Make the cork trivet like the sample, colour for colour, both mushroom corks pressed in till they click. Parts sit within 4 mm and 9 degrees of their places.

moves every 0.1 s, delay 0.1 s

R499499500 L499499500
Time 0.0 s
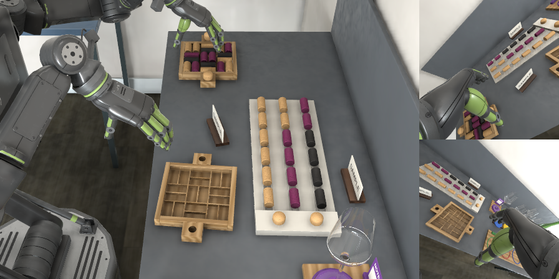C544 R468671426499600500600501494096t515488623i521606624m504606625r487607622l472604602e409656367 L494693536500600500400500507096t515512623i521394624m504394625r487393622l472396602e429689585

hold
Li501500500r500511501l500502501
Li502500500m501500500r500542494l502524507
Li502500500m502500500r502563467l506554496
Lr503550448l507560468
Ll505538455
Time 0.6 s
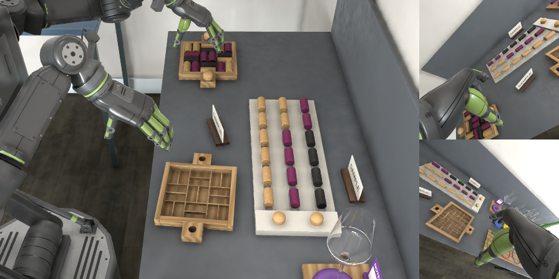C544 R468671426499600500600501494096t515488623i521606624m504606625r487607622l472604602e409656367 L494693536500600500400500507096t515512623i523395624m505394625r488450602l476439605e429689585

Ll501511465
Ll500500486
Lr500499495l500499494
hold
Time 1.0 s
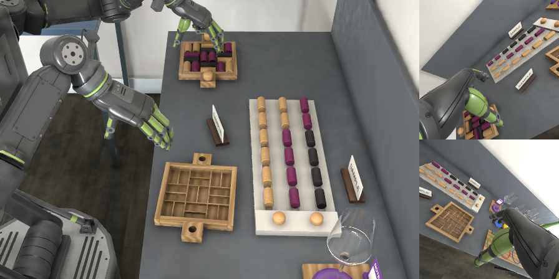C544 R468671426499600500600501494096t515488623i521606624m504606625r487607622l472604602e409656367 L494693536500600500400500507096t515512623i523394624m506394625r490460569l478462562e429689585

Ri501500500r500489501l500498501
Ri502500500m501500500r500458494l502476507
Ri502500500m502500500r502437467l506446496
Rm502500500r503450448l507440468
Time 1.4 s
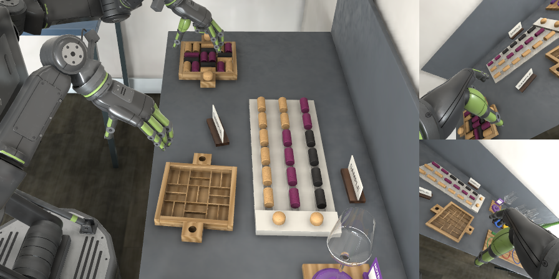C544 R468671426499600500600501494096t515488623i523605624m505606625r487576620l473588608e409656367 L494693536500600500400500507096t515512623i523394624m506394625r490460566l478461560e429689585

Rl505462455
Rl501489465
Rl500500486
Rr500501495l500501494
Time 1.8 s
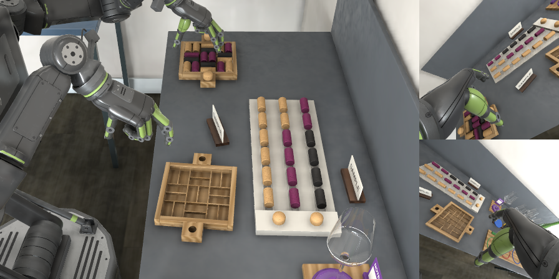C544 R468671426499600500600501494096t515488623i523606624m506606625r490539571l478538564e409656367 L494693536500600500400500507096t515512623i523394624m506394625r490460566l478461560e429689585

R499497500 L499497500
R499491500e500492500 L499491500e500492500
R498483500e500484500 L499483500e500484500
R499477500e501479501 L499476500e501479499
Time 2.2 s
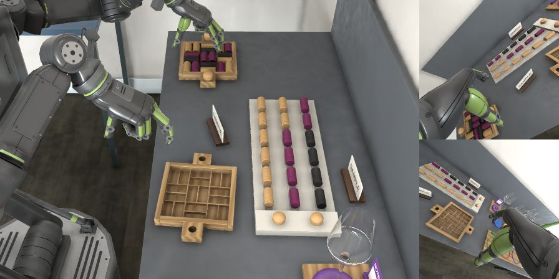C544 R468669426499600500600501494096t515488623i523606624m506606625r490540566l478539560e409652368 L494690536500600500400500507096t515512623i523394624m506394625r490460566l478461560e429686585

R499475500e501478501 L498474500e502478499
R499476500e501479501 L499476500e501479499
R498478500e501480501 L499478500e500480499
R499478501e501479501 L499478500e500479500
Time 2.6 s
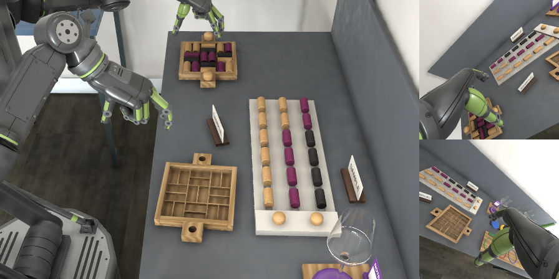C544 R468658426499600500600501494096t515488623i523606624m506606625r490540566l479539560e409643368 L494680536500600500400500507096t515512623i523394624m506394625r490460566l478461560e429676585

R499479501e501480501 L499479500e500480500
R499480500e501481500 L499480501e500481500
R498480500e500481500 L498480500e500481500
R498481500e500482500 L498480500e500481500
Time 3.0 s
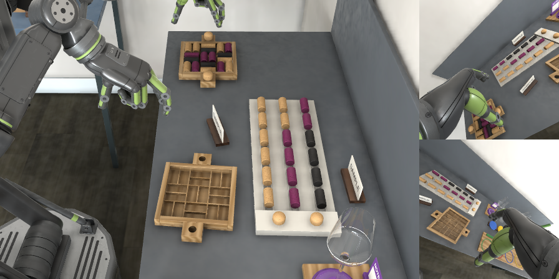C544 R468650426499600500600501494096t515488623i523606624m506606625r490540566l479539560e409634368 L494671536500600500400500507096t515512623i523394624m506394625r490460566l478461560e429667585

R499484500e500483500 L499483500e499483500
R499489500e500487499 L499489500e498487500
hold
hold
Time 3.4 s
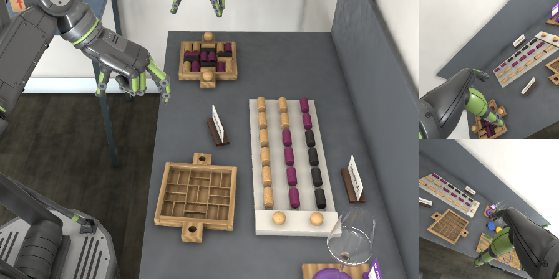C544 R468644426499600500600501494096t515488623i523606624m506606625r490540566l479539560e409628367 L494665536500600500400500507096t515512623i523394624m506394625r490460566l478461560e428662585

hold
hold
hold
Le499495504
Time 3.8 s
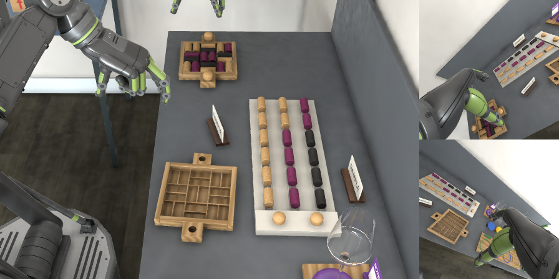C544 R468644426499600500600501494096t515488623i523606624m506606625r490540566l479539560e409629367 L494666536500600500400500507096t515512623i523394624m506394625r490460566l478461560e429662585

Le498486508
Le495480513
Le493476515
Le494476512
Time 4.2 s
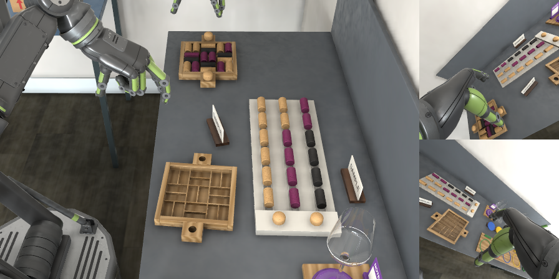C544 R468644426499600500600501494096t515488623i523606624m506606625r490540566l479539560e409629367 L494666536500600501400500507096t515512623i523394624m506394625r490460566l478461560e426654591

L499498500e495477509
Le494476509
Le494478508
Le493479507
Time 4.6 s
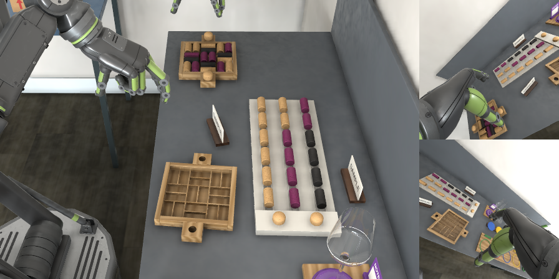C544 R468644426499600500600501494096t515488623i523606624m506606625r490540566l479539560e409629367 L494666536500600501400500507096t515512623i523394624m506394625r490460566l478461560e424644595

Le494478505
Le494475504
hold
hold
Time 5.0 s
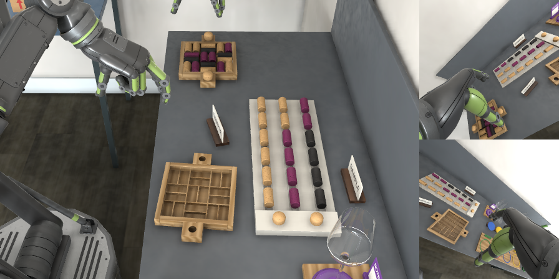C544 R468644426499600500600501494096t515488623i523606624m506606625r490540566l479539560e409629368 L494666536500600501400500507096t515512623i523394624m506394625r490460566l478461560e421636596

hold
hold
hold
R499501502502500500500
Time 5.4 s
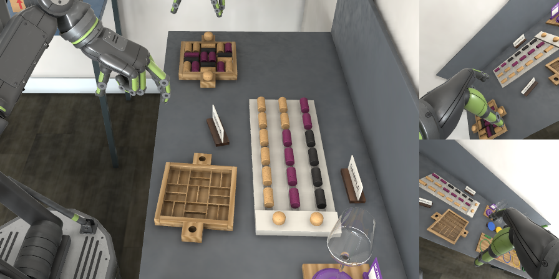C544 R468644426499600500600501494096t515488623i523606624m506606625r490540566l479539560e409629368 L494666536500600501400500507096t515512623i523394624m506394625r490460566l478461560e421636596

R499503505504501502500
R499506509507502503500e501499501
R499510513510504505500e500501499
R498512516513505506500e501503500
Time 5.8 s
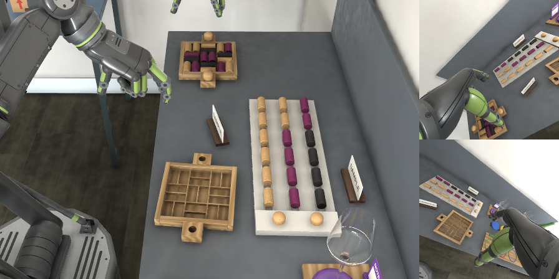C544 R468647430495599510599506491096t515488623i523606624m506606625r490540566l479539560e409629368 L494666536500600501400500507096t515512623i523394624m506394625r490460566l478461560e421636596

R498514520516506508500e502506500
R498515523519508510500e503507501
R497517525522510513500e503508501
R497516527524513515500e503508501
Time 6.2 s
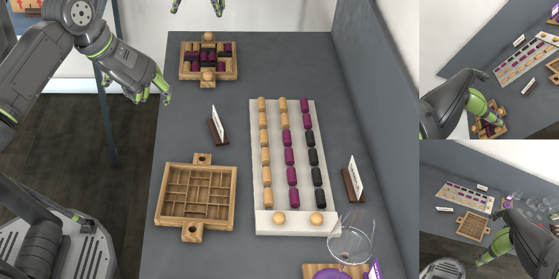C544 R467654441482591538595525484096t515488623i523606624m506606625r490540566l479539560e410632368 L494666536500600501400500507096t515512623i523394624m506394625r490460566l478461560e421636596

R497515529526516518500e503508501
R497514530527518521500e503509501
R498513530528520525500e503510501
R501511529529524528500e503512501
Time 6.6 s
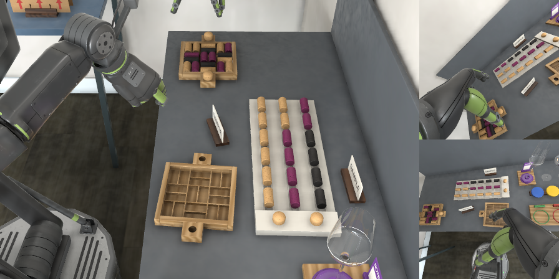C544 R466660456473560575575562478096t515488623i523606624m506606625r490540566l479539560e411636368 L494666536500600501400500507096t515512623i523394624m506394625r490460566l478461560e421636596

R504510526529527532500e503514501
R507508523529529535500e502511501
R512507520530531539500e502512501 Le500498500
R516506516530533541500e502515501
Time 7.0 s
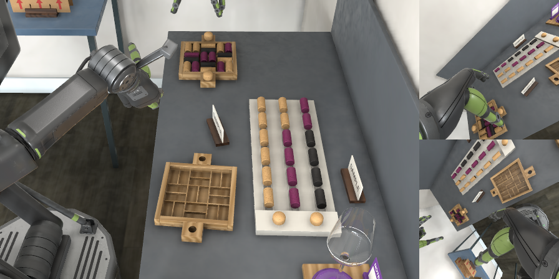C544 R470662468494510599523597491096t515488623i523606624m506606625r490540566l479539560e412641369 L494666536500600501400500507096t515512623i523394624m506394625r490460566l478461560e421636596

R520504513531534544500e502513501
R523502509533534547500e501513501
R526497505535534549500e501513501
R528496500537535552500
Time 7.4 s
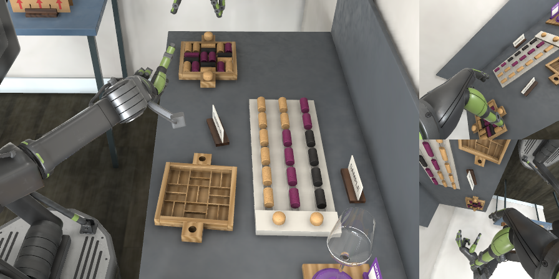C544 R483661472551480584462582543096t515488623i523606624m506606625r490540566l479539560e413646369 L494665536500600501400500507096t515512623i523394624m506394625r490460566l478461560e421636596

R528501495538534553500
R528507489539534554500
R526518484539534555500
R521528480538533554500
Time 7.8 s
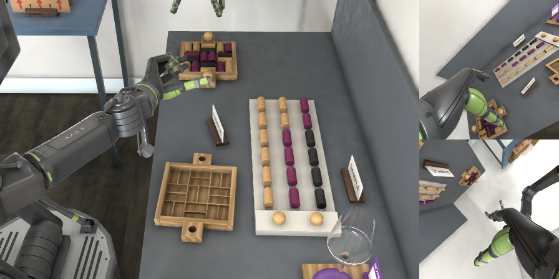C544 R497667466592508538462503592096t515488623i523606624m506606625r490540566l479539560e413652369 L494666536500600501400500507096t515512623i523394624m506394625r490460566l478461560e421636596

R515534477535532551500
R508536475532532548500
R503533473528532542500
R498526471523531536500
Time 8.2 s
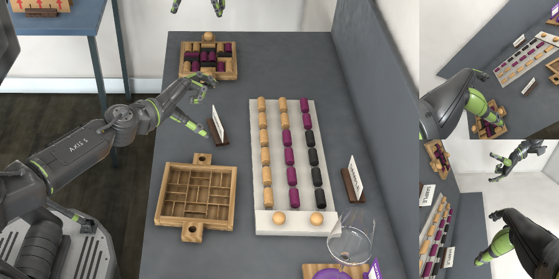C544 R502686453574567509535451580096t515488623i523606624m506606625r490540566l479539560e412656369 L494666536500600501400500507096t515512623i523394624m506394625r490460566l478461560e421636596

R493521470518529531500
R489515470513526526500
R486512472509524524500
R483510474507521522500
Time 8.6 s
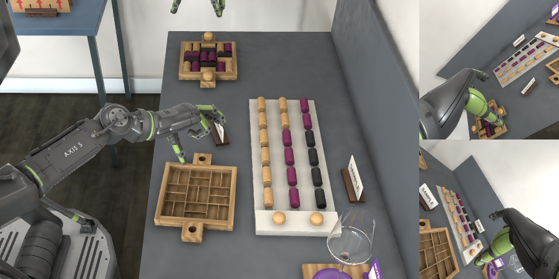C544 R497693441547588502575459552096t515488623i523606624m506606625r490540566l479539560e409655367 L494666536500600501400500507096t515512623i523394624m506394625r490460566l478461560e421636596

R480509477506519520500
R478507480504517518500
R478506484503515517500
R479505487503512515500
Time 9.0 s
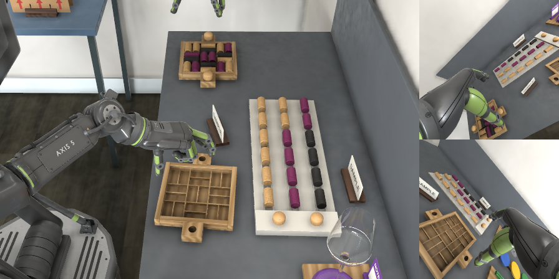C544 R485698431517599500595484525096t515488623i523606624m506606625r490540566l479539560e406652364 L494666536500600501400500507096t515512623i523394624m506394625r490460566l478461560e421636596

R480504489502510513500e496502498
R482503491501508510500e498503500
R485502493500507508500e499498499
R489501495500505506500
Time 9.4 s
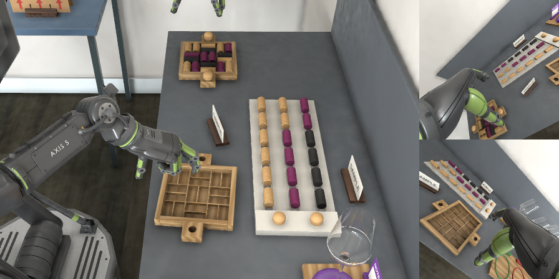C544 R479700428504600500599496514096t515488623i523606624m506606625r490540566l479539560e405652363 L494666536500600501400500507096t515512623i523394624m506394625r490460566l478461560e421636596

R493499498500503504500
R496500499500501502500
hold
hold
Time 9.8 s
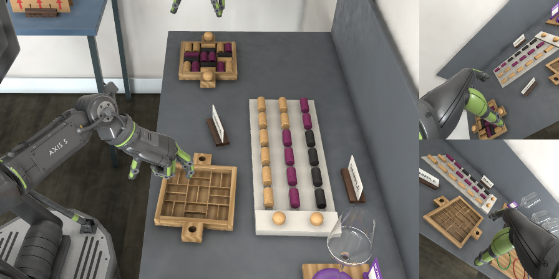C544 R477700427500600500599500511096t515488623i523606624m506606625r490540566l479539560e404651363 L494666536500600501400500507096t515512623i523394624m506394625r490460566l478461560e421636596

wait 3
R498498500
hold
R499498500
hold
hold
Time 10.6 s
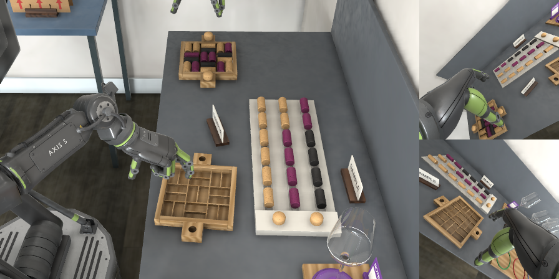C544 R477700427500600500599500511096t515488623i523606624m506606625r490540566l479539560e404651363 L494666536500600501400500507096t515512623i523394624m506394625r490460566l478461560e421636596

B501500500
B506501499
B516501497
B526502494
B535503492
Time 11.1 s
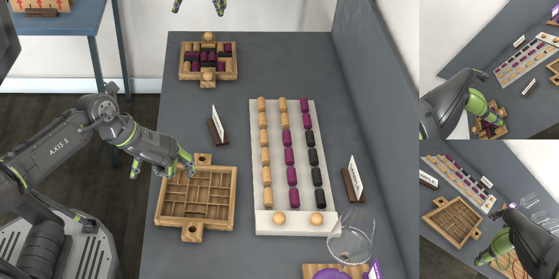C544 R480699426501600500599499511096t515488623i523606624m506606625r490540566l479539560e410651363 L497665536501600501400501508096t515512623i523394624m506394625r490460566l478461560e428636596

B543504491
B548504491
B550504490
B550504489
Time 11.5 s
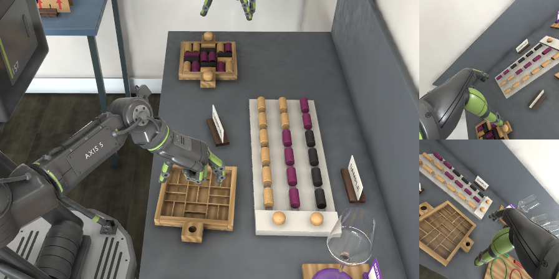C544 R499700423500600500600500508096t515488623i523606624m506606625r490540566l479539560e426651362 L520666532500600501401500510096t515512623i523394624m506394625r490460566l478461560e452636594

B548504489
B544504491
B537503493
B530502494
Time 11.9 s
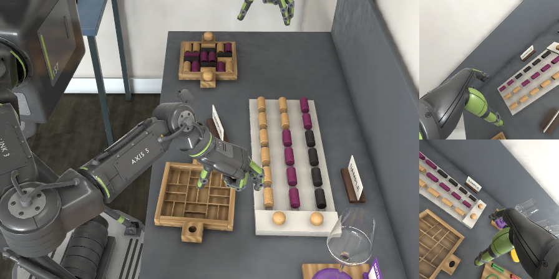C544 R517700419500600500600500505096t515488623i523606624m506606625r490540566l479539560e442651360 L541666527500600501401500513096t515512623i523394624m506394625r490460566l478461560e474636592

B520502495
B509501498
hold
hold
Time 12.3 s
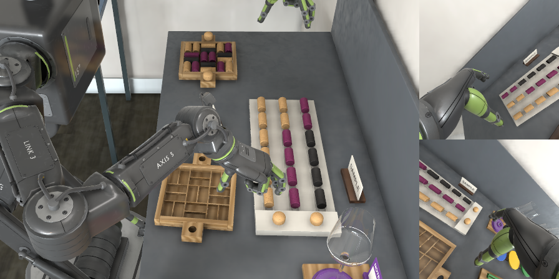C544 R524700418500600500600500504096t515488623i523606624m506606625r490540566l479539560e446651359 L549666526500600501401500514096t515512623i523394624m506394625r490460566l478461560e480636591

hold
hold
hold
hold
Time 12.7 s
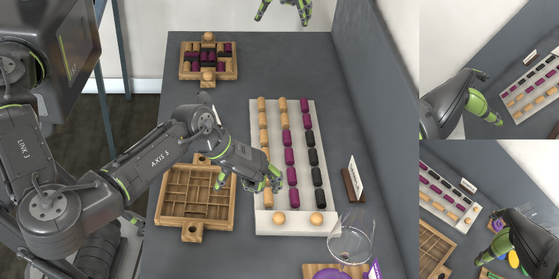C544 R523700418500600500600500504096t515488623i523606624m506606625r490540566l479539560e447651360 L548665526500600501401500514096t515512623i523394624m506394625r490460566l478461560e481636591

hold
hold
hold
R499493505t500502501i500497501m500498500
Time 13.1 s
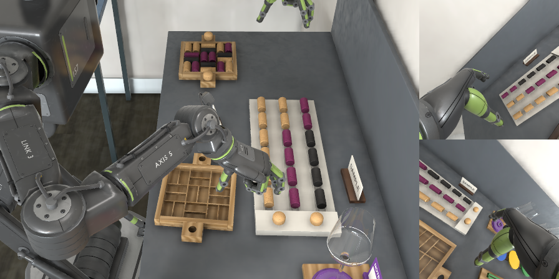C544 R523700418500600500600500504096t515488623i523606624m506606625r490540566l479539560e447651359 L548666526500600501401500514096t515512623i523394624m506394625r490460566l478461560e480636591

R501487512500499500500t500512501i500485501m500488500
R503479523500496500500t500511501
R505471532500492500500t500513501i501489500m500488500
R506464542500485500500t500512500i501490500m500488500
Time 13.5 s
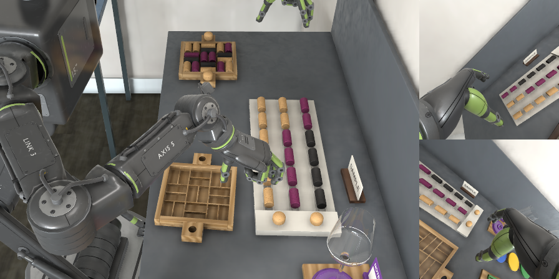C544 R524693425500600500600500508079t515499624i523591626m506595625r490540566l479539560e453649363 L549666526500600501401500514096t515512623i523394624m506394625r490460566l478461560e481636591

R506460549500480500500t500512500i500489500m500488500
R506459553500475500500t500511500i500489500m500488500e532482526
R507462555500472500500t500511500i500490500m500488500e531481530 Le500499500
R508467555500469499500t500509500i500495500m500495500
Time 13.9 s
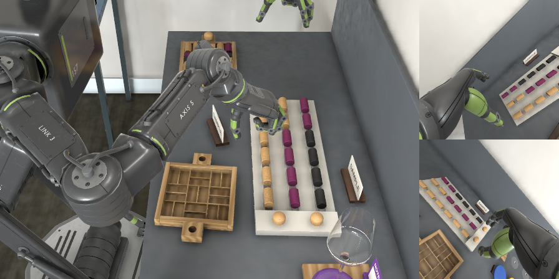C544 R528676447500600500592500540051t515513625i524578626m506580625r490540566l479539560e467641375 L549665526500600501401500514096t515512623i523394624m506394625r490460566l478461560e480635591

R507474553500469500500t500502500i500496500m500495500
R505483544501473500500t500503500
R503494531501479499500t500510498i499493499m500494499r500500499l500501499
R501500516501488499500t500502500i500500499m500499500r500500499
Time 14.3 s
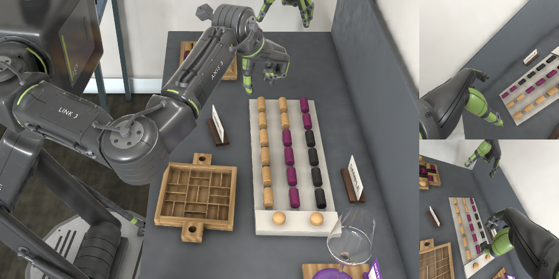C544 R531667468500600500567501575039t515519625i524573626m506574625r490540566l478539560e477639389 L549666526500600501401500514096t515512623i523394624m506394625r490460566l478461560e480635591

R500502506500495500500i500502500r499500500
R499501501500498500500r500500501l501500501
hold
hold
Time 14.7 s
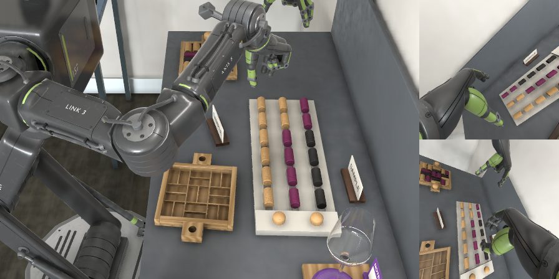C544 R531668471500600500560500580037t515521625i524573625m506573625r490540566l479539560e478640390 L548666526500600501401500514096t515512623i523394624m506394625r490460566l478461560e480635591

hold
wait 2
R499499498
hold
R498499498
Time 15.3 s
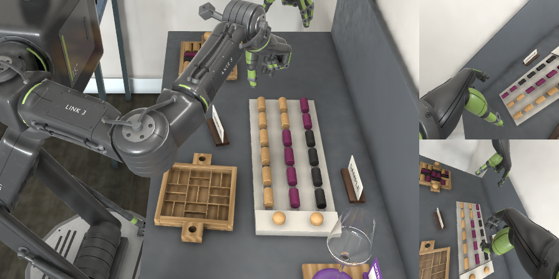C544 R531668471500600500560500580038t515521625i524574625m506573625r490540567l479539560e478640390 L549666526500600501401500514096t515512623i523394624m506394625r490460566l478461560e480635591

hold
hold
R500505503
R501512507500501499500
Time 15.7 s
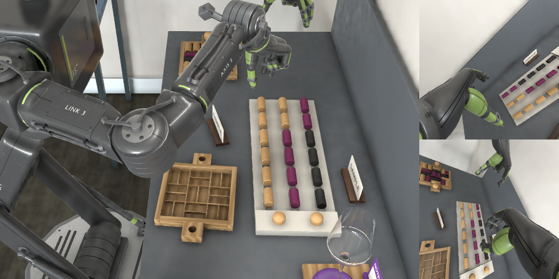C544 R531669472500600500560500580038t515520625i524574625m506573625r490540567l479539560e478641390 L548666526500600501401500514096t515512623i523394624m506394625r490460566l478461560e480635591

R503523512500505500500
R504533516500509500500
R506543520500515500500e507516515
R506550522500519499500e508518519
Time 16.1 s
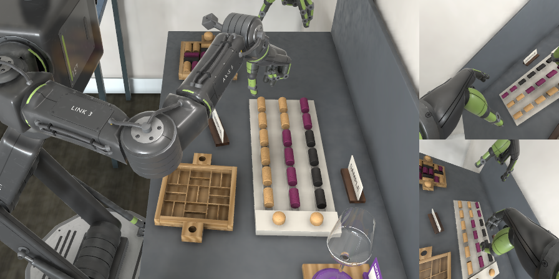C544 R534683478500600500571501571038t515520625i524574625m506573625r490540567l479539560e480646395 L549666526500600501401500514096t515512623i523394624m506394625r490460566l478461560e480635591

R506553523500521499500e508523523
R506555522500522500500e508526528
R506554521501523499500
R505555521500525499500
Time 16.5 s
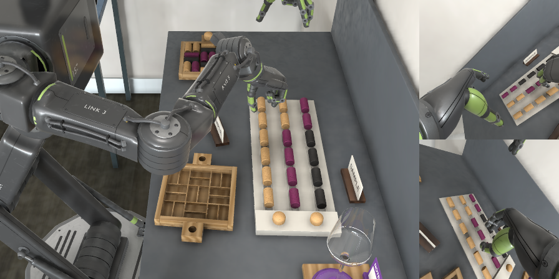C544 R537707489500600500590500544038t515520625i524574625m506573625r490540567l479539560e483657407 L549666526500600501401500514096t515512623i523394624m506394625r490460566l478461560e480635591

R506555521500526499500
R506553520500525499500
R504544516500522499500e497524541
R503532512500518499500
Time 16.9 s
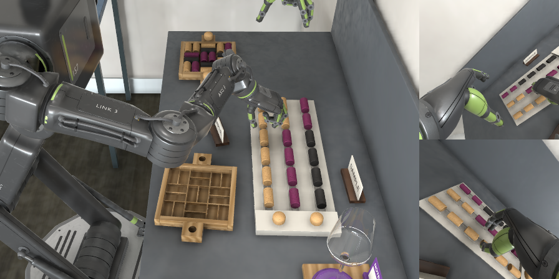C544 R539730498500600500600500509038t515520625i524574625m506573625r490540567l479539560e483670425 L549666526500600501401500514096t515512623i523394624m506394625r490460566l478461560e480635591

R502517507500511500500
R500507502500505500500
R499501499
R498500499500501500500
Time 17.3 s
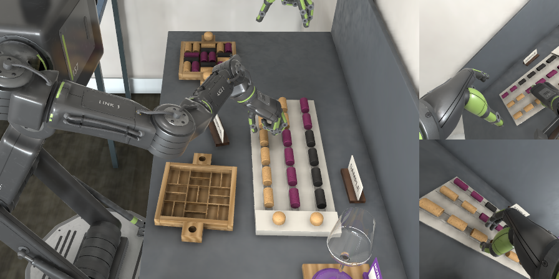C544 R540735500500600500600500499038t515520625i524574625m506573625r490540567l479539560e482673431 L548666526500600501401500514096t515512623i523394624m506394625r490460566l478461560e481635591

hold
R499498500
hold
hold
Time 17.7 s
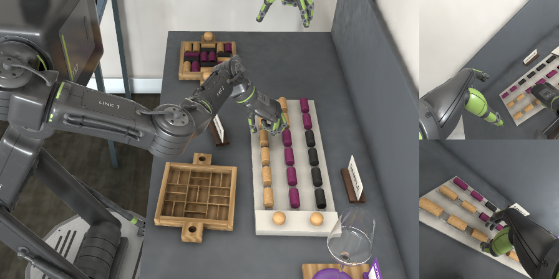C544 R540735500500600499600500498038t515520625i524574625m506573625r490540567l479539560e482673431 L549666526500600501401500514096t515512623i523394624m506394625r490460566l478461560e480635591

hold
R499498499
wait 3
R500508502500499499500t500507500i500495500m500495500
R501516505
R500516504501499500500t500506500i500495500m500495500
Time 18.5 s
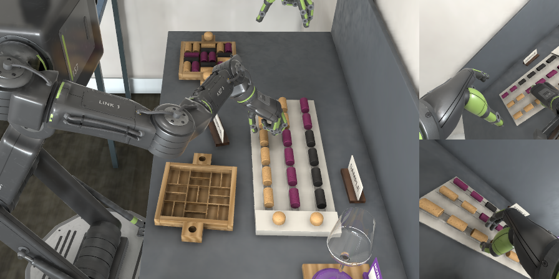C544 R540738501501600499600499499032t515524625i524571626m506570625r490540567l479539560e481675433 L549666526500600501401500514096t515512623i523394624m506394625r490460566l478461560e480635591

R500510500t500505500i500495500m500495500
R499505499t500505500i500495500m500495500
R499502499t500505500i500494500m500495500
Rt500500499i500494500m500495500
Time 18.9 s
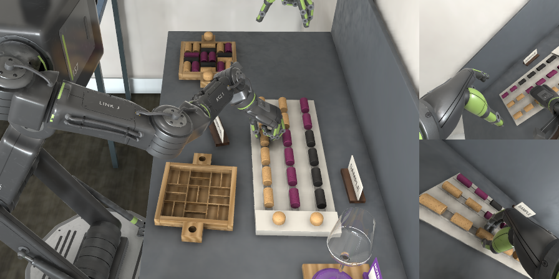C544 R541742501500600500600500500020t515530625i524565626m506564626r490540567l479539560e480676434 L549666526500600501401500514096t515512623i523394624m506394625r490460566l478461560e481635591

Rt500502500i500499500m500499500
Rt500507498i500498499m500498499r500500499l500500499
Rt501513497i499497499m500497498r500500497l500500497
Rt501515496i499495498m500495498 Lt500495501i500507501m500506500
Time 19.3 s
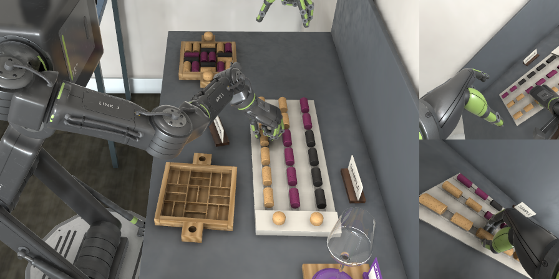C544 R541742501500600500600500500018t515530625i524563626m506563626r490540566l479539559e480676434 L549666526500600501401500514096t515512623i523394624m506394625r490460566l478461560e481635591

R499498499t501513496r500500497l501500497 Lt500488501i500515501m500512500
R499496499r500500497 L499500499t500487501i501514501m500512500
R498490498m500494498r500500497l501500498 L501504500t500487500i501511500m500512500
R495483496500500500500i499494498r500500497l500500498 L504510501t500488500i500511500m500512500
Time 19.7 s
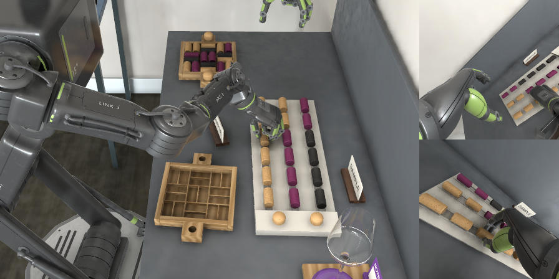C544 R541740501500600500600500499017t515532624i524563625m506563626r490540562l479539556e481676433 L549667526500600501401500514074t515498624i524411626m506408625r490460566l478461560e481636591

R487476487500500502500e506487481 L508519503t500487500i500511500m500512500
R478473477500501504500r500500497l500500498 L511528505500499500500t500487500i500511500m500512500
R467476466500501506500 L514537505500498500500t500490500i500505500m500511500
R457482458501501508500m499494497r500501498l500501498 L516544506500497499500t500497500i500505500m501505500
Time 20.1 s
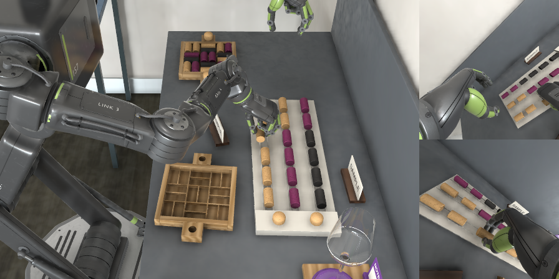C544 R534731494497600500600503499016t515531624i524563625m507563626r491540559l479540553e482671420 L553676528500600500401500514047t515484624i524423626m506421625r490460566l478461560e481641591

R453488453501502508500 L516546506500497499500t500498500m501503500
R452493452500502508500e485498449 L515547506500497500500t500496499i500504499m500503499
R452498453500501508500r499501499l500501499e482497452 L514546506500497500500t501479496i499511498m499511497r500500498l501499498
R452501453500501508500e477498452 L515546507500497499500t500493499i499504499m500504499r500500499l500499499
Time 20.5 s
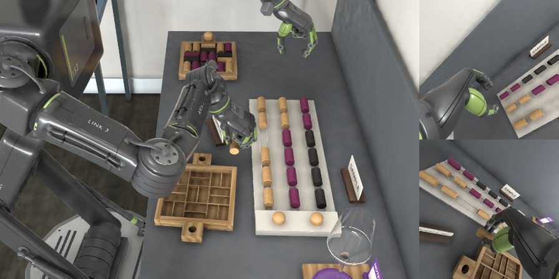C544 R514727474486599501599514497016t515531624i523563625m506563625r491541558l479541552e476671397 L561697531499600500400499509037t515479624i524428625m506427625r490460566l479461560e483649589

R452504452500502508500e472499453 L515547507500497499500t500505501i500497501m500497501r500500501
R452507452500502508500r500501499e467500455 L514546506500497499500r500500501l500500501
R452510452500501508500e463497455 L514547506500497499500
R454511454500501508500 L514545506500497499500
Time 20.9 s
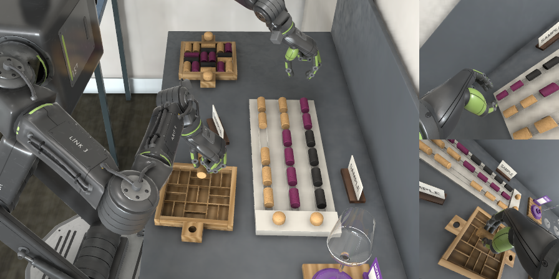C544 R494729454476597502597524494016t515531624i523563625m506563625r490542557l478541551e462670376 L567719534500600500400500505036t515479624i523427626m506427625r490460566l479461559e485658584

R461511463500501507500 L512537505500497499500
R471510472500501506500 L509528504
R483507483500501504500 L506516503500498500500
R492503493 L503506501
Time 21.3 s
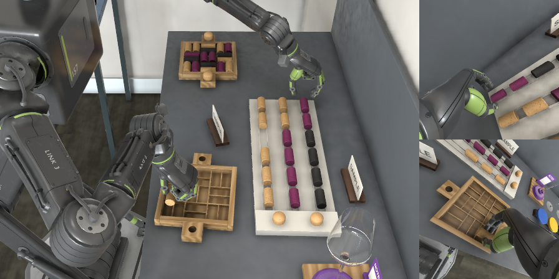C544 R479734439467594503594533493016t515531624i523563625m506563625r490542556l478541551e449669365 L572734536500600500400500502038t515480624i524427626m506427625r490460566l479461559e487664579

R497501498 L501501500
hold
R499499500
hold
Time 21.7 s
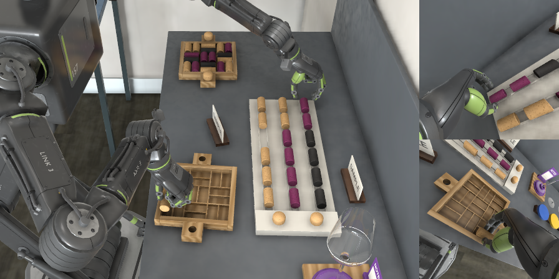C544 R478734438466594503594534492016t515531624i523563625m506563625r490542556l478541551e448669365 L573735536500600500400500501038t515480624i524427626m506427625r490460566l479461559e487665578

R499499500
hold
R499500500 L498497500
hold
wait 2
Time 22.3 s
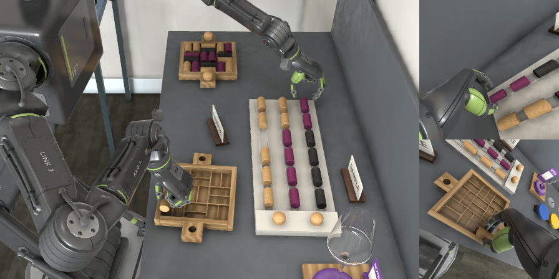C544 R478735438466594503594534492016t515531624i523563625m506563625r490542556l478541551e448669365 L573735536500600500400500501038t515480624i524427626m506427625r490460566l479461559e487664579

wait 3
R501506500 L500508498500501499500t500495500i500506500m500505500
R503513499501499500500 L502518497501502499500e504506490
R501513499 L501518498t500495500i500506500m500505500
R498509499 L500510499500501500500t500496500i500506500m500505500
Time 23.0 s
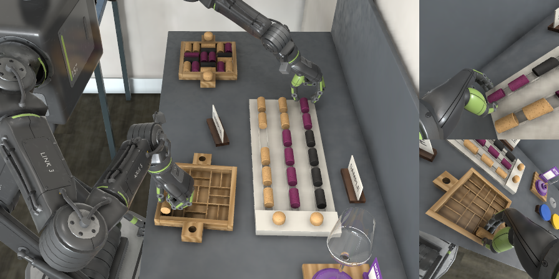C544 R479738438466594503594534493016t515531624i523563625m506563625r490542556l478541551e448671365 L574740536500600501400500502029t515476624i524432626m506431625r490460566l479461559e488666576

R497505500 L499505500t500496500i500506500m500505500
R497502500 Lt500496500i500507500m500505500
L499500500t500496500i500507500m500505500
Lt500501500i500501499m500505500
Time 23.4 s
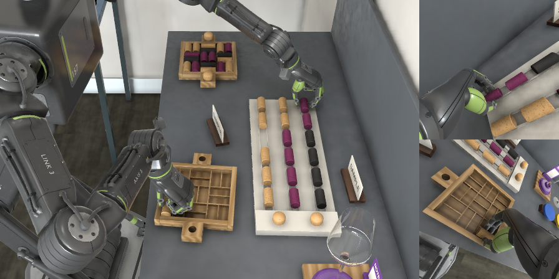C544 R478741438466594503594534494016t515531624i523563625m506563625r490542556l478541551e447672365 L574742535500600500400500503021t515473625i524438626m506437625r490460566l479461559e488667576

Lt500497499i500504498m500501499
Lt500492498i499506498m500501499r500500499l500500499
Rt501509498i500496499m500496499r500501500 Lt501487497i499507498m500502498r500500497l500500497
Rt500503500i500499500m500499500 L498498499t501486497i498508498m500504499l501500497
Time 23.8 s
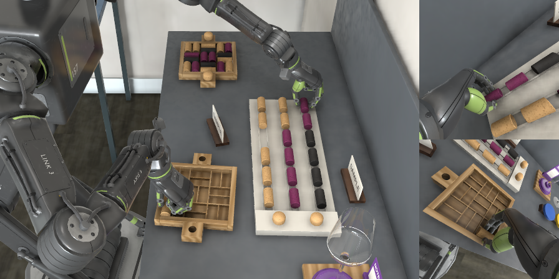C544 R478741438466594503594534494016t515531624i523563625m506563625r490542556l478541551e447672365 L574742535500600500400500503019t515473624i524439626m506438625r490460566l479461559e488667576

Rt500499500i500501500m500501500r500499500 L498496500r500500497
R499497500t500497500i500503500m500503500r500499500 L499493500t501488497r500500497l501499498
R499495500t500495500i500505500m500505500 L499490500i499509497m500505498r500500497l500500498
R500491500t500490500i500509500m500509500r500500503l500500503 L497486498
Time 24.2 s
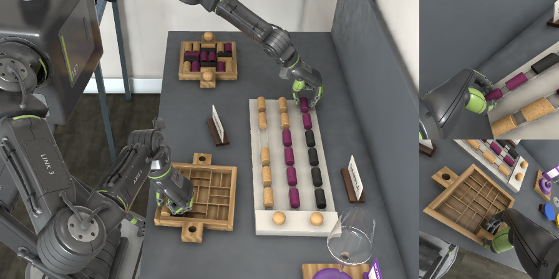C544 R478740438466594503594534494023t515528625i524566625m506566625r490542556l478541551e447671365 L574740535500600500400500503018t515471624i524439626m506438625r490460561l479460555e488666576

R502487499t500492500i500507500r500499504l500499503 L494482495500502500500r500500497l500500498
R509481496499500499500r500499507l500498506 L486477487500506500500
R517477493499500498500t500499500 L477475476500510500500
R527478489500499496500r500500504l500500503e503483496 L466479465500514500500t502488497r500499498l500499498
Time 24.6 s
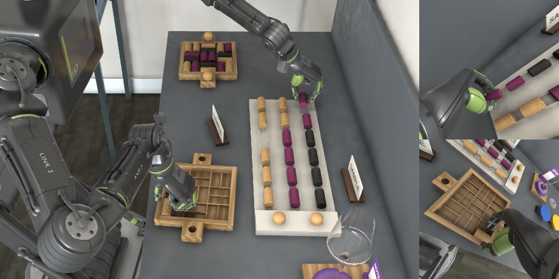C544 R481734437467594503594533493038t515520625i524573625m506573625r490540562l478540556e448668364 L570733531500600500400500509018t515472624i524439626m507438625r490460559l479460553e486663581

R536482485500499495500l501500502e503484497 L458483457500516500500
R542487485500499494500r500500502e505489500 L455489453500515500500
R544491488500499494500e508494503 L454493452500513501500r499499499l500499499
R544494492499499494500l500500501e512498507 L453497453500510501500
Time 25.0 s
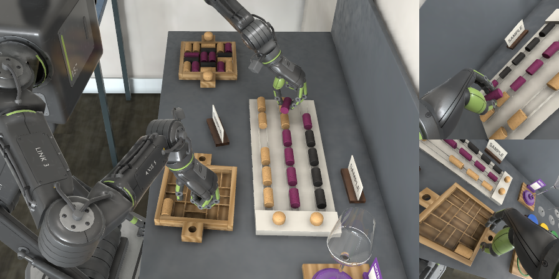C544 R498727431474597502596526495038t515520625i524573625m506574625r490541565l479539559e450662364 L552726512501600500405501531018t515472624i524439626m507438625r491459557l478459551e485662582

R545497496499499494500e516500511 L454499453500506500500
R546499502499499494500e520502515 L453501453r500498499
R545501507500499493500e522504519 L454502453500499501500
R544502512500499493500 L453503453500496501500
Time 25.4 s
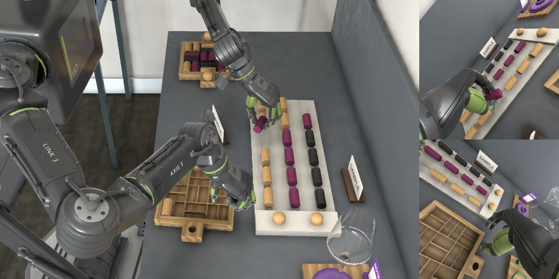C544 R519727430482598501598518496038t515520625i524573625m506574625r490541566l479539560e458663370 L532726492501600500407501538018t515472624i524440626m507438625r490457556l478458551e489666573

R543504515499499494500 L453504453500493500500e513518455
R541506519499499494500 L453506453500490500500e511520447
R540506522500499494500 L454507453500488500500
R539508523500499494500 L454508453500487500500
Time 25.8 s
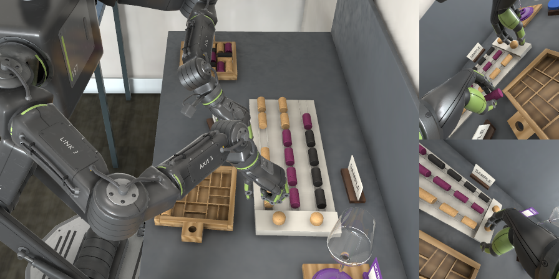C544 R538729437490600500599510498038t515520625i524573625m506574625r490541566l479539560e469666382 L512729471500600500403500526018t515472624i524440626m507438625r490457556l478458551e494676551

R538510523499500494500 L455510455501487500500t503488497
R531509518499500494500 L463509464501490500500e490518447
R523508513500499495500 L471508473500494501500e490511461
R513506507 L483505484500497500500
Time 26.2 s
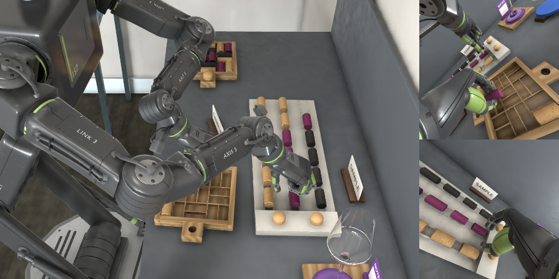C544 R554733446498600499600502499038t515520625i524573625m506574625r490541566l479539560e475669395 L495733453500600501400500509018t516472625i524439626m507439625r490457556l478458551e490685528

R505503504500500498500 L492503493500499500500
R501500502
hold
hold
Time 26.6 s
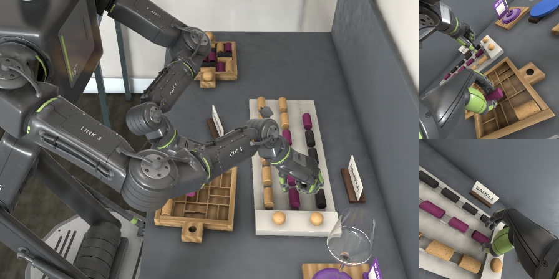C544 R557735447500600500600500499038t515520625i524573625m506574625r490541566l479539560e476670397 L492734449500600501400500508018t516472625i524439626m507439625r490457556l478458551e489686525

R499499501 L499499501
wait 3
R499498502 L499500502
hold
R499498501 L499499501
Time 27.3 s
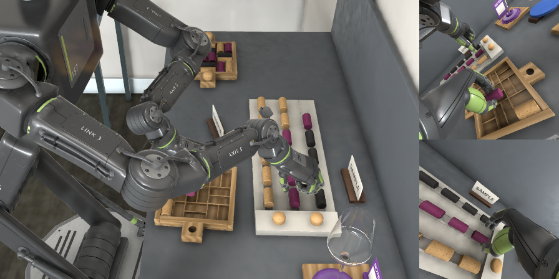C544 R557735447500600500600500499038t515520625i524573625m506574625r490541566l479539560e476670397 L492735450500600501400500508018t516472625i524439626m507439625r490457556l478458551e489686526

hold
hold
R498509501t500506500i500495500m500495500 L500506501
R498518501 L501514501499501500500
R498517501t500506500i500495500m500495500 L501514502
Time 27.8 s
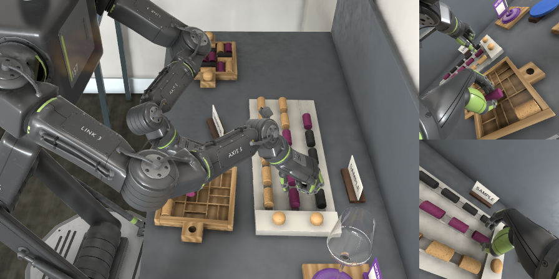C544 R556738447500600500600500499032t515523625i524571625m506571625r490541566l479539560e475672398 L492737449500600500400500508018t516472625i524439626m507439625r490457556l478458551e488687526

R499510501t500505500i500495500m500495500e501502504 L500509501
R499505501t500505500i500495500m500495500 L499505501
R499502501t500505500i500495500m500495500 L499502501
Rt500505500i500495500m500495500 L499500501
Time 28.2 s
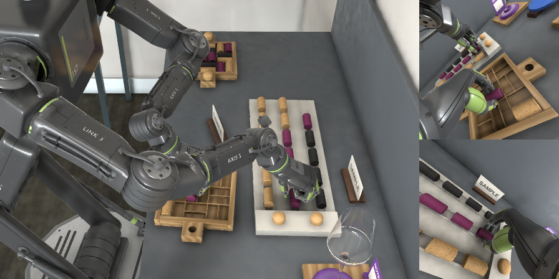C544 R556742447500600500600500499020t515529625i524564625m506565626r490541566l479539560e476673399 L492741450500600500400500509018t516472625i524439626m507439625r490457556l478458551e488688527

Rt500503499i500499500m500499499
Rt501507498i499498499m500498499r500500499l500500499
Rt501511496i499496498m500496497r500500497l500500497
Rt501512496i499494498m500494498l501500497 Lt502490498i499505499m499503499
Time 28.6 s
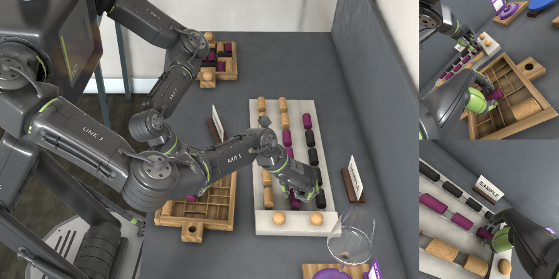C544 R556742447500600500600500499018t515531625i524564625m506564625r490541565l478539559e476673399 L492741450500600500400500509018t516472625i524439626m507439625r490457556l478458551e487688527

R499498500r500500497 Lt501497499i500502499m500501499
R499496500r500500497l501501498 L499498501t500501500i500499500m500499500
R498491500500499500500t501511497l501500498 L500492502t500503500i500497500m500497500
R497486500500497500500r500500497l500500498 L501484504t500505500i500495500m500495500
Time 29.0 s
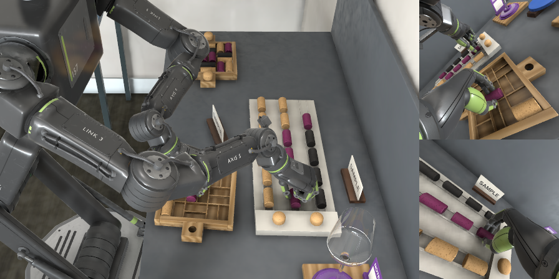C544 R556742447500600500600500499017t515531624i524564625m506564625r490540562l479540556e476672398 L492740450500600500400500509021t516473625i525438626m506438625r490457556l478458551e488688527

R492479496500492501500r500500497l500500498 L504475510500502499500t499509499i499487499m500490500r500502504l500502504e510486510
R486476492500487502500 L509467518500505499500t499505499i499490499m500491500r500501503l500501503e515480520
R480477487499481503500r499501497l500501498 L515461528500508500500t499502500r500502506l501502506e516476535
R474482486499477505500 L520459536500510501500i500499500e514472547
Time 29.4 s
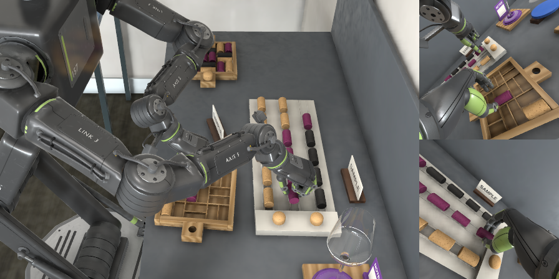C544 R552733444498600499599502514017t515531624i524564625m506564625r491540559l479540553e473666388 L495729455501600500401501514038t515480624i524427625m506428625r490458559l478460554e493680536

R469485485498475506500 L525460540500511500500r500500504l500500503e510470554
R464490486498476506500r500501499l500501499 L529464541500511500500r500500502l500500502e505468556
R458494490497482507500 L533466538500511500500r500500502l500500502
R453497496496490508500 L538467535500512500500r500500502
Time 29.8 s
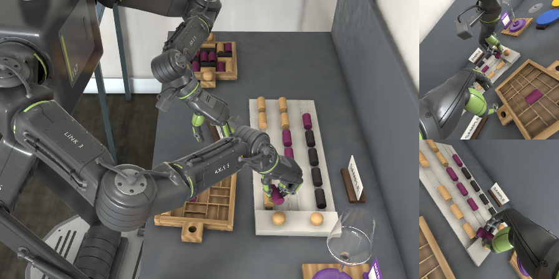C544 R538728437491599494588511547017t515531624i524564625m506564625r490542557l478541552e465661376 L507713473500600500405500530039t515480624i524426625m506427625r490459564l478461558e495667560

R452500505497503508500r500502499 L542469531500512500500r500500502
R454504513497514507500 L547471527500512500500r500501501
R461506517497521507500e502503503 L550474522500512500500r500501501
R467506518498524506500 L553477518499512500500
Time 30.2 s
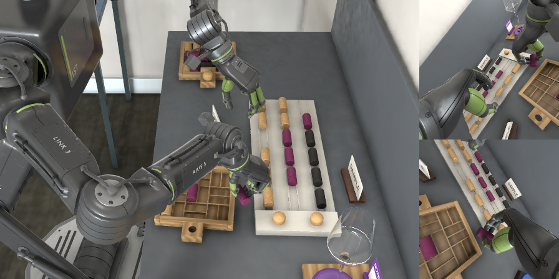C544 R517729440480598491589522539017t515531624i524564625m506564625r490543556l478542551e462661373 L527700485500600500412500547039t515480625i524426625m506427625r490460566l478461559e492657574

R470507518499525506500 L556480514499512500500
R471509518499525506500 L555483512500512499500
R476508514499520505500 L545489509500511499500
R480508511500515504500 L534496508500509499500e506496489
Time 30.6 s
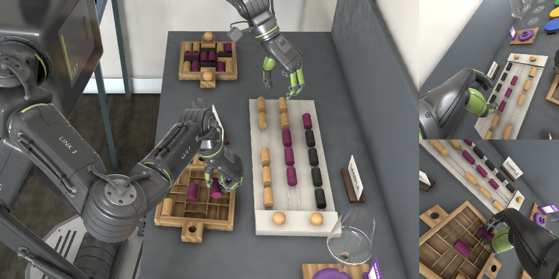C544 R504732448469595498595531504017t515531624i524564625m506564625r490543556l478542551e465666378 L551692492500600500421500562039t515480625i524426625m506427625r490460566l478461559e493653572

R487506506500509503500 L519500506500506499500
R493503502 L507501504500503499500
L501500501
R498500500
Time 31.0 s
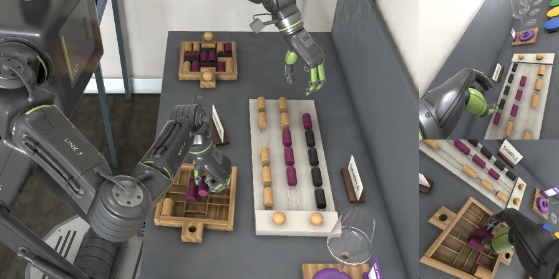C544 R500735450466594502594534493017t515531624i524564625m506564625r490543556l478542551e465669379 L559692494500600499426500567039t515480624i524426625m506427625r490460566l478461559e494652571

hold
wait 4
L498499499
hold
hold
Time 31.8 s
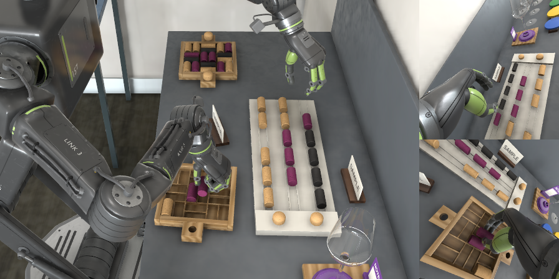C544 R500735450466594502594534493017t515531624i524564625m506564625r490543556l478542551e465669379 L559692494500600499426501567039t515480624i524426625m506427625r490460566l478461559e494652571

hold
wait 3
R500506500
R501512499501500500500
R500513499
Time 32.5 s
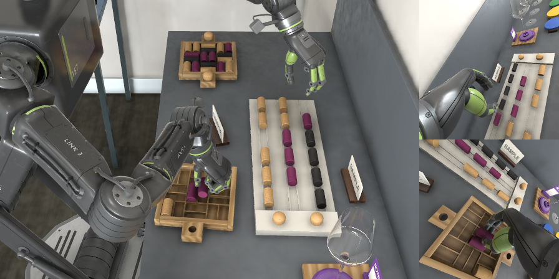C544 R500738450466594502594534494017t515531624i524564625m506564625r490543556l478542551e465670379 L559692494500600500426501567039t515480625i524426625m506427625r490460566l478461559e494652571

R498509500e501501502
R497505501e502499502
R498502500e500501501
hold
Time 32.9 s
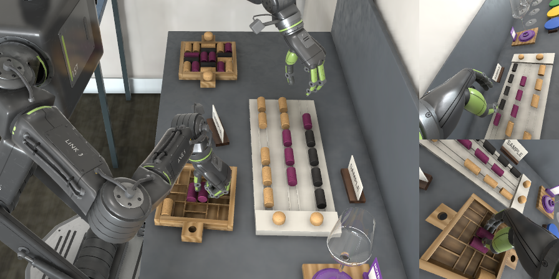C544 R500741450466594502594534494017t515531624i524564625m506564625r490543556l478542551e465671380 L559692494500600500426501567039t515480625i524426625m506427625r490460566l478461559e494652571

hold
Rt500508498
hold
Rr500499501
hold
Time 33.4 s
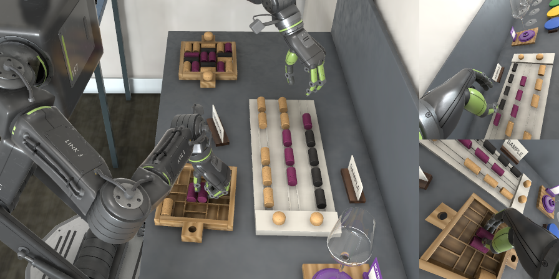C544 R500741450466594502594534494017t515531624i524563625m506563625r490543556l478542551e464671380 L559692494500600500426501567039t515480625i524426625m506427625r490460566l478461559e494652571

hold
R499499499
hold
hold
hold
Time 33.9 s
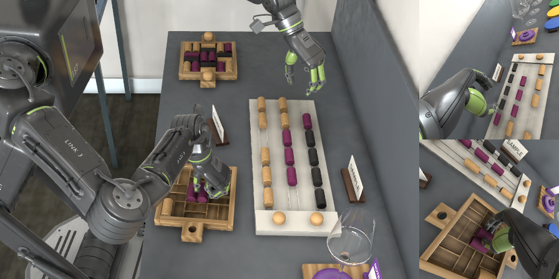C544 R500741450466594502594534494017t515531624i524563625m506563625r490542557l478542551e464671379 L559692494500600500426501567039t515480624i524426625m506427625r490460566l478461559e494652571

R499498500t500505499i500498500m500498499
Rt500501500i500499500m500499500
R499497500t500498500i500502500m500502500
R499495500t500496500i500504500m500504500
R499490501t500490500i500510500m500510500r500499502l500499501
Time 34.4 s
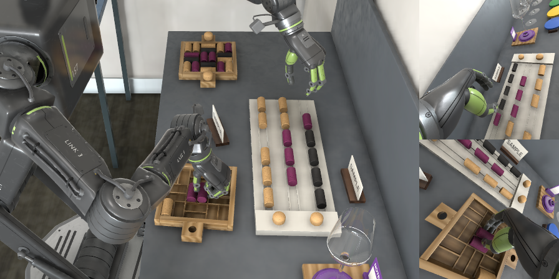C544 R500740450466594502594534494020t515529625i524564625m506565625r490542557l478542551e464670379 L559692494500600500426501567039t515480624i524426625m506427625r490460566l478461559e494652571

R500485504i500508500r500499504l500498504
R504478513500500497500t500495500m500505500l500499503
R508474524499499493500r500497504l501499505
R514477537499499490500r500498504l501499504
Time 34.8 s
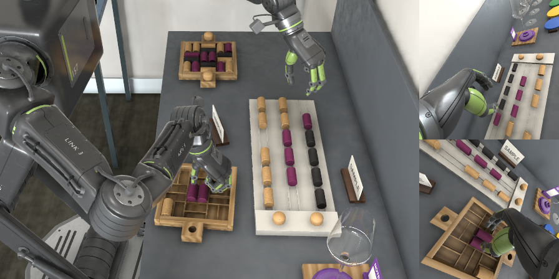C544 R501733453469595502595531494038t514520625i524573625m506573625r490541560l478540555e468668383 L559692493500600500426501567039t515480624i524426625m506427625r490460566l478461559e494652571

R520483547499499488500t501500500l501499504e527498539
R526489550499499487500r500500502e526500545
R530494548499499487500r500500502e521502546
R535499543500499487500r500501501e516503543
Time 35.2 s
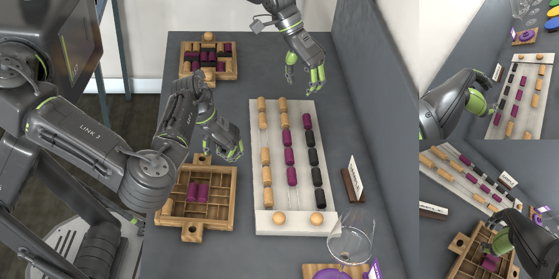C544 R512727474487599500599513495038t515520625i524573625m506573625r490539564l479539559e479668401 L559692494500600500426501567039t515480625i524426625m506427625r490460566l478461559e494652571

R540502538500499486500r500501501e512504541 L498499499
R544505532500499486500e508505539
R547507528500499486500e505505538
R549511524499499487500
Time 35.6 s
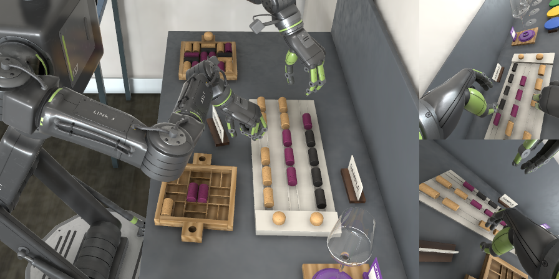C544 R531728490506600500600494497038t515520625i524573625m506573625r490540566l479539559e483669419 L559692494500600499426501567039t515480624i524426625m506427625r490460566l478461559e494652571

R548512521499498487500e496517537
R540512518500498488500e491525533
R528511512500499490500e491520528
R516508506500500494500
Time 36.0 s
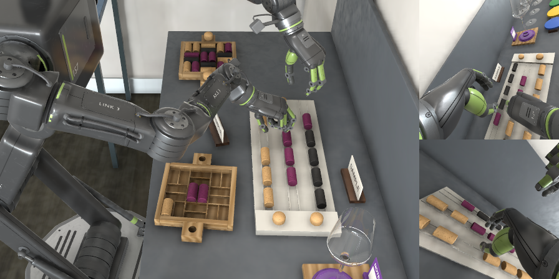C544 R550733500523597499597477499038t515520625i524573625m506573625r490540566l479539559e480677434 L559693494500600499426501567039t515480624i524426625m506427625r490460566l478461559e494652571

R507504502500500496500
hold
hold
R499499499501500500500
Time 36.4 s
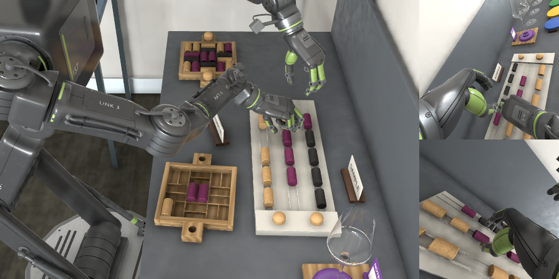C544 R554735502528596499596472499038t515520625i524573625m506573625r490540566l479539559e479678436 L559692494500600499426501567039t515480624i524426625m506427625r490460566l478461559e494652571

hold
R499501498t500506500i500495500m500495500
R502509497
R505516497t500506500i500495500m500495500
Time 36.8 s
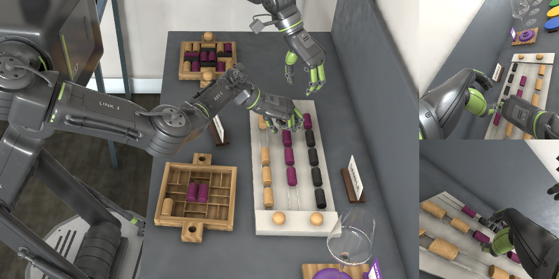C544 R554736502527596500596473499032t515523625i524570625m506571626r490540566l479539559e479678437 L559692494500600499426501567039t515480624i524426625m506427625r490460566l478461559e494652571

R504515498t500505500i500495500m500495500
R502509499t500505500i500495500m500495500
R500505499t500505500i500495500m500495500
R499502499t500505500i500495500m500495500
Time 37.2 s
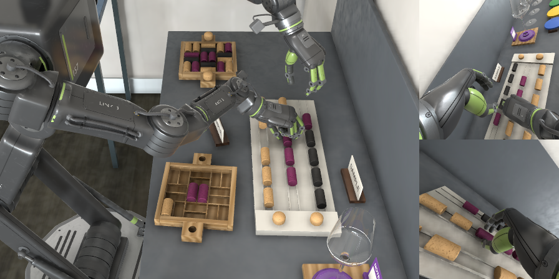C544 R556742501527596500596473499020t515529625i524564625m506565626r490540566l479539559e477680440 L559692494500600499426501567039t515480624i524426625m506427625r490460566l478461559e494652571

Rt500503499i500499499m500499499
R499501499t500507498i499497499m500497498r500500499l500500499
Rt501512496i499495498m500495497r500500497l500500497
Rl501500497
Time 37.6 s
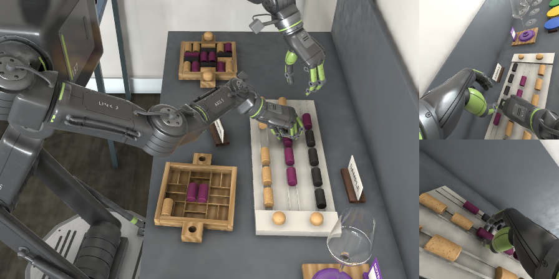C544 R556742501528596500596472499018t515530625i524564625m506564625r490540565l479539559e477680440 L559692494500600499426501567039t515480625i524426625m506427625r490460566l478461559e494652571

Rr500500497
R499499498r500500497l501501498
R499497498l500500498
R498491498r500500497l500500498 L502498501500499500500
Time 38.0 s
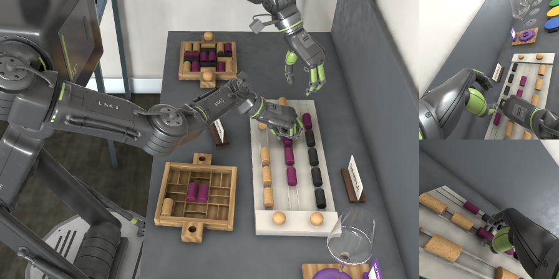C544 R556742501527596500596473499017t515531624i524563625m506563625r491540561l479539555e477680440 L559692494500600499426501567039t515480624i524426625m506427625r490460566l478461559e494652571

R495484496l500500498 L506494502500497500500
R488478489501500503500i499495499r500501497l500501498 L508484502500493500500
R479474480501500506500e507489464 L509475503501489500500
R468475470501500509500e505489455 L511473504501484500500
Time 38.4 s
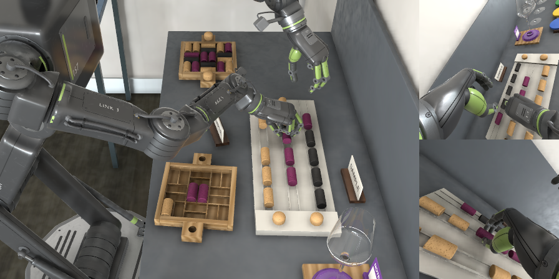C544 R553735498525597500597475499016t515532624i524563625m506563624r491540558l479540553e480678429 L562688495500600499421500562039t515480624i524426625m506427625r490460566l478461559e495649569

R459480463500501511500r499501499l500501499e500492451 L512480504500480500500
R455487459500501512500e494495451 L511503504500480500500
R454492458500501512500e490497452 L510527504501483500500
R454495459500501512500r500501499l500501499e486498454 L507541503501486500500
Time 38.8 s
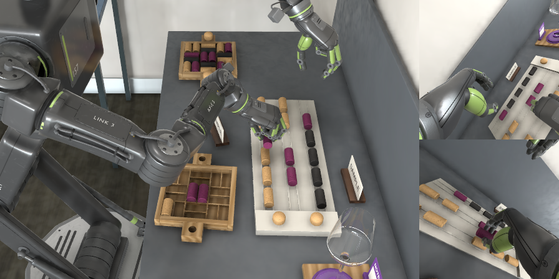C544 R535728482510600501600490498016t515532624i524563625m506563624r490541557l478541552e478675407 L567685497500600500407500537039t515480625i524426625m506427625r490460566l478461559e497648566

R454498459501501512500e483498456 L505545502500489500500
R454501458501501512500e480497457 L504543502500491499500
R453503458500501512500 L503544502501492499500
R453504458500501512500 L502543501500493500500
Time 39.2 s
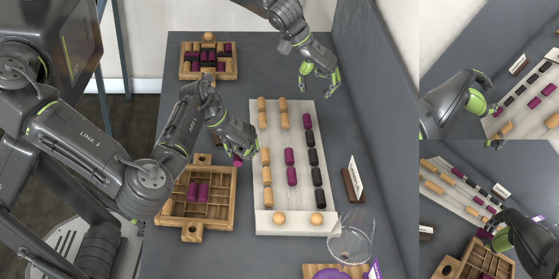C544 R516728464493600501600507496016t515532624i524563625m506563624r490542556l478542551e469674388 L570705498500600500402500522039t515480624i524426625m506427625r490460566l478461559e496657563

R454506458500501512500 L502544501500493500500
R455509459500501512500 L503544502500492499500e499518488
R456510461500501512500 L503542501500492499500
R463510467501501510500 L503535502500493500500
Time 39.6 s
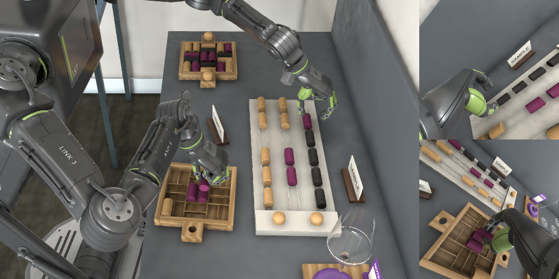C544 R496731446476597502597524494016t515532624i524563625m506563624r490542556l478542551e455673372 L572725499500600500401500511039t515480624i524426625m506427625r490460566l478461559e496665558

R472509476501501508500e478493481 L502526501500494500500
R484506486500501505500 L501514502501496500500
R493503494499500503500 L500506502501498500500
R497501499 L500501501500499499500
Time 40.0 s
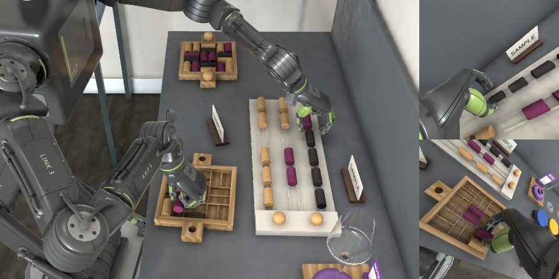C544 R485734436467594503594533493016t515532624i524563625m506563624r490542556l478542551e448671366 L573735499499600501400499503039t515480625i524426625m506427625r490460566l478461559e496669555

hold
hold
hold
hold
hold
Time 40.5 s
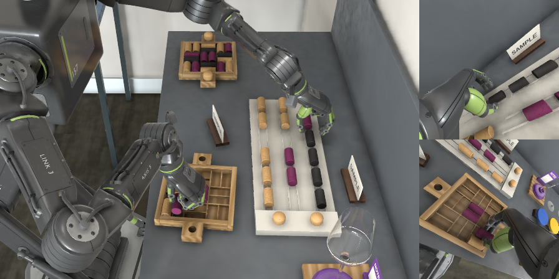C544 R485735436466594502594534493016t515532624i524563625m506563624r490542556l478542551e448671366 L573735499500600501400500503039t515480624i524426625m506427625r490460566l478461559e496670555

L499498501
R500499501
L500498501
hold
L499498500
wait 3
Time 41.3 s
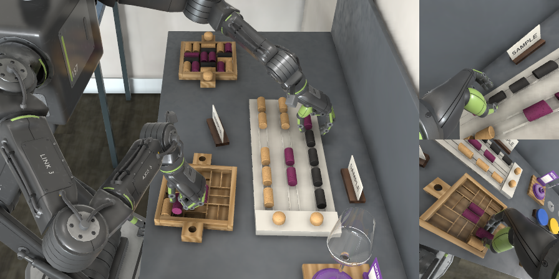C544 R485735436466594502594534493016t515532624i524563625m506563624r490542556l478542551e449671366 L573735499500600501400500503039t515480624i524426625m506427625r490460566l478461559e496669555

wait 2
R500506501500501500500 L499509501t500495500i500504500m500504500
R501512502i499494498m499496499r500501500 L499518502499500500500
R499513502 L498517501t500495500i500505500m500504500
R497509501 L499510501t500495500i500504500m500504500
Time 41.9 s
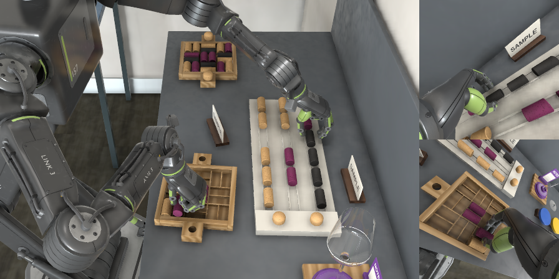C544 R485739437466594503594534493016t515532624i523562625m506563625r490543556l478542551e449673367 L573740499500600500400500503030t515475624i524431625m506430625r490460566l478461559e495672553

R497505501 L499505501t500496500i500504500m500504500
R498502501 L498502500t500495500i500505500m500504500
Lt500495500i500505500m500504500
Lt500501500i500505500m500504500
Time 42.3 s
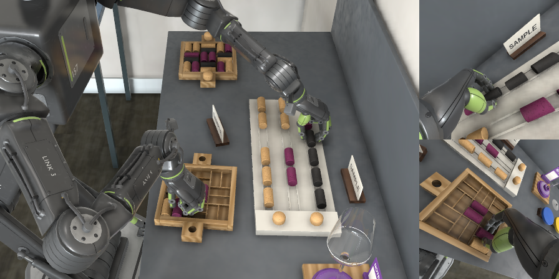C544 R485741437466594503594534493016t515532624i523562625m506563625r490543556l478542551e448674367 L573742499500600500400500503021t515471625i524435626m506435625r490460566l478461559e495673553

Rt501507498i500496499m500498500 Lt500497499i500501500m500501500
Lt501492498i499502499m500502499r500500498l501500499
Rt500506499i500497499r500500501l500499501 Lt501486496i499503498m500503498r500500497l501500497
Rr500499502l501499502 L499499501i499504498r500500497
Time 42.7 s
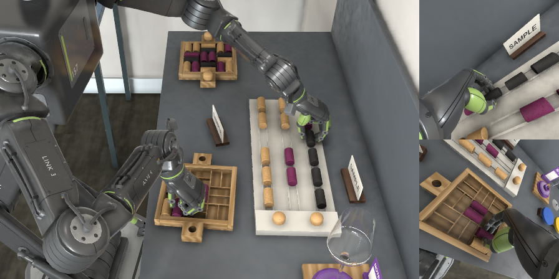C544 R485741437466594503594534493016t515532624i524562625m506563626r490543556l478542551e448674367 L573742499500600500400500503020t515470624i524436625m506436625r490460564l479461558e495673553

Li499506498m500505498r500500497l501500497
Ri499496499r500499502l501500502 Lr500500497
Rm500497499 L499499501r500500497l500500498
Rt501507498 Lr500500497l500500498
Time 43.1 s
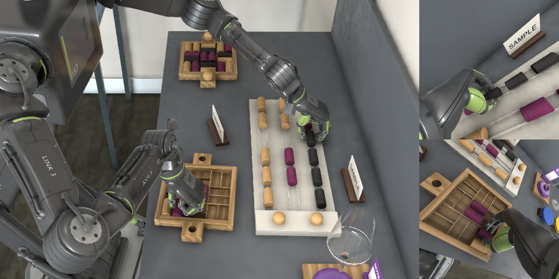C544 R485741437466594503594534493016t515532624i523562625m506563626r490542559l479541553e448674367 L573742499500600500400500503019t515469624i524436625m507435625r490460561l479461555e495673553

hold
L499499501r500499497l500499498
Rt500503499i500498499m500498499
Rt500499500i500499500m500499500 L499497501
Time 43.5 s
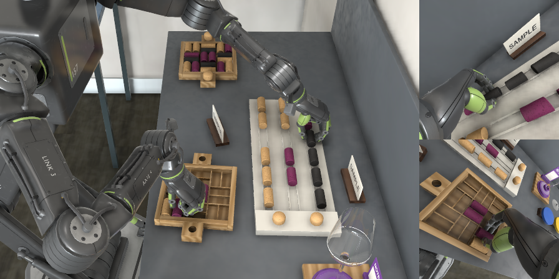C544 R485741437466594503594534493016t515531624i523562625m506563625r490542559l479541554e448674367 L573742499500600500400500503019t515469624i524436625m507435625r490459558l479460552e495673553

R499498500t500498500i500502500m500502500 L499495501r499499499l500499499
R499496500t500496500i500505500m500505500 L499491500
R500492501t500490500i500511500m500511500r500500502l500499501 L498488500
R501486501i500509500m500509500r500499504 L497486501m499506498r500499499l500499499
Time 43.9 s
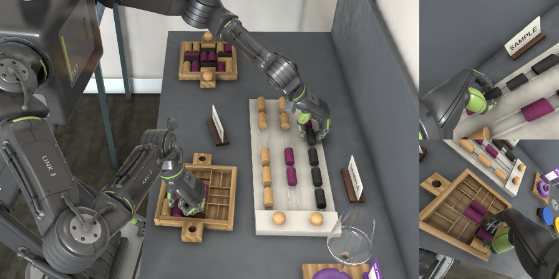C544 R485739437466594503594534492027t515526624i524568625m506568626r490542560l479541554e448674367 L573739499500600500400500503019t515469624i524436625m507435625r490459557l478459552e495672554

R504476501m500505500r500499505l500499502 L491483501500503500500
R510464501500500498500r500498503 L482478501500509500500
R519454503500499496500r500500502l500500502e514479501 L470477502500516500500e494487532
R527446504499499495500r500500502l500500502e519475504 L458479502500522501500e490486539
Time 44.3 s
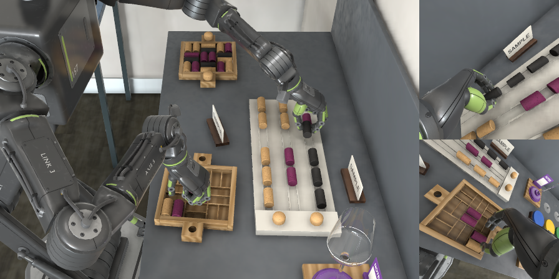C544 R490725437469595503595531493038t515520624i523573625m506573626r490540564l479540556e452668367 L566731500500600500401500516019t515469624i523436625m506436625r490458556l478458551e493668564

R534443505499499494500e522475507 L451485500500525501500e487489537
R539444505499499493500l500500502e522476510 L448489496500526500500e486492532
R544450506500499492500e522479513 L449494491500527500500e488494524
R550459506500499492500e523482517 L451497485500527501500
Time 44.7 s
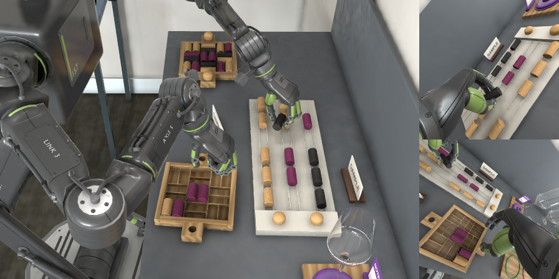C544 R508702440479598502598521494038t515520624i523573625m506573626r490540566l478540558e461657371 L544726498501600500414501552019t515469624i523436625m506436625r490458556l478458551e487664578

R556474506499499491500e522490519 L456499478500527501500
R561492506499499490500l501499501e520500521 L460501472500527501500
R561513506500499490500e517507521 L464503465499527501500
R556531505500499490500 L468504459499527501500
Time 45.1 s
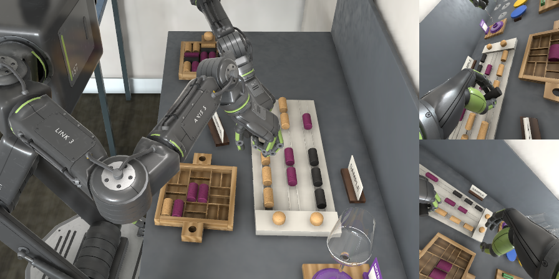C544 R534698443491600501600509496038t515520624i523573625m506573626r490540566l479539560e470655380 L527727487500600500442500581019t515469624i523436625m506436625r490458556l478458551e488663578

R550541505499499490500 L473504456500526500500
R545548504499499491500 L476505454500525500500
R543552504500499492500 L477507452500525500500
R542553504500499492500 L479509452500526500500
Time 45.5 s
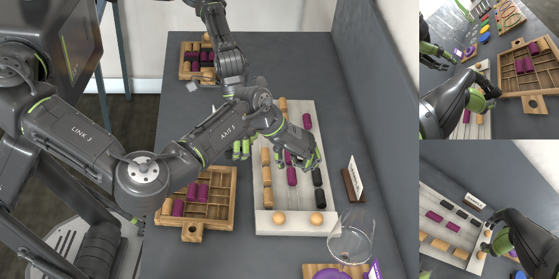C544 R556717445503600500600497497038t515520624i524573625m506573626r490540566l479539560e475665391 L516730467500600500477500597019t515469624i523436625m506436625r490458556l478458551e495665563

R537548504499499492500 L481509459500524500500e509506458
R529539504499499493500 L484508470499519500500e505506468
R519526503500499494500 L488506482499513500500
R509514502 L493504493500507500500
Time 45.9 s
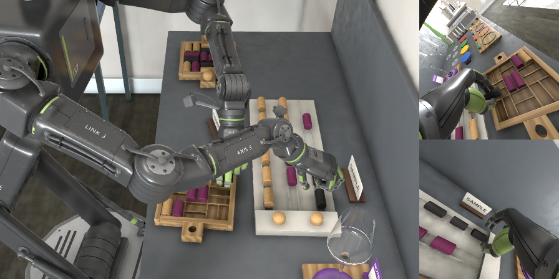C544 R570734447512599500599488499038t515520624i524573625m506573626r490540566l479539560e478673404 L510734452500600500506500600019t515469624i523436625m506436625r490458556l478458551e497668549

R503505501 L496500498
R500502501500500498500
L499499501
hold
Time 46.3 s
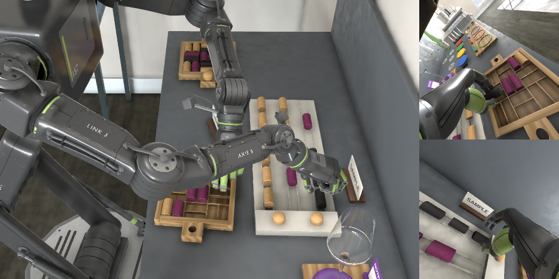C544 R572735447514599500599486499038t515520624i524573625m506573626r490540566l479539560e478674405 L509734452500600500508500600019t515469624i523436625m506436625r490458556l478458551e497668548

hold
hold
R498498500
R498498499
hold
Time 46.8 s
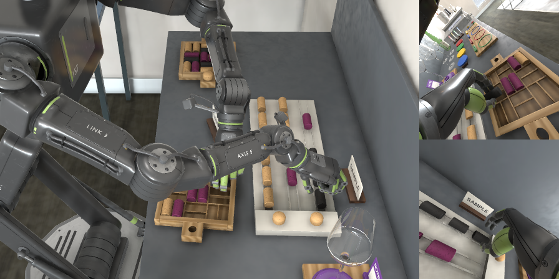C544 R572735447514599500599486499038t515520624i523573625m506573626r490540566l479539560e478674405 L509734452500600500508500600019t515469624i523436625m506436625r490458556l478458551e497668548

R498499500
hold
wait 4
R500508501500499500500t500505500i500496500m500495500 L498509500499501500500
R501516501 L498518500499502499500
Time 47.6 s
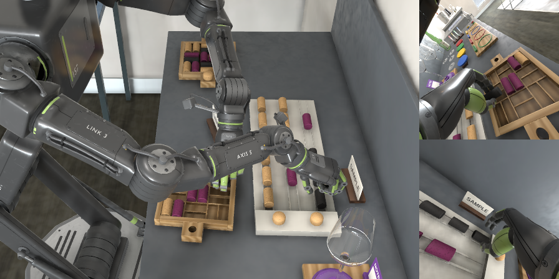C544 R572736447514599500599486499038t515520624i523573625m506573626r490540566l479539560e477675406 L509734452500600500508500600019t515469624i523436625m506436625r490458556l478458551e497669548

R500516501499499500500t500505500i500496500m500494500 L498517500
R500510500t500504500i500496500m500494500e502500508 L499510500
R499505500t500504500i500496500m500494500e502499506 L498505500
R500501500500500500500t500504500i500496500m500494500 L499502500t500490497i500506499r500499500
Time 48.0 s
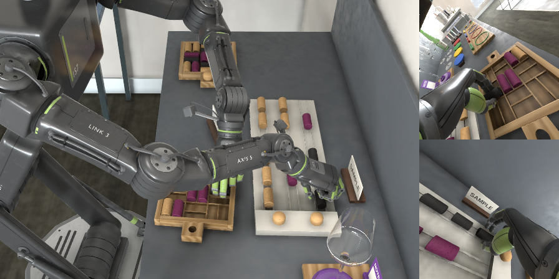C544 R572742447514599499599486500025t515526624i523567625m506565626r490540566l479539560e478676408 L509741452500600500510500599019t515469624i523436625m506436625r490458556l478458551e496673547

Rt500504500i500496501m500494500
Rt500499500i500496501m500499500
Ri500495500
Ri500493500
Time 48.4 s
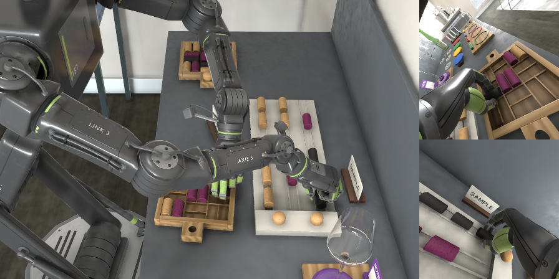C544 R572742447514599499599486501021t515527625i524563626m506562626r490540566l479539560e478676409 L509742452500600499510500600019t514470624i524436625m506436625r490457556l478458551e496673547

Rt501507499i500498499m500496499
R498499500t501512498i499497499m500494498r500500498l500501498 Lt501491498i499504499m500504499
R498498500t502515496i499495497m500493497r500500497l500500497 Lt500497500i500501500m500501500
R498496500 Lt500501500i500499500m500499500
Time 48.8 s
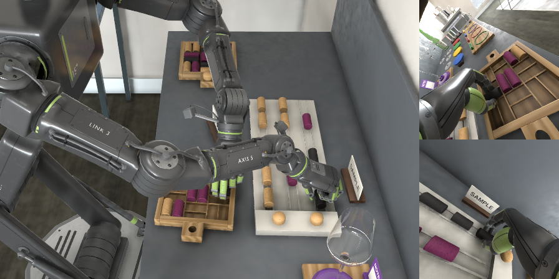C544 R572742447514599499599486501018t515528625i524562626m506561626r491540565l479539558e478676409 L509742452500600499510500600019t514470624i524436625m506436625r490457556l478458551e496673547

R498490500r500500497l501500497 L499494501t500503500i500497500m500497500
R496482500t501512497r500500497 L500487504t500505500i500495500m500495500
R491471501499497501500l501501498 L502480511500495500500t500508500i500491500m500492500r500501502l500502503
R485461501498492502500r499500497l500500498 L505477519500489500500i500493500m500494500r500502506l500501503
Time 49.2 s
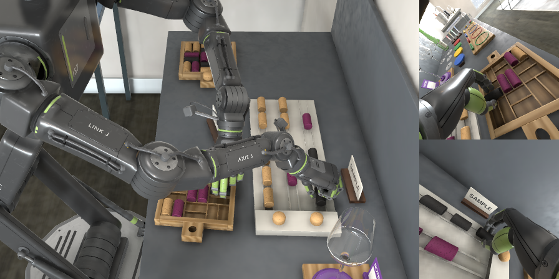C544 R571737447513599499599487501018t515528624i524562625m506561626r491540561l480539555e478673404 L510738453500600500509500600028t514474624i524432625m506431625r490457556l478458551e496670550

R477453501497488503500e497475470 L510479530500483500500t501504500i500496500r500501504l501502506
R470448502496485504500r500501497l500500498e496469468 L514482539500478500500r500501503l501500504
R464447502496482505500 L517486544500476500500r500500502l500500503
R461449503496481506500 L519490544500476500500l500500502e488491537
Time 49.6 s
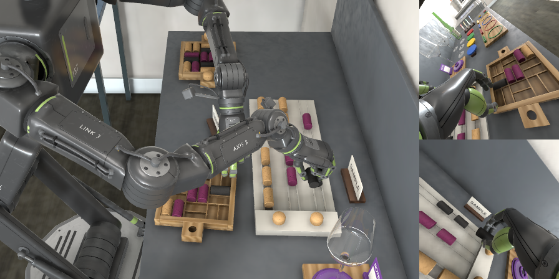C544 R561717447510599496597491520018t515528624i524562625m506561626r490540558l479540553e475662390 L515730467501600500481501598038t515479624i524427625m506427625r490459561l479460557e493665566

R457453503495480507500r499501499l500501499 L522493542500476501500r500500502
R452459503494478507500 L525495541500476501500r500500502
R446470502494476507500 L528498539501477500500r500500502l500500501
R442482503494474508500t500512497r500501499l500501499 L531499536501477500500r500500502
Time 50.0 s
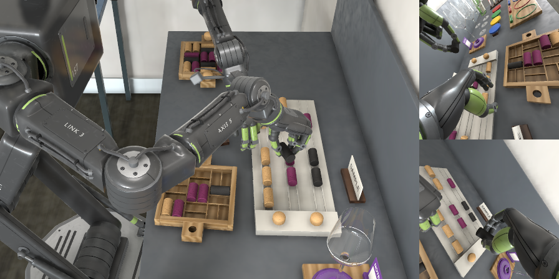C544 R538697448502599489584504554018t515528624i524562625m506561626r490541557l479541552e470652379 L527728488500600500444500583038t515480624i524427625m506427625r490459564l478460558e487663579

R440499503494474508500 L535500533500476500500
R441516503494474508500e487500486 L537501530500477500500r500501501l501501501
R445529503494476508500 L539503527501477500500
R450536503495478507500 L540504524501477499500
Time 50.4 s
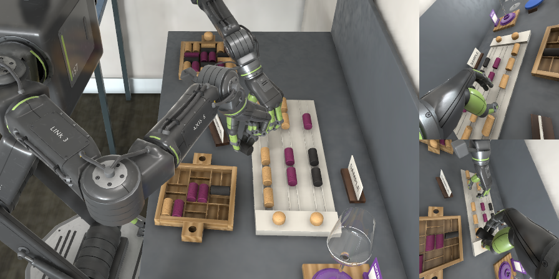C544 R516700448498598481561516578018t515528624i524562625m506561626r490542556l478542551e464651373 L541728500500600500421500562038t515480624i524427625m506427625r490460566l479461560e486664581

R453543502495480506500 L541504523500477499500e506503489
R456545502495481506500 L541505522500478500500e509501485
R456546502495481506500 L542506520500477500500
R458544503496481506500 L540507520501477499500
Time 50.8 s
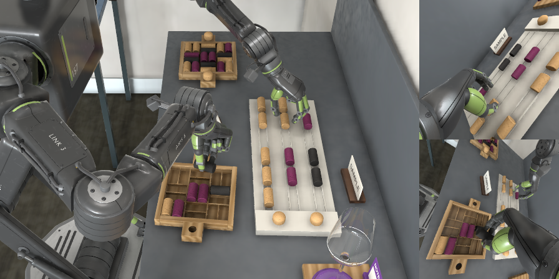C544 R496719449497596472533527590018t515528624i524562625m506561626r490542556l478542551e461660371 L560731510499600500405499531038t515480624i524427625m506427625r490460566l479461560e489665575

R464536502496483505500 L532507517501481499500
R472527501497486504500 L522507513500485499500
R483515501498491502500 L511504508500491499500
R491506501499496501500 L503501503500496499500
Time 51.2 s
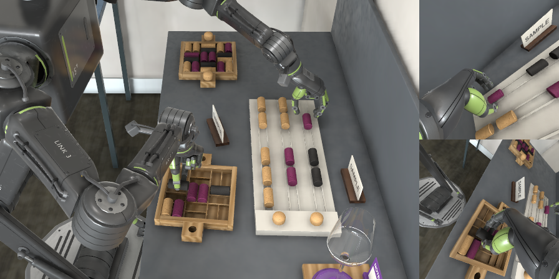C544 R482734449497594466509534594018t515528624i524562625m506561626r490542556l478542551e460666373 L573734517500600500400500504038t515480624i524427625m506427625r490460566l479461560e491668569

L500500500
hold
R500499500500500500500 L499499500501500500500
hold
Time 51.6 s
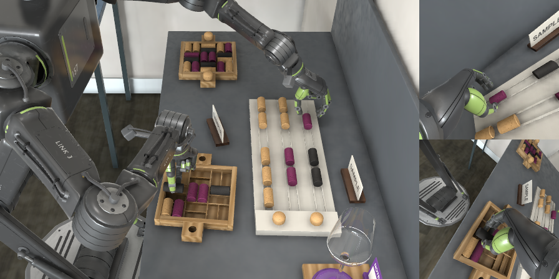C544 R481735449498594466507534594018t515528624i524562625m506561626r490542556l478542551e460666373 L574735517500600500400500503038t515480624i524427625m506427625r490460566l479461560e492668568

L499498500500500500500
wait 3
L499498499
hold
hold
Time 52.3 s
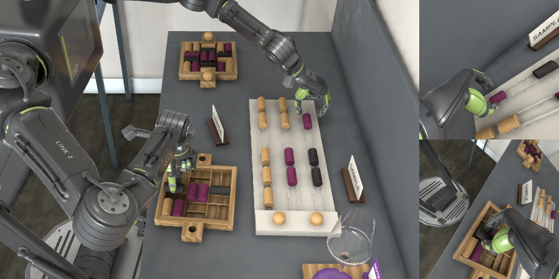C544 R481735449498594466507534594018t515528624i524562625m506561626r490542556l478542551e460666373 L574735517500600500400500503038t515480624i524427625m506427625r490460566l479461560e492668568

hold
R499506501500499500500 L498509500t500495500i500505500m500505500
R500514503500498500500 L498518499
R500514501 L498517499t500495500i500506500m500505500
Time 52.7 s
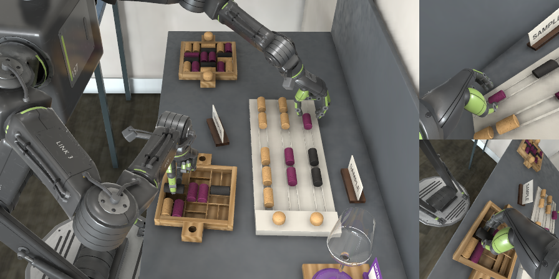C544 R481738450498594466505534594018t515528624i524562625m506561626r490542556l478542551e461667374 L573739517500600500400500502031t515476624i524430626m506430625r490460566l479461560e491670567

R499509498 L500510500t500496500i500506500m500505500
R499505498 L499505500t500496500i500506500m500505500
R499502499 L498502500t500496500i500506500m500505500
Lt500495500i500506500m500505500
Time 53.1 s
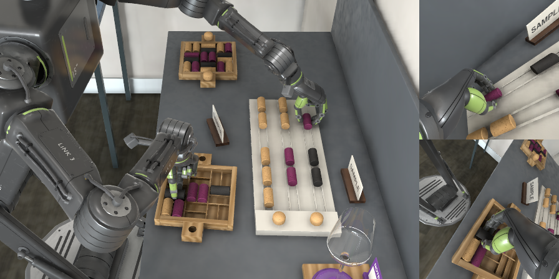C544 R481741449498594466505534594018t515528624i524562625m506561626r490542556l478542551e460669374 L574742517500600500400500503021t515472625i524437626m506436625r490460566l479461560e491672566

Lt500499500i499502500m500501500
Lt500494499i499503499m500502499r500500499l500500499
Lt501490497i499505498m500503498r500500497l500500497
Lt501488497i499506498m500505498l501500497
Li499506498r500500497
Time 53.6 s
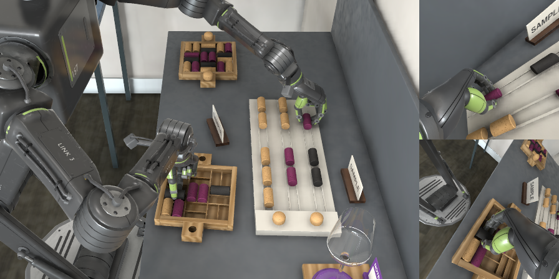C544 R481741449498594466505534594018t515528624i524562625m506561626r490542556l478542551e460669374 L573742517500600500400500503019t515471625i524437626m506437625r490460563l479461557e491672566

Rt500506499i500498500m500496499 L499499500t501488497i499508498m500506498r500500497l501499497
Rt499500500i500499500m500499500 L499497500
R499498500t500498500i500502500m500502500 L499495500r500500497l500500498
R499497500t500496500i500504500m500504500 L499491500r500500497l500500498
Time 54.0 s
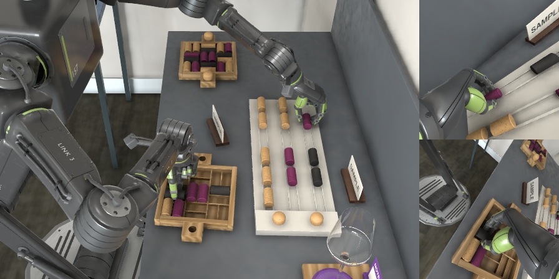C544 R481741449498594466505534594021t515526625i524562625m506562626r490542556l478542551e460669374 L573742517500600500400500503018t515471625i524438626m507437625r490460560l479460554e491671566

R500492499t500491500i500511500m500513500r500499502l500499501 L499488500
R501487498500499499500t500493500m500511500r500497503l501497503 L497487500e503491502
R509482495501498499500t500497500r500499506l501498505 L492484499r500499499l500499498e499491508
R520478490502499499500m500501500r500500504 L484479499500500499500e496492515
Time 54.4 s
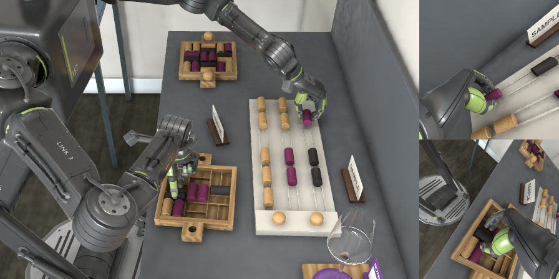C544 R483736448500594466504534594039t515519625i524573626m506574626r490540560l479539554e460666373 L572736517500600500400500503018t515471625i524438626m507438625r491460558l479460552e491668568

R533478484503500498500r500499503l500500502e499483493 L474478498500501497500e492493522
R544481479504500497500r500500502l500501503e500485495 L463480497500501496500r499499499l500499499e488495526
R553486478505501496500r500500502e502491499 L456485496500501496500e486498525
R557490481505503496500r500500502l500500502 L454490493500501496500e486501521
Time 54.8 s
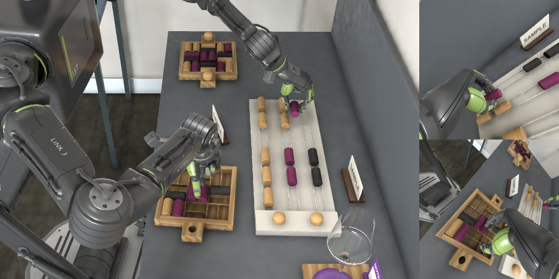C544 R502728440503596472506528596038t515520625i524573626m506573626r490540563l478540558e460660371 L558728516506600500400506504018t515471625i524438626m507438625r490459557l478459551e486666580

R558493490506509497500r500500502l500500501 L454493489500501496500r500498499e489503514
R559497500506515497500r500500502 L455496486500501495500e491506509
R555500512506522497500l501500501 L456499481500501495500e495510501
R545502523506527497500 L459500476500501496500e500512493
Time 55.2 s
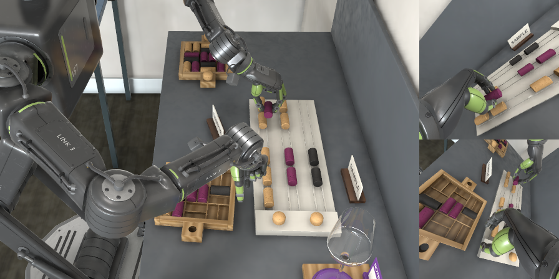C544 R528727441501598480528519594038t515520625i524573626m506573626r490540566l479540559e467661378 L539726509514599499401514505018t515471625i524438626m507438625r490457556l478458551e482668584

R536503530506530497500 L463501470499501496500e505515484
R529504534505531497500 L468502466500501495500t502487497e508518476
R523504536504531497500 L473504462500501495500e510520468
R520504538504531497500 L476505458500501495500e511520462
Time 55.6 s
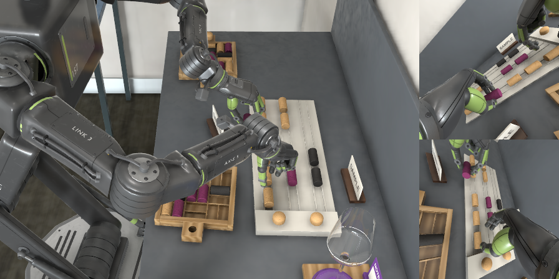C544 R542729455497599488567511573038t515520625i524573626m506573626r490540566l479539559e475663390 L525727495521598498402521506018t515471625i524438626m507438625r490457556l478458551e485676574

R518505538504531497500 L480506458500501496500e510519459
R516505539504531497500 L483506457500501496500e507519457
R515506538503531497500 L484507457500501495500e504518455
R516507537503532496500 L484509456500501495500e502516455
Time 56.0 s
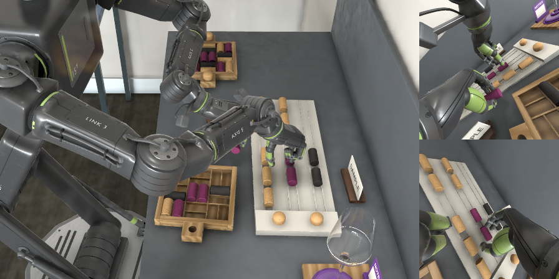C544 R550732471496600495593506536038t515520625i524573626m506573626r490540566l479539559e481666406 L518730476528596498404528507018t515471625i524438626m507438625r490457556l478458551e488684556

R515507533503529496500 L485509461499501495500e499514459
R512507526502523497500 L487508470499500496500
R508506516501515497500 L490506481500500497500
R504503508501508498500 L493503491
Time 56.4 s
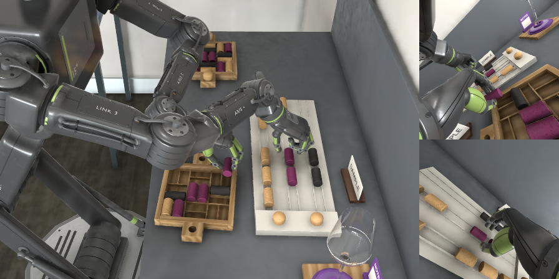C544 R556735482499600499600501502038t515520625i524573626m506573626r490540566l479539559e483670424 L513734462534594497406534508018t515471625i524438626m507438625r490457556l478458551e487690542

R501501503501503499500 L496502497
R500499501500501499500
R499499500
hold
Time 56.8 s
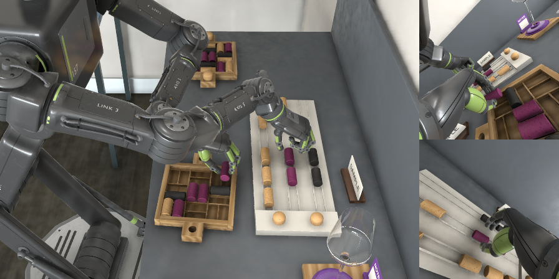C544 R557735483500600499600500499038t515520625i524573626m506573626r490540566l479539559e483671426 L512734462534594497406534508018t515471625i524438626m507438625r490457556l478458551e487690541

hold
R499508500501500500500t500506500i500494500m500494500 L499505499
R499517499 L500511499499500499500
R499516500t500506500i500494500m500494499 L501512499
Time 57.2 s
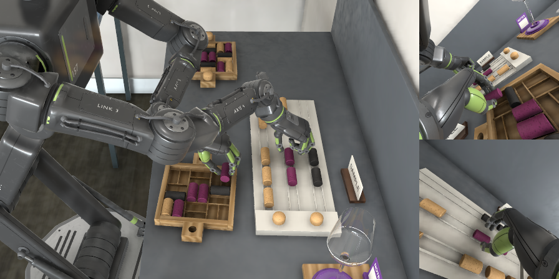C544 R557739483500600500600500499029t515524625i524569626m506569626r490540566l479539559e482673427 L512737461534594496406534508018t515471625i524438626m507438625r490457556l478458551e486691541

R499510500t500505500i500494500m500493499 L501509500500500500500
R499505500t500505500i500494500 L501505500
R499502499t500505500i500494500m500495500 L500502500
Rt500501500i499499500m500499500
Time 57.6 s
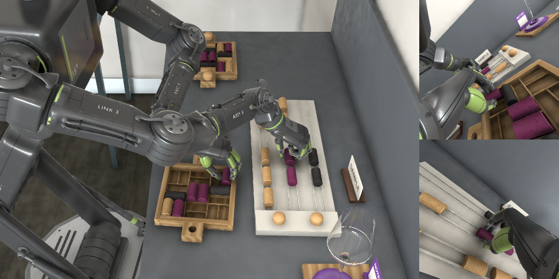C544 R557742483500600500600500499020t515528625i524563626m506563625r490540566l479539559e481674428 L513740461534594496406534508018t515471625i524438626m507438625r490457556l478458551e485693541

Rt501506498i499498499m500498499r500500499
Rt501510497i499496498m500496498r500500497l500500497
Rt501513496i499494498m500495498
Rt501512497r500500497 Lt502487496m499504499
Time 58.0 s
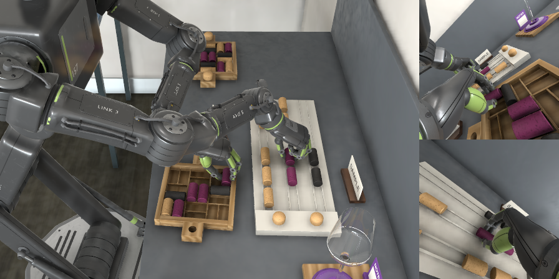C544 R557742483500600500600500499018t515529624i524563625m507563625r490540564l479540557e481674428 L513740461534594496406534508018t515471625i524438626m507438625r490457556l478458551e485693541

Ri499494498m499495498r500500497l501500498
Rr500500497l501501498 L500499499
Rr500500497l500501498
Rr500500497l500500498
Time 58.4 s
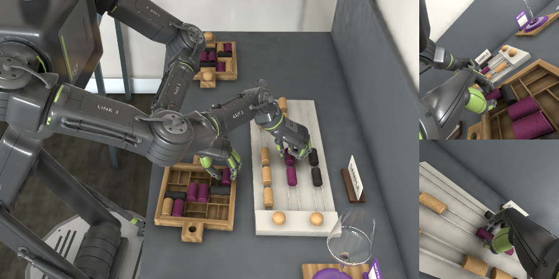C544 R557742483500600500600500499018t515529624i524562625m506562625r490540560l479540555e481674428 L513740461534594496406534508018t516471624i524438626m506438625r490457556l478458551e485693541

Rl500500498
hold
Rr500501498l500501498
hold
R499499500 Lt501493499i499504499m500502500
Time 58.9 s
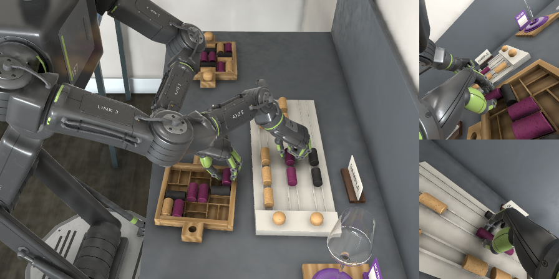C544 R557742483500600500600500499018t515529624i524562625m506562625r491540557l479541552e481674428 L513740461534594496406534508018t516471624i524438626m506438625r490457556l478458551e485693541

R499498500r499502499l500501499 Lt500501500i500501500m500501500
R499495499 Lt500502500i500498500m500498500
R499491499 L499497500t500504500i500496500m500496500
R499487499500499500500 L499493501t500509499i500487499m500489499r500501502l500501501
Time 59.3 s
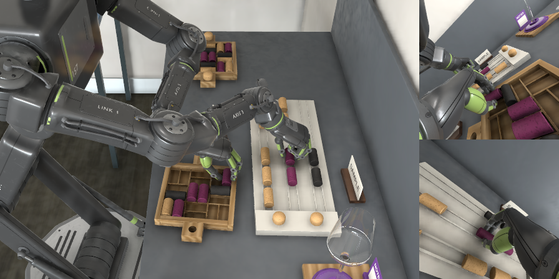C544 R557741483500600500600500499018t515529624i524562625m506562625r490542556l478542551e482674427 L513740461534594496406534508023t515474625i524436626m506436626r490457556l478458551e485692541

R498485496500498500500 L500489501t500508500i500490500r500503503l500502505e505493502
R496482489500494500500 L501484505t500504500m500494500r500502506l500501504e507490505
R495480479499487501500 L502480512500500502500i499499500r500501504l501502504
R493481469498479502500 L506478521500500503500l501501504
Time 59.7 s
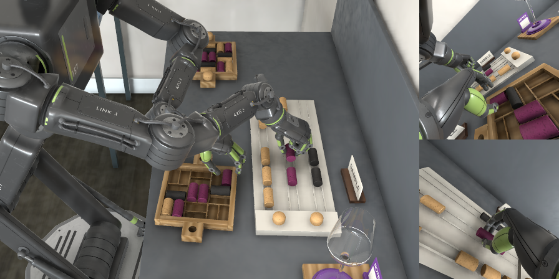C544 R556734478499600499600501510018t515529624i524562625m506562625r490542556l478542551e482670418 L514733464533594496406533508039t515480625i524426626m506426625r490460561l478460555e487689544

R490483461498472502500 L510480531501499504500r500500502l501501504
R488486456497469502500 L513484538501499505500r500500502e503482539
R487489454497468503500 L514488541500499505500r500500502e500481542
R484492455496468503500 L516492541500499505500r500500502e496483541
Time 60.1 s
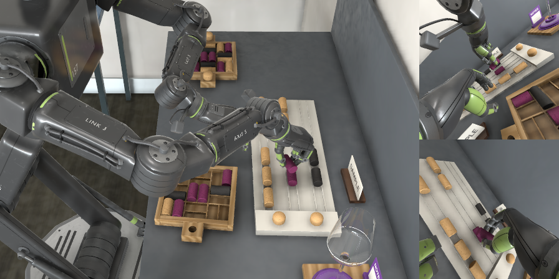C544 R551728457497600493582506556018t515529624i524562625m506562625r490542556l478542551e478665398 L520727482526597497404526506039t515480625i524426626m506426626r490460564l479461559e488682560

R482493455496468502500 L518496541500499505500r500500502e493483540
R477495459496468502500 L519497540500499505500e492482537
R471497461495468502500 L521499540501499505500e490483534
R461500469494470503500 L522501538501499505500e490484529
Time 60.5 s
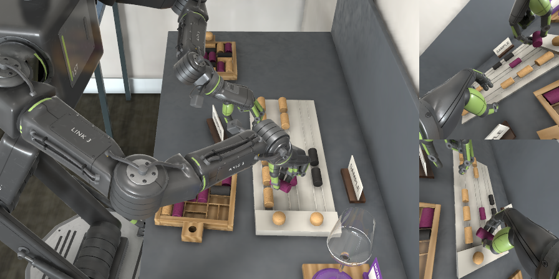C544 R540726439500599485547513587018t515529624i524562625m506562625r490542556l478542551e471663384 L529727499518598499402518505039t515480625i524426626m506426626r490460566l479461559e484675576

R450501480493471503500 L525501538500499504500
R442504495493477504500 L526502536500499504500
R439505510493485504500e486496484 L527503535500499505500
R440506522494491504500t500512497r500501500e492497491 L528504535500499505500
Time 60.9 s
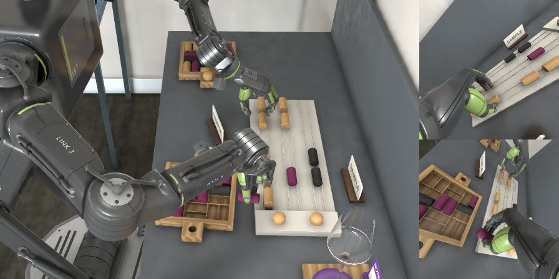C544 R519727437502597477521522595018t515529624i524562625m506562625r490542556l478542551e463661374 L539728513512599499401512504039t515480625i524426626m506426626r490460566l479461559e480669586

R443507529495495504500e498500498 L528506534500499504500
R444509533495498504500e503504504 L529507533501499504500
R445509534495499504500e507509510 L529508532501499505500
R451509529496498504500e508511512 L525508529500499504500
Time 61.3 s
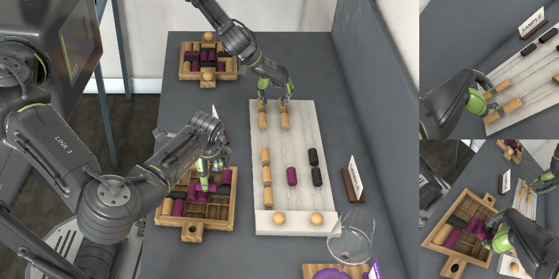C544 R495731450498595470515530594018t514530624i524562625m506563625r490543556l478542551e463663375 L552732528504600500400504503039t515480625i524426626m506426626r490460566l479461559e479665589

R460509521497495503500 L519508524500500503500
R472507512498495502500 L512506516500500502500
R485504504499496502500 L506502507
R494502500 L501500502
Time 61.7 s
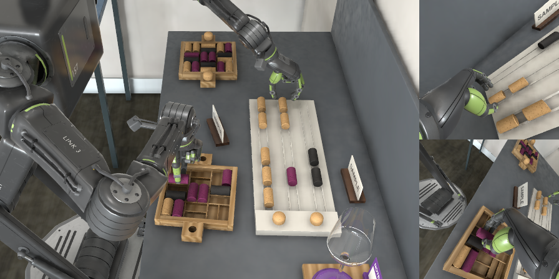C544 R482734456497594466507534594018t514530624i524562625m506563625r490543556l478542551e465666378 L558735536500600499400500503039t515480625i524426626m506426626r490460566l479461559e479665589

L499499500501500500500
hold
R499499499 L499499499
hold
hold
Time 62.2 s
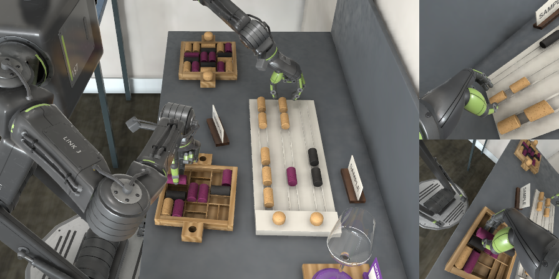C544 R482734456497594466507534594018t514530624i524562625m506563625r490543556l478542551e465666378 L558735536500600500400500503039t515480625i524426626m506426626r490460566l479461559e479665589

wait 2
L498498499
hold
R499499499
hold
R499501500 L499500499t500494500i500506500m500505500
R499507502 L499508499
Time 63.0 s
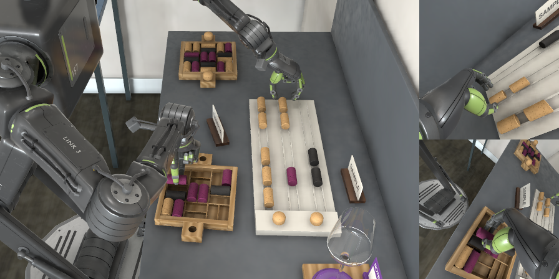C544 R482734456497594466507534594018t514530624i524562625m506563625r490543556l478542551e465667378 L558735536500600500400500503039t515480625i524427626m506427626r490460566l479461559e479665589

R499513503499501499500 L498516499t500495500i500506500m500506500
R499513501 L498516499500499500500t500495500i500506500m500506500
R499509498 L499510499t500495500i500506500m500506500
R499505497 L499505500t499495500i500506500m500506500
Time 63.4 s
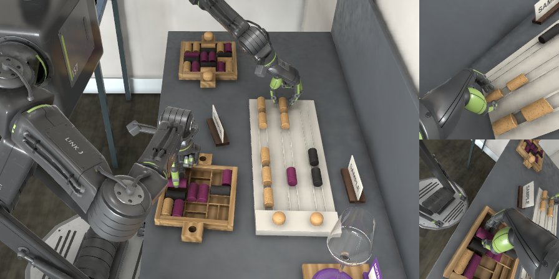C544 R482740457497594465508535593018t514530624i524562625m506563625r490543556l478542551e465669379 L557741535500600500400500502023t516473625i524435626m506434626r490460566l479461559e479668587

R499502498 L499502500500500500500t499495500i500507500m500506500
R499501499 Lt500497499i500502499m500501499
Lt501492497i499503498m500502498r500500499l500499499
Lt501487496i499505498m500504498r500500497l501500497
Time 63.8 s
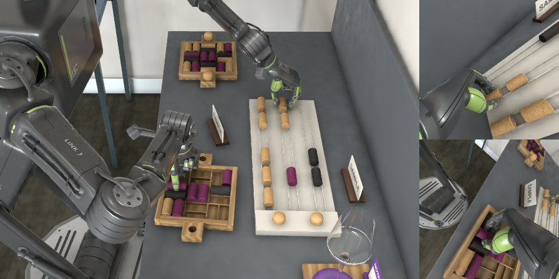C544 R482741456497594466508535594018t514530624i524562625m506563625r490543556l478542551e464670379 L558742535500600500400500502019t515472625i524438626m506438626r490460566l479461559e479668587

Rt501507498i500497500m500496499r500500501l500499501 Li499506498m500505498l501500497
Rt501505499i500498500m500497499 Lr500500497l501500497
R499499499t500502500i500499500m500499500l501500500 L499499499r500500497l500500497
R499499499t500499500i500501500m500501500r500500499l500501499 L499497499t502489497
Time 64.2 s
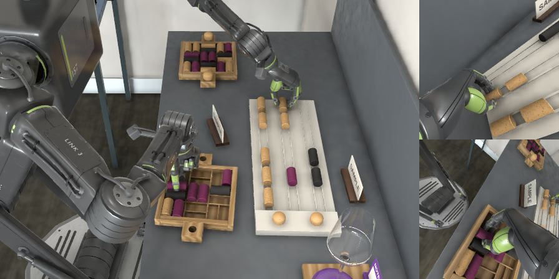C544 R482741456497594466508535594019t514528625i524562625m506563625r490543557l478541552e464670379 L558742535500600500400500502018t515470624i524438625m506438625r490460561l479461555e479668587

R499497499t500498500i500504500m500503500 L498494500r500500497l500500498
R499495499t500496500i500506500m500505500 L498489500e502494501
R499490498500499500500t501492500i500510500m500509500r500498503l501498503 L498485499r500499497l500499498e502491502
R501484494501498500500t501494500r500498506l501497504 L496481496
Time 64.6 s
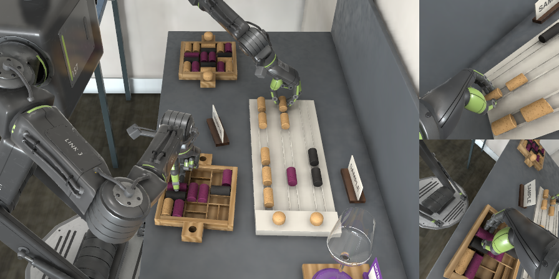C544 R482739456497594465508535593026t514525625i524567625m506567625r490543556l478542551e464669378 L557739535500600500400500502018t516470624i524438625m506438625r491460559l479461553e479666588

R506478483502499499500r500500505l500499504 L490473490500501501500
R511476470503500497500r500500503l500499502 L483466483500501503500r499499499l500499499
R518478456504500496500r500500502l500500502 L473461474500501504500
R524483447505501496500r500500502 L465461467501501505500
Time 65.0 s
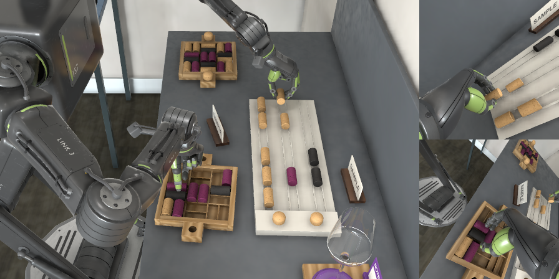C544 R486730447501595469507531595037t515520625i524573625m506573625r490541562l478540555e457662368 L552727530497600500400497503018t516470624i524438625m506438625r490459557l478460551e479661590

R533489447507506496500r500500502l501500502e470486476 L460465462501501506500r500498499l500499499e510488492
R540494454508513496500r500500502e479492485 L457472459500501507500e513490487
R544498472508522497500r500500502l500500502e493499496 L455480458500501507500e516495482
R542502492507528498500l500500502 L454487458501501506500e518499476
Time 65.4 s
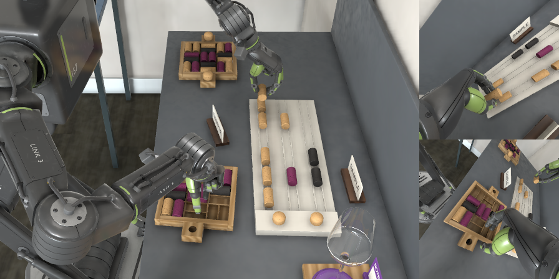C544 R502727426502598479522520595038t515520625i524573625m506573625r490541564l479539557e447658361 L534713514489599500401489504018t516470624i524438625m506438625r490457556l478458550e484657585

R539502507506531497500r500499501 L453495457501501506500
R533503515505532497500r500499501 L453503457500501507500
R530504521504533497500 L452511457500502507500
R528505524504533497500 L454517459500502506500
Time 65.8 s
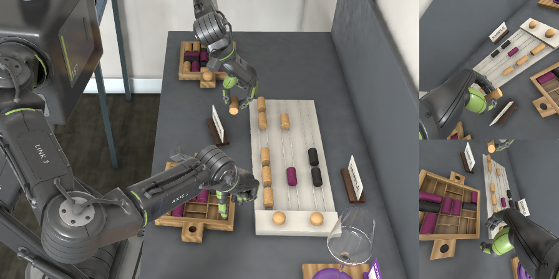C544 R519728429497599488564511576038t515520625i524573625m506573625r490540566l478539559e453661366 L514713495480598501402480505018t516470624i524438625m506438625r490457556l478458550e492661571

R527505526504533497500 L455523459501501505500e512519457
R527506527503533497500 L457526460501501505500
R527507526503533497500 L458529462500501506500
R525507525503532496500 L460529464500501506500
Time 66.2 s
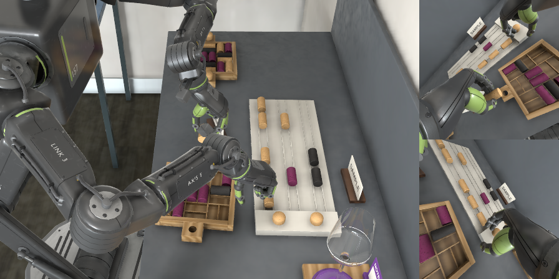C544 R531731439496600495593506537038t515520625i524573625m506573625r490540566l478539559e463669377 L495723477473596503404472507018t516470624i524438625m506438625r490457556l478458550e496671552

R520506520503527496500 L466524470500501504500
R515506515502520497500 L474518477500500503500
R509504509501512498500 L484511487500500502500
R503502504501506498500 L492505495
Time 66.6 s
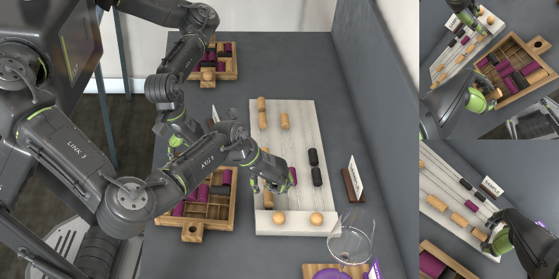C544 R540735447499600500600501501038t515520625i524573625m506573625r490540566l478539559e468676387 L481733464466594504406466508018t516470624i524438625m506438625r490457556l478458550e494679540

R500500502 L497501499499500501500
hold
L500499501500500500500
hold
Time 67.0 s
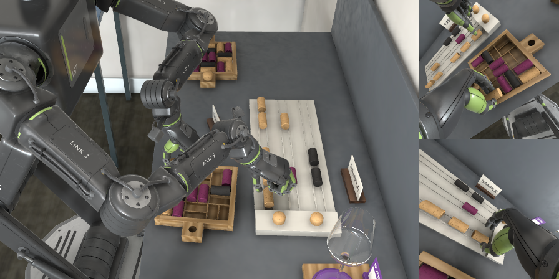C544 R540735447500600500600500499038t515520625i524573625m506573625r490540566l478539559e467676387 L480734464466594503406466508018t516470624i524438625m506438625r490457556l478458550e493680539

hold
hold
hold
R499499502 L499499502
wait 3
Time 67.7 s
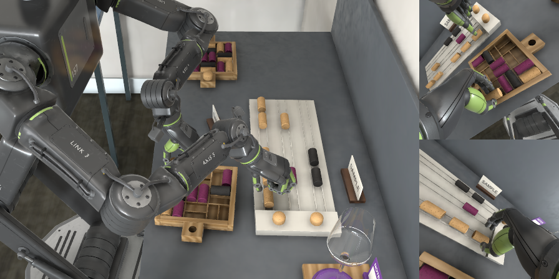C544 R540735447500600500600500499038t515520625i524573625m506573625r490540566l478539559e468676387 L480734464466594503406466508018t516470624i524438625m506438625r490457556l478458550e493680540

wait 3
R499508500499500500500t500506500i500495500m500495500e501500502 L501506501500501500500
R498516500 L503513501
R498515500t500506500i500495500m500495500 L501514502
R499510501t500505500i500495500m500495500 L498509501e499503502
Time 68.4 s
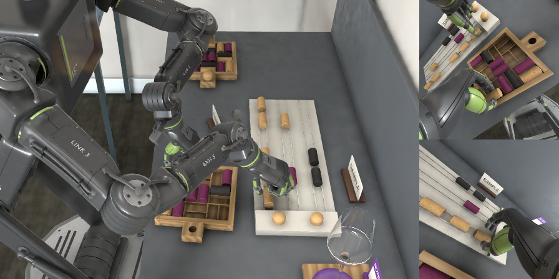C544 R540740447500600499600500499028t515525625i524569625m506569625r490540566l478539559e467678388 L481738464466594504407465509018t516470624i524438625m506438625r490457556l478458550e492681540

R499505501t500505500i500495500m500495500 L497505501e500500501
R499503501t500505500i500495500m500495500
Rt500505500i500495500m500495500
Rt500502499i500499499m500499499 L499500500
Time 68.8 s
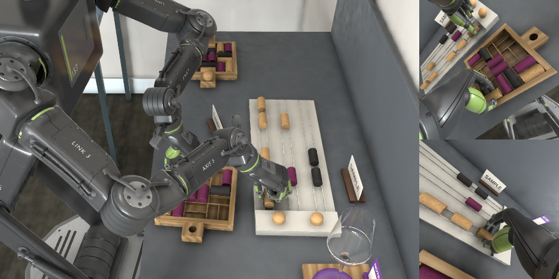C544 R540742447500600499600500499019t515529625i524564626m506564626r490540566l478539559e467679389 L481740464466594504406466509018t516470624i524438625m506438625r490457556l478458550e492681540

Rt501507498i499498499m500498499r500500499
Rt501512497i499496499m500496498r500500497l500500497 L499499501
Rt502513496i499494498m500495498l501500497 Lt501491498i499505499m500503499
R499498500r500500497 Lt500497500i500502500m500501500
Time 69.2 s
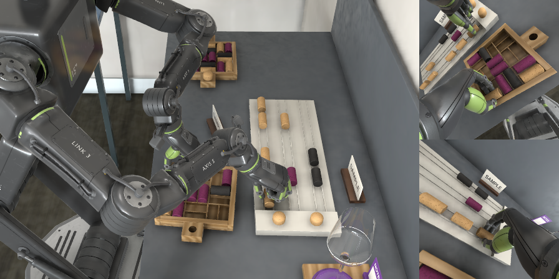C544 R540742447500600499600500499018t515531625i524564626m506563625r490540564l478539558e467679389 L481740464466594504407466509018t516470624i524438625m506438625r490457556l478458550e492681540

R499497500r500500497l501501498 Lt500501500i500499500m500499500
R499493500t501511497m500494498r500500497l501500498 L499497500t500503500i500497500m500497500
R499489501i499494499r500500497l500500498 L499494500t500505500i500495500m500495500
R498486499500499500500r500500497l500500498 L500489501t500509500i500489500m500490500r500502504l501502502
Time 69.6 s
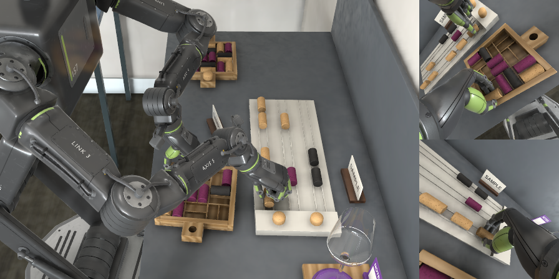C544 R540741447500600499600500499017t515531624i524563625m506563625r490540561l479540555e467678388 L481739464466594504407466509022t515473624i524436626m506436625r490457556l478458550e492681540

R495484496500497501500 L503483503t500506500i500492500m500492500r500501503l501502505
R488480487500494501500r500501498l500501498 L510473508499500498500r500502507l500501504
R479477478500489502500 L518464514499500497500r500501504l500501506
R469479468500484504500 L528459521500499496500r500500504e510472524
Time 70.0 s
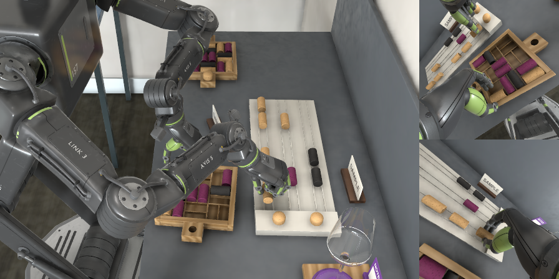C544 R536733443499600499600501506017t515531624i524563626m506563625r490540558l479541552e463673380 L484730467467595503406467509038t515479624i524427626m506427625r490459561l478460555e495676544

R461484461499481505500r499501499l500501499 L537459527500499494500r500500502l501500504e508469530
R457488460499480505500 L543465532499499494500r500500502e503471537
R453492463498481506500 L547472535499499494500
R449495475497484507500r500501499e465480474 L550482537499499493500r500501501
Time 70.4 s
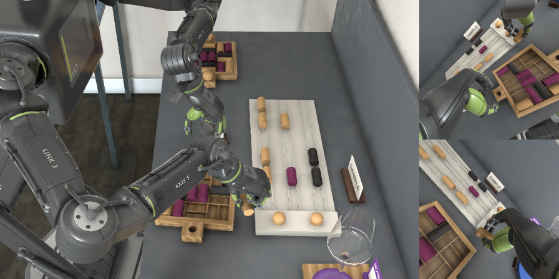C544 R520727426493600497594508533017t515531624i524563626m506563625r490541557l478542551e447663362 L501715479475597502403475508038t515480624i524427626m506427625r490459565l479461559e496663560

R447498491497490509500e474485483 L552492539500498493500r500501501
R454502517497501509500 L553504539500498493500
R465506541497512509500 L552514538499499493500
R477508555498518507500 L550523537499499493500
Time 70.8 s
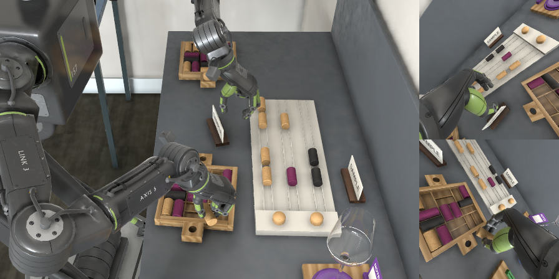C544 R499727426482598492590520539017t515531624i524563626m506563625r490542556l478542551e444663360 L525713495485599501401485506038t515480624i524427626m506427625r490460566l479461560e491661574

R484508559498521506500 L548528536499498493500
R487508560499522506500e547526546 L546533534500498494500e492509509
R489508557499522505500 L542534531500499494500e495509504
R490509547500518505500 L535529526500499494500
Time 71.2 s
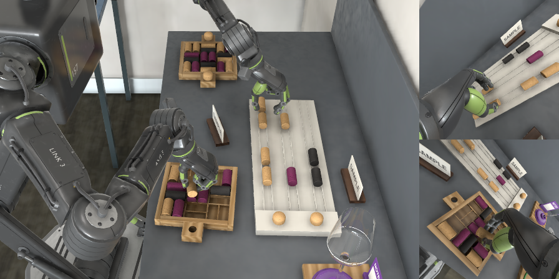C544 R491731452471596497595529509017t515531624i524563626m506563625r490542556l478542551e463674379 L547726510494600500400494504038t515480624i524427626m506427625r490460566l479461560e487664579

R490509534500513504500 L525521519499499495500
R492506518500507502500 L514513510499499496500
R494503507500503501500 L506506504
R497501501
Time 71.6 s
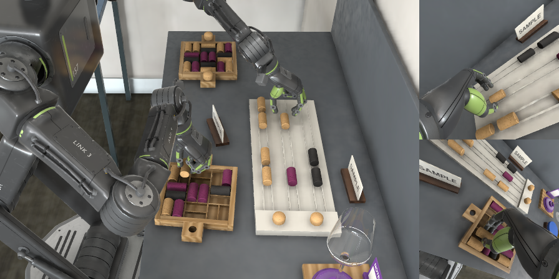C544 R488734465466594502594534493017t515531624i524563626m506563625r490542556l478542551e467680389 L557735518500600499400500502038t515480624i524427626m506427625r490460566l479461560e486667579

hold
hold
hold
hold
R499499499 L499499499
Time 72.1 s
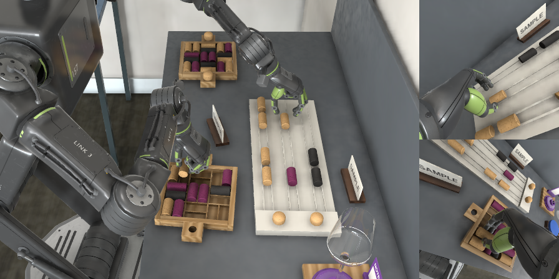C544 R488735465466594502594534493017t515531624i524563626m506563625r490542556l478542551e467680390 L557735518500600499400500502038t515480624i524427626m506427625r490460566l479461560e486667579

R499499498 L499499498
hold
hold
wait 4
R500507499 L499508500501500500500t500495500i500507500m500505500
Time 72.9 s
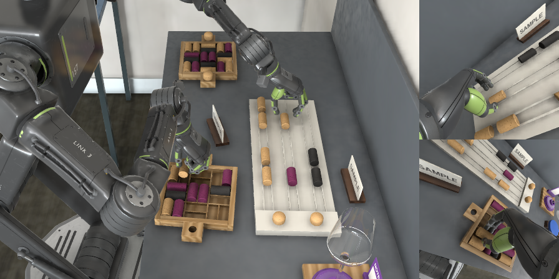C544 R488735465466594502594534493017t515531624i524563626m506563625r490542556l478542551e467680389 L557735518500600499400500502038t515480624i524427626m506427625r490460566l479461560e486667579

R501514499 L499517500
R499514499 L499517499t500495500i500507500m500505500
R498509500501499500500 L499510499t500495500i500507500m500505500
R497505500 L499505500i500507500m500505500
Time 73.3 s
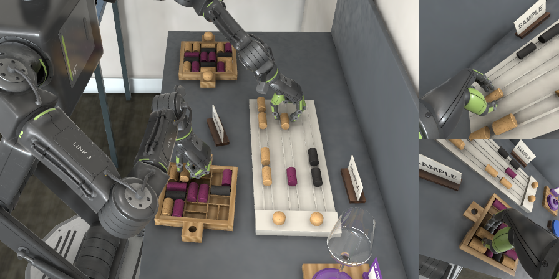C544 R488740465466594502594534493017t515531624i524563626m506563625r490542556l478542551e466682389 L557741518500600500400500502026t515474624i524435626m506432625r490460566l479461560e486670577

R498502499500500500500 Lt500496500i500507499m500505500
R498500500 Lt499500500i500502499m500505500
Rt500506499i500497499m499497499r500501500 L498500500m500505500
Rr500500501l500499501 Lt500498499i499503499m500501499
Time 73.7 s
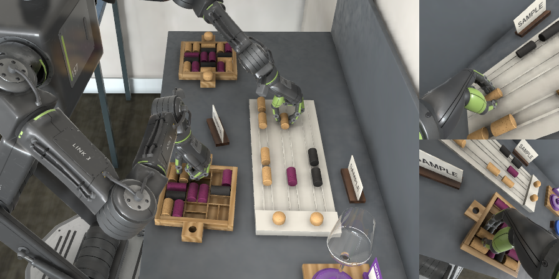C544 R487741465466594502594534493017t515531624i524563626m506563625r490542556l478542551e465682389 L557742518500600500400500502020t515473625i524438626m506438626r490460566l479461560e486671577

Lt500492499i499506499m500502499l500500499
Rr500499502l501499502 Lt501488497i499508498m500504498r500500497l500500497
Lt501487497i499509498m500506498
L499500499r500500497l501500497
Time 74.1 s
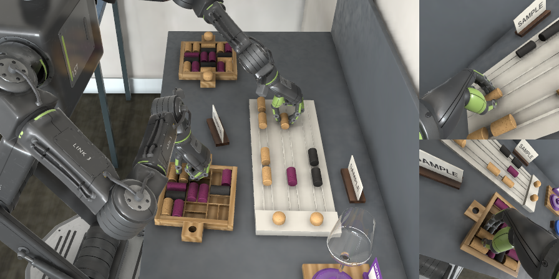C544 R487741465466594502594534493018t515530625i524563625m506563625r490542558l478541553e465682389 L557742518500600500400500502018t515471624i524438626m507438625r490460564l479461558e486671577

Li498509497r500500497l501499498
Ll501499498
Lr500500497l500500498
hold
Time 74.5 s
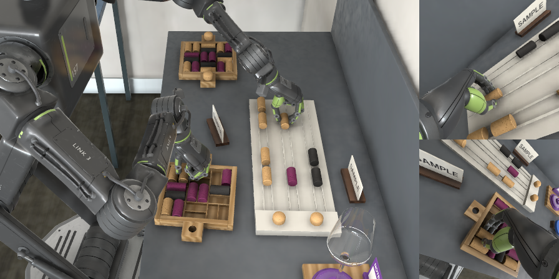C544 R487741465466594502594534494018t515530625i524563625m506563625r490541559l479540553e465682389 L557742518500600500400500502018t515471625i524439626m507438625r490460561l479460555e486671577

Rt501506498i500498499m500498499r500500501l500500501 Lm499505498r500499497l500500498
Rt500502500i500499500m500499500 L498499500
Rt500499500i500501500m500501500r500500499l500500499 L498497500
R499498499t500497500i500503500m500503500r500500499l500500499 L499494500r499499499l500499498
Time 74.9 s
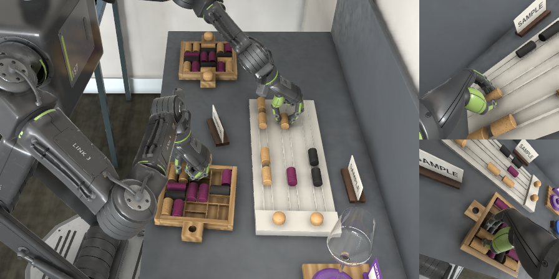C544 R487741465466594502594535493019t514529625i524563625m506564625r490541559l478540554e465682389 L557742518500600500400500502018t515471625i524439626m506438625r491459558l479460553e486671577

R499495499t500495500i500506500m500505500 L499490499
R500489499t500490500i500510500m500509500r500500502l501499502 L498485498500501499500
R502483498500498500500t500493500i500507500r500498503l501499504 L496481496500502499500r500499499l500499499
R510474495500494498500r500498504l500500503 L489476488500507498500e500489506
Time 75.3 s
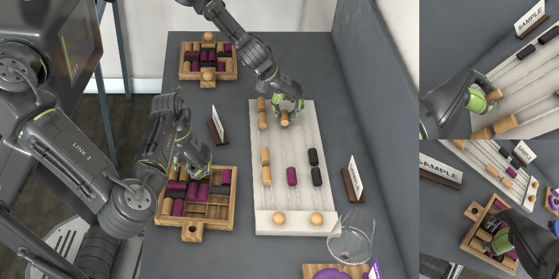C544 R488737464466594502594535495036t514521625i524572625m506572625r490541560l479539555e466681389 L556736517501600500400501504018t515471625i524439626m506438625r490458557l478459551e486669578

R519466490500490496500r500498503l500500503 L479472478500514496500e499487508
R531463484500485494500t501500500m501500500r500500502 L467476467499519493500e497493508
R543463478500482492500r500500502l500500502 L457483457498522492500e496502505
R550468474501485492500l500500502 L453491452498518492500e499511496
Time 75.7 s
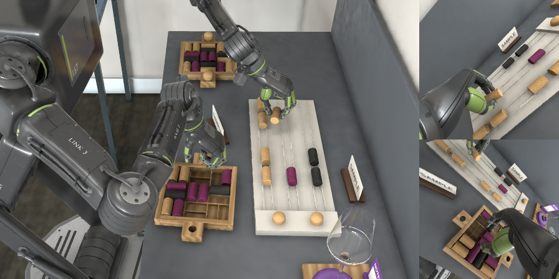C544 R505720456476597495595525517038t515520625i524573625m507573625r490539564l478540558e468669382 L541726501511599497406512533018t515471625i524439626m506438625r490458556l478458551e484666582

R553474472502490492500r500500502 L453497451497510492500e503517485
R554479471502499491500r500501501 L452504451497501493500e506526472
R556482470501508490500r500501501 L451507450498493493500e507536458
R556488470501516491500 L451510450498486492500e505543442
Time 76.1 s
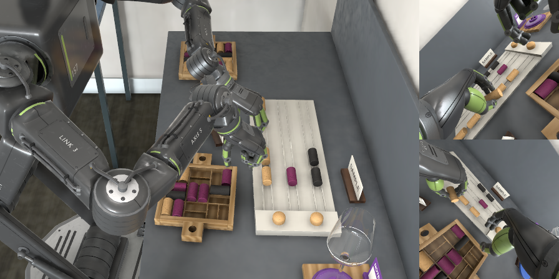C544 R527713446486599497597514518038t515520625i524573625m507573625r490540565l478539559e467662378 L524728482521598493408522533018t515471625i524439626m506438625r490458556l478458551e486677571

R556492471501522491500 L453512452498482491500e499544431
R547497475500521491500 L461512460499484492500e493537435
R535501482500515492500 L470512470500488494500e490527449
R520503491500509495500 L481508484500494497500
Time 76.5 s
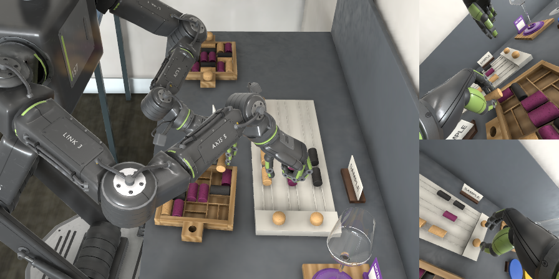C544 R548711435498600500600502490038t515520625i524573625m507573625r490540566l478539559e470662382 L507733464533594497406533511018t515471625i524439626m506438625r490458556l478458551e484693544

R509503497499504498500 L491503494500498498500
L497501499
hold
R499500502500500499500
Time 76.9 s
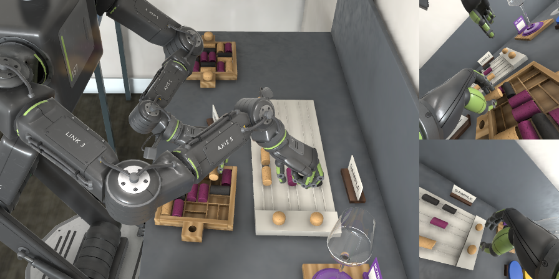C544 R551712434499600500599501487038t515520625i524573625m507573625r490540566l478539559e471663384 L505734462535594498407535509018t515471625i524439626m506438625r490458556l478458551e483695541

hold
hold
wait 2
L500499502
R499498502
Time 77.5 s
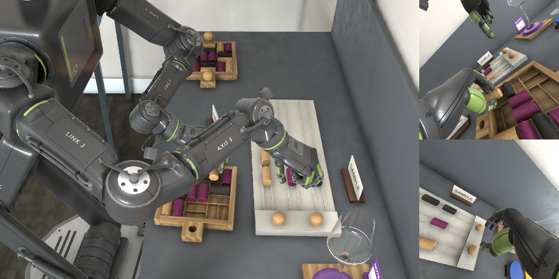C544 R551713434500600500599500487038t515520625i524573625m507573625r490540566l478539559e471663384 L505734462534594498407535509018t515471625i524439626m506438625r490458556l478458551e483695541

L499499502
hold
hold
hold
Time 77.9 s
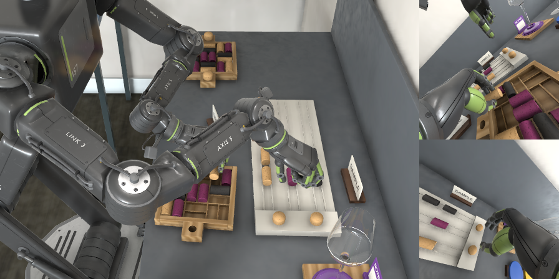C544 R551712434500600500599500487038t515520625i524573625m507573625r490540566l478539559e471663384 L505734462534594498407535509018t515471625i524439626m506438625r490458556l478458551e483695541

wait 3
L500507501499500500500
L500514500
L501513501499499500500
L501509500
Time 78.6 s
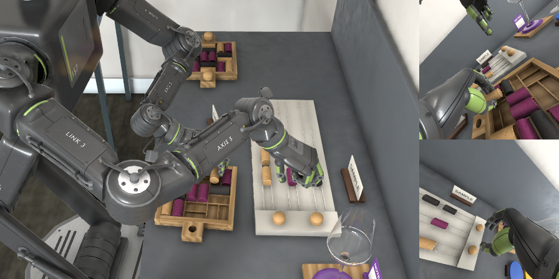C544 R551712434500600500599500487038t515520625i524573625m507573625r490540566l478539559e471663384 L506738462534594497406534508018t515471625i524439626m506438625r490458556l478458551e482696542

L501505500
L500502500
Lt503492498i499506498m500503498r500499500l500500501
R499499501 Lr500500501l501501502
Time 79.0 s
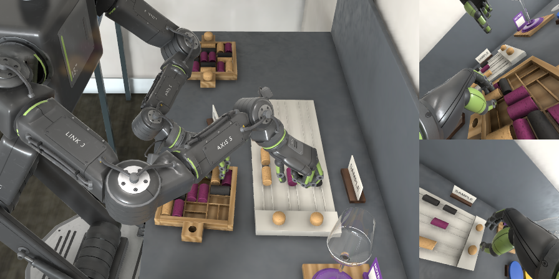C544 R551712434500600500599500487038t515520625i524573625m507573625r490540566l478539559e471663384 L506740462534594496407535508018t515471624i524439626m506438625r490458556l478458551e481697541

hold
Lr500501502l501501502
hold
hold
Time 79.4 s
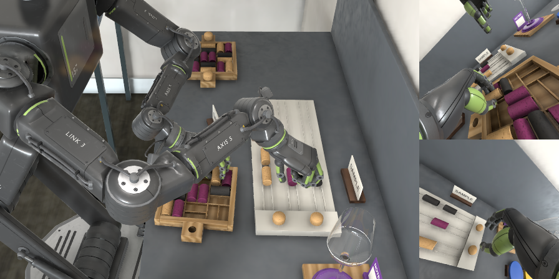C544 R551712434500600500599500487038t515520625i524573625m507573625r490540566l478539559e471663384 L506740462534594496406535508018t516471624i524438626m506438625r490458558l479459553e481697541

hold
hold
hold
hold
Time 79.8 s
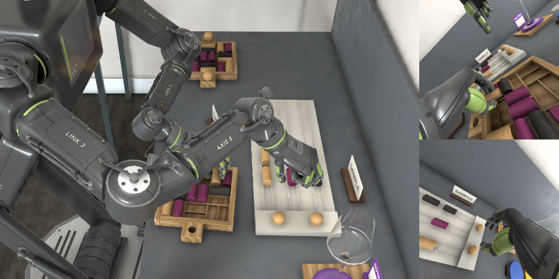C544 R551712434500600500599500487038t515520625i524573625m507573625r490540566l478539559e471663384 L506740462534594496406535508018t516471624i524438626m506438625r490458559l479459553e481697541

Lt500496499i499504499m500502500r500500501
Lt500499500i500501500m500501500r500500501
Lt500502500i500498500m500498500r500500499
Lt500504500i500496500m500496500r500500499
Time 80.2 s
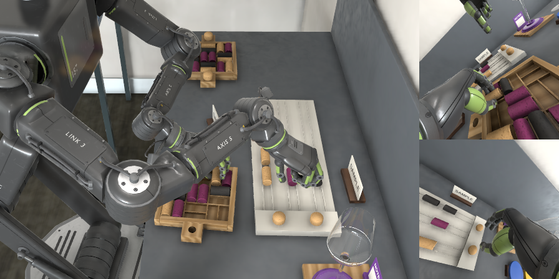C544 R551712434500600500599500487038t515520625i524573625m507573625r490540566l478539559e471663384 L506740462534594496406535508020t516472624i524437626m506437625r490458559l479459553e481697541

Lt500508500i500490499m500492500r500500501l500500501
Lt500512500i499488499m500491500r500501504
Lt499513500i499488499r500501504l500501502
Lt499513501i500496500r500501505
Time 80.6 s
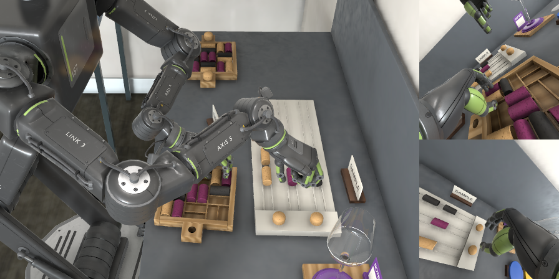C544 R551712434500600500599500487038t515520625i524573625m507573625r490540566l478539559e471663384 L506739462535594496407535508035t516476623i523425625m506428625r490459562l478460555e481697541

Lt499512501i500501500r500501503l500500502
Lt499512501r500500502l500500502
Li500502500r500500501
L499500502l500500502
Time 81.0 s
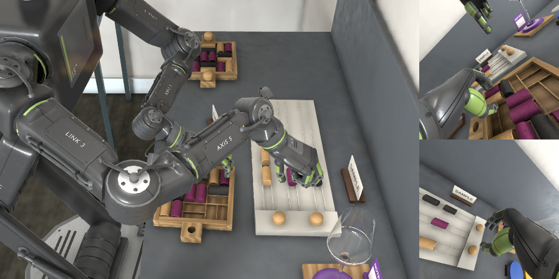C544 R551712434500600500599500487038t515520625i524573625m507573625r490540566l478539559e471663384 L506739462534594496407535508039t515480624i523426625m506427625r490460565l478460557e481697541

R499499502 L499497503t499510501r500500501
R498499507 L499490503500501500500e505494503
R496499513500498500500 L502482507500503501500t499506501l501501502e509488510
R494501520500495500500 L507472516500507502500t500495500l501501501e513480525
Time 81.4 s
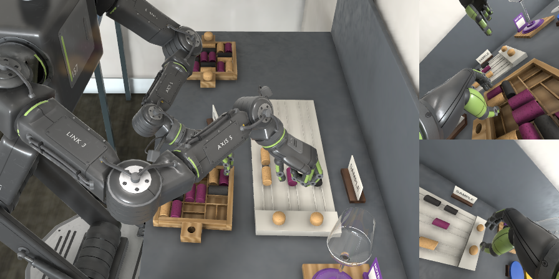C544 R551712437500600500599500488038t515520625i524573625m507573625r490540566l478539559e471663385 L507735463533594496406534510048t514490625i523426625m506427625r490460566l478460559e483694543

R494504526500491500500 L513467528501512504500t500491500
R493507533499485500500 L519465540502517506500t501491499
R492509536499482500500e506503510 L523467549502519507500e501452574
R491511536500481500500e505504511 L525472554502517507500e491449574
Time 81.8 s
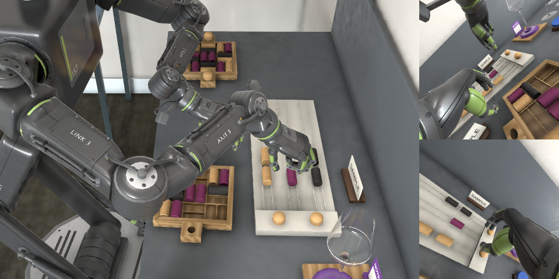C544 R548716450500600499600500508038t515520625i524573625m507573625r490540566l478539559e473665389 L514722479524597492409526532039t515480624i523426625m506427625r490460566l479461559e487678568

R492512535500483500500e506506513 L526477555502512506500t500499500e482453564
R492515533500489500500e506509517 L526481555502505506500e478462552
R492516533e507511520 L527483554502499507500e478468539
R492517533501503500500 L528486555503493507500e480475529
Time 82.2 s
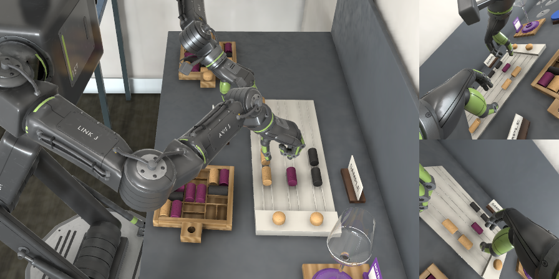C544 R544722465500600499597500525038t515520625i524573625m507573625r490540566l478539559e476668396 L526714503514599493410516541038t515480624i523426625m506427625r490460566l479461559e478661592

R492518532501509500500 L527490556503488507500e483481520
R492520531500515499500 L527494556502484507500e485485516
R493519529500517499500 L525497552502483507500
R494516523500513500500 L520500542502486506500
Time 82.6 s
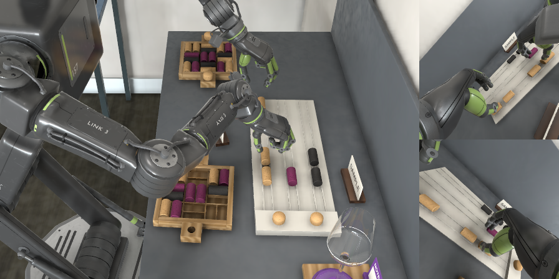C544 R541731479500600500600500506038t515520625i524573625m507573625r490540566l478539559e479675410 L537711528504600498402504522038t515480624i523426625m506427625r490460566l479461559e470654600

R495512514500508500500 L514503529501491504500
R497506506 L507503515501496502500
R498502502 L502501506
hold
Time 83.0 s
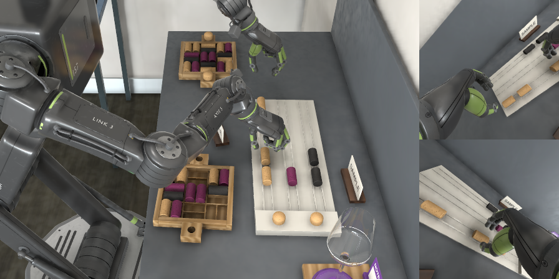C544 R540735484500600499600500499038t515520625i524573625m507573625r490540566l478539559e479678416 L542713537500600500401500514038t515480624i523426625m506427625r490460566l479461559e469653601

hold
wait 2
L498499498
R499499498 L498499497
hold
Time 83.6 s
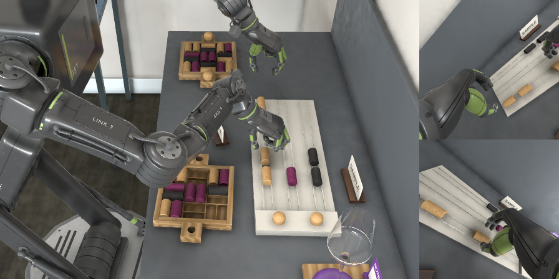C544 R540735484500600500600500499038t515520625i524573625m507573625r490540566l478539559e479678416 L542713537500600500401500514038t515480624i523426625m506427625r490460566l479461559e469653601

R499499498
hold
hold
R499508499t500506500i500496500m500495500
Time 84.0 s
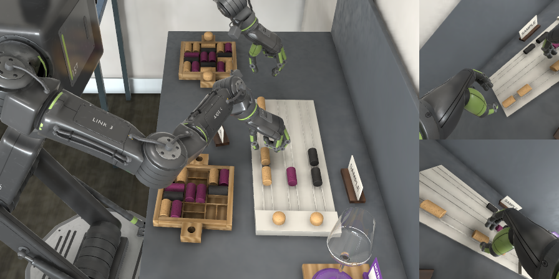C544 R540735483500600500600500499038t515520625i524573625m507573625r490540566l478539559e479678416 L541713536500600500401500514038t515480624i523426625m506427625r490460566l479461559e469653601

R499517498
R499516498t500506500i500496500m500495500
R499510499t500506500i500496500m500495500
R499505500t500505500i500496500m500495500
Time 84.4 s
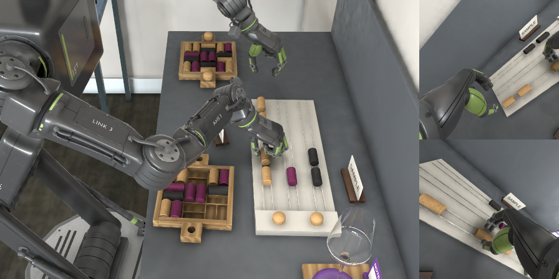C544 R540742483500600499600500499023t515528625i524567625m507566625r490540566l478539559e477681417 L542713536500600500401500514038t515480624i523426625m506427625r490460566l479461559e469653601

R499502500t500505500i500496500m500495500
R499500499t500501500i500495500m500495500
Rm500500499
Rm500500499
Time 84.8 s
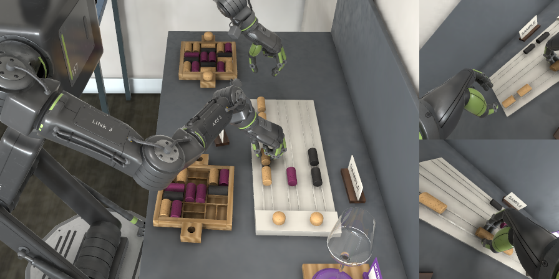C544 R541742483500600500600500499019t515529625i524563625m507564625r490540566l478539559e477681417 L541713537500600500401500514038t515480624i523426625m506427625r490460566l479461559e469653601

Rt500508498i499499500m499497499
Rt501512497i499498499m499494499r500500498l501500498
R498498499t501515496i499495498m499493498r500500497
R499496499l501500497
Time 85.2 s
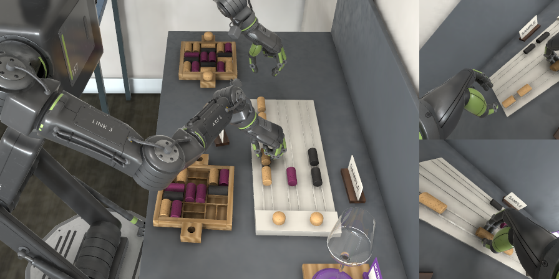C544 R540742483500600499600500499017t515531625i524563625m506563626r490540564l479540558e477681417 L541713537500600500401500514038t515480624i523426625m506427625r490460566l479461559e469653601

R499490499t501513496r500500497 L499499497
R497483497501498500500m500493497r500500497l500500498 L499500494
R493477492502492498500l500500498e501489478 L498502490500499500500
R488473486503484496500r500500497l500500498 L498505487
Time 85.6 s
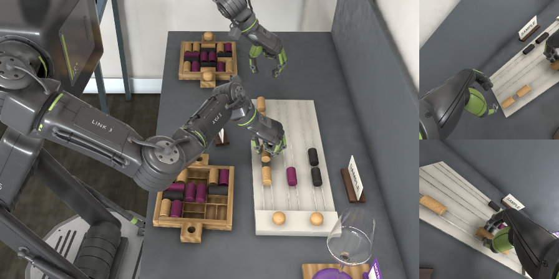C544 R539736482501600501600499505017t515531624i524563625m506563625r491540561l479540555e477678412 L542713535500600500401500513038t515480624i523426625m506427625r490460566l479461559e471654599

R482476479504476496500 L498509485500498500500
R478481474505471495500t500512497r500501497l500501498 L499511486
R476488471505469494500 L499513486501498500500
R475494470505469494500e475482450 L498515487501497500500
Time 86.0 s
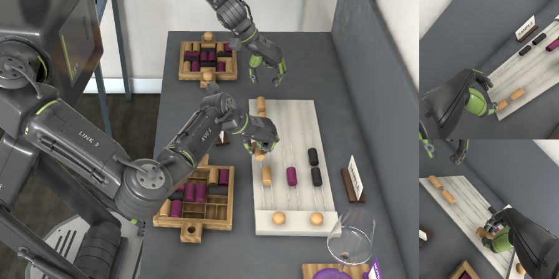C544 R531728472507599509590490543017t515531625i524563625m506563625r491541558l479540553e470673389 L541718528500600500401500511038t515480624i523426625m506427625r490460566l479461559e475658595

R475498471506469495500r499501499l500501498e477475456 L498515488500497500500
R476500472506470495500 L499514489500498500500
R480501477505476496500 L499512491500498500500e507506491
R486502482503482497500r500501499 L499508494e505502494
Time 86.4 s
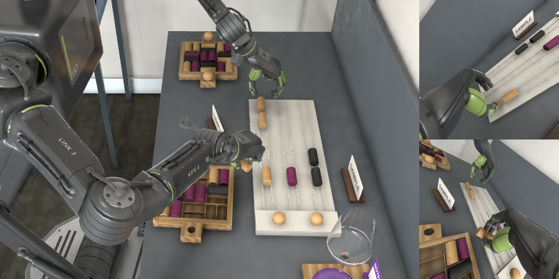C544 R521728460508598520563480575017t515531625i524563625m506563625r490541557l478541551e462662373 L541725524499600500400499507038t515480624i523426625m506427625r490460566l479461559e478661591

R489503484502485497500 L499506495500499499500
R489502485503486497500e485511490 L499507495
R486504484503484497500e476531490 L498509494500499500500
R483507481503479496500e474536493 L498510493500498500500
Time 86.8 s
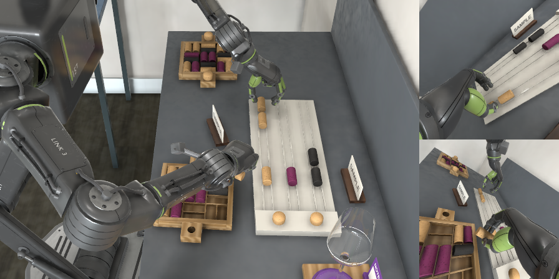C544 R517730454507596525544474586017t515531625i524563625m506563625r490542556l478541551e455665368 L541729521500600500400500505038t515480624i523426625m506427625r490460566l479461559e479663589

R482508478504477496500e479530497 L499511492500498500500
R484508480504478496500 L500511493500498500500
R487508485504481496500 L499509494
R492506492502487497500 L499506497500499500500
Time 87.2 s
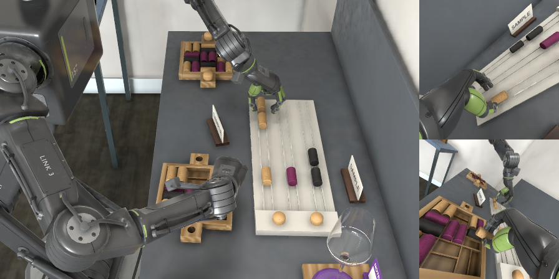C544 R510733445503594533513467593017t515531625i524563625m506563625r490542556l478541551e448675367 L541734518499600500400499503038t515480624i523426625m506427625r490460566l479461559e481666586

R496503497501494499500
R498501499500498500500 L499500500
hold
hold
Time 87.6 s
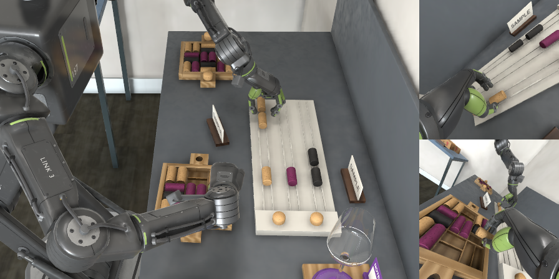C544 R509734444502594534508466594017t515531625i524563625m506563625r490542556l478541551e448676368 L541735518499600500400499502038t515480624i523426625m506427625r490460566l479461559e481667586

hold
hold
hold
R499499501
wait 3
R497507499500498499500 L499508501500500499500t500496500i500504500m500505500
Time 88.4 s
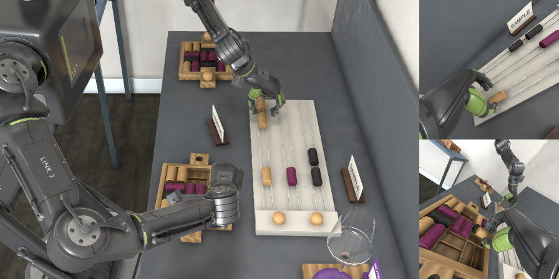C544 R509735445502594534508466594017t515531625i524563625m506563625r490542556l478541551e448676368 L541735518499600500400499502038t515480624i523426625m506427625r490460566l479461559e481667586

R495514499500497498500 L499516501
R496513501500497499500 L498516501t500496500i500504500m500505500
R498509502m500492497r500501500 L499510501t500497500i500504500m500505500
R499505502 L499506500t500497500i500504500m500505500
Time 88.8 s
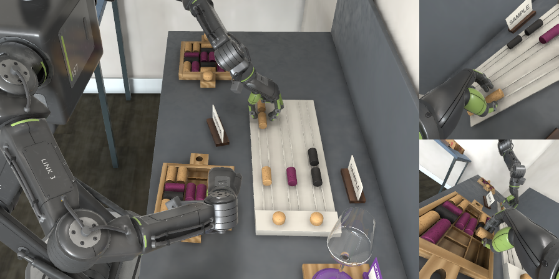C544 R508739445502594534504466594017t515531625i524563625m506563625r490542556l478541551e448679370 L541741518500600500400500502029t515476624i523431625m506432625r490460566l479461559e480670585

R499502501 L499502500t500497500i500504500m500505500
L499500500t500496500i500504500m500505500
R499500500t499508498i499497500m500494498 Li500504500m500505500
Rt499507498r500500501l500500501 Lt499501500i500504500m500499500
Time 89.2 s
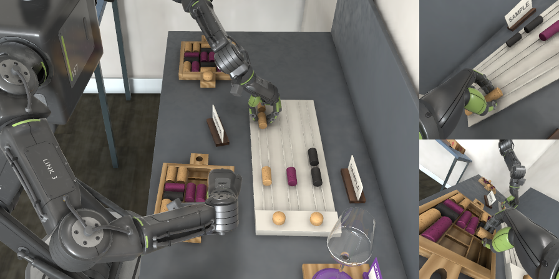C544 R508741445502594534504466594017t515531625i524563625m506563625r490543556l478541551e449679370 L541742518500600500400500502021t516473624i524436625m506438626r490460566l479461559e480670585

Rr500499502l500499502 Li500505500m500499499
Lt500496499i500501500m500503499
Lt501490498i500501499m500506499r500500498l500500499
Lt501486497i499503498m500507498r500500497l500500497
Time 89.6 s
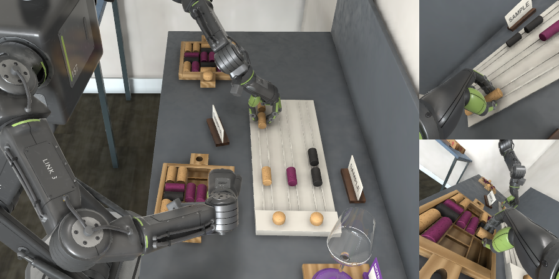C544 R508741445502594534504466594017t515531625i523563626m507563626r490542558l478541553e449679370 L541742518500600500400500502020t515473624i524438626m506438625r490460566l479461559e480671584

Rt500507498r500500501l501500501
Rt500505499i500498499m499496498 Lt501488497i499504499r500500497l501500497
Rt500502500i500499500m500499500l500500501 L499498500m499507497r500500497
Rt500499500i500501500m500501500r500500499l499500499 L499496500l501499498
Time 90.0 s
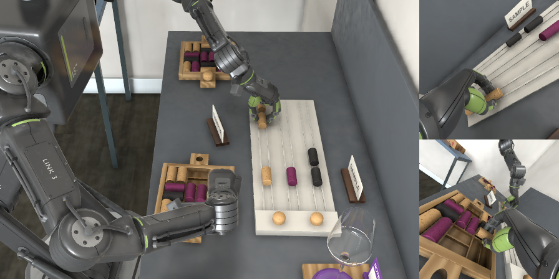C544 R508741445502594534504466594017t514531625i523563626m506563625r490542559l479540554e449679370 L541742518500600500400500502018t515471624i523438625m507439625r491460562l479461556e480670585

R499498500t500497500i500503500m500503500 L500493500r500500497l500500498
R499495500t500494500i500505500m500505500 L500490500
R500489501t500488500i500510500m500510500r500499503l501500502 L499487499r499500497l500500498
R501482501500501500500t500491500i500507500m500508500r500498503l501500503 L497485497e503492500
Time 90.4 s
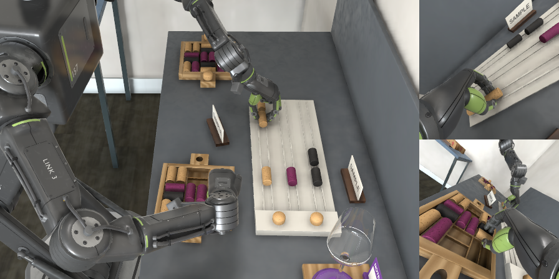C544 R508740445502594534504466594026t514527625i524568626m507568626r490542558l478540553e449678370 L541739518500600500400500502018t516471624i523438625m506439625r491460559l479461554e481669585

R504472502500504500500t500495500r500497504l501499503 L495480489500500498500e505493497
R509461503500508500500t501500500m500500499r500499503l500500502e503479491 L492476480500500497500r500499499l500499499e508495492
R515451505499513501500l500500502 L486478468500501496500e512499484
R521445507498518502500r500500502l500500502 L483482459500501495500
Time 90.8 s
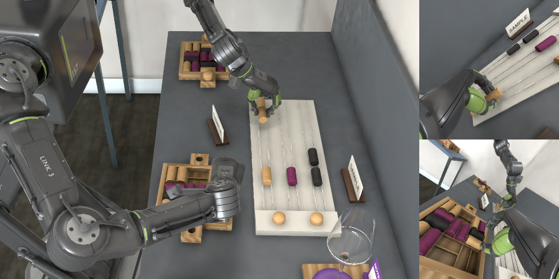C544 R511726446505594533512467593038t515520625i524573626m507573625r490539563l478540556e450669366 L539731512503600500400503502018t516471624i523438625m506439625r490460557l479460552e484667582

R526444509498521503500r500500502 L482488454500501494500r500499499l500499499
R529447510498522503500l500500502 L481493453500501494500
R533452512498525503500r500501502l501499502 L481495453500502495500e514512462
R537461514498527503500 L482498455500502495500r500498499e513510460
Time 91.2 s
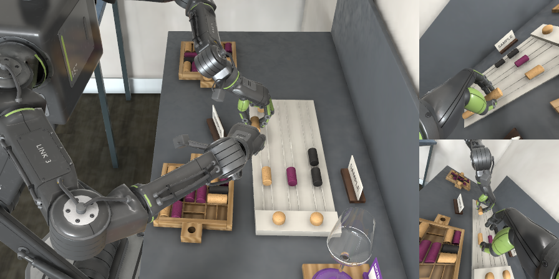C544 R524703450511596527542471586037t515521625i524574626m507573625r490539565l478540559e456654366 L531726491512599499401512504018t516471624i523438625m506439625r490459556l478459551e490672568

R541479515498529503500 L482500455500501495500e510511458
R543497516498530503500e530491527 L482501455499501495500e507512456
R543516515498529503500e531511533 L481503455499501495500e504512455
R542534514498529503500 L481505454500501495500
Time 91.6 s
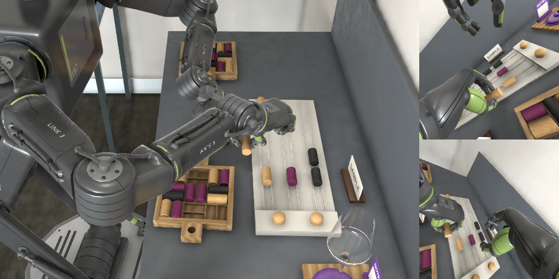C544 R543697456516597518575477562037t515521625i524574626m507573625r491540566l479539560e469649377 L524726471519598499402519506018t516471624i523438625m506439625r490457556l478459551e494677548

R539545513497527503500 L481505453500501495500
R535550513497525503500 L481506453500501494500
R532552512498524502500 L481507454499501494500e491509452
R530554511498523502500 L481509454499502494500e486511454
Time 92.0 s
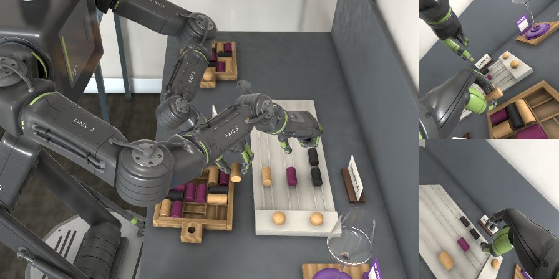C544 R560716461516598508594482530037t515521625i524574626m507573625r491540566l479539560e479661397 L517729450527596498404527507017t516470624i523438625m506439625r490457556l478459551e491682527

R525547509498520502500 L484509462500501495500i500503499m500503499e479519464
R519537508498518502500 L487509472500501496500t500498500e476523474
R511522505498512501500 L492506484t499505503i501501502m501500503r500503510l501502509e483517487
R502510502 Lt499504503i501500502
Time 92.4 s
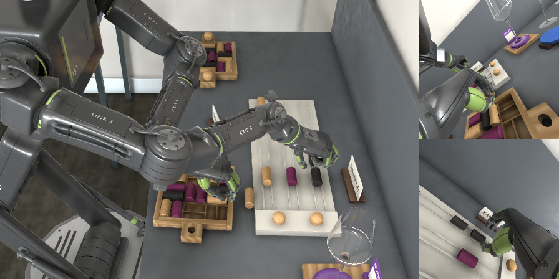C544 R571733465515599501599485503037t515521625i524574626m507573625r491540566l479539560e482669416 L511733435533594498406533509001t516460622i523443624m506445623r490457556l478459551e483690514

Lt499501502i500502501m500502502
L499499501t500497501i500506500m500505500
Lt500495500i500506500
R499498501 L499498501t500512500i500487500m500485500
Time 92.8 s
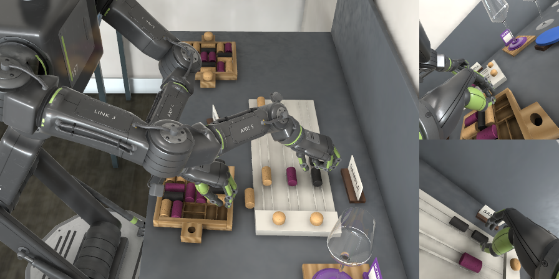C544 R571735465515599500599485501037t515521625i524574626m507573625r491540566l479539560e482670417 L511733434534594497406534509000t515462625i524446626m506448626r490460566l479461560e482691514

L500497501t500518500i500480500m500477500e498503500
R498495499 L500495501i500482499e497504500
R496491496 L499493501
R493481492500499500500 L500488501500500501500m500498500
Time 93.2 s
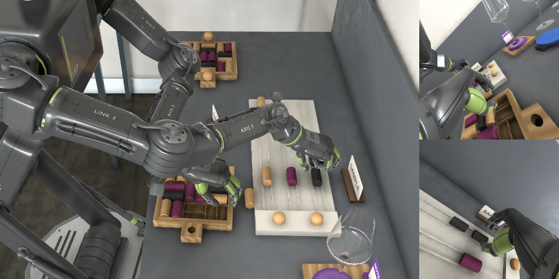C544 R571733464515599500599485501037t515521625i524574626m507573625r491540566l479539560e482669415 L511732434534594497406534509035t515478625i524428625m507428625r490460566l479461560e482692515

R490472487500497500500 L503483502500499502500
R487463482500495501500 L509484506500499505500
R484456477499492503500e494474462 L518489512501498509500e512488510
R481453474499489504500e491469461 L523497516501497512500e516483513
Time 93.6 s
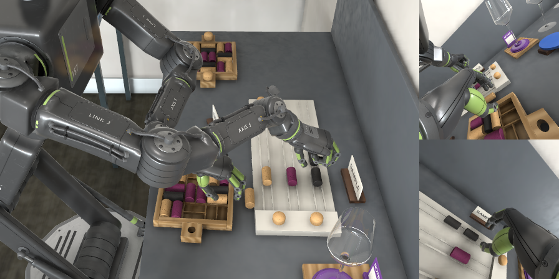C544 R566720458514599500599486507037t515521625i524574626m507573625r491540566l479539560e480661400 L514726436528596498404528508038t515479625i524427625m507427625r490460566l479461560e485688517

R480452473499488505500 L523505516500497512500e516482513
R479453471499486505500 L522512515500497512500e510490512
R478454469499483506500 L521516515500498511500e504498510
R479463471499483506500 L517516513500498509500e501501508
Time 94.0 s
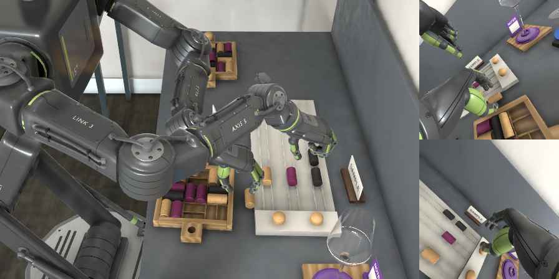C544 R558700445507600501596493526037t515521625i524574626m507573625r491540566l479539560e473649384 L523730443510600500401510504038t515479625i524427625m507427625r490460566l479461560e490684522

R482476475499484505500 L512514510500498507500
R487488482499488504500 L508509506500499505500
R493496490499494503500 L504504504
R497500497500498501500 L501501502
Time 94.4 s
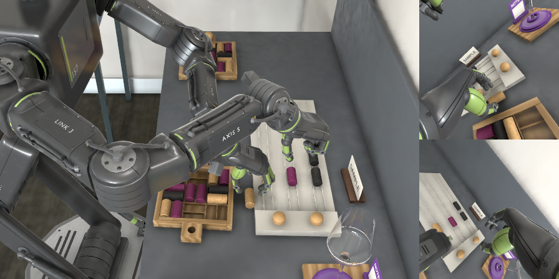C544 R551692434501600500589499545037t515521625i524574626m507573625r491540566l479539560e469646377 L528736446500600500400500502038t515479625i524427625m507427625r490460566l479461560e490684523

R498500501500499500500
L499499501
hold
hold
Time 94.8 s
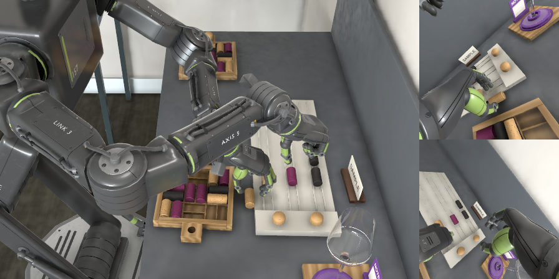C544 R551692434500600500589500546037t515521625i524574626m507573625r491540566l479539560e468646377 L528736446500600500400500502038t515479625i524427625m507427625r490460566l479461560e490684523

hold
hold
R499499502
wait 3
L498509503t500494500i500504500m500505500
L498518505499500501500
L498517505t500494500i500504500m500506500
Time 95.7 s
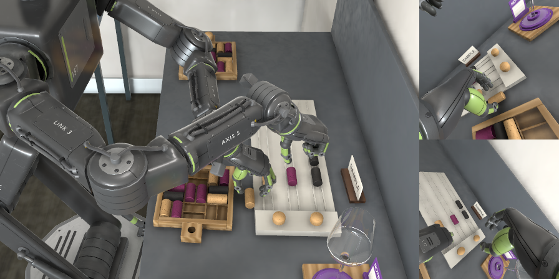C544 R551692434500600500589500546037t515521625i524574626m507573625r491540566l479539560e468646377 L528739446500600500400500502033t515477625i524429625m507429626r490460566l479461560e488686524

L499510503t500495500i500504500m500506500
L499505501t500495500i500504500m500506500
L499502500t500495500i500504500m500506500
Lt500500499i500504500m500503500
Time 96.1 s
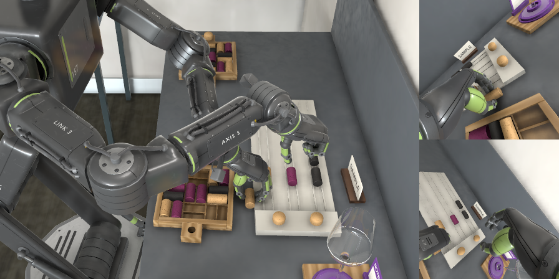C544 R551692434500600500589500546037t515521625i524574626m507573625r491540566l479539560e469646377 L528743447500600499400500502022t515472625i524434625m507436626r490460566l479461560e488687524

R499499501 Li500504500m500500499
L499502501i500505500m500500499
L498501501500500500500t500498500i499500500m500501500
Lt500493499i499501500m500504500l500500499
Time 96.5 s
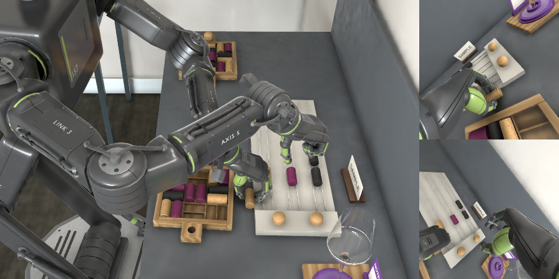C544 R551692434500600500589500546037t515521625i524574626m507573625r491540566l479539560e469646377 L529743447500600499400500502021t515473624i524438626m507437625r490460566l479461560e488687524

L498500501t501488498i499503499m500505499r500500497l500500497
R499499502 L499499502t501488497i499505498m499506498
R502502506 L499496502r500500497l501500497
R506507511500501500500 L498491501t501493498i500504499r500500497l501500498
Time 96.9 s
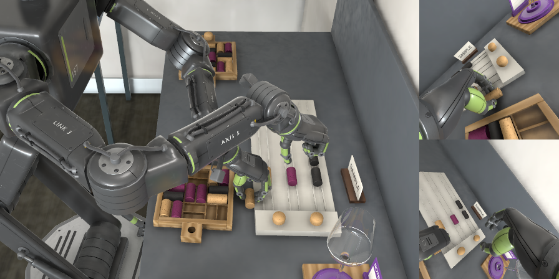C544 R551692434500600500589500546037t515521625i524574626m507573625r491540566l479539560e469646378 L528743447500600500400500502018t515470624i523437625m506437626r490460563l479461557e488687524

R510514518500503499500 L497484500500500499500m500505498r500500497l500500498
R513522523500507498500 L495480498500501497500r500499498l500499498e505492499
R516531528500510497500 L490477494500501494500e504492497
R519538530501513496500 L484477490500502492500e502495494
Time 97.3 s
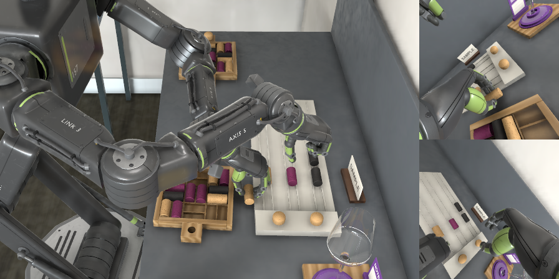C544 R556701442502600500592498539037t515521625i524574626m507573625r491540566l479539560e475651386 L527737446503600500400503503018t515471624i524438625m506438625r491460560l479460554e489685524

R519542531501514496500 L478483486499503490500t500492498r499499499e498499490
R518543530501515495500 L474490484499502488500
R517543529501516495500 L473497483500502487500
R516543527501516495500 L474503483500503487500
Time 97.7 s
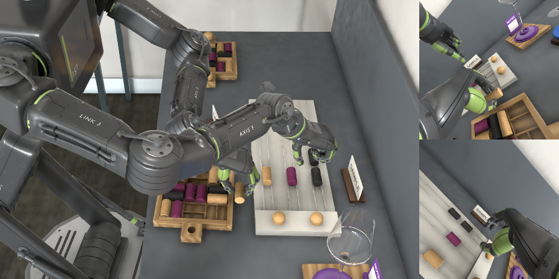C544 R565719456508600501598492519037t515521625i524574626m507573625r491540566l479539560e481662402 L518730439519598498402519506018t515471624i524438625m506438625r490459559l479459554e487686519

R513536523500513495500 L478506486499503489500e487512486
R510528518500510496500 L484508491500502492500e486516491
R506516510500507498500 L491506496500501496500e488514496
R502507505500504499500 L496503499500500498500e492509499
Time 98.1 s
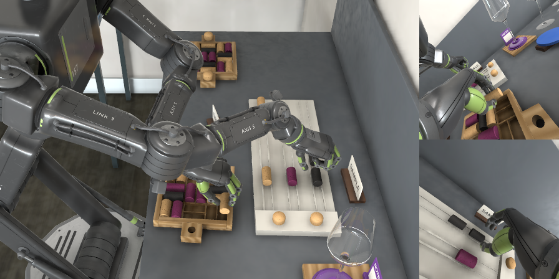C544 R571734464513599500599487501037t515521625i524574626m507573625r491540566l479539560e482670417 L510733434533594497406533509018t515471624i524438625m506438625r490459559l479459554e482692514

R500500502 Le496504500
hold
hold
hold
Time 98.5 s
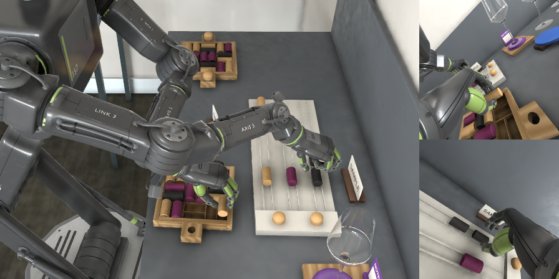C544 R571735465513599500599487499037t515521625i524574626m507573625r491540566l479539560e482670418 L510734434534594497406534509018t515471624i524438625m506438625r490459559l479459554e481693514

R501510500500499499500t500506500i500493500m500496501 L497507501500499500500e493508500
R502519500 L495515502500498500500e486515499
R501518500500499500500t500506500i500493500m500495500 L497514501500498500500
R501510500t500505500i500493500m500494500 L501509501
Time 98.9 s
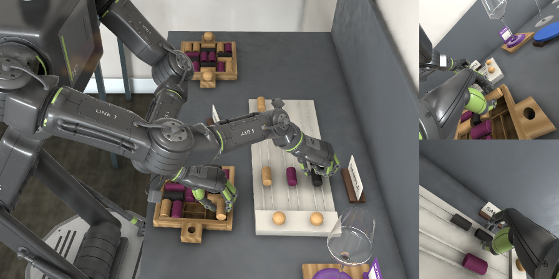C544 R572741465514599500599486500026t515526625i524567626m507569626r491540566l479539560e482673422 L509739434534594498406534507018t515471624i524438625m506438625r490459559l479459554e477697514

R500505501t500505500i500493500m500494500 L502505501
R499502500t500505500i500493500m500494500 L500502501
Rt500500499i500498499m500494499
Rt500504499i500496499m500498499
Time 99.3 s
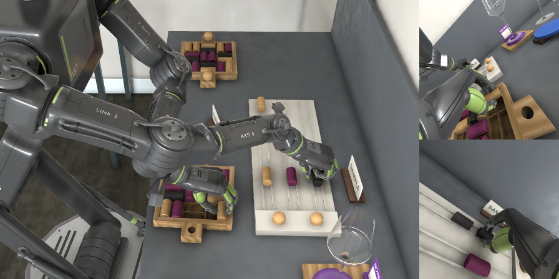C544 R572743465514599500599486501020t515528625i524562627m507563626r491540566l479539560e481674423 L510740434534594498406534506018t515471624i524438625m506438625r490459559l479459554e476697514

Rt500510497i499494498m499497498r500500498l500500499
Rt501514497i499492498m499496498r500500497l500500497 L500500501
Rt501515496m499495498 Lt499493498r500499500
R499500500i499491497m500495498r500500497l501500497
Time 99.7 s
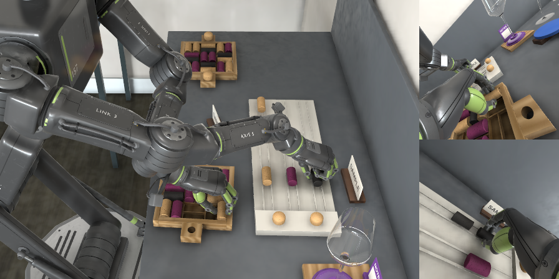C544 R572743465514599500599486501018t515529625i524562626m506563625r491540564l479539557e481674423 L510740434534594498406534506018t515471624i524438625m506438625r490459559l479459554e476697514

Rr500500497
Ri498491497l501501498
Rr499500497l500500498
hold
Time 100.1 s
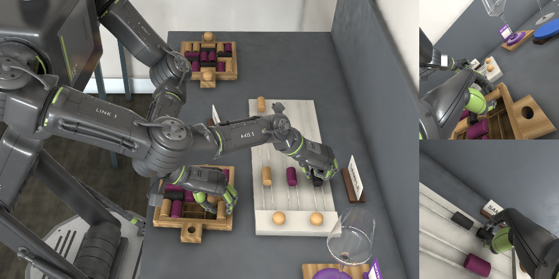C544 R573743465514599500599486501018t515529625i524562626m506563625r491540561l479540555e481674423 L510740434534594498406534506018t514471624i524438625m506438625r490458559l479459554e476697514

Rr500500497l500500498
hold
hold
Rr500501499l500501499
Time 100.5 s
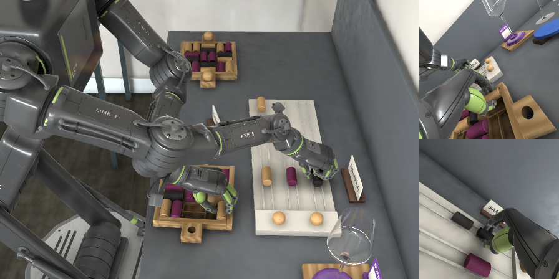C544 R573743465514599500599486501018t515529625i524562626m506563625r491540558l479540553e481674423 L510740434534594498406534506018t514471624i524438625m506438625r490458559l479459554e476697514

hold
hold
Rr499501499l500501499
hold
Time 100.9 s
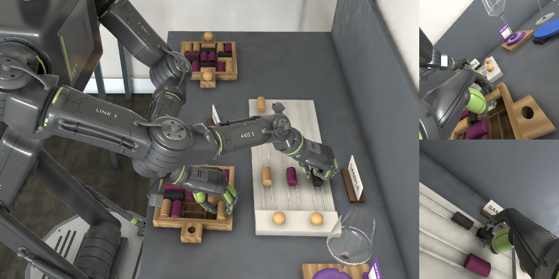C544 R573743465514599500599486501018t515529625i524562626m506563625r490541557l479541552e481674423 L510740434534594498406534506018t514471624i524438625m506438625r490458559l479459554e476697514

Lt501492498i500502499
Rr500502499
hold
hold
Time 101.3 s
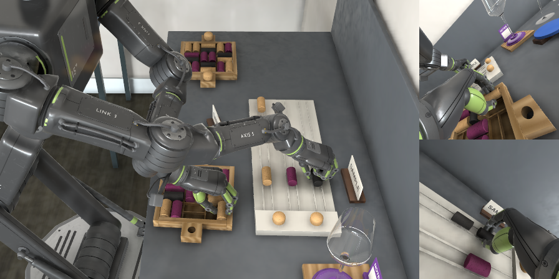C544 R573743465514599500599486501018t515529625i524562626m506563625r490543556l478541551e481674423 L510740434534594498406534506018t515471624i524438625m506438625r490458559l479459554e476697514

hold
hold
hold
hold
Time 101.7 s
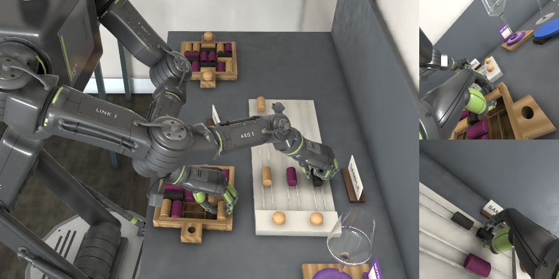C544 R573743465514599500599486501018t515529625i524562626m506563625r490543556l478541551e481674423 L510740434534594498406534506018t515471624i524438625m506438625r490458559l479459554e476697514

hold
hold
hold
hold
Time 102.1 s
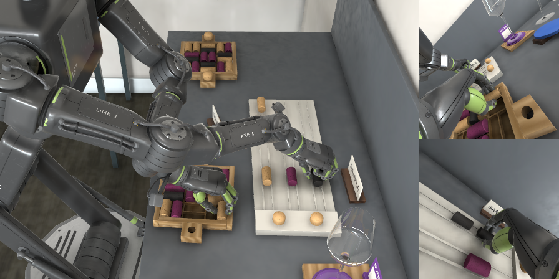C544 R573743465514599500599486501018t515529625i524562626m506563625r490543556l478541551e481674423 L510740434534594498406534506018t515471624i524438625m506438625r490458559l479459554e476697514

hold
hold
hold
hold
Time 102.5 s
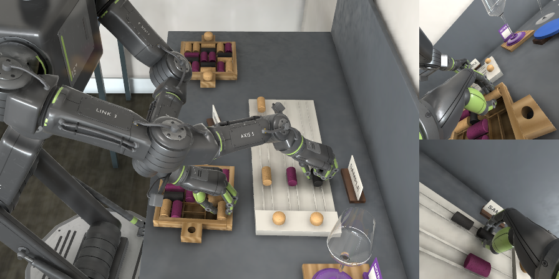C544 R573743465514599500599486501018t515529625i524562626m506563625r490543556l478541551e481674423 L510740434534594498406534506018t515471624i524438625m506438625r490458559l479459554e476697514

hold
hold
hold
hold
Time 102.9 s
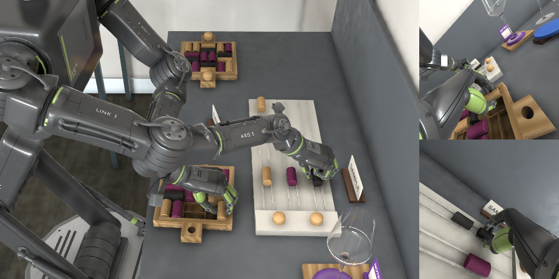C544 R573743465514599500599486501018t515529625i524562626m506563625r490543556l478541551e481674423 L510740434534594498406534506018t515471624i524438625m506438625r490458559l479459554e476697514

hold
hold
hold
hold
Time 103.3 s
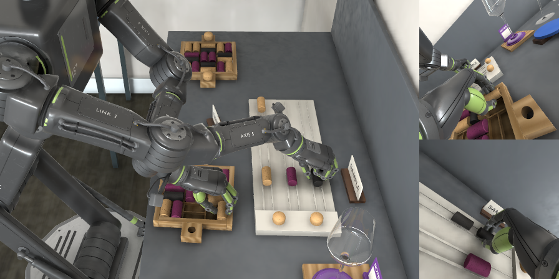C544 R573743465514599500599486501018t515529625i524562626m506563625r490543556l478541551e481674423 L510740434534594498406534506018t515471624i524438625m506438625r490458559l479459554e476697514

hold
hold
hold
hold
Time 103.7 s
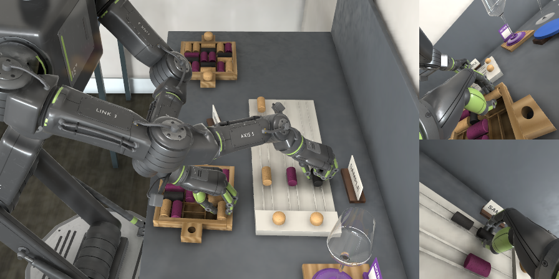C544 R573743465514599500599486501018t515529625i524562626m506563625r490543556l478541551e481674423 L510740434534594498406534506018t515471624i524438625m506438625r490458559l479459554e476697514

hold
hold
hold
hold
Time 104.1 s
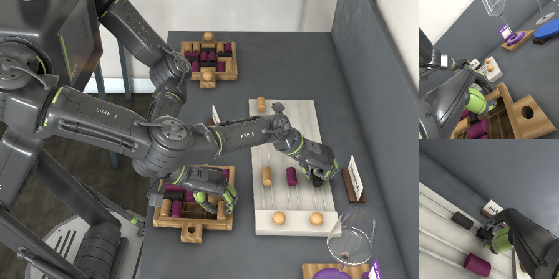C544 R573743465514599500599486501018t515529625i524562626m506563625r490543556l478541551e481674423 L510740434534594498406534506018t515471624i524438625m506438625r490458559l479459554e476697514

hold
Rt502513496
hold
hold
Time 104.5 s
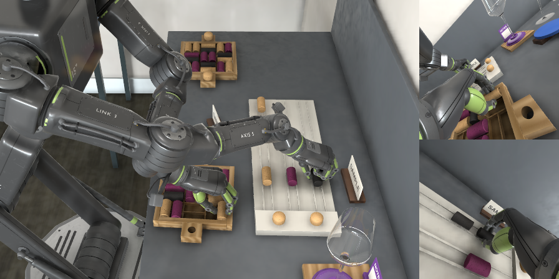C544 R573743465514599500599486501018t515529624i524562626m506563625r490543556l478541551e481674423 L510740434534594498406534506018t515471624i524438625m506438625r490458559l479459554e476697514

hold
hold
R498498500 Lt500496500i500501500m500503499
R498496500 Lt500501500i500501500m500501500
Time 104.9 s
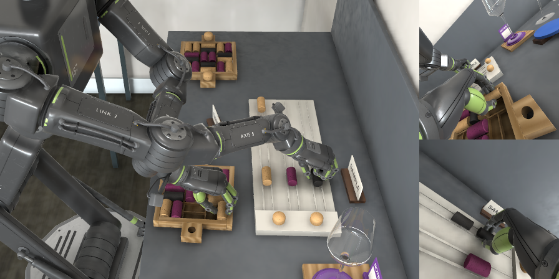C544 R572743465514599500599486501018t515529624i524562626m506563625r490543556l478541551e481674423 L510740434534594498406534506019t515471624i524438625m506438625r490458559l479459554e476697514

R498490500 L500494502t500502500i500498500m500498500
R497482500500499500500 L501486505500502500500t500504500i500495500m500495500
R492470500499496501500e504483480 L504478515500505501500t500508500i500490500m500489500r500500502l500501501
R485459501498492502500e504477472 L508475528500508503500t500506500r500502503l500502503
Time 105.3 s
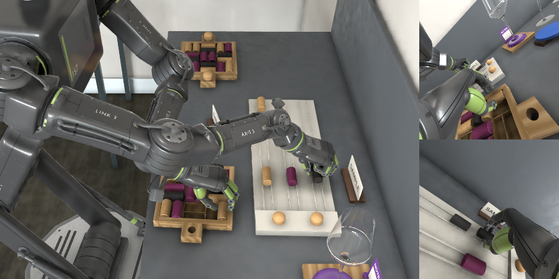C544 R571736465513599500599487503018t515529624i524562626m506563625r490543556l478541551e482670417 L511735437533594497406533510029t515476624i524433625m506433625r490458560l479460554e479696518

R478449501497487503500e502471466 L513477542500512505500i500494500r500502503l500501504
R472443501496482505500e499468465 L516482552500515506500r500501503l500500504
R466443501495480506500e497465467 L518487557501514506500l501500502
R461445501494478506500 L518490557501512505500r500500502l501500502
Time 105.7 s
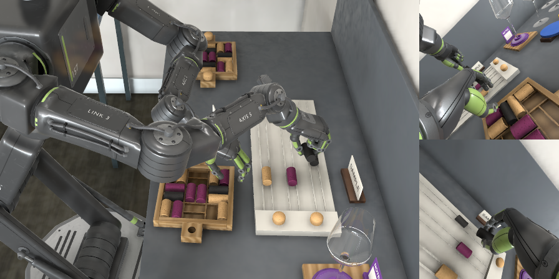C544 R560713465508600497596493527018t515529624i524562626m506563625r490543556l478541551e482656402 L517728457525597492408526529038t515480624i524427625m506427625r490460564l478461559e487689546

R455451500494476507500 L518494557502509505500r500500502e499477565
R450459500493473508500 L518497557502505505500e494475558
R444477500493471509500 L518499557502501505500e490477552
R441496500493470509500 L518501557502497505500e486481545
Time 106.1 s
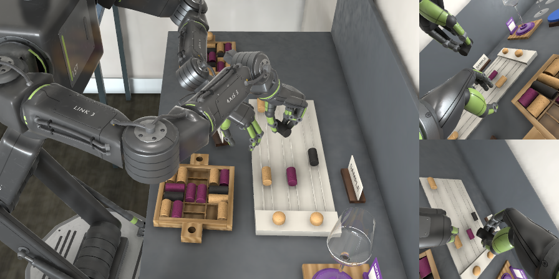C544 R539697464501599488579506561018t515529624i524562626m506563625r490543556l478541551e478645390 L525727483517598493409518537038t515480624i524427625m506427625r490460566l479461560e484679572

R443517499493470509500 L518502556502494505500e485483538
R446532499493472508500 L518503556502491505500e484484533
R450545500493475508500 L518504556501488505500e484485528
R455549500494477507500 L518506557501486505500e485487524
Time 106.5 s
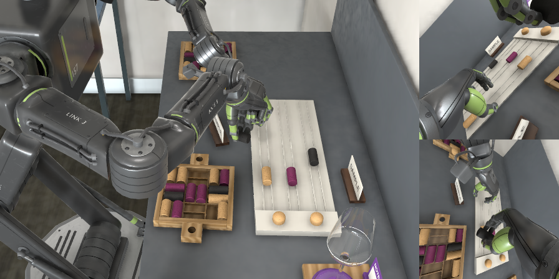C544 R516709463497597477546522586018t515529624i524562626m506563625r490543556l478541551e474649385 L533728507510599497404510526038t515480624i524427625m506427625r490460566l479461560e477672588

R458550500495478507500 L518508556502485505500e486490520
R460549499495479506500 L517508554501485505500e488491516
R466540499495481505500 L514508544501489504500
R473530500496484505500 L510507533501493503500
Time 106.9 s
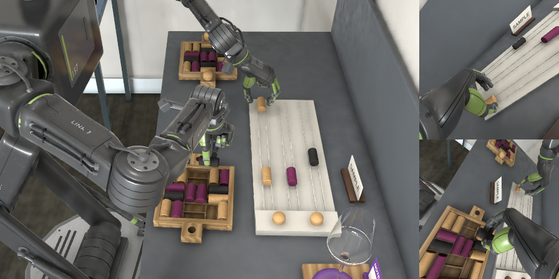C544 R499730462498595468515532594018t515529624i524562626m506563625r490543556l478541551e473659386 L540733530502600499400502506038t515480624i524427625m506427625r490460566l479461560e471668595

R483517500498490503500 L505505519501496502500
R492507499499496501500 L502502508500498501500
L500500502
hold
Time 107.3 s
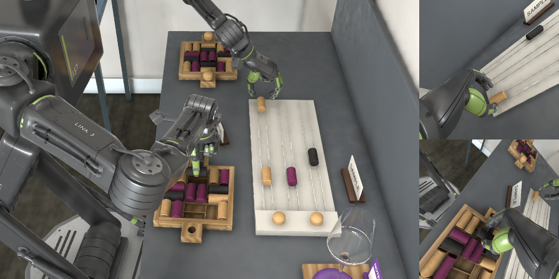C544 R495735462498594466505534594018t515529624i524562626m506563625r490543556l478541551e474661387 L542735536500600499400500502038t515480624i524427625m506427625r490460566l479461560e470668596

hold
hold
hold
R499499499
R499499498 L499498498
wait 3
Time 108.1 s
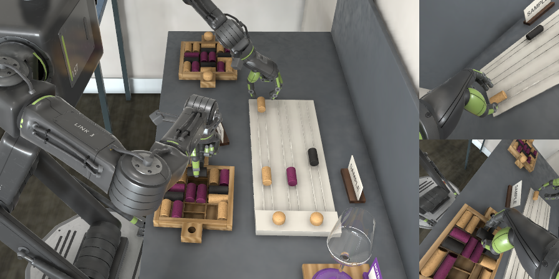C544 R495735462498594466505534594018t515529624i524562626m506563625r490543556l478541551e474661387 L542734536500600500400500502038t515480624i524427625m506427625r490460566l479461560e470668596

R498506498500499500500 L498509498t500495500i500504500m500505500
R498513498 L497518498
R499513497 L498517498501500500500t500495500i500504500m500505500
R499509497 L499510499t500496500i500504500m500505500
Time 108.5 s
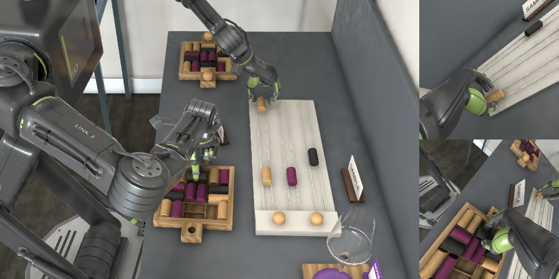C544 R495739461498594466504534594018t515529624i524562626m506563625r490543556l478541551e473664387 L541741535500600500400500502028t515475624i524431625m506432625r490460566l479461560e470670595

R499505497 L499505500t500496500i500504500m500505500
R499502498 L498502500t500496500i500504500m500505500
L499500499t500496500i500504500m500505500
L499499499t500501500i500504500m501500500
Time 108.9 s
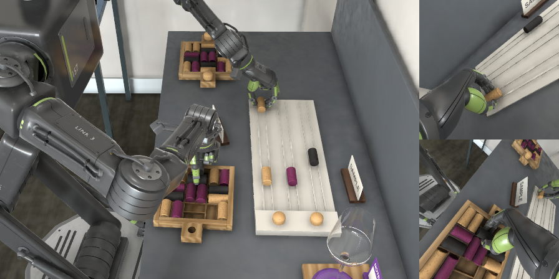C544 R495741461498594466504534594018t515529624i524562626m506563625r490543556l478541551e473664387 L541742535500600500400500502021t515472625i524436625m506437626r490460566l479461560e470671595

Lt500501500i500504500m500499500
Lt500498499i499500500m500502499
Lt501492499i499501500m499504499l500500499
Lt501488497i499503499m500506498r500500497l500500497
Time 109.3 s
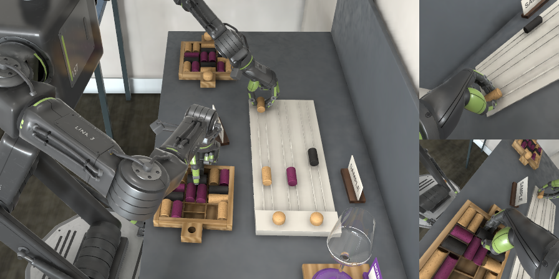C544 R495741461498594466504534594018t515529624i524562626m506563625r490543556l478541551e473664387 L541742535500600500400500502020t515471624i524437626m506437625r490460565l479461559e470671595

Lt501487497i499505499m500506498
Li499505498r500500497l501500497
Rt501510498i499493498m500497499 Lm499507497r500500497l501499497
Rt500503499i500498499m500499499 L499498499
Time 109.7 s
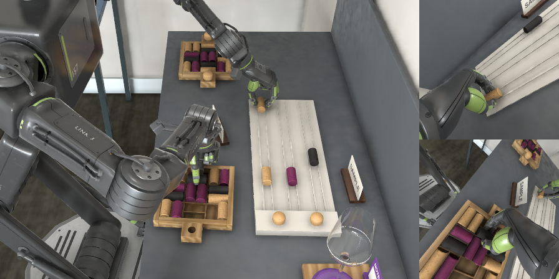C544 R495741461498594466504534594018t515529624i524562626m506563625r490543556l478541551e473664387 L541742535500600500400500502018t515470624i523437625m507437625r490460562l479461556e470671595

Rt500499500i500501500m500501500 L499496499r500500497l500500498
R499497500t500497500i500503500m500503500 L499493499i500505499m500506498r500499497l500500498
R499494500t500496500i500505500m500506500 L499490500
R499489499t500491500i500512500m500511500r500498504l500500503 L499487499r500499498l500499498
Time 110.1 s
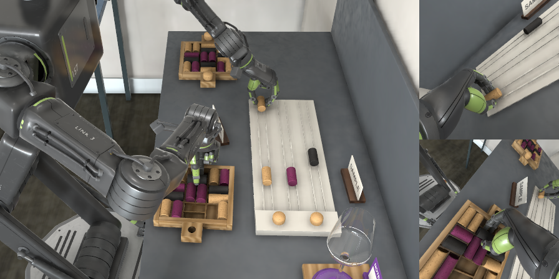C544 R495740461498594466504534594025t515525624i524565626m507566625r490543556l478541551e473664387 L541740535500600500400500502018t515470624i524437625m506437625r490460558l479460553e470670595

R501483499t500494500i500509500m500508500r500499504l500499503 L497484497500501500500
R505473499501503500500t500497500m500504500r500498507l501498506 L494477491500506500500
R509462500502508499500e501479495 L490470485500511500500r499499499l500499499e502485504
R515452500503513497500r500499505l500500503e501475494 L484467476500517500500
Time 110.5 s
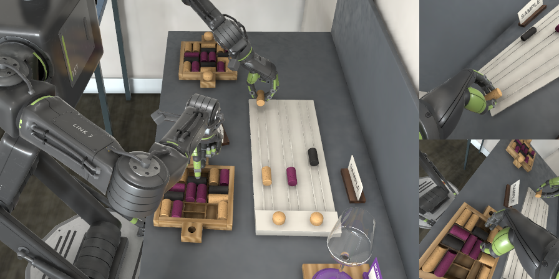C544 R497728461497594467510533594039t515520624i524574626m507574625r490540563l479539557e473658385 L539731532500600500401500511018t515470624i524437625m506437625r490459557l478459552e470666597

R521446500503517497500r500500502l500500502e501474495 L479467469500522501500
R525444500503521496500r500500502e501473496 L475471463500526501500r500498499
R530446500504523496500e503474501 L474476460500527500500
R535453501505525496500l500500501 L472484459500526500500
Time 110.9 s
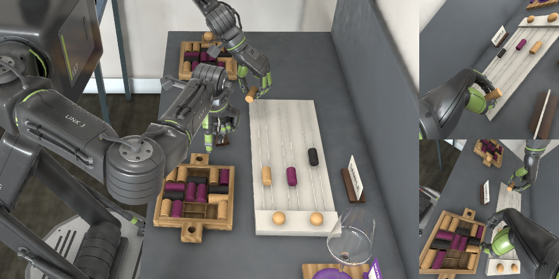C544 R508705462493596474539527588039t515520624i524574626m507574625r490540566l479539559e473646383 L529718517500600501411500546018t515470624i524437625m506437625r490457556l478458551e472662597

R539462501505527495500 L472489458500526500500
R542480501505529494500 L472495458499526500500
R543501501505529494500 L471502458499526501500e516502482
R542522501505528494500 L471508458500526501500
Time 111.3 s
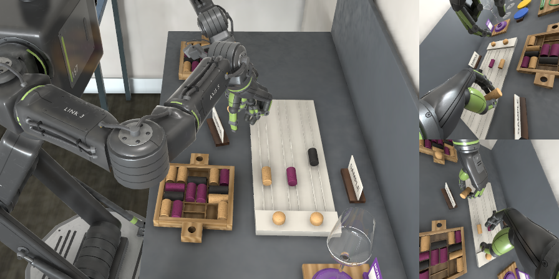C544 R529697463492599486578515561039t515520624i524574626m507574625r490540566l478539560e476643388 L515717497500600500440500580018t515470624i524437625m506437625r490457556l478458551e478663591

R541537500504528494500 L472512457500526500500
R536548500504525495500 L472517458500526500500
R533551501504523495500 L472519460500526500500
R530553501504522495500e508531527 L473521461499525500500
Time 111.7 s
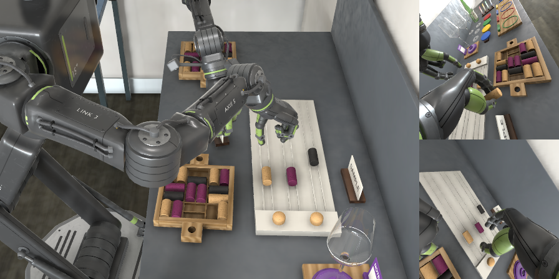C544 R544715464494600494594508532039t515520624i524574626m507574625r490540566l478539560e480654396 L505724481500600501471499596018t515470624i524437625m506437625r490457556l478458551e486667579

R528552501503522495500 L474522463499524500500
R523544501503519495500 L478520470500521500500
R517533501502515496500 L485514478500516500500e509504476
R510519500501510497500 L491507487499510500500
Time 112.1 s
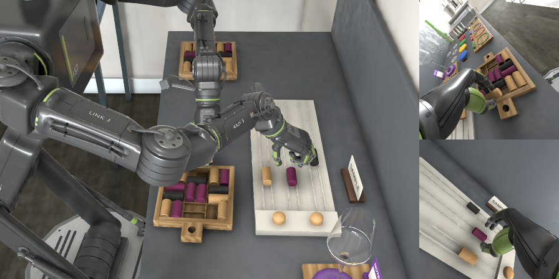C544 R555733465499600499600501504039t515520624i524574626m507574625r490540566l478539560e482665408 L496732467500600501502499600018t515470624i524437625m506437625r490457556l478458551e491672566

R503508500501505498500 L495502495499505500500
R500502500 L497500499
hold
hold
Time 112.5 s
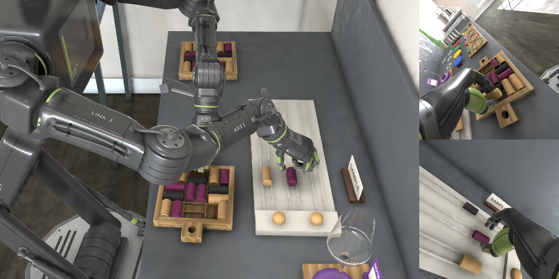C544 R557736465500600500600500500039t515520624i524574626m507574625r490540566l478539560e482667409 L495733466500600500506500600018t515470624i524437625m506437625r490457556l478458551e492672564

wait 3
L499500501
hold
L499499500
hold
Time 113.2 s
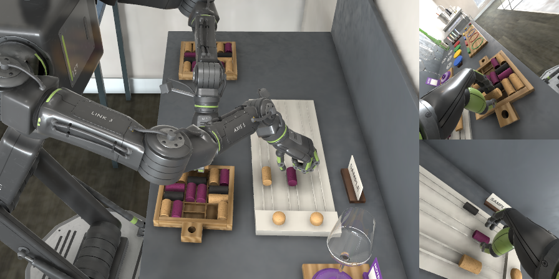C544 R557736465500600500600500500039t515520624i524574626m507574625r490540566l478539560e481667409 L495733466500600500506500600018t515470624i524437625m506437625r490457556l478458551e491672565

hold
R498507499t500505500i500493499m500495500 L498505500
R498515499499499500500 L496511500501500499500
R498515500t500505500i500494500m500495500 L496512500
R499510500t500504500i500496500m500495500 L497509500
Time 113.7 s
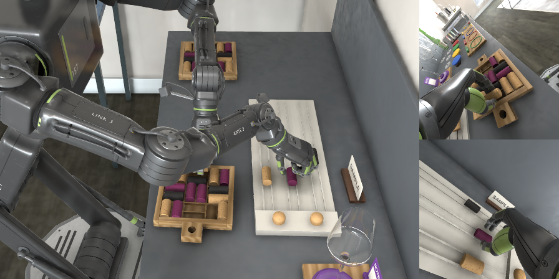C544 R556741465500600499600500501028t515525624i524567625m507569625r490540566l478539560e481670411 L495737466501600501506499600018t515470624i524437625m506437625r490457556l478458551e491674564

R499505499t500504500i500496500m500495500 L498505500
R499502500t500504500i500495500m500495500 L499502500
Rt500505500i500495500m500495500
Rt500500499i499500500m500495500
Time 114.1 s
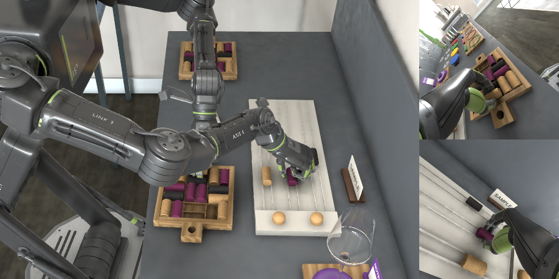C544 R557742465500600499600500501020t515528625i524563626m507563625r490540566l478539560e481671411 L495739466501600501506499600018t515470624i524437625m506437625r490457556l478458551e491675564

Rt500504499i499499499m500499499
Rt501509498i499497499m499498499r500500498l501500498
Rt501514497i499494499m499497498r500500497
Rt501512497m500496498r500500497l501500497
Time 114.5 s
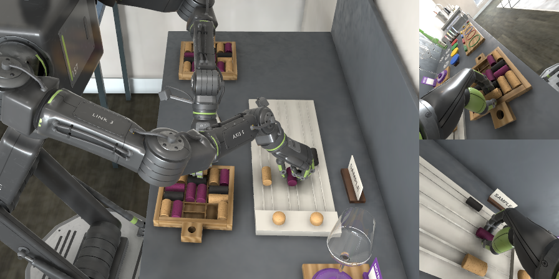C544 R556742465500600499600500501018t515529624i524563625m506563625r490540564l479539558e481671411 L495739466501600501506499600018t515470624i524437625m506437625r490457556l478458551e491675564

Rt501512497i499493498m500494498r500500497 Lt500494499i500502499m500503499
R499498499r500500497l501500498 Lt499500500i500501500m500501500
R499495500r500500497l500500498 Lt500502500i500498500m500498500
R499491500r500500497l500500498 L499496499t500504500i500495500m500496500
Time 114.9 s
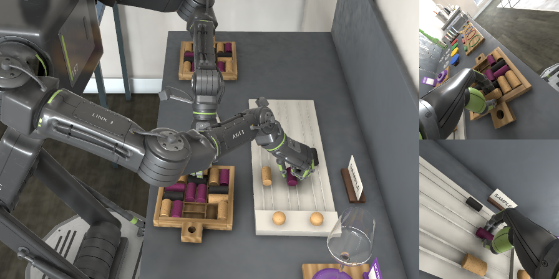C544 R557742465500600499600500501018t515529624i523562625m506562625r490540561l479539555e481670411 L495739466501600501506499600021t514472625i524437625m507437626r490457556l478458551e491675564

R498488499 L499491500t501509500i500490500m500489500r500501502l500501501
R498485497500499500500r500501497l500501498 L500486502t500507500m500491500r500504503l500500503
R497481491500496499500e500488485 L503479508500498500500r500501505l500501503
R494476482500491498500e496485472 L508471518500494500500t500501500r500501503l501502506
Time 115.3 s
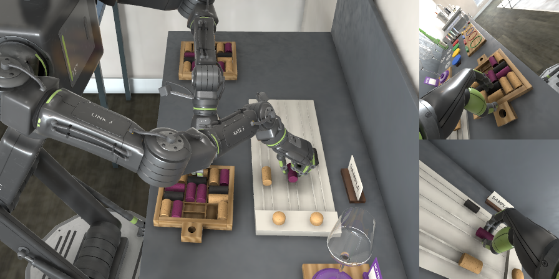C544 R556735462501600499600499505018t515529624i523562625m506562625r490541557l479540553e481667407 L496732469501600500504499600038t515479625i524427625m507427626r490459560l478459554e491672566

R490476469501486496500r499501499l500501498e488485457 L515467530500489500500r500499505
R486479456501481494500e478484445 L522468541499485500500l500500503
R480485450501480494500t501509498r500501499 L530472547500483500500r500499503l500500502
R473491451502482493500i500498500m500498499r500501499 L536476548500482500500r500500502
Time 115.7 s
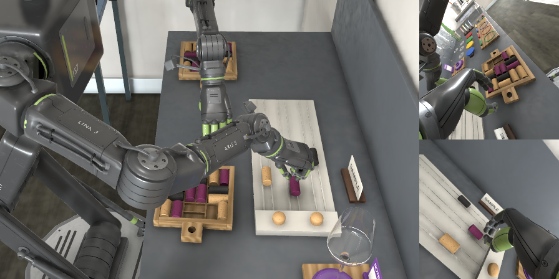C544 R551727446508600501595491528001t516540622i523556624m506557623r490542557l478541551e472660385 L506720485501600500484500599038t515480625i524427625m507426626r490459564l478460558e485663582

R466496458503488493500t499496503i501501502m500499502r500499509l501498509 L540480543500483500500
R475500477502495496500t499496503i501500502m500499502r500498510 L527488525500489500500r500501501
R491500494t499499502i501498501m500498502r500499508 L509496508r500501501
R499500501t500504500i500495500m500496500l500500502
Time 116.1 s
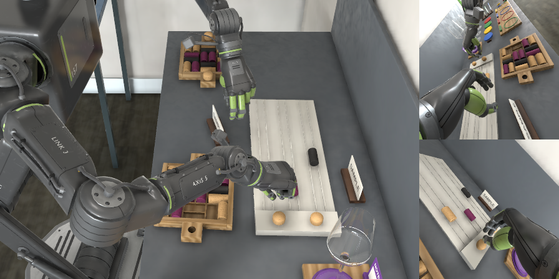C544 R542726435515599506591484539003t515538624i524556626m506556625r490540566l479539560e460660371 L517714497501600500468501595038t515480625i524427625m507427626r490459566l478461559e480659590

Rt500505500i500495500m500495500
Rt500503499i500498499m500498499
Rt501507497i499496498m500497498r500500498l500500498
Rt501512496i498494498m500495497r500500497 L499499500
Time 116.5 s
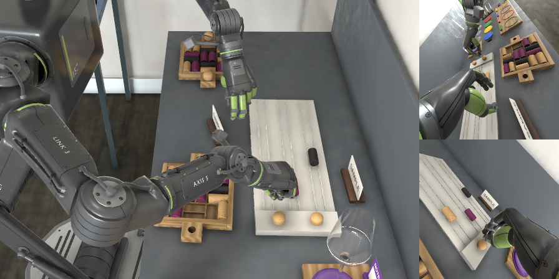C544 R542727435515599506591484538000t515543623i524552625m506552624r490540565l479539559e461660371 L517715497501600500468500595038t515480625i524427625m507427626r490460566l478461559e480659590

Rt501510497i499495499r500500498l501500498 L499499500
R499498500t500500499i500503500m500504500l501500500
R499495500t500485501i502516501m500516501r500500502l500500501 L501498500
R499491500t500477501i501520500m500521501l500500502 L506495499
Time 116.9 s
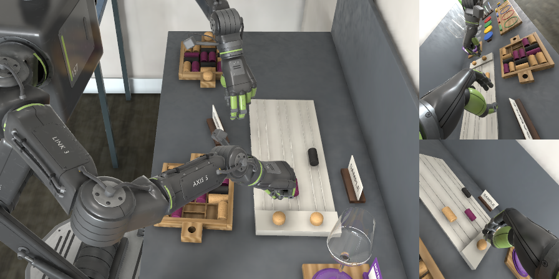C544 R542726435515599506591484538001t515541623i524556626m506557624r490540564l479539558e461660371 L517715497501600500468500595038t515480625i524427625m507427626r490460566l478461559e480659590

R501486503500501500500i500517500r500500502 L513491499500499500500
R505482509500505502500m500508500 L523488498500495500500
R511484517499510504500 L534487498500491500500
R518499527499514505500 L545487497500486500500
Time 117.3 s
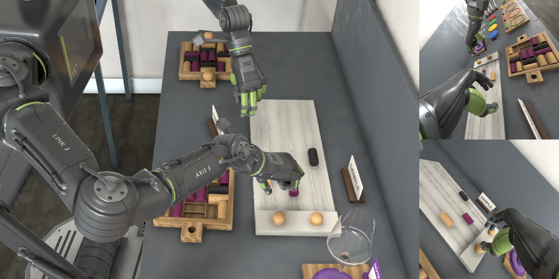C544 R545720439512599504594487531037t515521624i524573626m506573625r490540566l479539560e464658374 L528710496501600500461500592038t515480625i524427625m507427626r490460566l478461559e484658586

R522515533499516506500 L551490497500482500500
R521525533499516506500e531514549 L553495496500479500500e517497475
R518527529499515506500 L551500496500479499500e516497474
R513525521499512504500 L540506496500482499500
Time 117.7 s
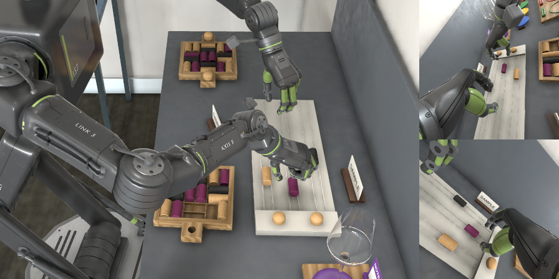C544 R554729452503600501600497508037t515520624i524573626m506573625r490540566l479539560e477663394 L551709495499600500436500577038t515480625i524427625m507426626r490460566l478461559e491657576

R508518514499508502500 L527509497500486499500
R504509507500505501500 L513507499500492499500
R501504503 L505503499500497499500
hold
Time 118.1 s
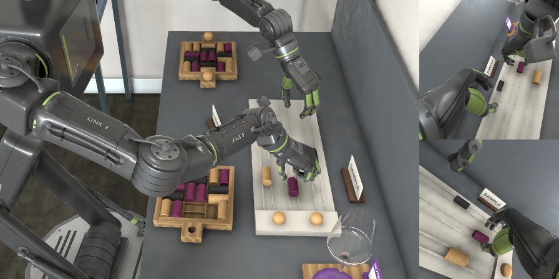C544 R556735457500600500600500500037t515520624i524573626m506573625r490540566l479539560e479667402 L559712494500600500426500568038t515480625i524427625m507426626r490460566l478461559e493658571

hold
hold
hold
R499509498499500500500t500504500i500497500m500498500
R500518498t500506500i500494500m500495500
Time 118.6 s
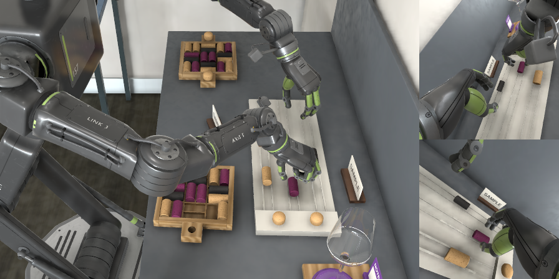C544 R556737456500600500600500500036t515521624i524572626m506573625r490540566l479539560e479667403 L559712494500600500427500568038t515480625i524427625m507426626r490460566l478461559e493658571

R500517499t500506500
R499510499t500505500i500494500m500495500
R498505500t500504500i500494500m500495500
R498502500t500504500i500494500m500495500
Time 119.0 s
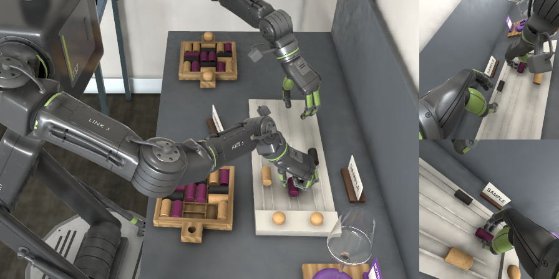C544 R557742456500600499600500500022t515528625i524565626m506566625r490540566l479539560e479671405 L559712494500600500427500568038t515480625i524427625m507426626r490460566l478461559e493658571

R499500499t500502500i500494500m500495500
Rt500499500i499499500m500495500
Rt500504499i499497499m500499500
Rt500509498i499496499m500499499r500500499l500500499
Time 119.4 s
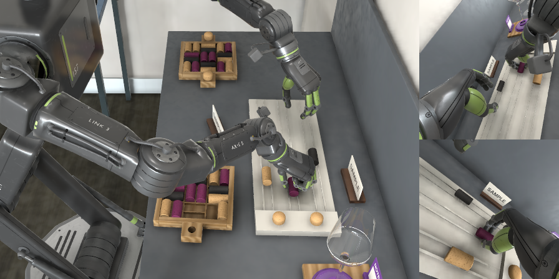C544 R557743456500600499600500500020t515527625i524562626m506562626r490540566l479539560e479671405 L559712494500600500427500568038t515480625i524427625m507426626r490460566l478461559e493658571

Rt501514496i499494498m500497498r500500497l500500497
Ri499493498
R499497499m499495498r500500497l501500497
R498490499r500500497l501501497
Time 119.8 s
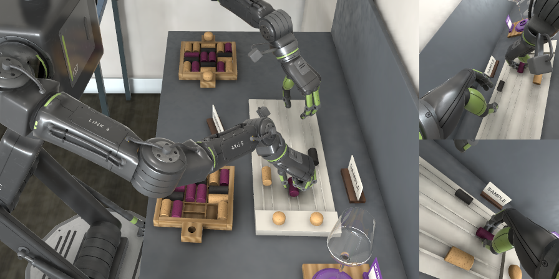C544 R557743456500600499600500500018t515529624i524562626m506563625r490540563l479539557e479671405 L559712494500600500427500568038t515480625i524427625m507426626r490460566l478461559e493658571

R495482498r500500497
R485475495500500497500e497487480
R474470491500500495500r500500497l500500498
R459474485500501493500
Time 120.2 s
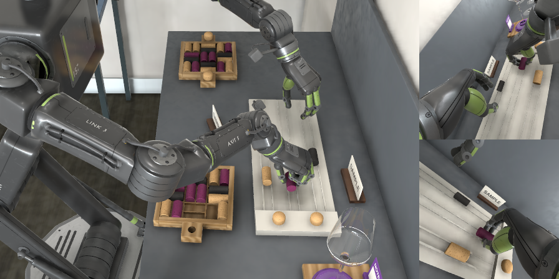C544 R551733454504600499600496500018t515529624i524562626m506563625r490540560l479540554e477666396 L559712494500600500427500568038t515480625i524427625m507426626r490460566l478461559e493658571

R446481480500502491500
R439491477500501490500r500501498l500501498e467505457
R436499477500501489500e463508460
R436506477499502489500e460513465
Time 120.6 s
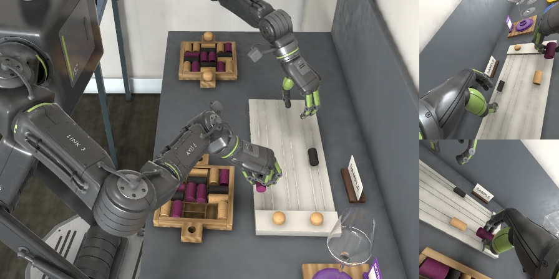C544 R527728445520598499598480498018t515529624i524562626m506563625r491541557l479541552e463667376 L559712494500600500427500568038t515480625i524427625m507426626r490460566l478461559e493658571

R438511478499502490500m500495498r499501499l500501499e459516471
R448513482500501492500e464513478
R461514487500501494500
R476510492499501496500r500502500
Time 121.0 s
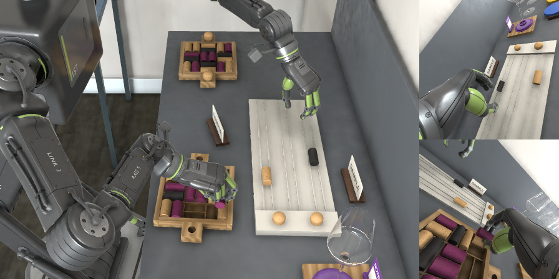C544 R506733436532595498595468495018t515529624i524562626m506563625r490542556l478542551e448673366 L559712494500600500427500568038t515480625i524427625m507426626r490460566l478461559e493658570

R488506496499500498500
R496502499
L499499501
hold
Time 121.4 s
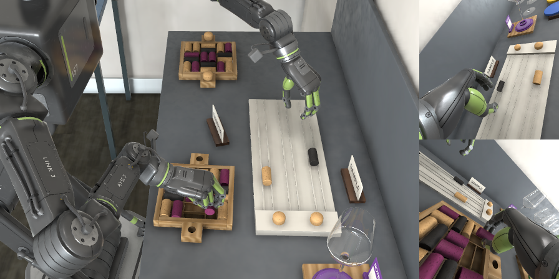C544 R503735435534594498594466496018t515529624i524562626m506563625r490543556l478542551e445675366 L559712494500600500427500568038t515480625i524427625m507426626r490460566l478461559e493658570

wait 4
R499500501
hold
hold
hold
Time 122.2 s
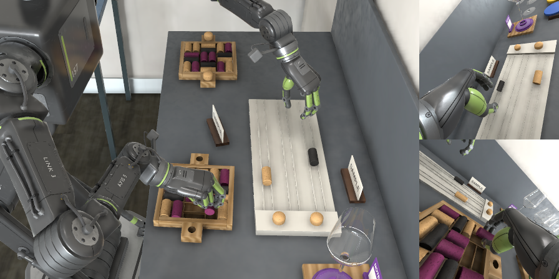C544 R503735435534594498594466496018t515529624i524562626m506563625r490543556l478542551e445675366 L559712494500600500427500568038t515480625i524427625m507426626r490460566l478461559e493658570

R498506502
R498514503
R499514502
R501509500
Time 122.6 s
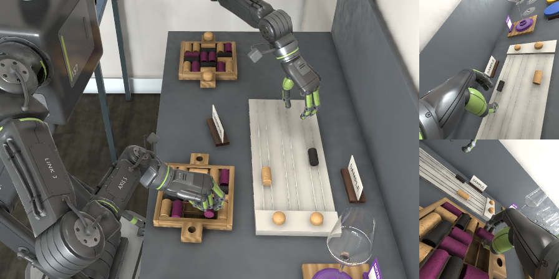C544 R503739436534594498594466496018t515529624i524562626m506563625r490543556l478542551e445677367 L559712494500600500427500568038t515480625i524427625m507426626r490460566l478461559e493658570

R501505500
R501502500
hold
hold
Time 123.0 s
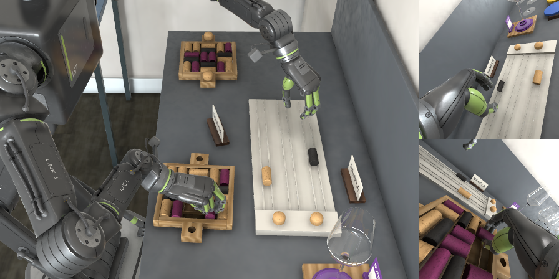C544 R503741436534594498594466496018t515529624i524562626m506563625r490543556l478542551e445678367 L559712494500600500427500568038t515480625i524427625m507426626r490460566l478461559e493658570

Rt501508498i499494498m500496498
R499499500t500503499i500498499m500499499
R499498500t500499500i500501500m500501500
R499496500t500497500i500503500m500503500
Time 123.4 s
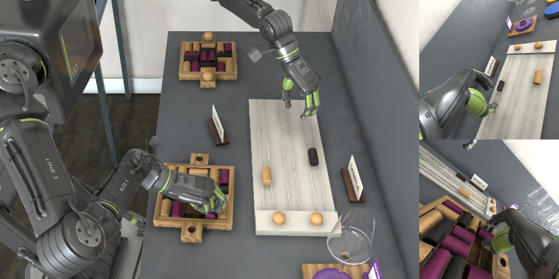C544 R503741436534594498594466496020t514528624i524563626m506564625r490543556l478542551e445678367 L559712494500600500427500568038t515480625i524427625m507426626r490460566l478461559e493658570

R500491500t500495500i500505500m500505500e503494498
R501484502t500491500i500511500m500509500r500498503l500498504e505491498
R507477506500499502500t501494500i500509499r500499503l500499503e510488500
R515472512500499504500i500505499r500498506l501498506e518486504
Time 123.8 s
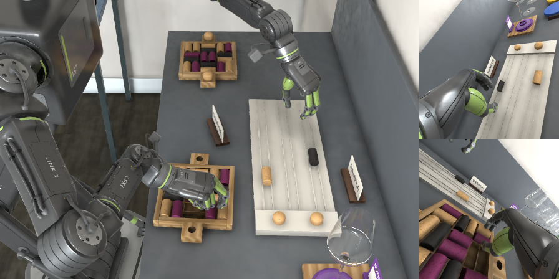C544 R505735437533594498594467496037t515520624i524573626m506572625r490542559l478540553e448675367 L559712494500600500427500568038t515480625i524427625m507426626r490460566l478461559e493658570

R528475522500499507500i500501500r500500504l500499503e531487515
R538482529500499510500r500500504l500500503e539488525
R543491533501499511500r500500502l500500502e541491533
R543500534501498511500r500500502e537494537
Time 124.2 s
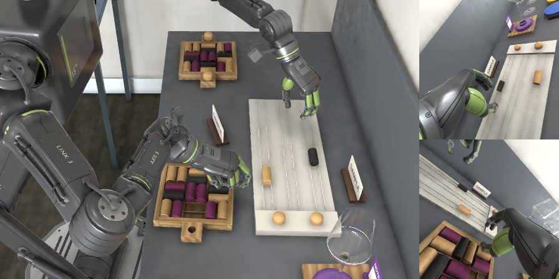C544 R522728450518598499598482498039t515520624i524574626m506574625r490541564l478540558e463670377 L559712494500600500427500568038t515480625i524427625m507426626r490460566l478461559e493658570

R543507534501498511500l501500502e534497541
R541511532501499510500r500499501e529500542
R533514526501499508500r500499501l501500501e522503538
R523513518501499506500r500499501
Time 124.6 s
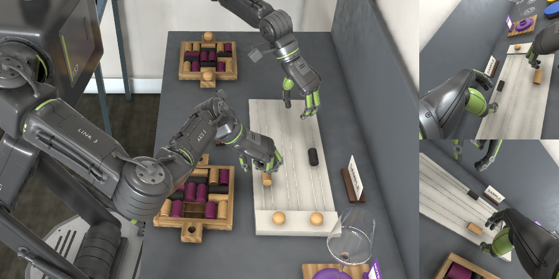C544 R538733463503600500600497500039t515520624i524574626m506574625r490540565l479539559e475669395 L559712494500600500427500568038t515480625i524427625m507426626r490460566l478461559e493658571

R513510509500500503500
R505506503500500501500
hold
hold
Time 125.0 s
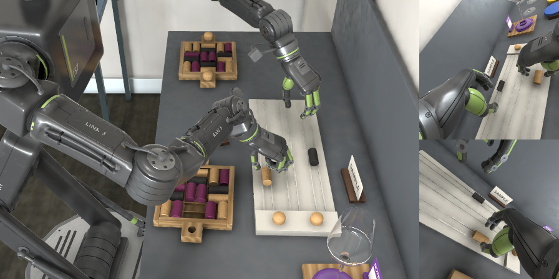C544 R540735465500600500600500500039t515520624i524574626m506574625r490540566l479539559e477670400 L559712494500600500427500568038t515480625i524427625m507426626r490460566l478461559e493658571

hold
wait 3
R498499499
hold
hold
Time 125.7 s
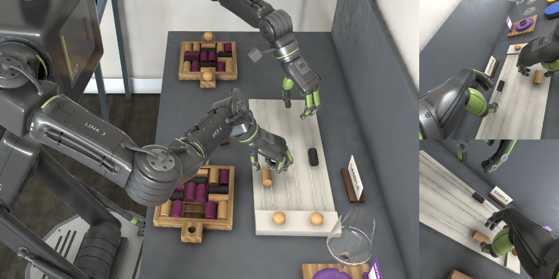C544 R540736465501600500600499500039t515520624i524574626m506574625r490540566l479539559e477670399 L559712494500600500427500568038t515480625i524427625m507426626r490460566l478461559e493658571

hold
R499507499500500501500t500504500i500494500m500495500
R499515499
R498515500t500504500i500494500m500495500
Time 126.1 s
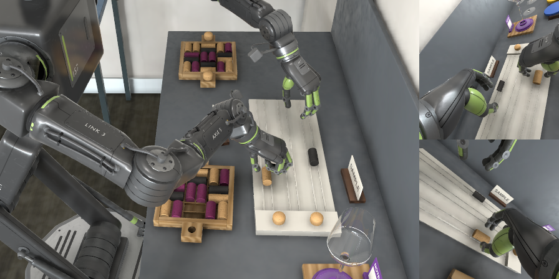C544 R540740465500600500600500500030t515523624i524569626m506569625r490540566l479539559e477672400 L559712494500600500427500568038t515480625i524427625m507426626r490460566l478461559e493658571

R499510500t500504500i500494500m500495500
R499505499i500494500m500495500
R499502499t500503500i500494500m500495500
Rt500504500i500494500m500495500
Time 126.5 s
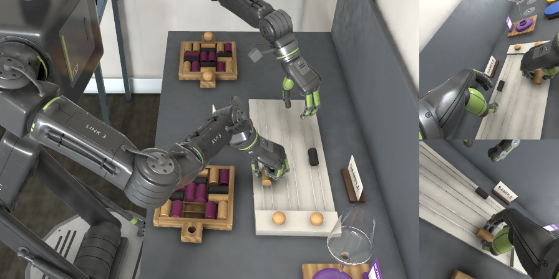C544 R540742465500600500600500500022t516526624i524563626m506564625r490540566l479539559e476674401 L559712494500600500427500568038t515480625i524427625m507426626r490460566l478461559e493658571

Ri500499499m500495500
Rt499500500i499497499m500499500
Rt500505499i499495499m500499499r500500499l500500499
Rt500509498i499493499m500497498r500500497l500500497
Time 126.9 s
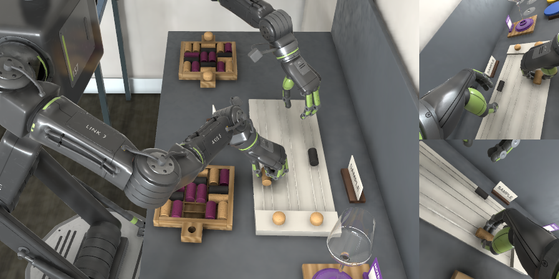C544 R540742465500600500600500500020t515527624i524562626m506562625r490540566l479539559e476674401 L559712494500600500427500568038t515480625i524427625m507426626r490460566l478461559e493658571

R498498499t501511497i499492498m500495498
R498496499r500500497l501500497 L499499499
R498490499r500500497 L501500497
R496484498500498500500l501501498 L503501495500499500500
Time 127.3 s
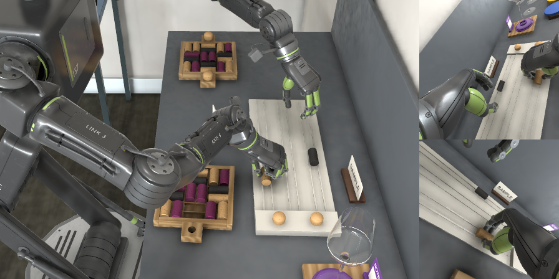C544 R540741465500600500600500500017t515529624i524561626m507561625r490540562l479539556e476673400 L559712494500600500427500568038t515480625i524427625m507426626r490460566l478461559e493658570

R491477494498491501500r500500497l500500498e501482487 L506503493500495500500
R485474490497484503500 L507506491500491500500
R477476485496476505500r500501497l500500498 L508510489500488500500
R469482481495470506500 L508513489500485500500
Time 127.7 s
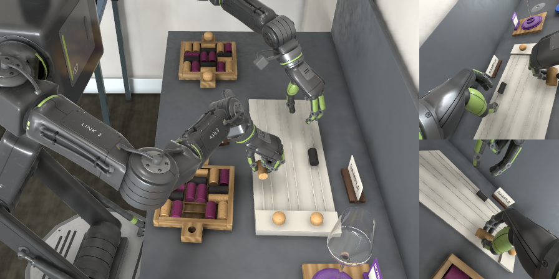C544 R533731461496600495597505523017t515529624i524561626m507561625r491540559l479540553e475664391 L563715490500600500419500559038t515480625i524427625m507426626r490460566l478461559e495660565

R466488479495469506500 L508514490501485499500
R465493478494468506500r499501499l500501499 L508515491501485499500
R464497478494468506500e485481475 L507516492500485500500
R463501478495468507500e486482479 L507516493500485500500
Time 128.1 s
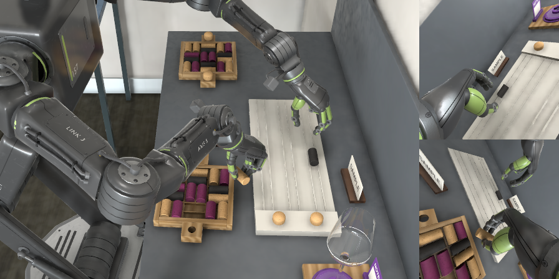C544 R519728451493598484575516564017t515529624i524561626m507561625r490541557l478541552e468656378 L567722486500600500408500538038t515480625i524427625m507426626r490460566l478461559e497663557

R463504477494468507500r500501499l500501499e485488481 L507516493500485500500
R463506477494468506500e486494485 L507515492500485499500
R463509479495468506500e487496487 L506516493500485499500
R465510480495469506500 L505515494500486500500
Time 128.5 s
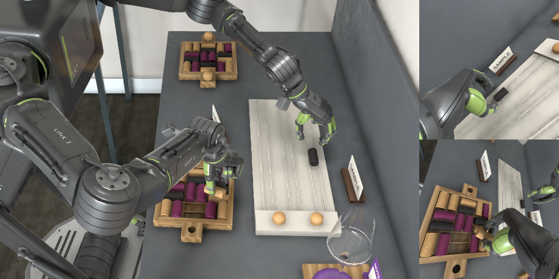C544 R503730440495596473535527589017t515529624i524561626m507561625r490542556l478542551e461652370 L570730482500600500401500516038t515480625i524427625m507426626r490460566l478461559e498667547

R472511484495475505500 L504512495501488500500
R479510489496481505500 L503509497501491500500
R488506494497488503500 L502505499500494500500
R495503497498494501500 L500502500
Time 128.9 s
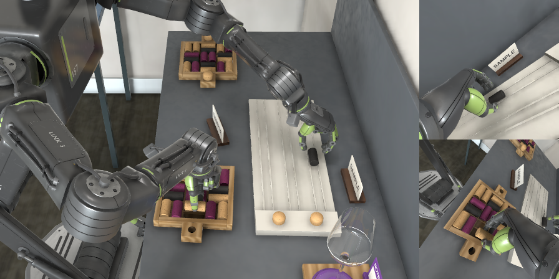C544 R494735434498594466506534594017t515529624i524561626m507561625r490542556l478542551e459653369 L572734481499600500400499502038t515480625i524427625m507426626r490460566l478461559e498669539

hold
L499499501
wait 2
Rt502510497r500501500
hold
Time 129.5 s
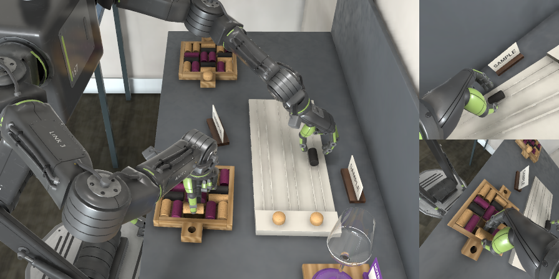C544 R494735434499594466504534594017t515529624i524561626m507561625r490542556l478542551e459653369 L572735480500600500400500502038t515480625i524427625m507426626r490460566l478461559e498670539

R499499502 L499498502
hold
R499499502
hold
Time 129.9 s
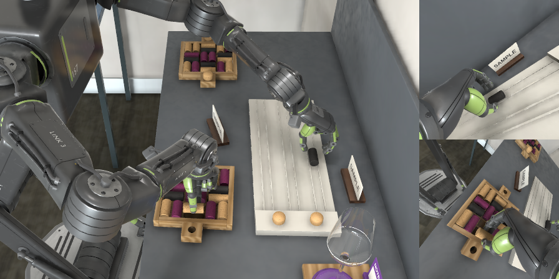C544 R494735434499594466504534594017t515528624i524561626m507561625r490543556l478542551e460653369 L573735481500600500400500502038t515480625i524427625m507426626r490460566l478461559e498670539

L498499501
hold
R499502502 L499504502t500494500i500505500m500506500
R499509504 L500513503500502499500
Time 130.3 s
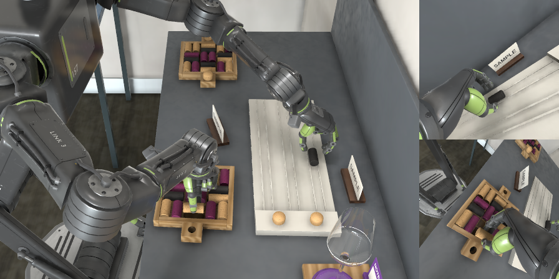C544 R494735434499594466504534594017t515528624i524561626m507561625r490543556l478542551e460653369 L572735481500600500400500502036t515479625i524428625m507428626r490460566l478461559e497670539

R499512503 L500517503t500494500i500505500m500506500
R499510500 L500513503t500495500i500505500m500506500
R499506498 L499507501t500495500i500505500m500506500
R499503499 L498503500t500495500i500505500m500506500
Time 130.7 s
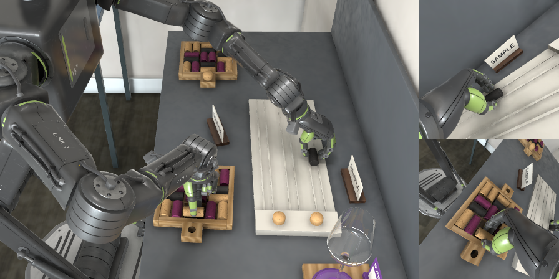C544 R494740435499594466504534594017t516528624i524561626m507561625r490543556l478542551e460656370 L573742482500600500400500503021t515471625i524435625m507436626r490460566l478461559e496673538

R499501500 L498501500t500500499i500505500m500501500
Lt500497499i500501500m500502499
Lt501492498i499502499m499504498r500500499l501500499
Lt501487497i499503498m499506497r500500497l501500497
R499499501 Lt502486496i499505498
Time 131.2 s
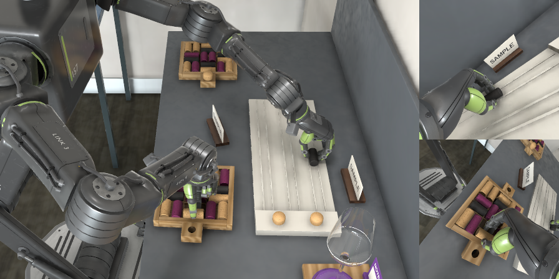C544 R494741434499594466504534594017t516528624i524561626m507561625r490543556l478542551e460656370 L573742481501600500400501504019t515471624i524437625m506437625r490460565l479461559e496673537

Rt501505499i499496499m500498499 Lt502487497m500506498r500500497l501500497
Rt500499500i500499500m500499500 L499498501r500500497
R499498501t500498500i500502500m500502500 L499495501l500500498
R499496501t500496500i500504500m500505500 L499492501t501488497r500500497l500500498
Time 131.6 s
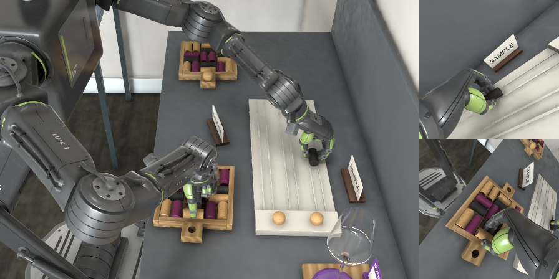C544 R494741434499594466504534594019t516527624i524561626m507561625r490543556l478542551e460656370 L573741482500600500400500504018t515470624i524437625m506437625r490460561l479461555e496673538

R500492500t500490500i500515499m500513500r500499502l500499501 L498487500e502491504
R501487499i500515499m500516500r500500504l500500503 L496483499499501500500r500499497l500499498
R506481496501503499500t500495500i500510499m500515500r500499504l500499504 L489479496500506500500
R515476489503509498500m500507500r500497504 L478475490500514500500
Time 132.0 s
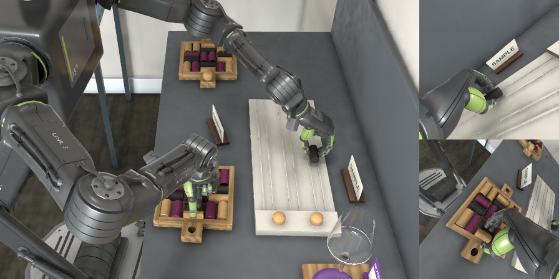C544 R494737434499594466505534594042t515518624i524575625m507575625r490542559l478541553e459654369 L572736481500600500400500505018t515470624i524437625m506437626r490460558l479460553e498669542

R527475482504516497500m499500500r500498504l501498505e491487491 L465475482500522500500r499499499l500499499
R540478475505522496500m500497500r500498503l501498503 L452480475500529500500
R548485473506525496500r500500502l501499503 L443486471500533501500
R553491476506526495500r500500502 L440492469500534501500r500499499l500499499e500494511
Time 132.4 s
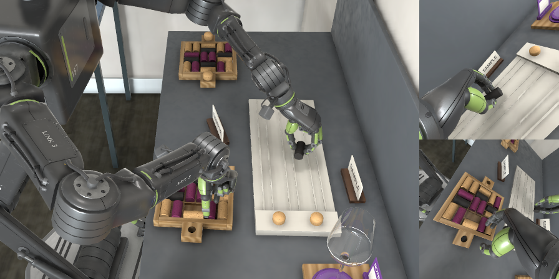C544 R509727425495596473531527591044t515518624i524577625m506577625r490540564l479539558e456650365 L555727472501600500408501540018t515470624i524437625m506437626r490459557l478459552e497667552

R556496484506526495500 L439498468500534501500
R557500493506526495500r500500502l500500501e520506517 L439501469500533501500
R557503502506526494500e524506522 L439504469500532501500
R556505510506526494500 L439506468499533501500
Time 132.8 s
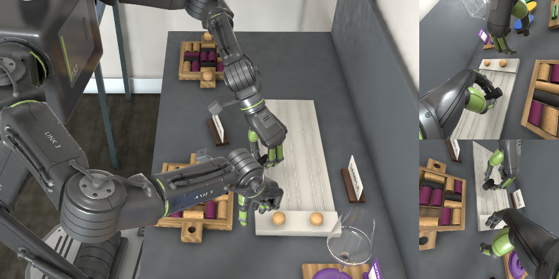C544 R533727420493599485566516574044t515518624i524577625m507577625r490540566l479539559e463652371 L529726458500600500439500579018t515470624i524437625m506437626r490458556l478458551e497666551

R555508516505525494500 L439509468499533501500
R554510519505525494500 L440510469500532500500e502503475
R547511518505522495500 L446511473500530500500e502501472
R537510514504519496500 L458511479500525500500
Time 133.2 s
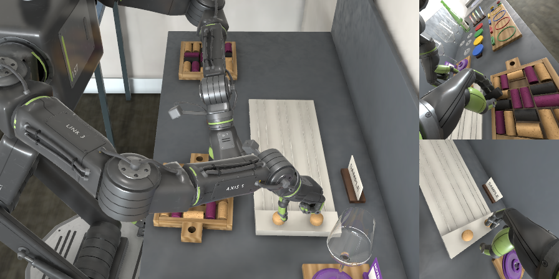C544 R558731426496600496589505545044t515518624i524577625m507577625r490540566l479539560e474658387 L503731444500600501484500599018t515470624i524437625m506437626r490458556l478458551e498667542

R524508509503514496500 L473508487499516501500
R512505506501507497500 L486504494499509501500
R504502503 L494501498
R500500502500501499500 L498500500500501500500
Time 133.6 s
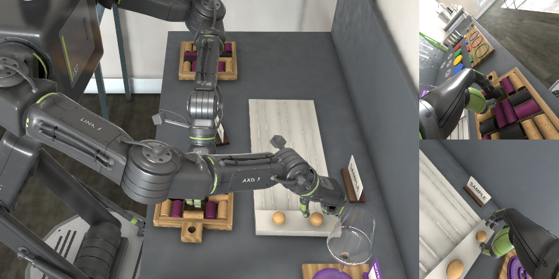C544 R567734429500600500596500529044t515518624i524577625m507577625r490540566l479539560e478661394 L493734439500600500506500600018t515470624i524437625m506437626r490458556l478458551e498669537

hold
hold
hold
hold
Lt500489497m500507497r500499499
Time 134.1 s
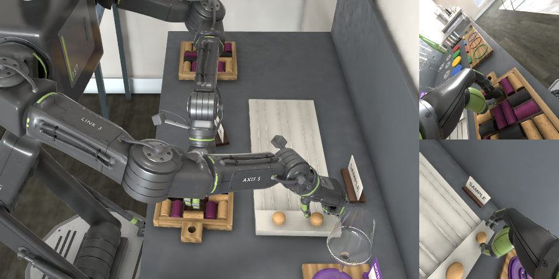C544 R568734430500600500596499528044t515518624i524577625m507577625r490540566l479539560e478661394 L493734439500600500506500600018t515470624i524437625m506437626r490458556l478458551e498669537

R497498501
hold
hold
hold
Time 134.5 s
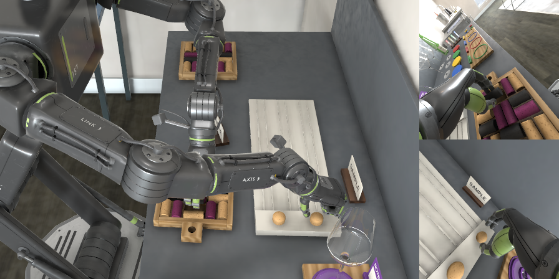C544 R567734430500600500596499528044t515518624i524577625m507577625r490540566l479539560e477661394 L493734439500600500506500600018t515470624i524437625m507437625r490457556l478458551e498669537

R499508501499500500500t500504500i499496500m500496500 L499503501500501499500
R499517502 L500507502
R499516502i500496500m500496500 L499508502500501499500
R499509501t499503500i500496500m500496500 L499507501
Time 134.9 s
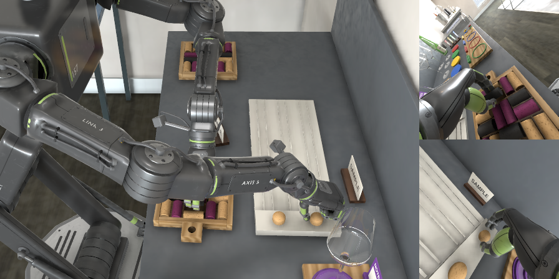C544 R567740430500600500596500528037t516521624i524573625m507573625r490540566l479539560e478664396 L493737439501600500507500600018t515470624i524437625m507437625r490457556l478458551e498670537

R498505501t499503500i500496500m500496500 L499505501
R498502501i500496500m500496500 L499503501
Rt500503500i500496500m500496500
Rt500503500i500496500m500496500
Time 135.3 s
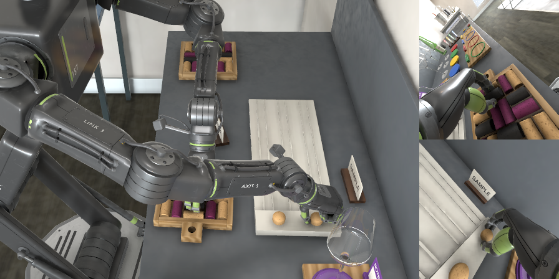C544 R567741430500600500596500528029t515524624i524568625m507568625r490540566l479539560e478665397 L493739439501600500507500600018t515470624i524437625m507437625r490457556l478458551e497671537

Rt500504500i500496500m500496500
Rt500504500i500496500m500496500
Rt501500500i500501500m499500500 Lt500491497i500503499m499505498
R499498501t501508498i499498499m500497499r500501499l500500499 Lt500497500i500501500m500502500
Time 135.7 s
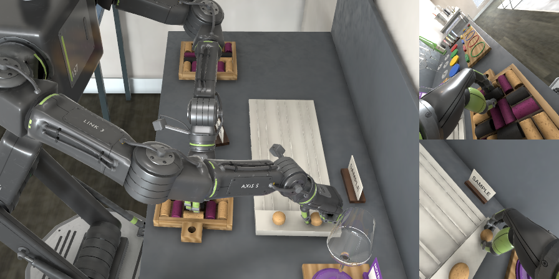C544 R567741430500600500596500528026t515524624i524565625m506565625r490540566l479539560e478665397 L493739439501600500507500600018t515470624i524437625m507437625r490457556l478458551e497671537

R498496501t502518495i499493498m499493497r500500497l500500497 Lt500501500i500499500m500499500
R498490501500500500500t503527491i498487496m500488495l501500497e502493499 L499497501t500503500i500497500m500497500
R498484501t502526491i498486495m499487494r500500497 L499494501t500505500i500495500m500495500
R498481500t502526491i498485495m500486494r500500497l501501497 L499491501t500513499i500488500m500487499r500502504l500502504
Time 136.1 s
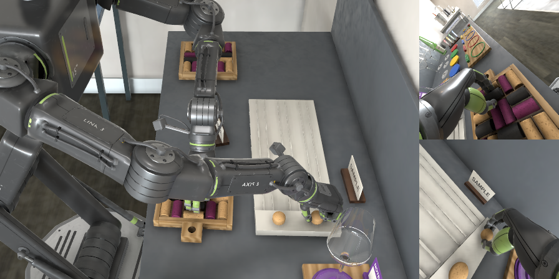C544 R567738430500600500596500528022t515528624i523565625m506565625r490540563l479539557e478662396 L493738439501600500507500600024t515473625i524434625m507434626r490457556l478458551e497670537

R495481497r500500497 L501487502t500510500m500489500r500501503l500501503
R487477489500499500500i498486496r500500497l500500498 L506481505499497500500r500502506l501502505
R478475479500498500500i498487496m499487495r500500497l500500498 L513476508499493500500r500501504l501500503
R466478468500497500500e474482457 L524477513500488500500l500500503
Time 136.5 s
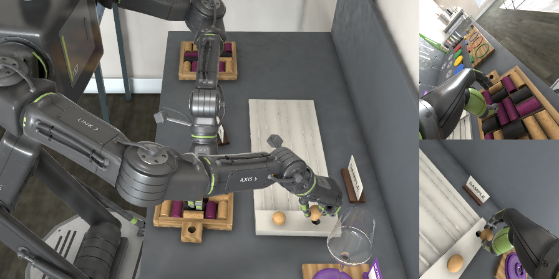C544 R562729424500600500595500530022t515527624i524564625m507565625r491540559l479540554e474656386 L497730441501600499502501600045t514483625i524424625m507423626r490459562l478460556e499667540

R456484463500496500500 L533481516500484500500r500500502l500500502
R448490465500496501500r500501498l500501498 L540487515500481500500r500500502e502490512
R444495472500496501500 L543492510500480500500r500500502l500500501
R441500485500495501500 L544498501500480500500r500500502l500500501
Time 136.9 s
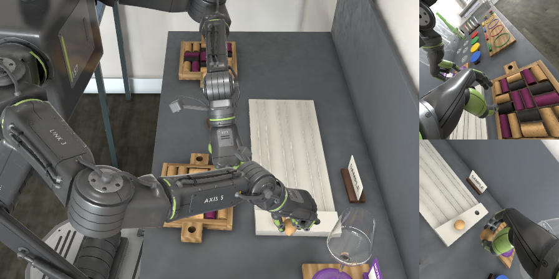C544 R542724409500600499594500535022t514527624i524564625m506564625r491541557l479541551e456651365 L514725446501600500475500597045t514483625i524424625m507423626r490460564l478460558e499663545

R439504498500495501500r499501499l500501499 L542503492500480500500r500500502
R438507510500496500500 L539506483500480500500
R439510519500496500500e469503486 L536508477500481500500
R442511526500496501500r500502500 L532510473500482499500l501501501
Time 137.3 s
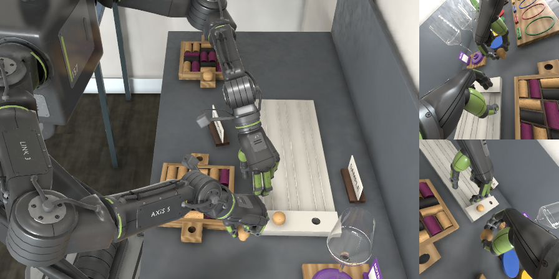C544 R515727412501600499591499541022t514527624i524564625m506564625r490541556l478542551e439651356 L531727439500600500448500585045t514483625i524424625m507423626r490460566l478460559e499665534

R445512528500496501500 L530512472499482499500
R454512523500497501500 L525512476499485499500
R466510516500497501500 L518511483500488499500
R480507510 L510507492500493499500
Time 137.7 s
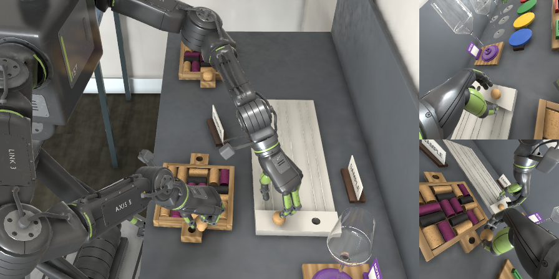C544 R495732421500600500589500545022t514527624i524564625m506564625r490543556l478542551e431655353 L543732429500600500430500571045t514483625i524424625m507423626r490460566l479461560e495668516

R490504504 L504503497500497499500
R496501502 L501500500
hold
hold
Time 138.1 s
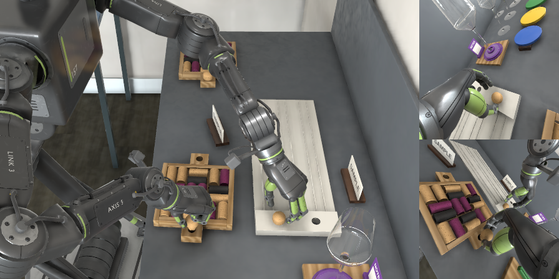C544 R493734422500600500589500546022t514527624i524564625m506564625r490543556l478542551e430656353 L544733428501600500428500569045t514483625i524424625m507423626r490460566l479461560e494669514

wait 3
R500499501
hold
R500499501
hold
hold
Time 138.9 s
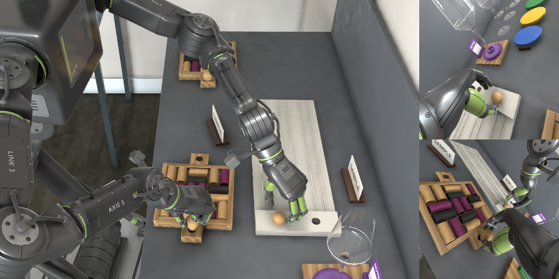C544 R493734421500600500589500546022t514527624i524564625m506564625r490543556l478542551e430656353 L544733428501600500428500569045t514483625i524424625m507423626r490460566l479461560e494669514

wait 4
R498500501500500499500
R497501501
R498502501
R499503501
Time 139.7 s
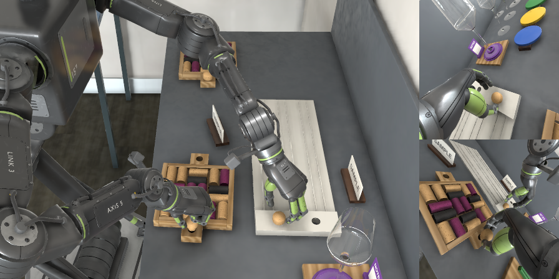C544 R493735421500600500589500546022t514527624i524564625m506564625r490543556l478542551e430656353 L544733428501600500428500569045t514483625i524424625m507423626r490460566l479461560e494669514

R499504502
R499504501
R499504501
R499504501
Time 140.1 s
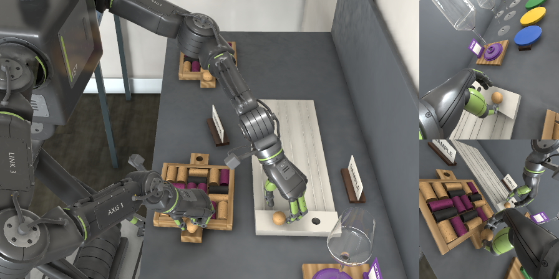C544 R493737421500600500589500546022t514527624i524564625m506564625r490543556l478542551e430657353 L544733428501600500428500569045t514483625i524424625m507423626r490460566l479461560e494669514

R499504501
R499504501
R499504501
R500502501
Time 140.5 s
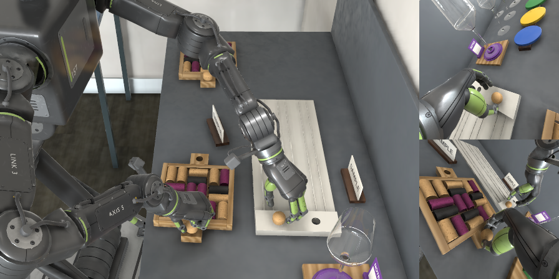C544 R493739421500600500589500546022t514527624i524564625m506564625r490543556l478542551e431659354 L544733428501600500428500569045t514483625i524424625m507423626r490460566l479461560e494669514

hold
R499500501
hold
hold
L499509501500499500500t501494500i500504501m500506500
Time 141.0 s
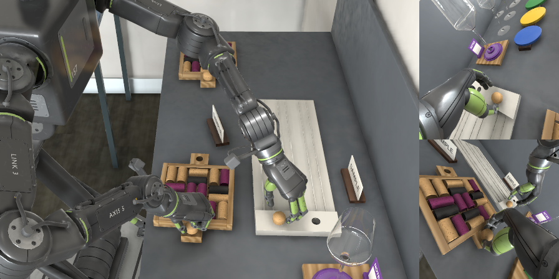C544 R493739421500600500589500546022t514527624i524564625m506564625r490543556l478542551e431659354 L544733428501600500428500569045t514483625i524424625m507423626r490460566l479461560e494669514

L499519502
L499518502t500495500i500505500m500506500
L499510501t500495500i500507500m500506500
L499505501t500495500i500507500m500506500
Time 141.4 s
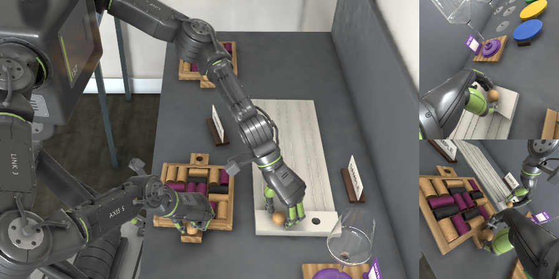C544 R493739421500600500589500546022t515527624i524564625m506564625r490543556l478542551e431659354 L545740428500600500427500569034t515477625i524429626m507430626r490460566l479461560e492672511

Lt500495500i500506500m500506500
L499502502500500501500t500497500i500507500m500506500
R500499501 L499502502t500499499i500507499m500501499
Lt500494499i499503499m500502499
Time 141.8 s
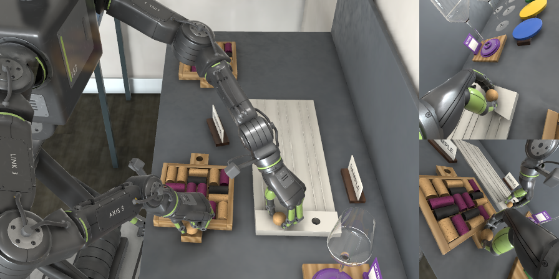C544 R493739421500600500589500546022t514527624i524564625m506564625r490543556l478542551e431659354 L545740428500600500427500569026t515476625i524435626m507436626r490460566l479461560e492672511

Lt501488497i499504498m499503498r500500498l500500498
Rt502520494i499490497m499490496 Lt502483496i499506498m499506498r500500497
Rt501507499i500496499m500497499 L498501502t503475493i498511497m499511496r500500497l501500497
Rt500499500i500501500m500501500 L498499502t503471490i498515495m500513494r500500497e501497499
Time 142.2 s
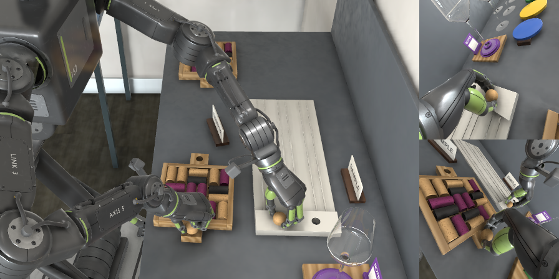C544 R493739421500600500589500546022t515527624i524564625m506564625r490543556l478542551e431659354 L545741428500600500427500569024t515474624i524435626m506436625r490460564l479461558e492672511

Rt500497500i499503500m500503500 L498497502m500513494r500500497l501499497e502495500
R499497501t500496500i499505500m500505500 L499494502t503471490i497516495m500514494r500500497
R499493501t500491500i500512500m500511500r500499502l500499503 L499490501r500500497l500500498
R499489501t500493500i500509500m500509500r500498506 L499487501r500500497l500500498
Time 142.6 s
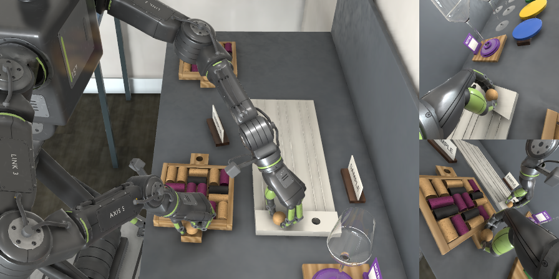C544 R493739421500600500589500546031t514523624i523569625m506569625r490543556l478542551e430658354 L545739428500600500427500569022t515473624i524435626m507436625r490460560l479460554e493670512

R499485501r500499505l501498506e499490498 L499486502
R499483502t501499500i500501500l500499503 L499486502
R499488501r500500502 L498484502t503471489r499499498l500499499
R499493501r500500502l500500502 L496482504
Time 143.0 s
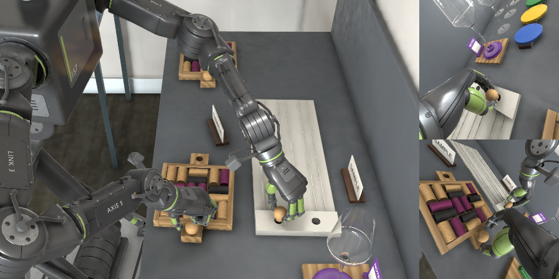C544 R493733421501600500589500546044t515517624i523576625m506576625r490542562l478540556e430655353 L544734428500600500427500569023t515473624i524435626m507436625r490460558l479460553e495667514

R499493501 L488477511
R500491502r500500502 L479474521r500498499l500499499
R500488502l501500502 L469478533
R501487503 L460487541
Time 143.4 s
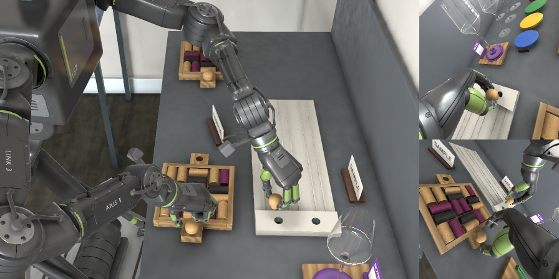C544 R493730421500600500589500546044t515517624i523576625m506576625r490541564l478539558e429654353 L538725434500600500427500569022t515473624i524435626m507436625r490458556l478459551e499664528

R503489504r500499501 L456495546500499500500e503498551
R506491504 L455502546
R508497504r500499501 L456508545
R508503505 L456512545
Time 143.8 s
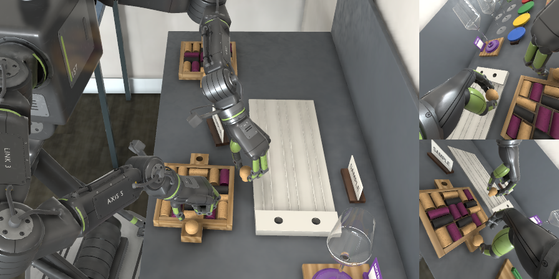C544 R496726423500600500589500546044t515517624i523576625m506576625r490540566l479539559e431653353 L517724456501600499427501568022t515473624i524435626m507436625r490457556l478458551e498665550

R508507506 L456515545
R507508505 L457516544e485510539
R505507504 L464516536e486508531
R503505503 L473514527
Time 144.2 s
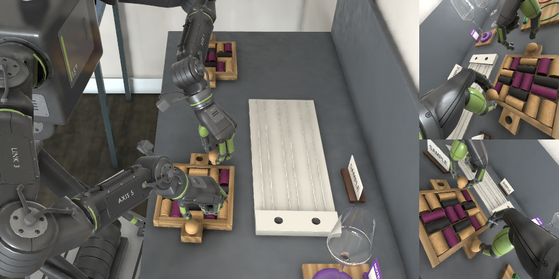C544 R499729424500600500589500546044t515517624i523576625m506576625r490540566l479539559e435655355 L501730472500600499427501568022t515473624i524435626m507436625r490457556l478458551e492670567

R501503502 L484510516
L493505507
hold
L499500501
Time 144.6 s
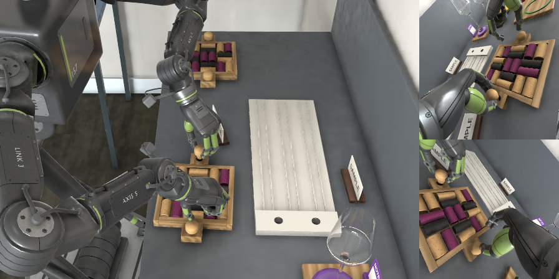C544 R499731425500600500589500546044t515517624i523576625m506576625r490540566l479539559e436656355 L496733478500600499427500568022t515473624i524435626m507436625r490457556l478458551e489672571

L499499501
hold
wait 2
L499499501
L499498502500499499500
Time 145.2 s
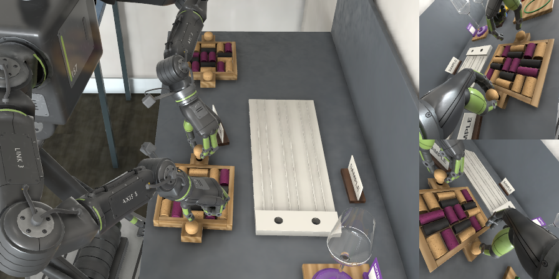C544 R499731425500600500589500546044t515517624i523576625m506576625r490540566l479539559e436656355 L496733478500600500427500568022t515473624i524435626m507436625r490457556l478458551e489672571

L498498502
L498501502
L499503501
R500499501 L500504501
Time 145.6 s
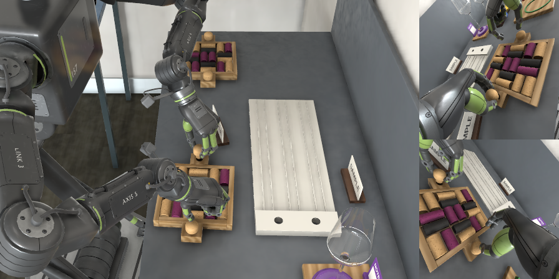C544 R499731425500600500589500546044t515517624i523576625m506576625r490540566l479539559e436656355 L495734478501600500426501567022t515473624i524435626m507436625r490457556l478458551e489672571

L499504501
L499505501
L499505501
L499505501
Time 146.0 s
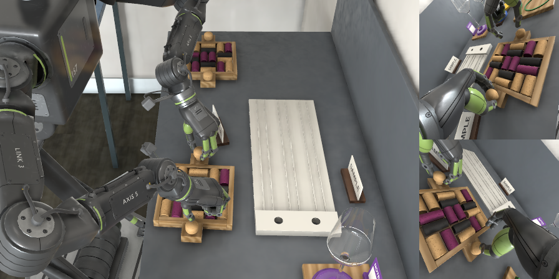C544 R500731425500600500589500546044t515517624i523576625m506576625r490540566l479539559e436656355 L495736478501600500426501567022t515473624i524435626m507436625r490457556l478458551e488673571

L499505501
L499505501
L499503501
hold
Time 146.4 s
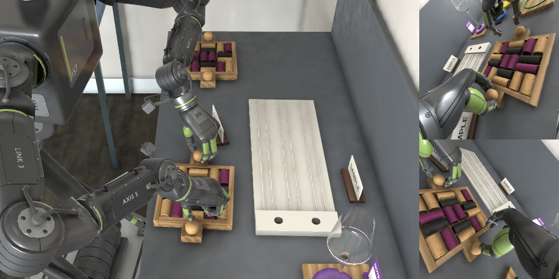C544 R500731425500600500589500546044t515517624i523576625m506576625r490540566l479539559e436656355 L495738478501600500426501567022t515473624i524435626m507436625r490457556l478458551e488675571

hold
Lt502478493i498513496m499510496
Lt501493498i500504499m500504499
Lt500501500i500499500m500499500
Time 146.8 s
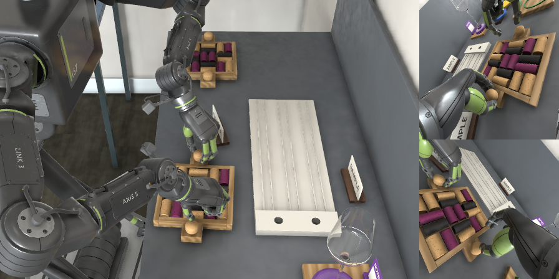C544 R500731425500600500589500546044t515517624i523576625m506576625r490540566l479539559e436656355 L495738478501600500426501567024t515474624i524435626m506435626r490457556l478458551e488675571

Lt500503500i500497500m500497500
L499500502t500504500i499495500m500495500
Lt500511499i499488499m500488499r500500503l501502502
Lt500508500i500491500m500490500r500501504l501502505
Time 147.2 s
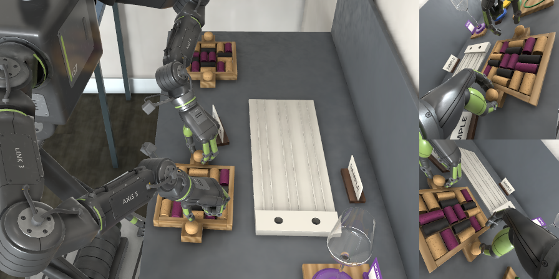C544 R500731425500600500589500546044t515517624i523576625m506576625r490540566l479539559e436656355 L495739478500600500426501567036t515479624i523428626m506429625r490458557l478459552e487675571

Lt500504500i500495500m500494500r500502507l500501504
Lm500499500l500501503
L500498500i500501500r500499503l500500502
L500497500r500500502
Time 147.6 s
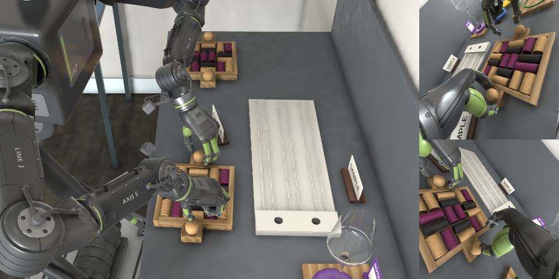C544 R500731425500600500589500546044t515517624i523576625m506576625r490540566l479539559e436656355 L495738478500600500426501567045t515483624i523423626m506423625r490459563l478461556e487675571

L499493501r500500502l500500502
L499489501l501501502
L499486501l500500502
L499483500r500501501l501500501e505489500
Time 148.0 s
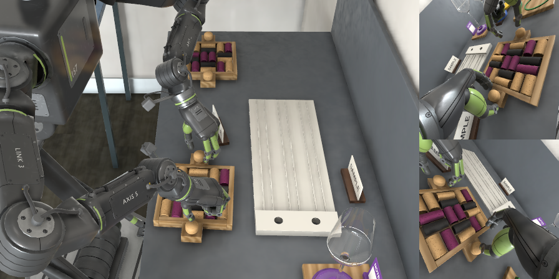C544 R500731425500600500589500546044t515517624i523576625m506576625r490540566l479539559e436656355 L495734478501600500426501567045t515483624i524424626m506423625r490459565l479461559e488673571

R499496501 L499484500l500500501e505489500
R499495501 L500486499e504492499
R499498500 L505489495e505494496
R499502500 L510493490e507494491
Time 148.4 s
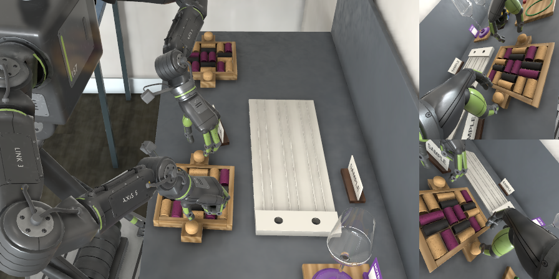C544 R499730425500600500589500546044t515517624i523576625m506576625r490540566l479539559e436655355 L497728476501600500426501567045t515483624i524424626m506423625r490460566l478461560e490669570

R499507500 L511505490
R499509501500499501500 L509515491500501500500
R499507501 L505514495
L502506498
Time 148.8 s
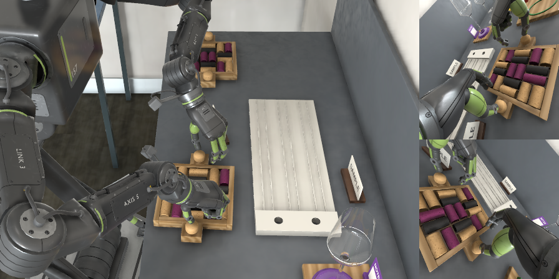C544 R499734425499600500588501547044t515517624i523576625m506576625r490540566l479539559e437657356 L501733473500600500427500568045t515483624i524424626m506423625r490460566l478461560e491671566

hold
hold
R499500501
hold
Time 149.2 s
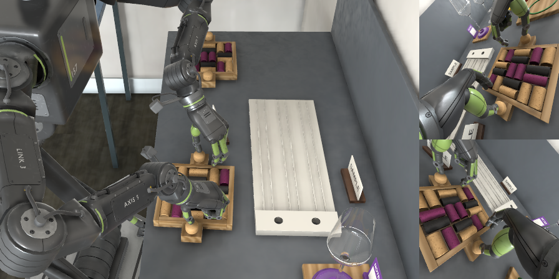C544 R499734425500600500588501547044t515517624i523576625m506576625r490540566l479539559e437657356 L501733473500600500427500568045t515483624i524424626m506423625r490460566l478461560e491671566

L499500501
R499502501t500501500 L499503501
R499505501 L499506501
R499507500 L499508502
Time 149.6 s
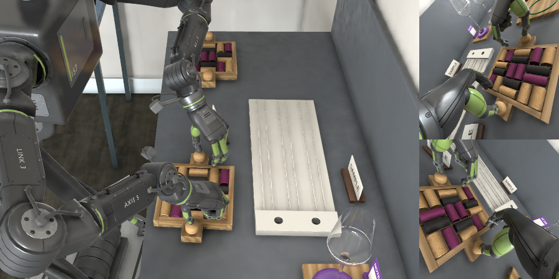C544 R499734425500600500588500547045t515516624i523576625m506576625r490540566l479539559e437657356 L501733473501600500427501568045t515483624i524424626m506423625r490460566l478461560e491671566

R499510500 L500511502t501499501
R500513500 L500514502t501499501
R499515499t500503501 L500515502
R499516498 L500517502t502499501
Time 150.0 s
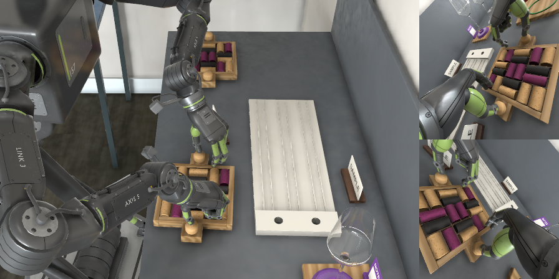C544 R499734426499600499588501547046t513515624i523576625m506576625r490540566l479539559e438657356 L501734472500600500427500568045t514483624i524424626m506423625r490460566l478461560e491671565

R499517497t502504501 L500518502
Rt503505501
R499518497t504505501
Rt504506501 Lt503499501
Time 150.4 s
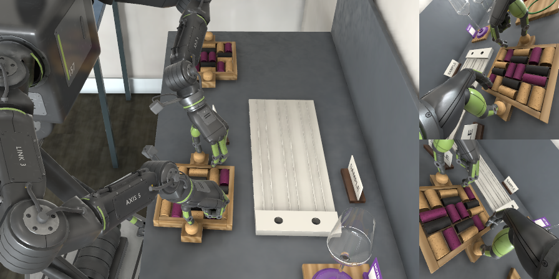C544 R499734426498600499588502547046t513515624i523576625m506576625r490540566l479539559e439657357 L501734472500600500427499568045t514483624i524424626m506423625r490460566l478461560e492671565

R499518497501501498500t505506501 L500518503
Lt504499502
Rt506507501
R499517496t506500501i500507500m500507500 L500517503t504506502i500494500m500494500
R499512496t507492501i500513500m500513500 L500512503t505515501i500487500m500487500
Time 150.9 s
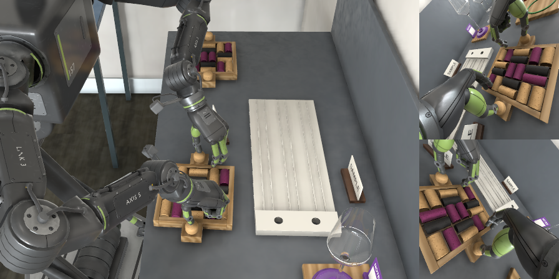C544 R499734426499600498588502547046t513515624i523577625m506577625r490540566l479539559e439657357 L501734472499600500427499568045t514483625i524423626m506423625r490460566l478461560e492671565

R498505496t506490501 L500504504t505517500
R495491495t506488501 L499489506t504519499
R492475492t504486500 L498471510t502517498
R490457489t498494499 L499453514t497501499e502472517
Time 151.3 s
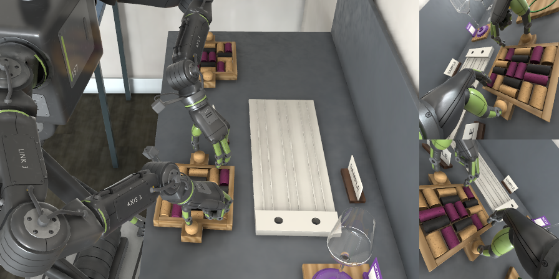C544 R499732424498600499588502547068t520506626i524589625m506589625r490540566l479539559e434655354 L502731474499600501427499568073t519499625i524411626m506411625r490460566l478461560e491668568

R486451485t496500499 L499446519t496496500e500466521
R485451480t496502499 L501446523t497494500e496464525
R486455478 L503449525e492466527
R486466479 L503460523e490473524
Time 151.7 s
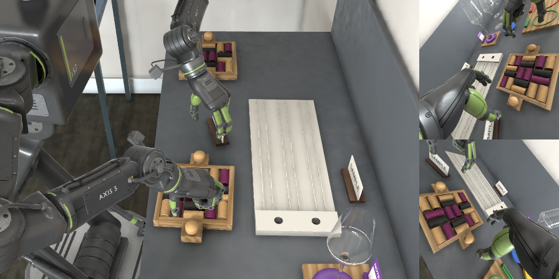C544 R494711416501600500589500546070t516504624i524589625m506589625r490540566l479539559e419646350 L502708483501600500426501568071t515497624i524411626m506411625r490460566l478461560e490653579

R488477482t499500500 L502471520
R492489488 L501484514
R496498495 L500495507
L500500503
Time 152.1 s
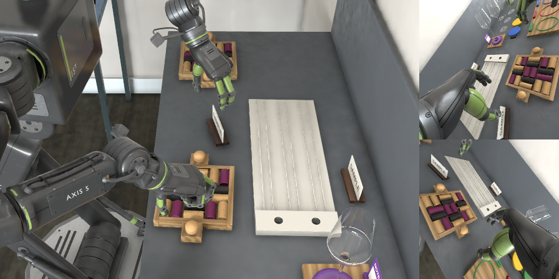C544 R490703409500600500589500546070t515504624i524589625m506589625r490540566l479539559e410644349 L503698490501600500427501568070t515496624i524411626m506411625r490460566l478461560e486648585

R499500500
hold
L499500501
R499499501
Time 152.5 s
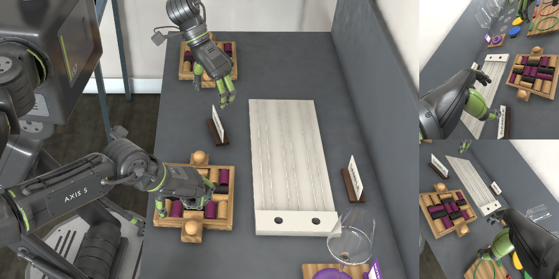C544 R489704408500600500589500546070t515504624i524589625m506589625r490540566l479539559e410644349 L503698490501600500427500568070t515496624i524411626m506411625r490460566l478461560e486648585

hold
hold
L499501501
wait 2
L499499501499500500500
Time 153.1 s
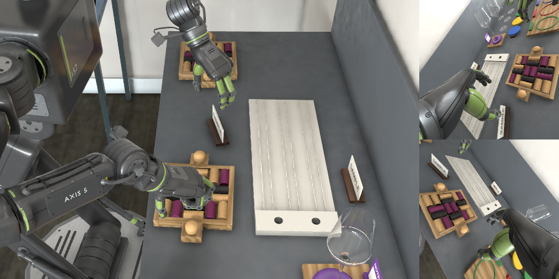C544 R490704408500600500589500546070t515504624i524589625m506589625r490540566l479539559e410644349 L503699490500600500427500568070t515496624i524411626m506411625r490460566l478461560e486649585

hold
hold
hold
hold
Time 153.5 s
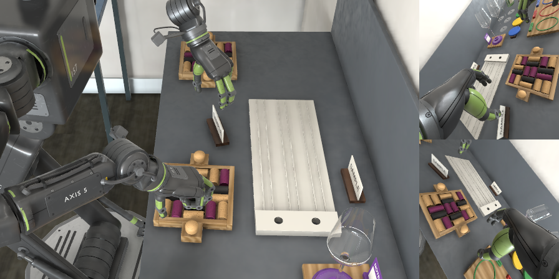C544 R490704408500600500589500546070t515504624i524589625m506589625r490540566l479539559e410644349 L503698490500600499427501568070t515496624i524411626m506411625r490460566l478461560e486649585

hold
hold
hold
hold
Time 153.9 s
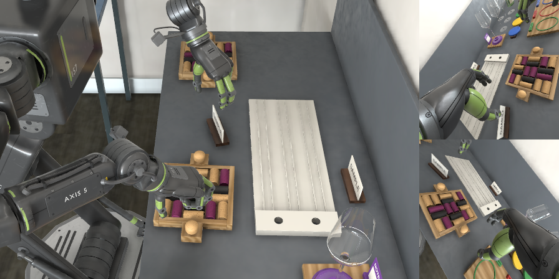C544 R490704408500600500589500546070t515504624i524589625m506589625r490540566l479539559e410644349 L503698490500600499427501568070t515496624i524411626m506411625r490460566l478461560e486649585

hold
hold
hold
hold
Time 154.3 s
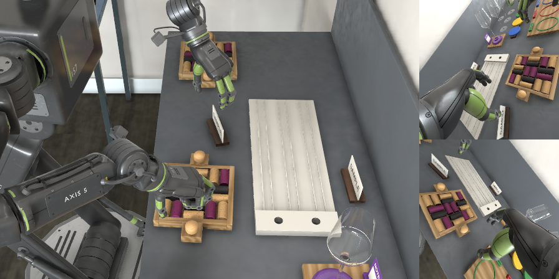C544 R490704408500600500589500546070t515504624i524589625m506589625r490540566l479539559e410644349 L503698490500600499427501568070t515496624i524411626m506411625r490460566l478461560e486649585

done
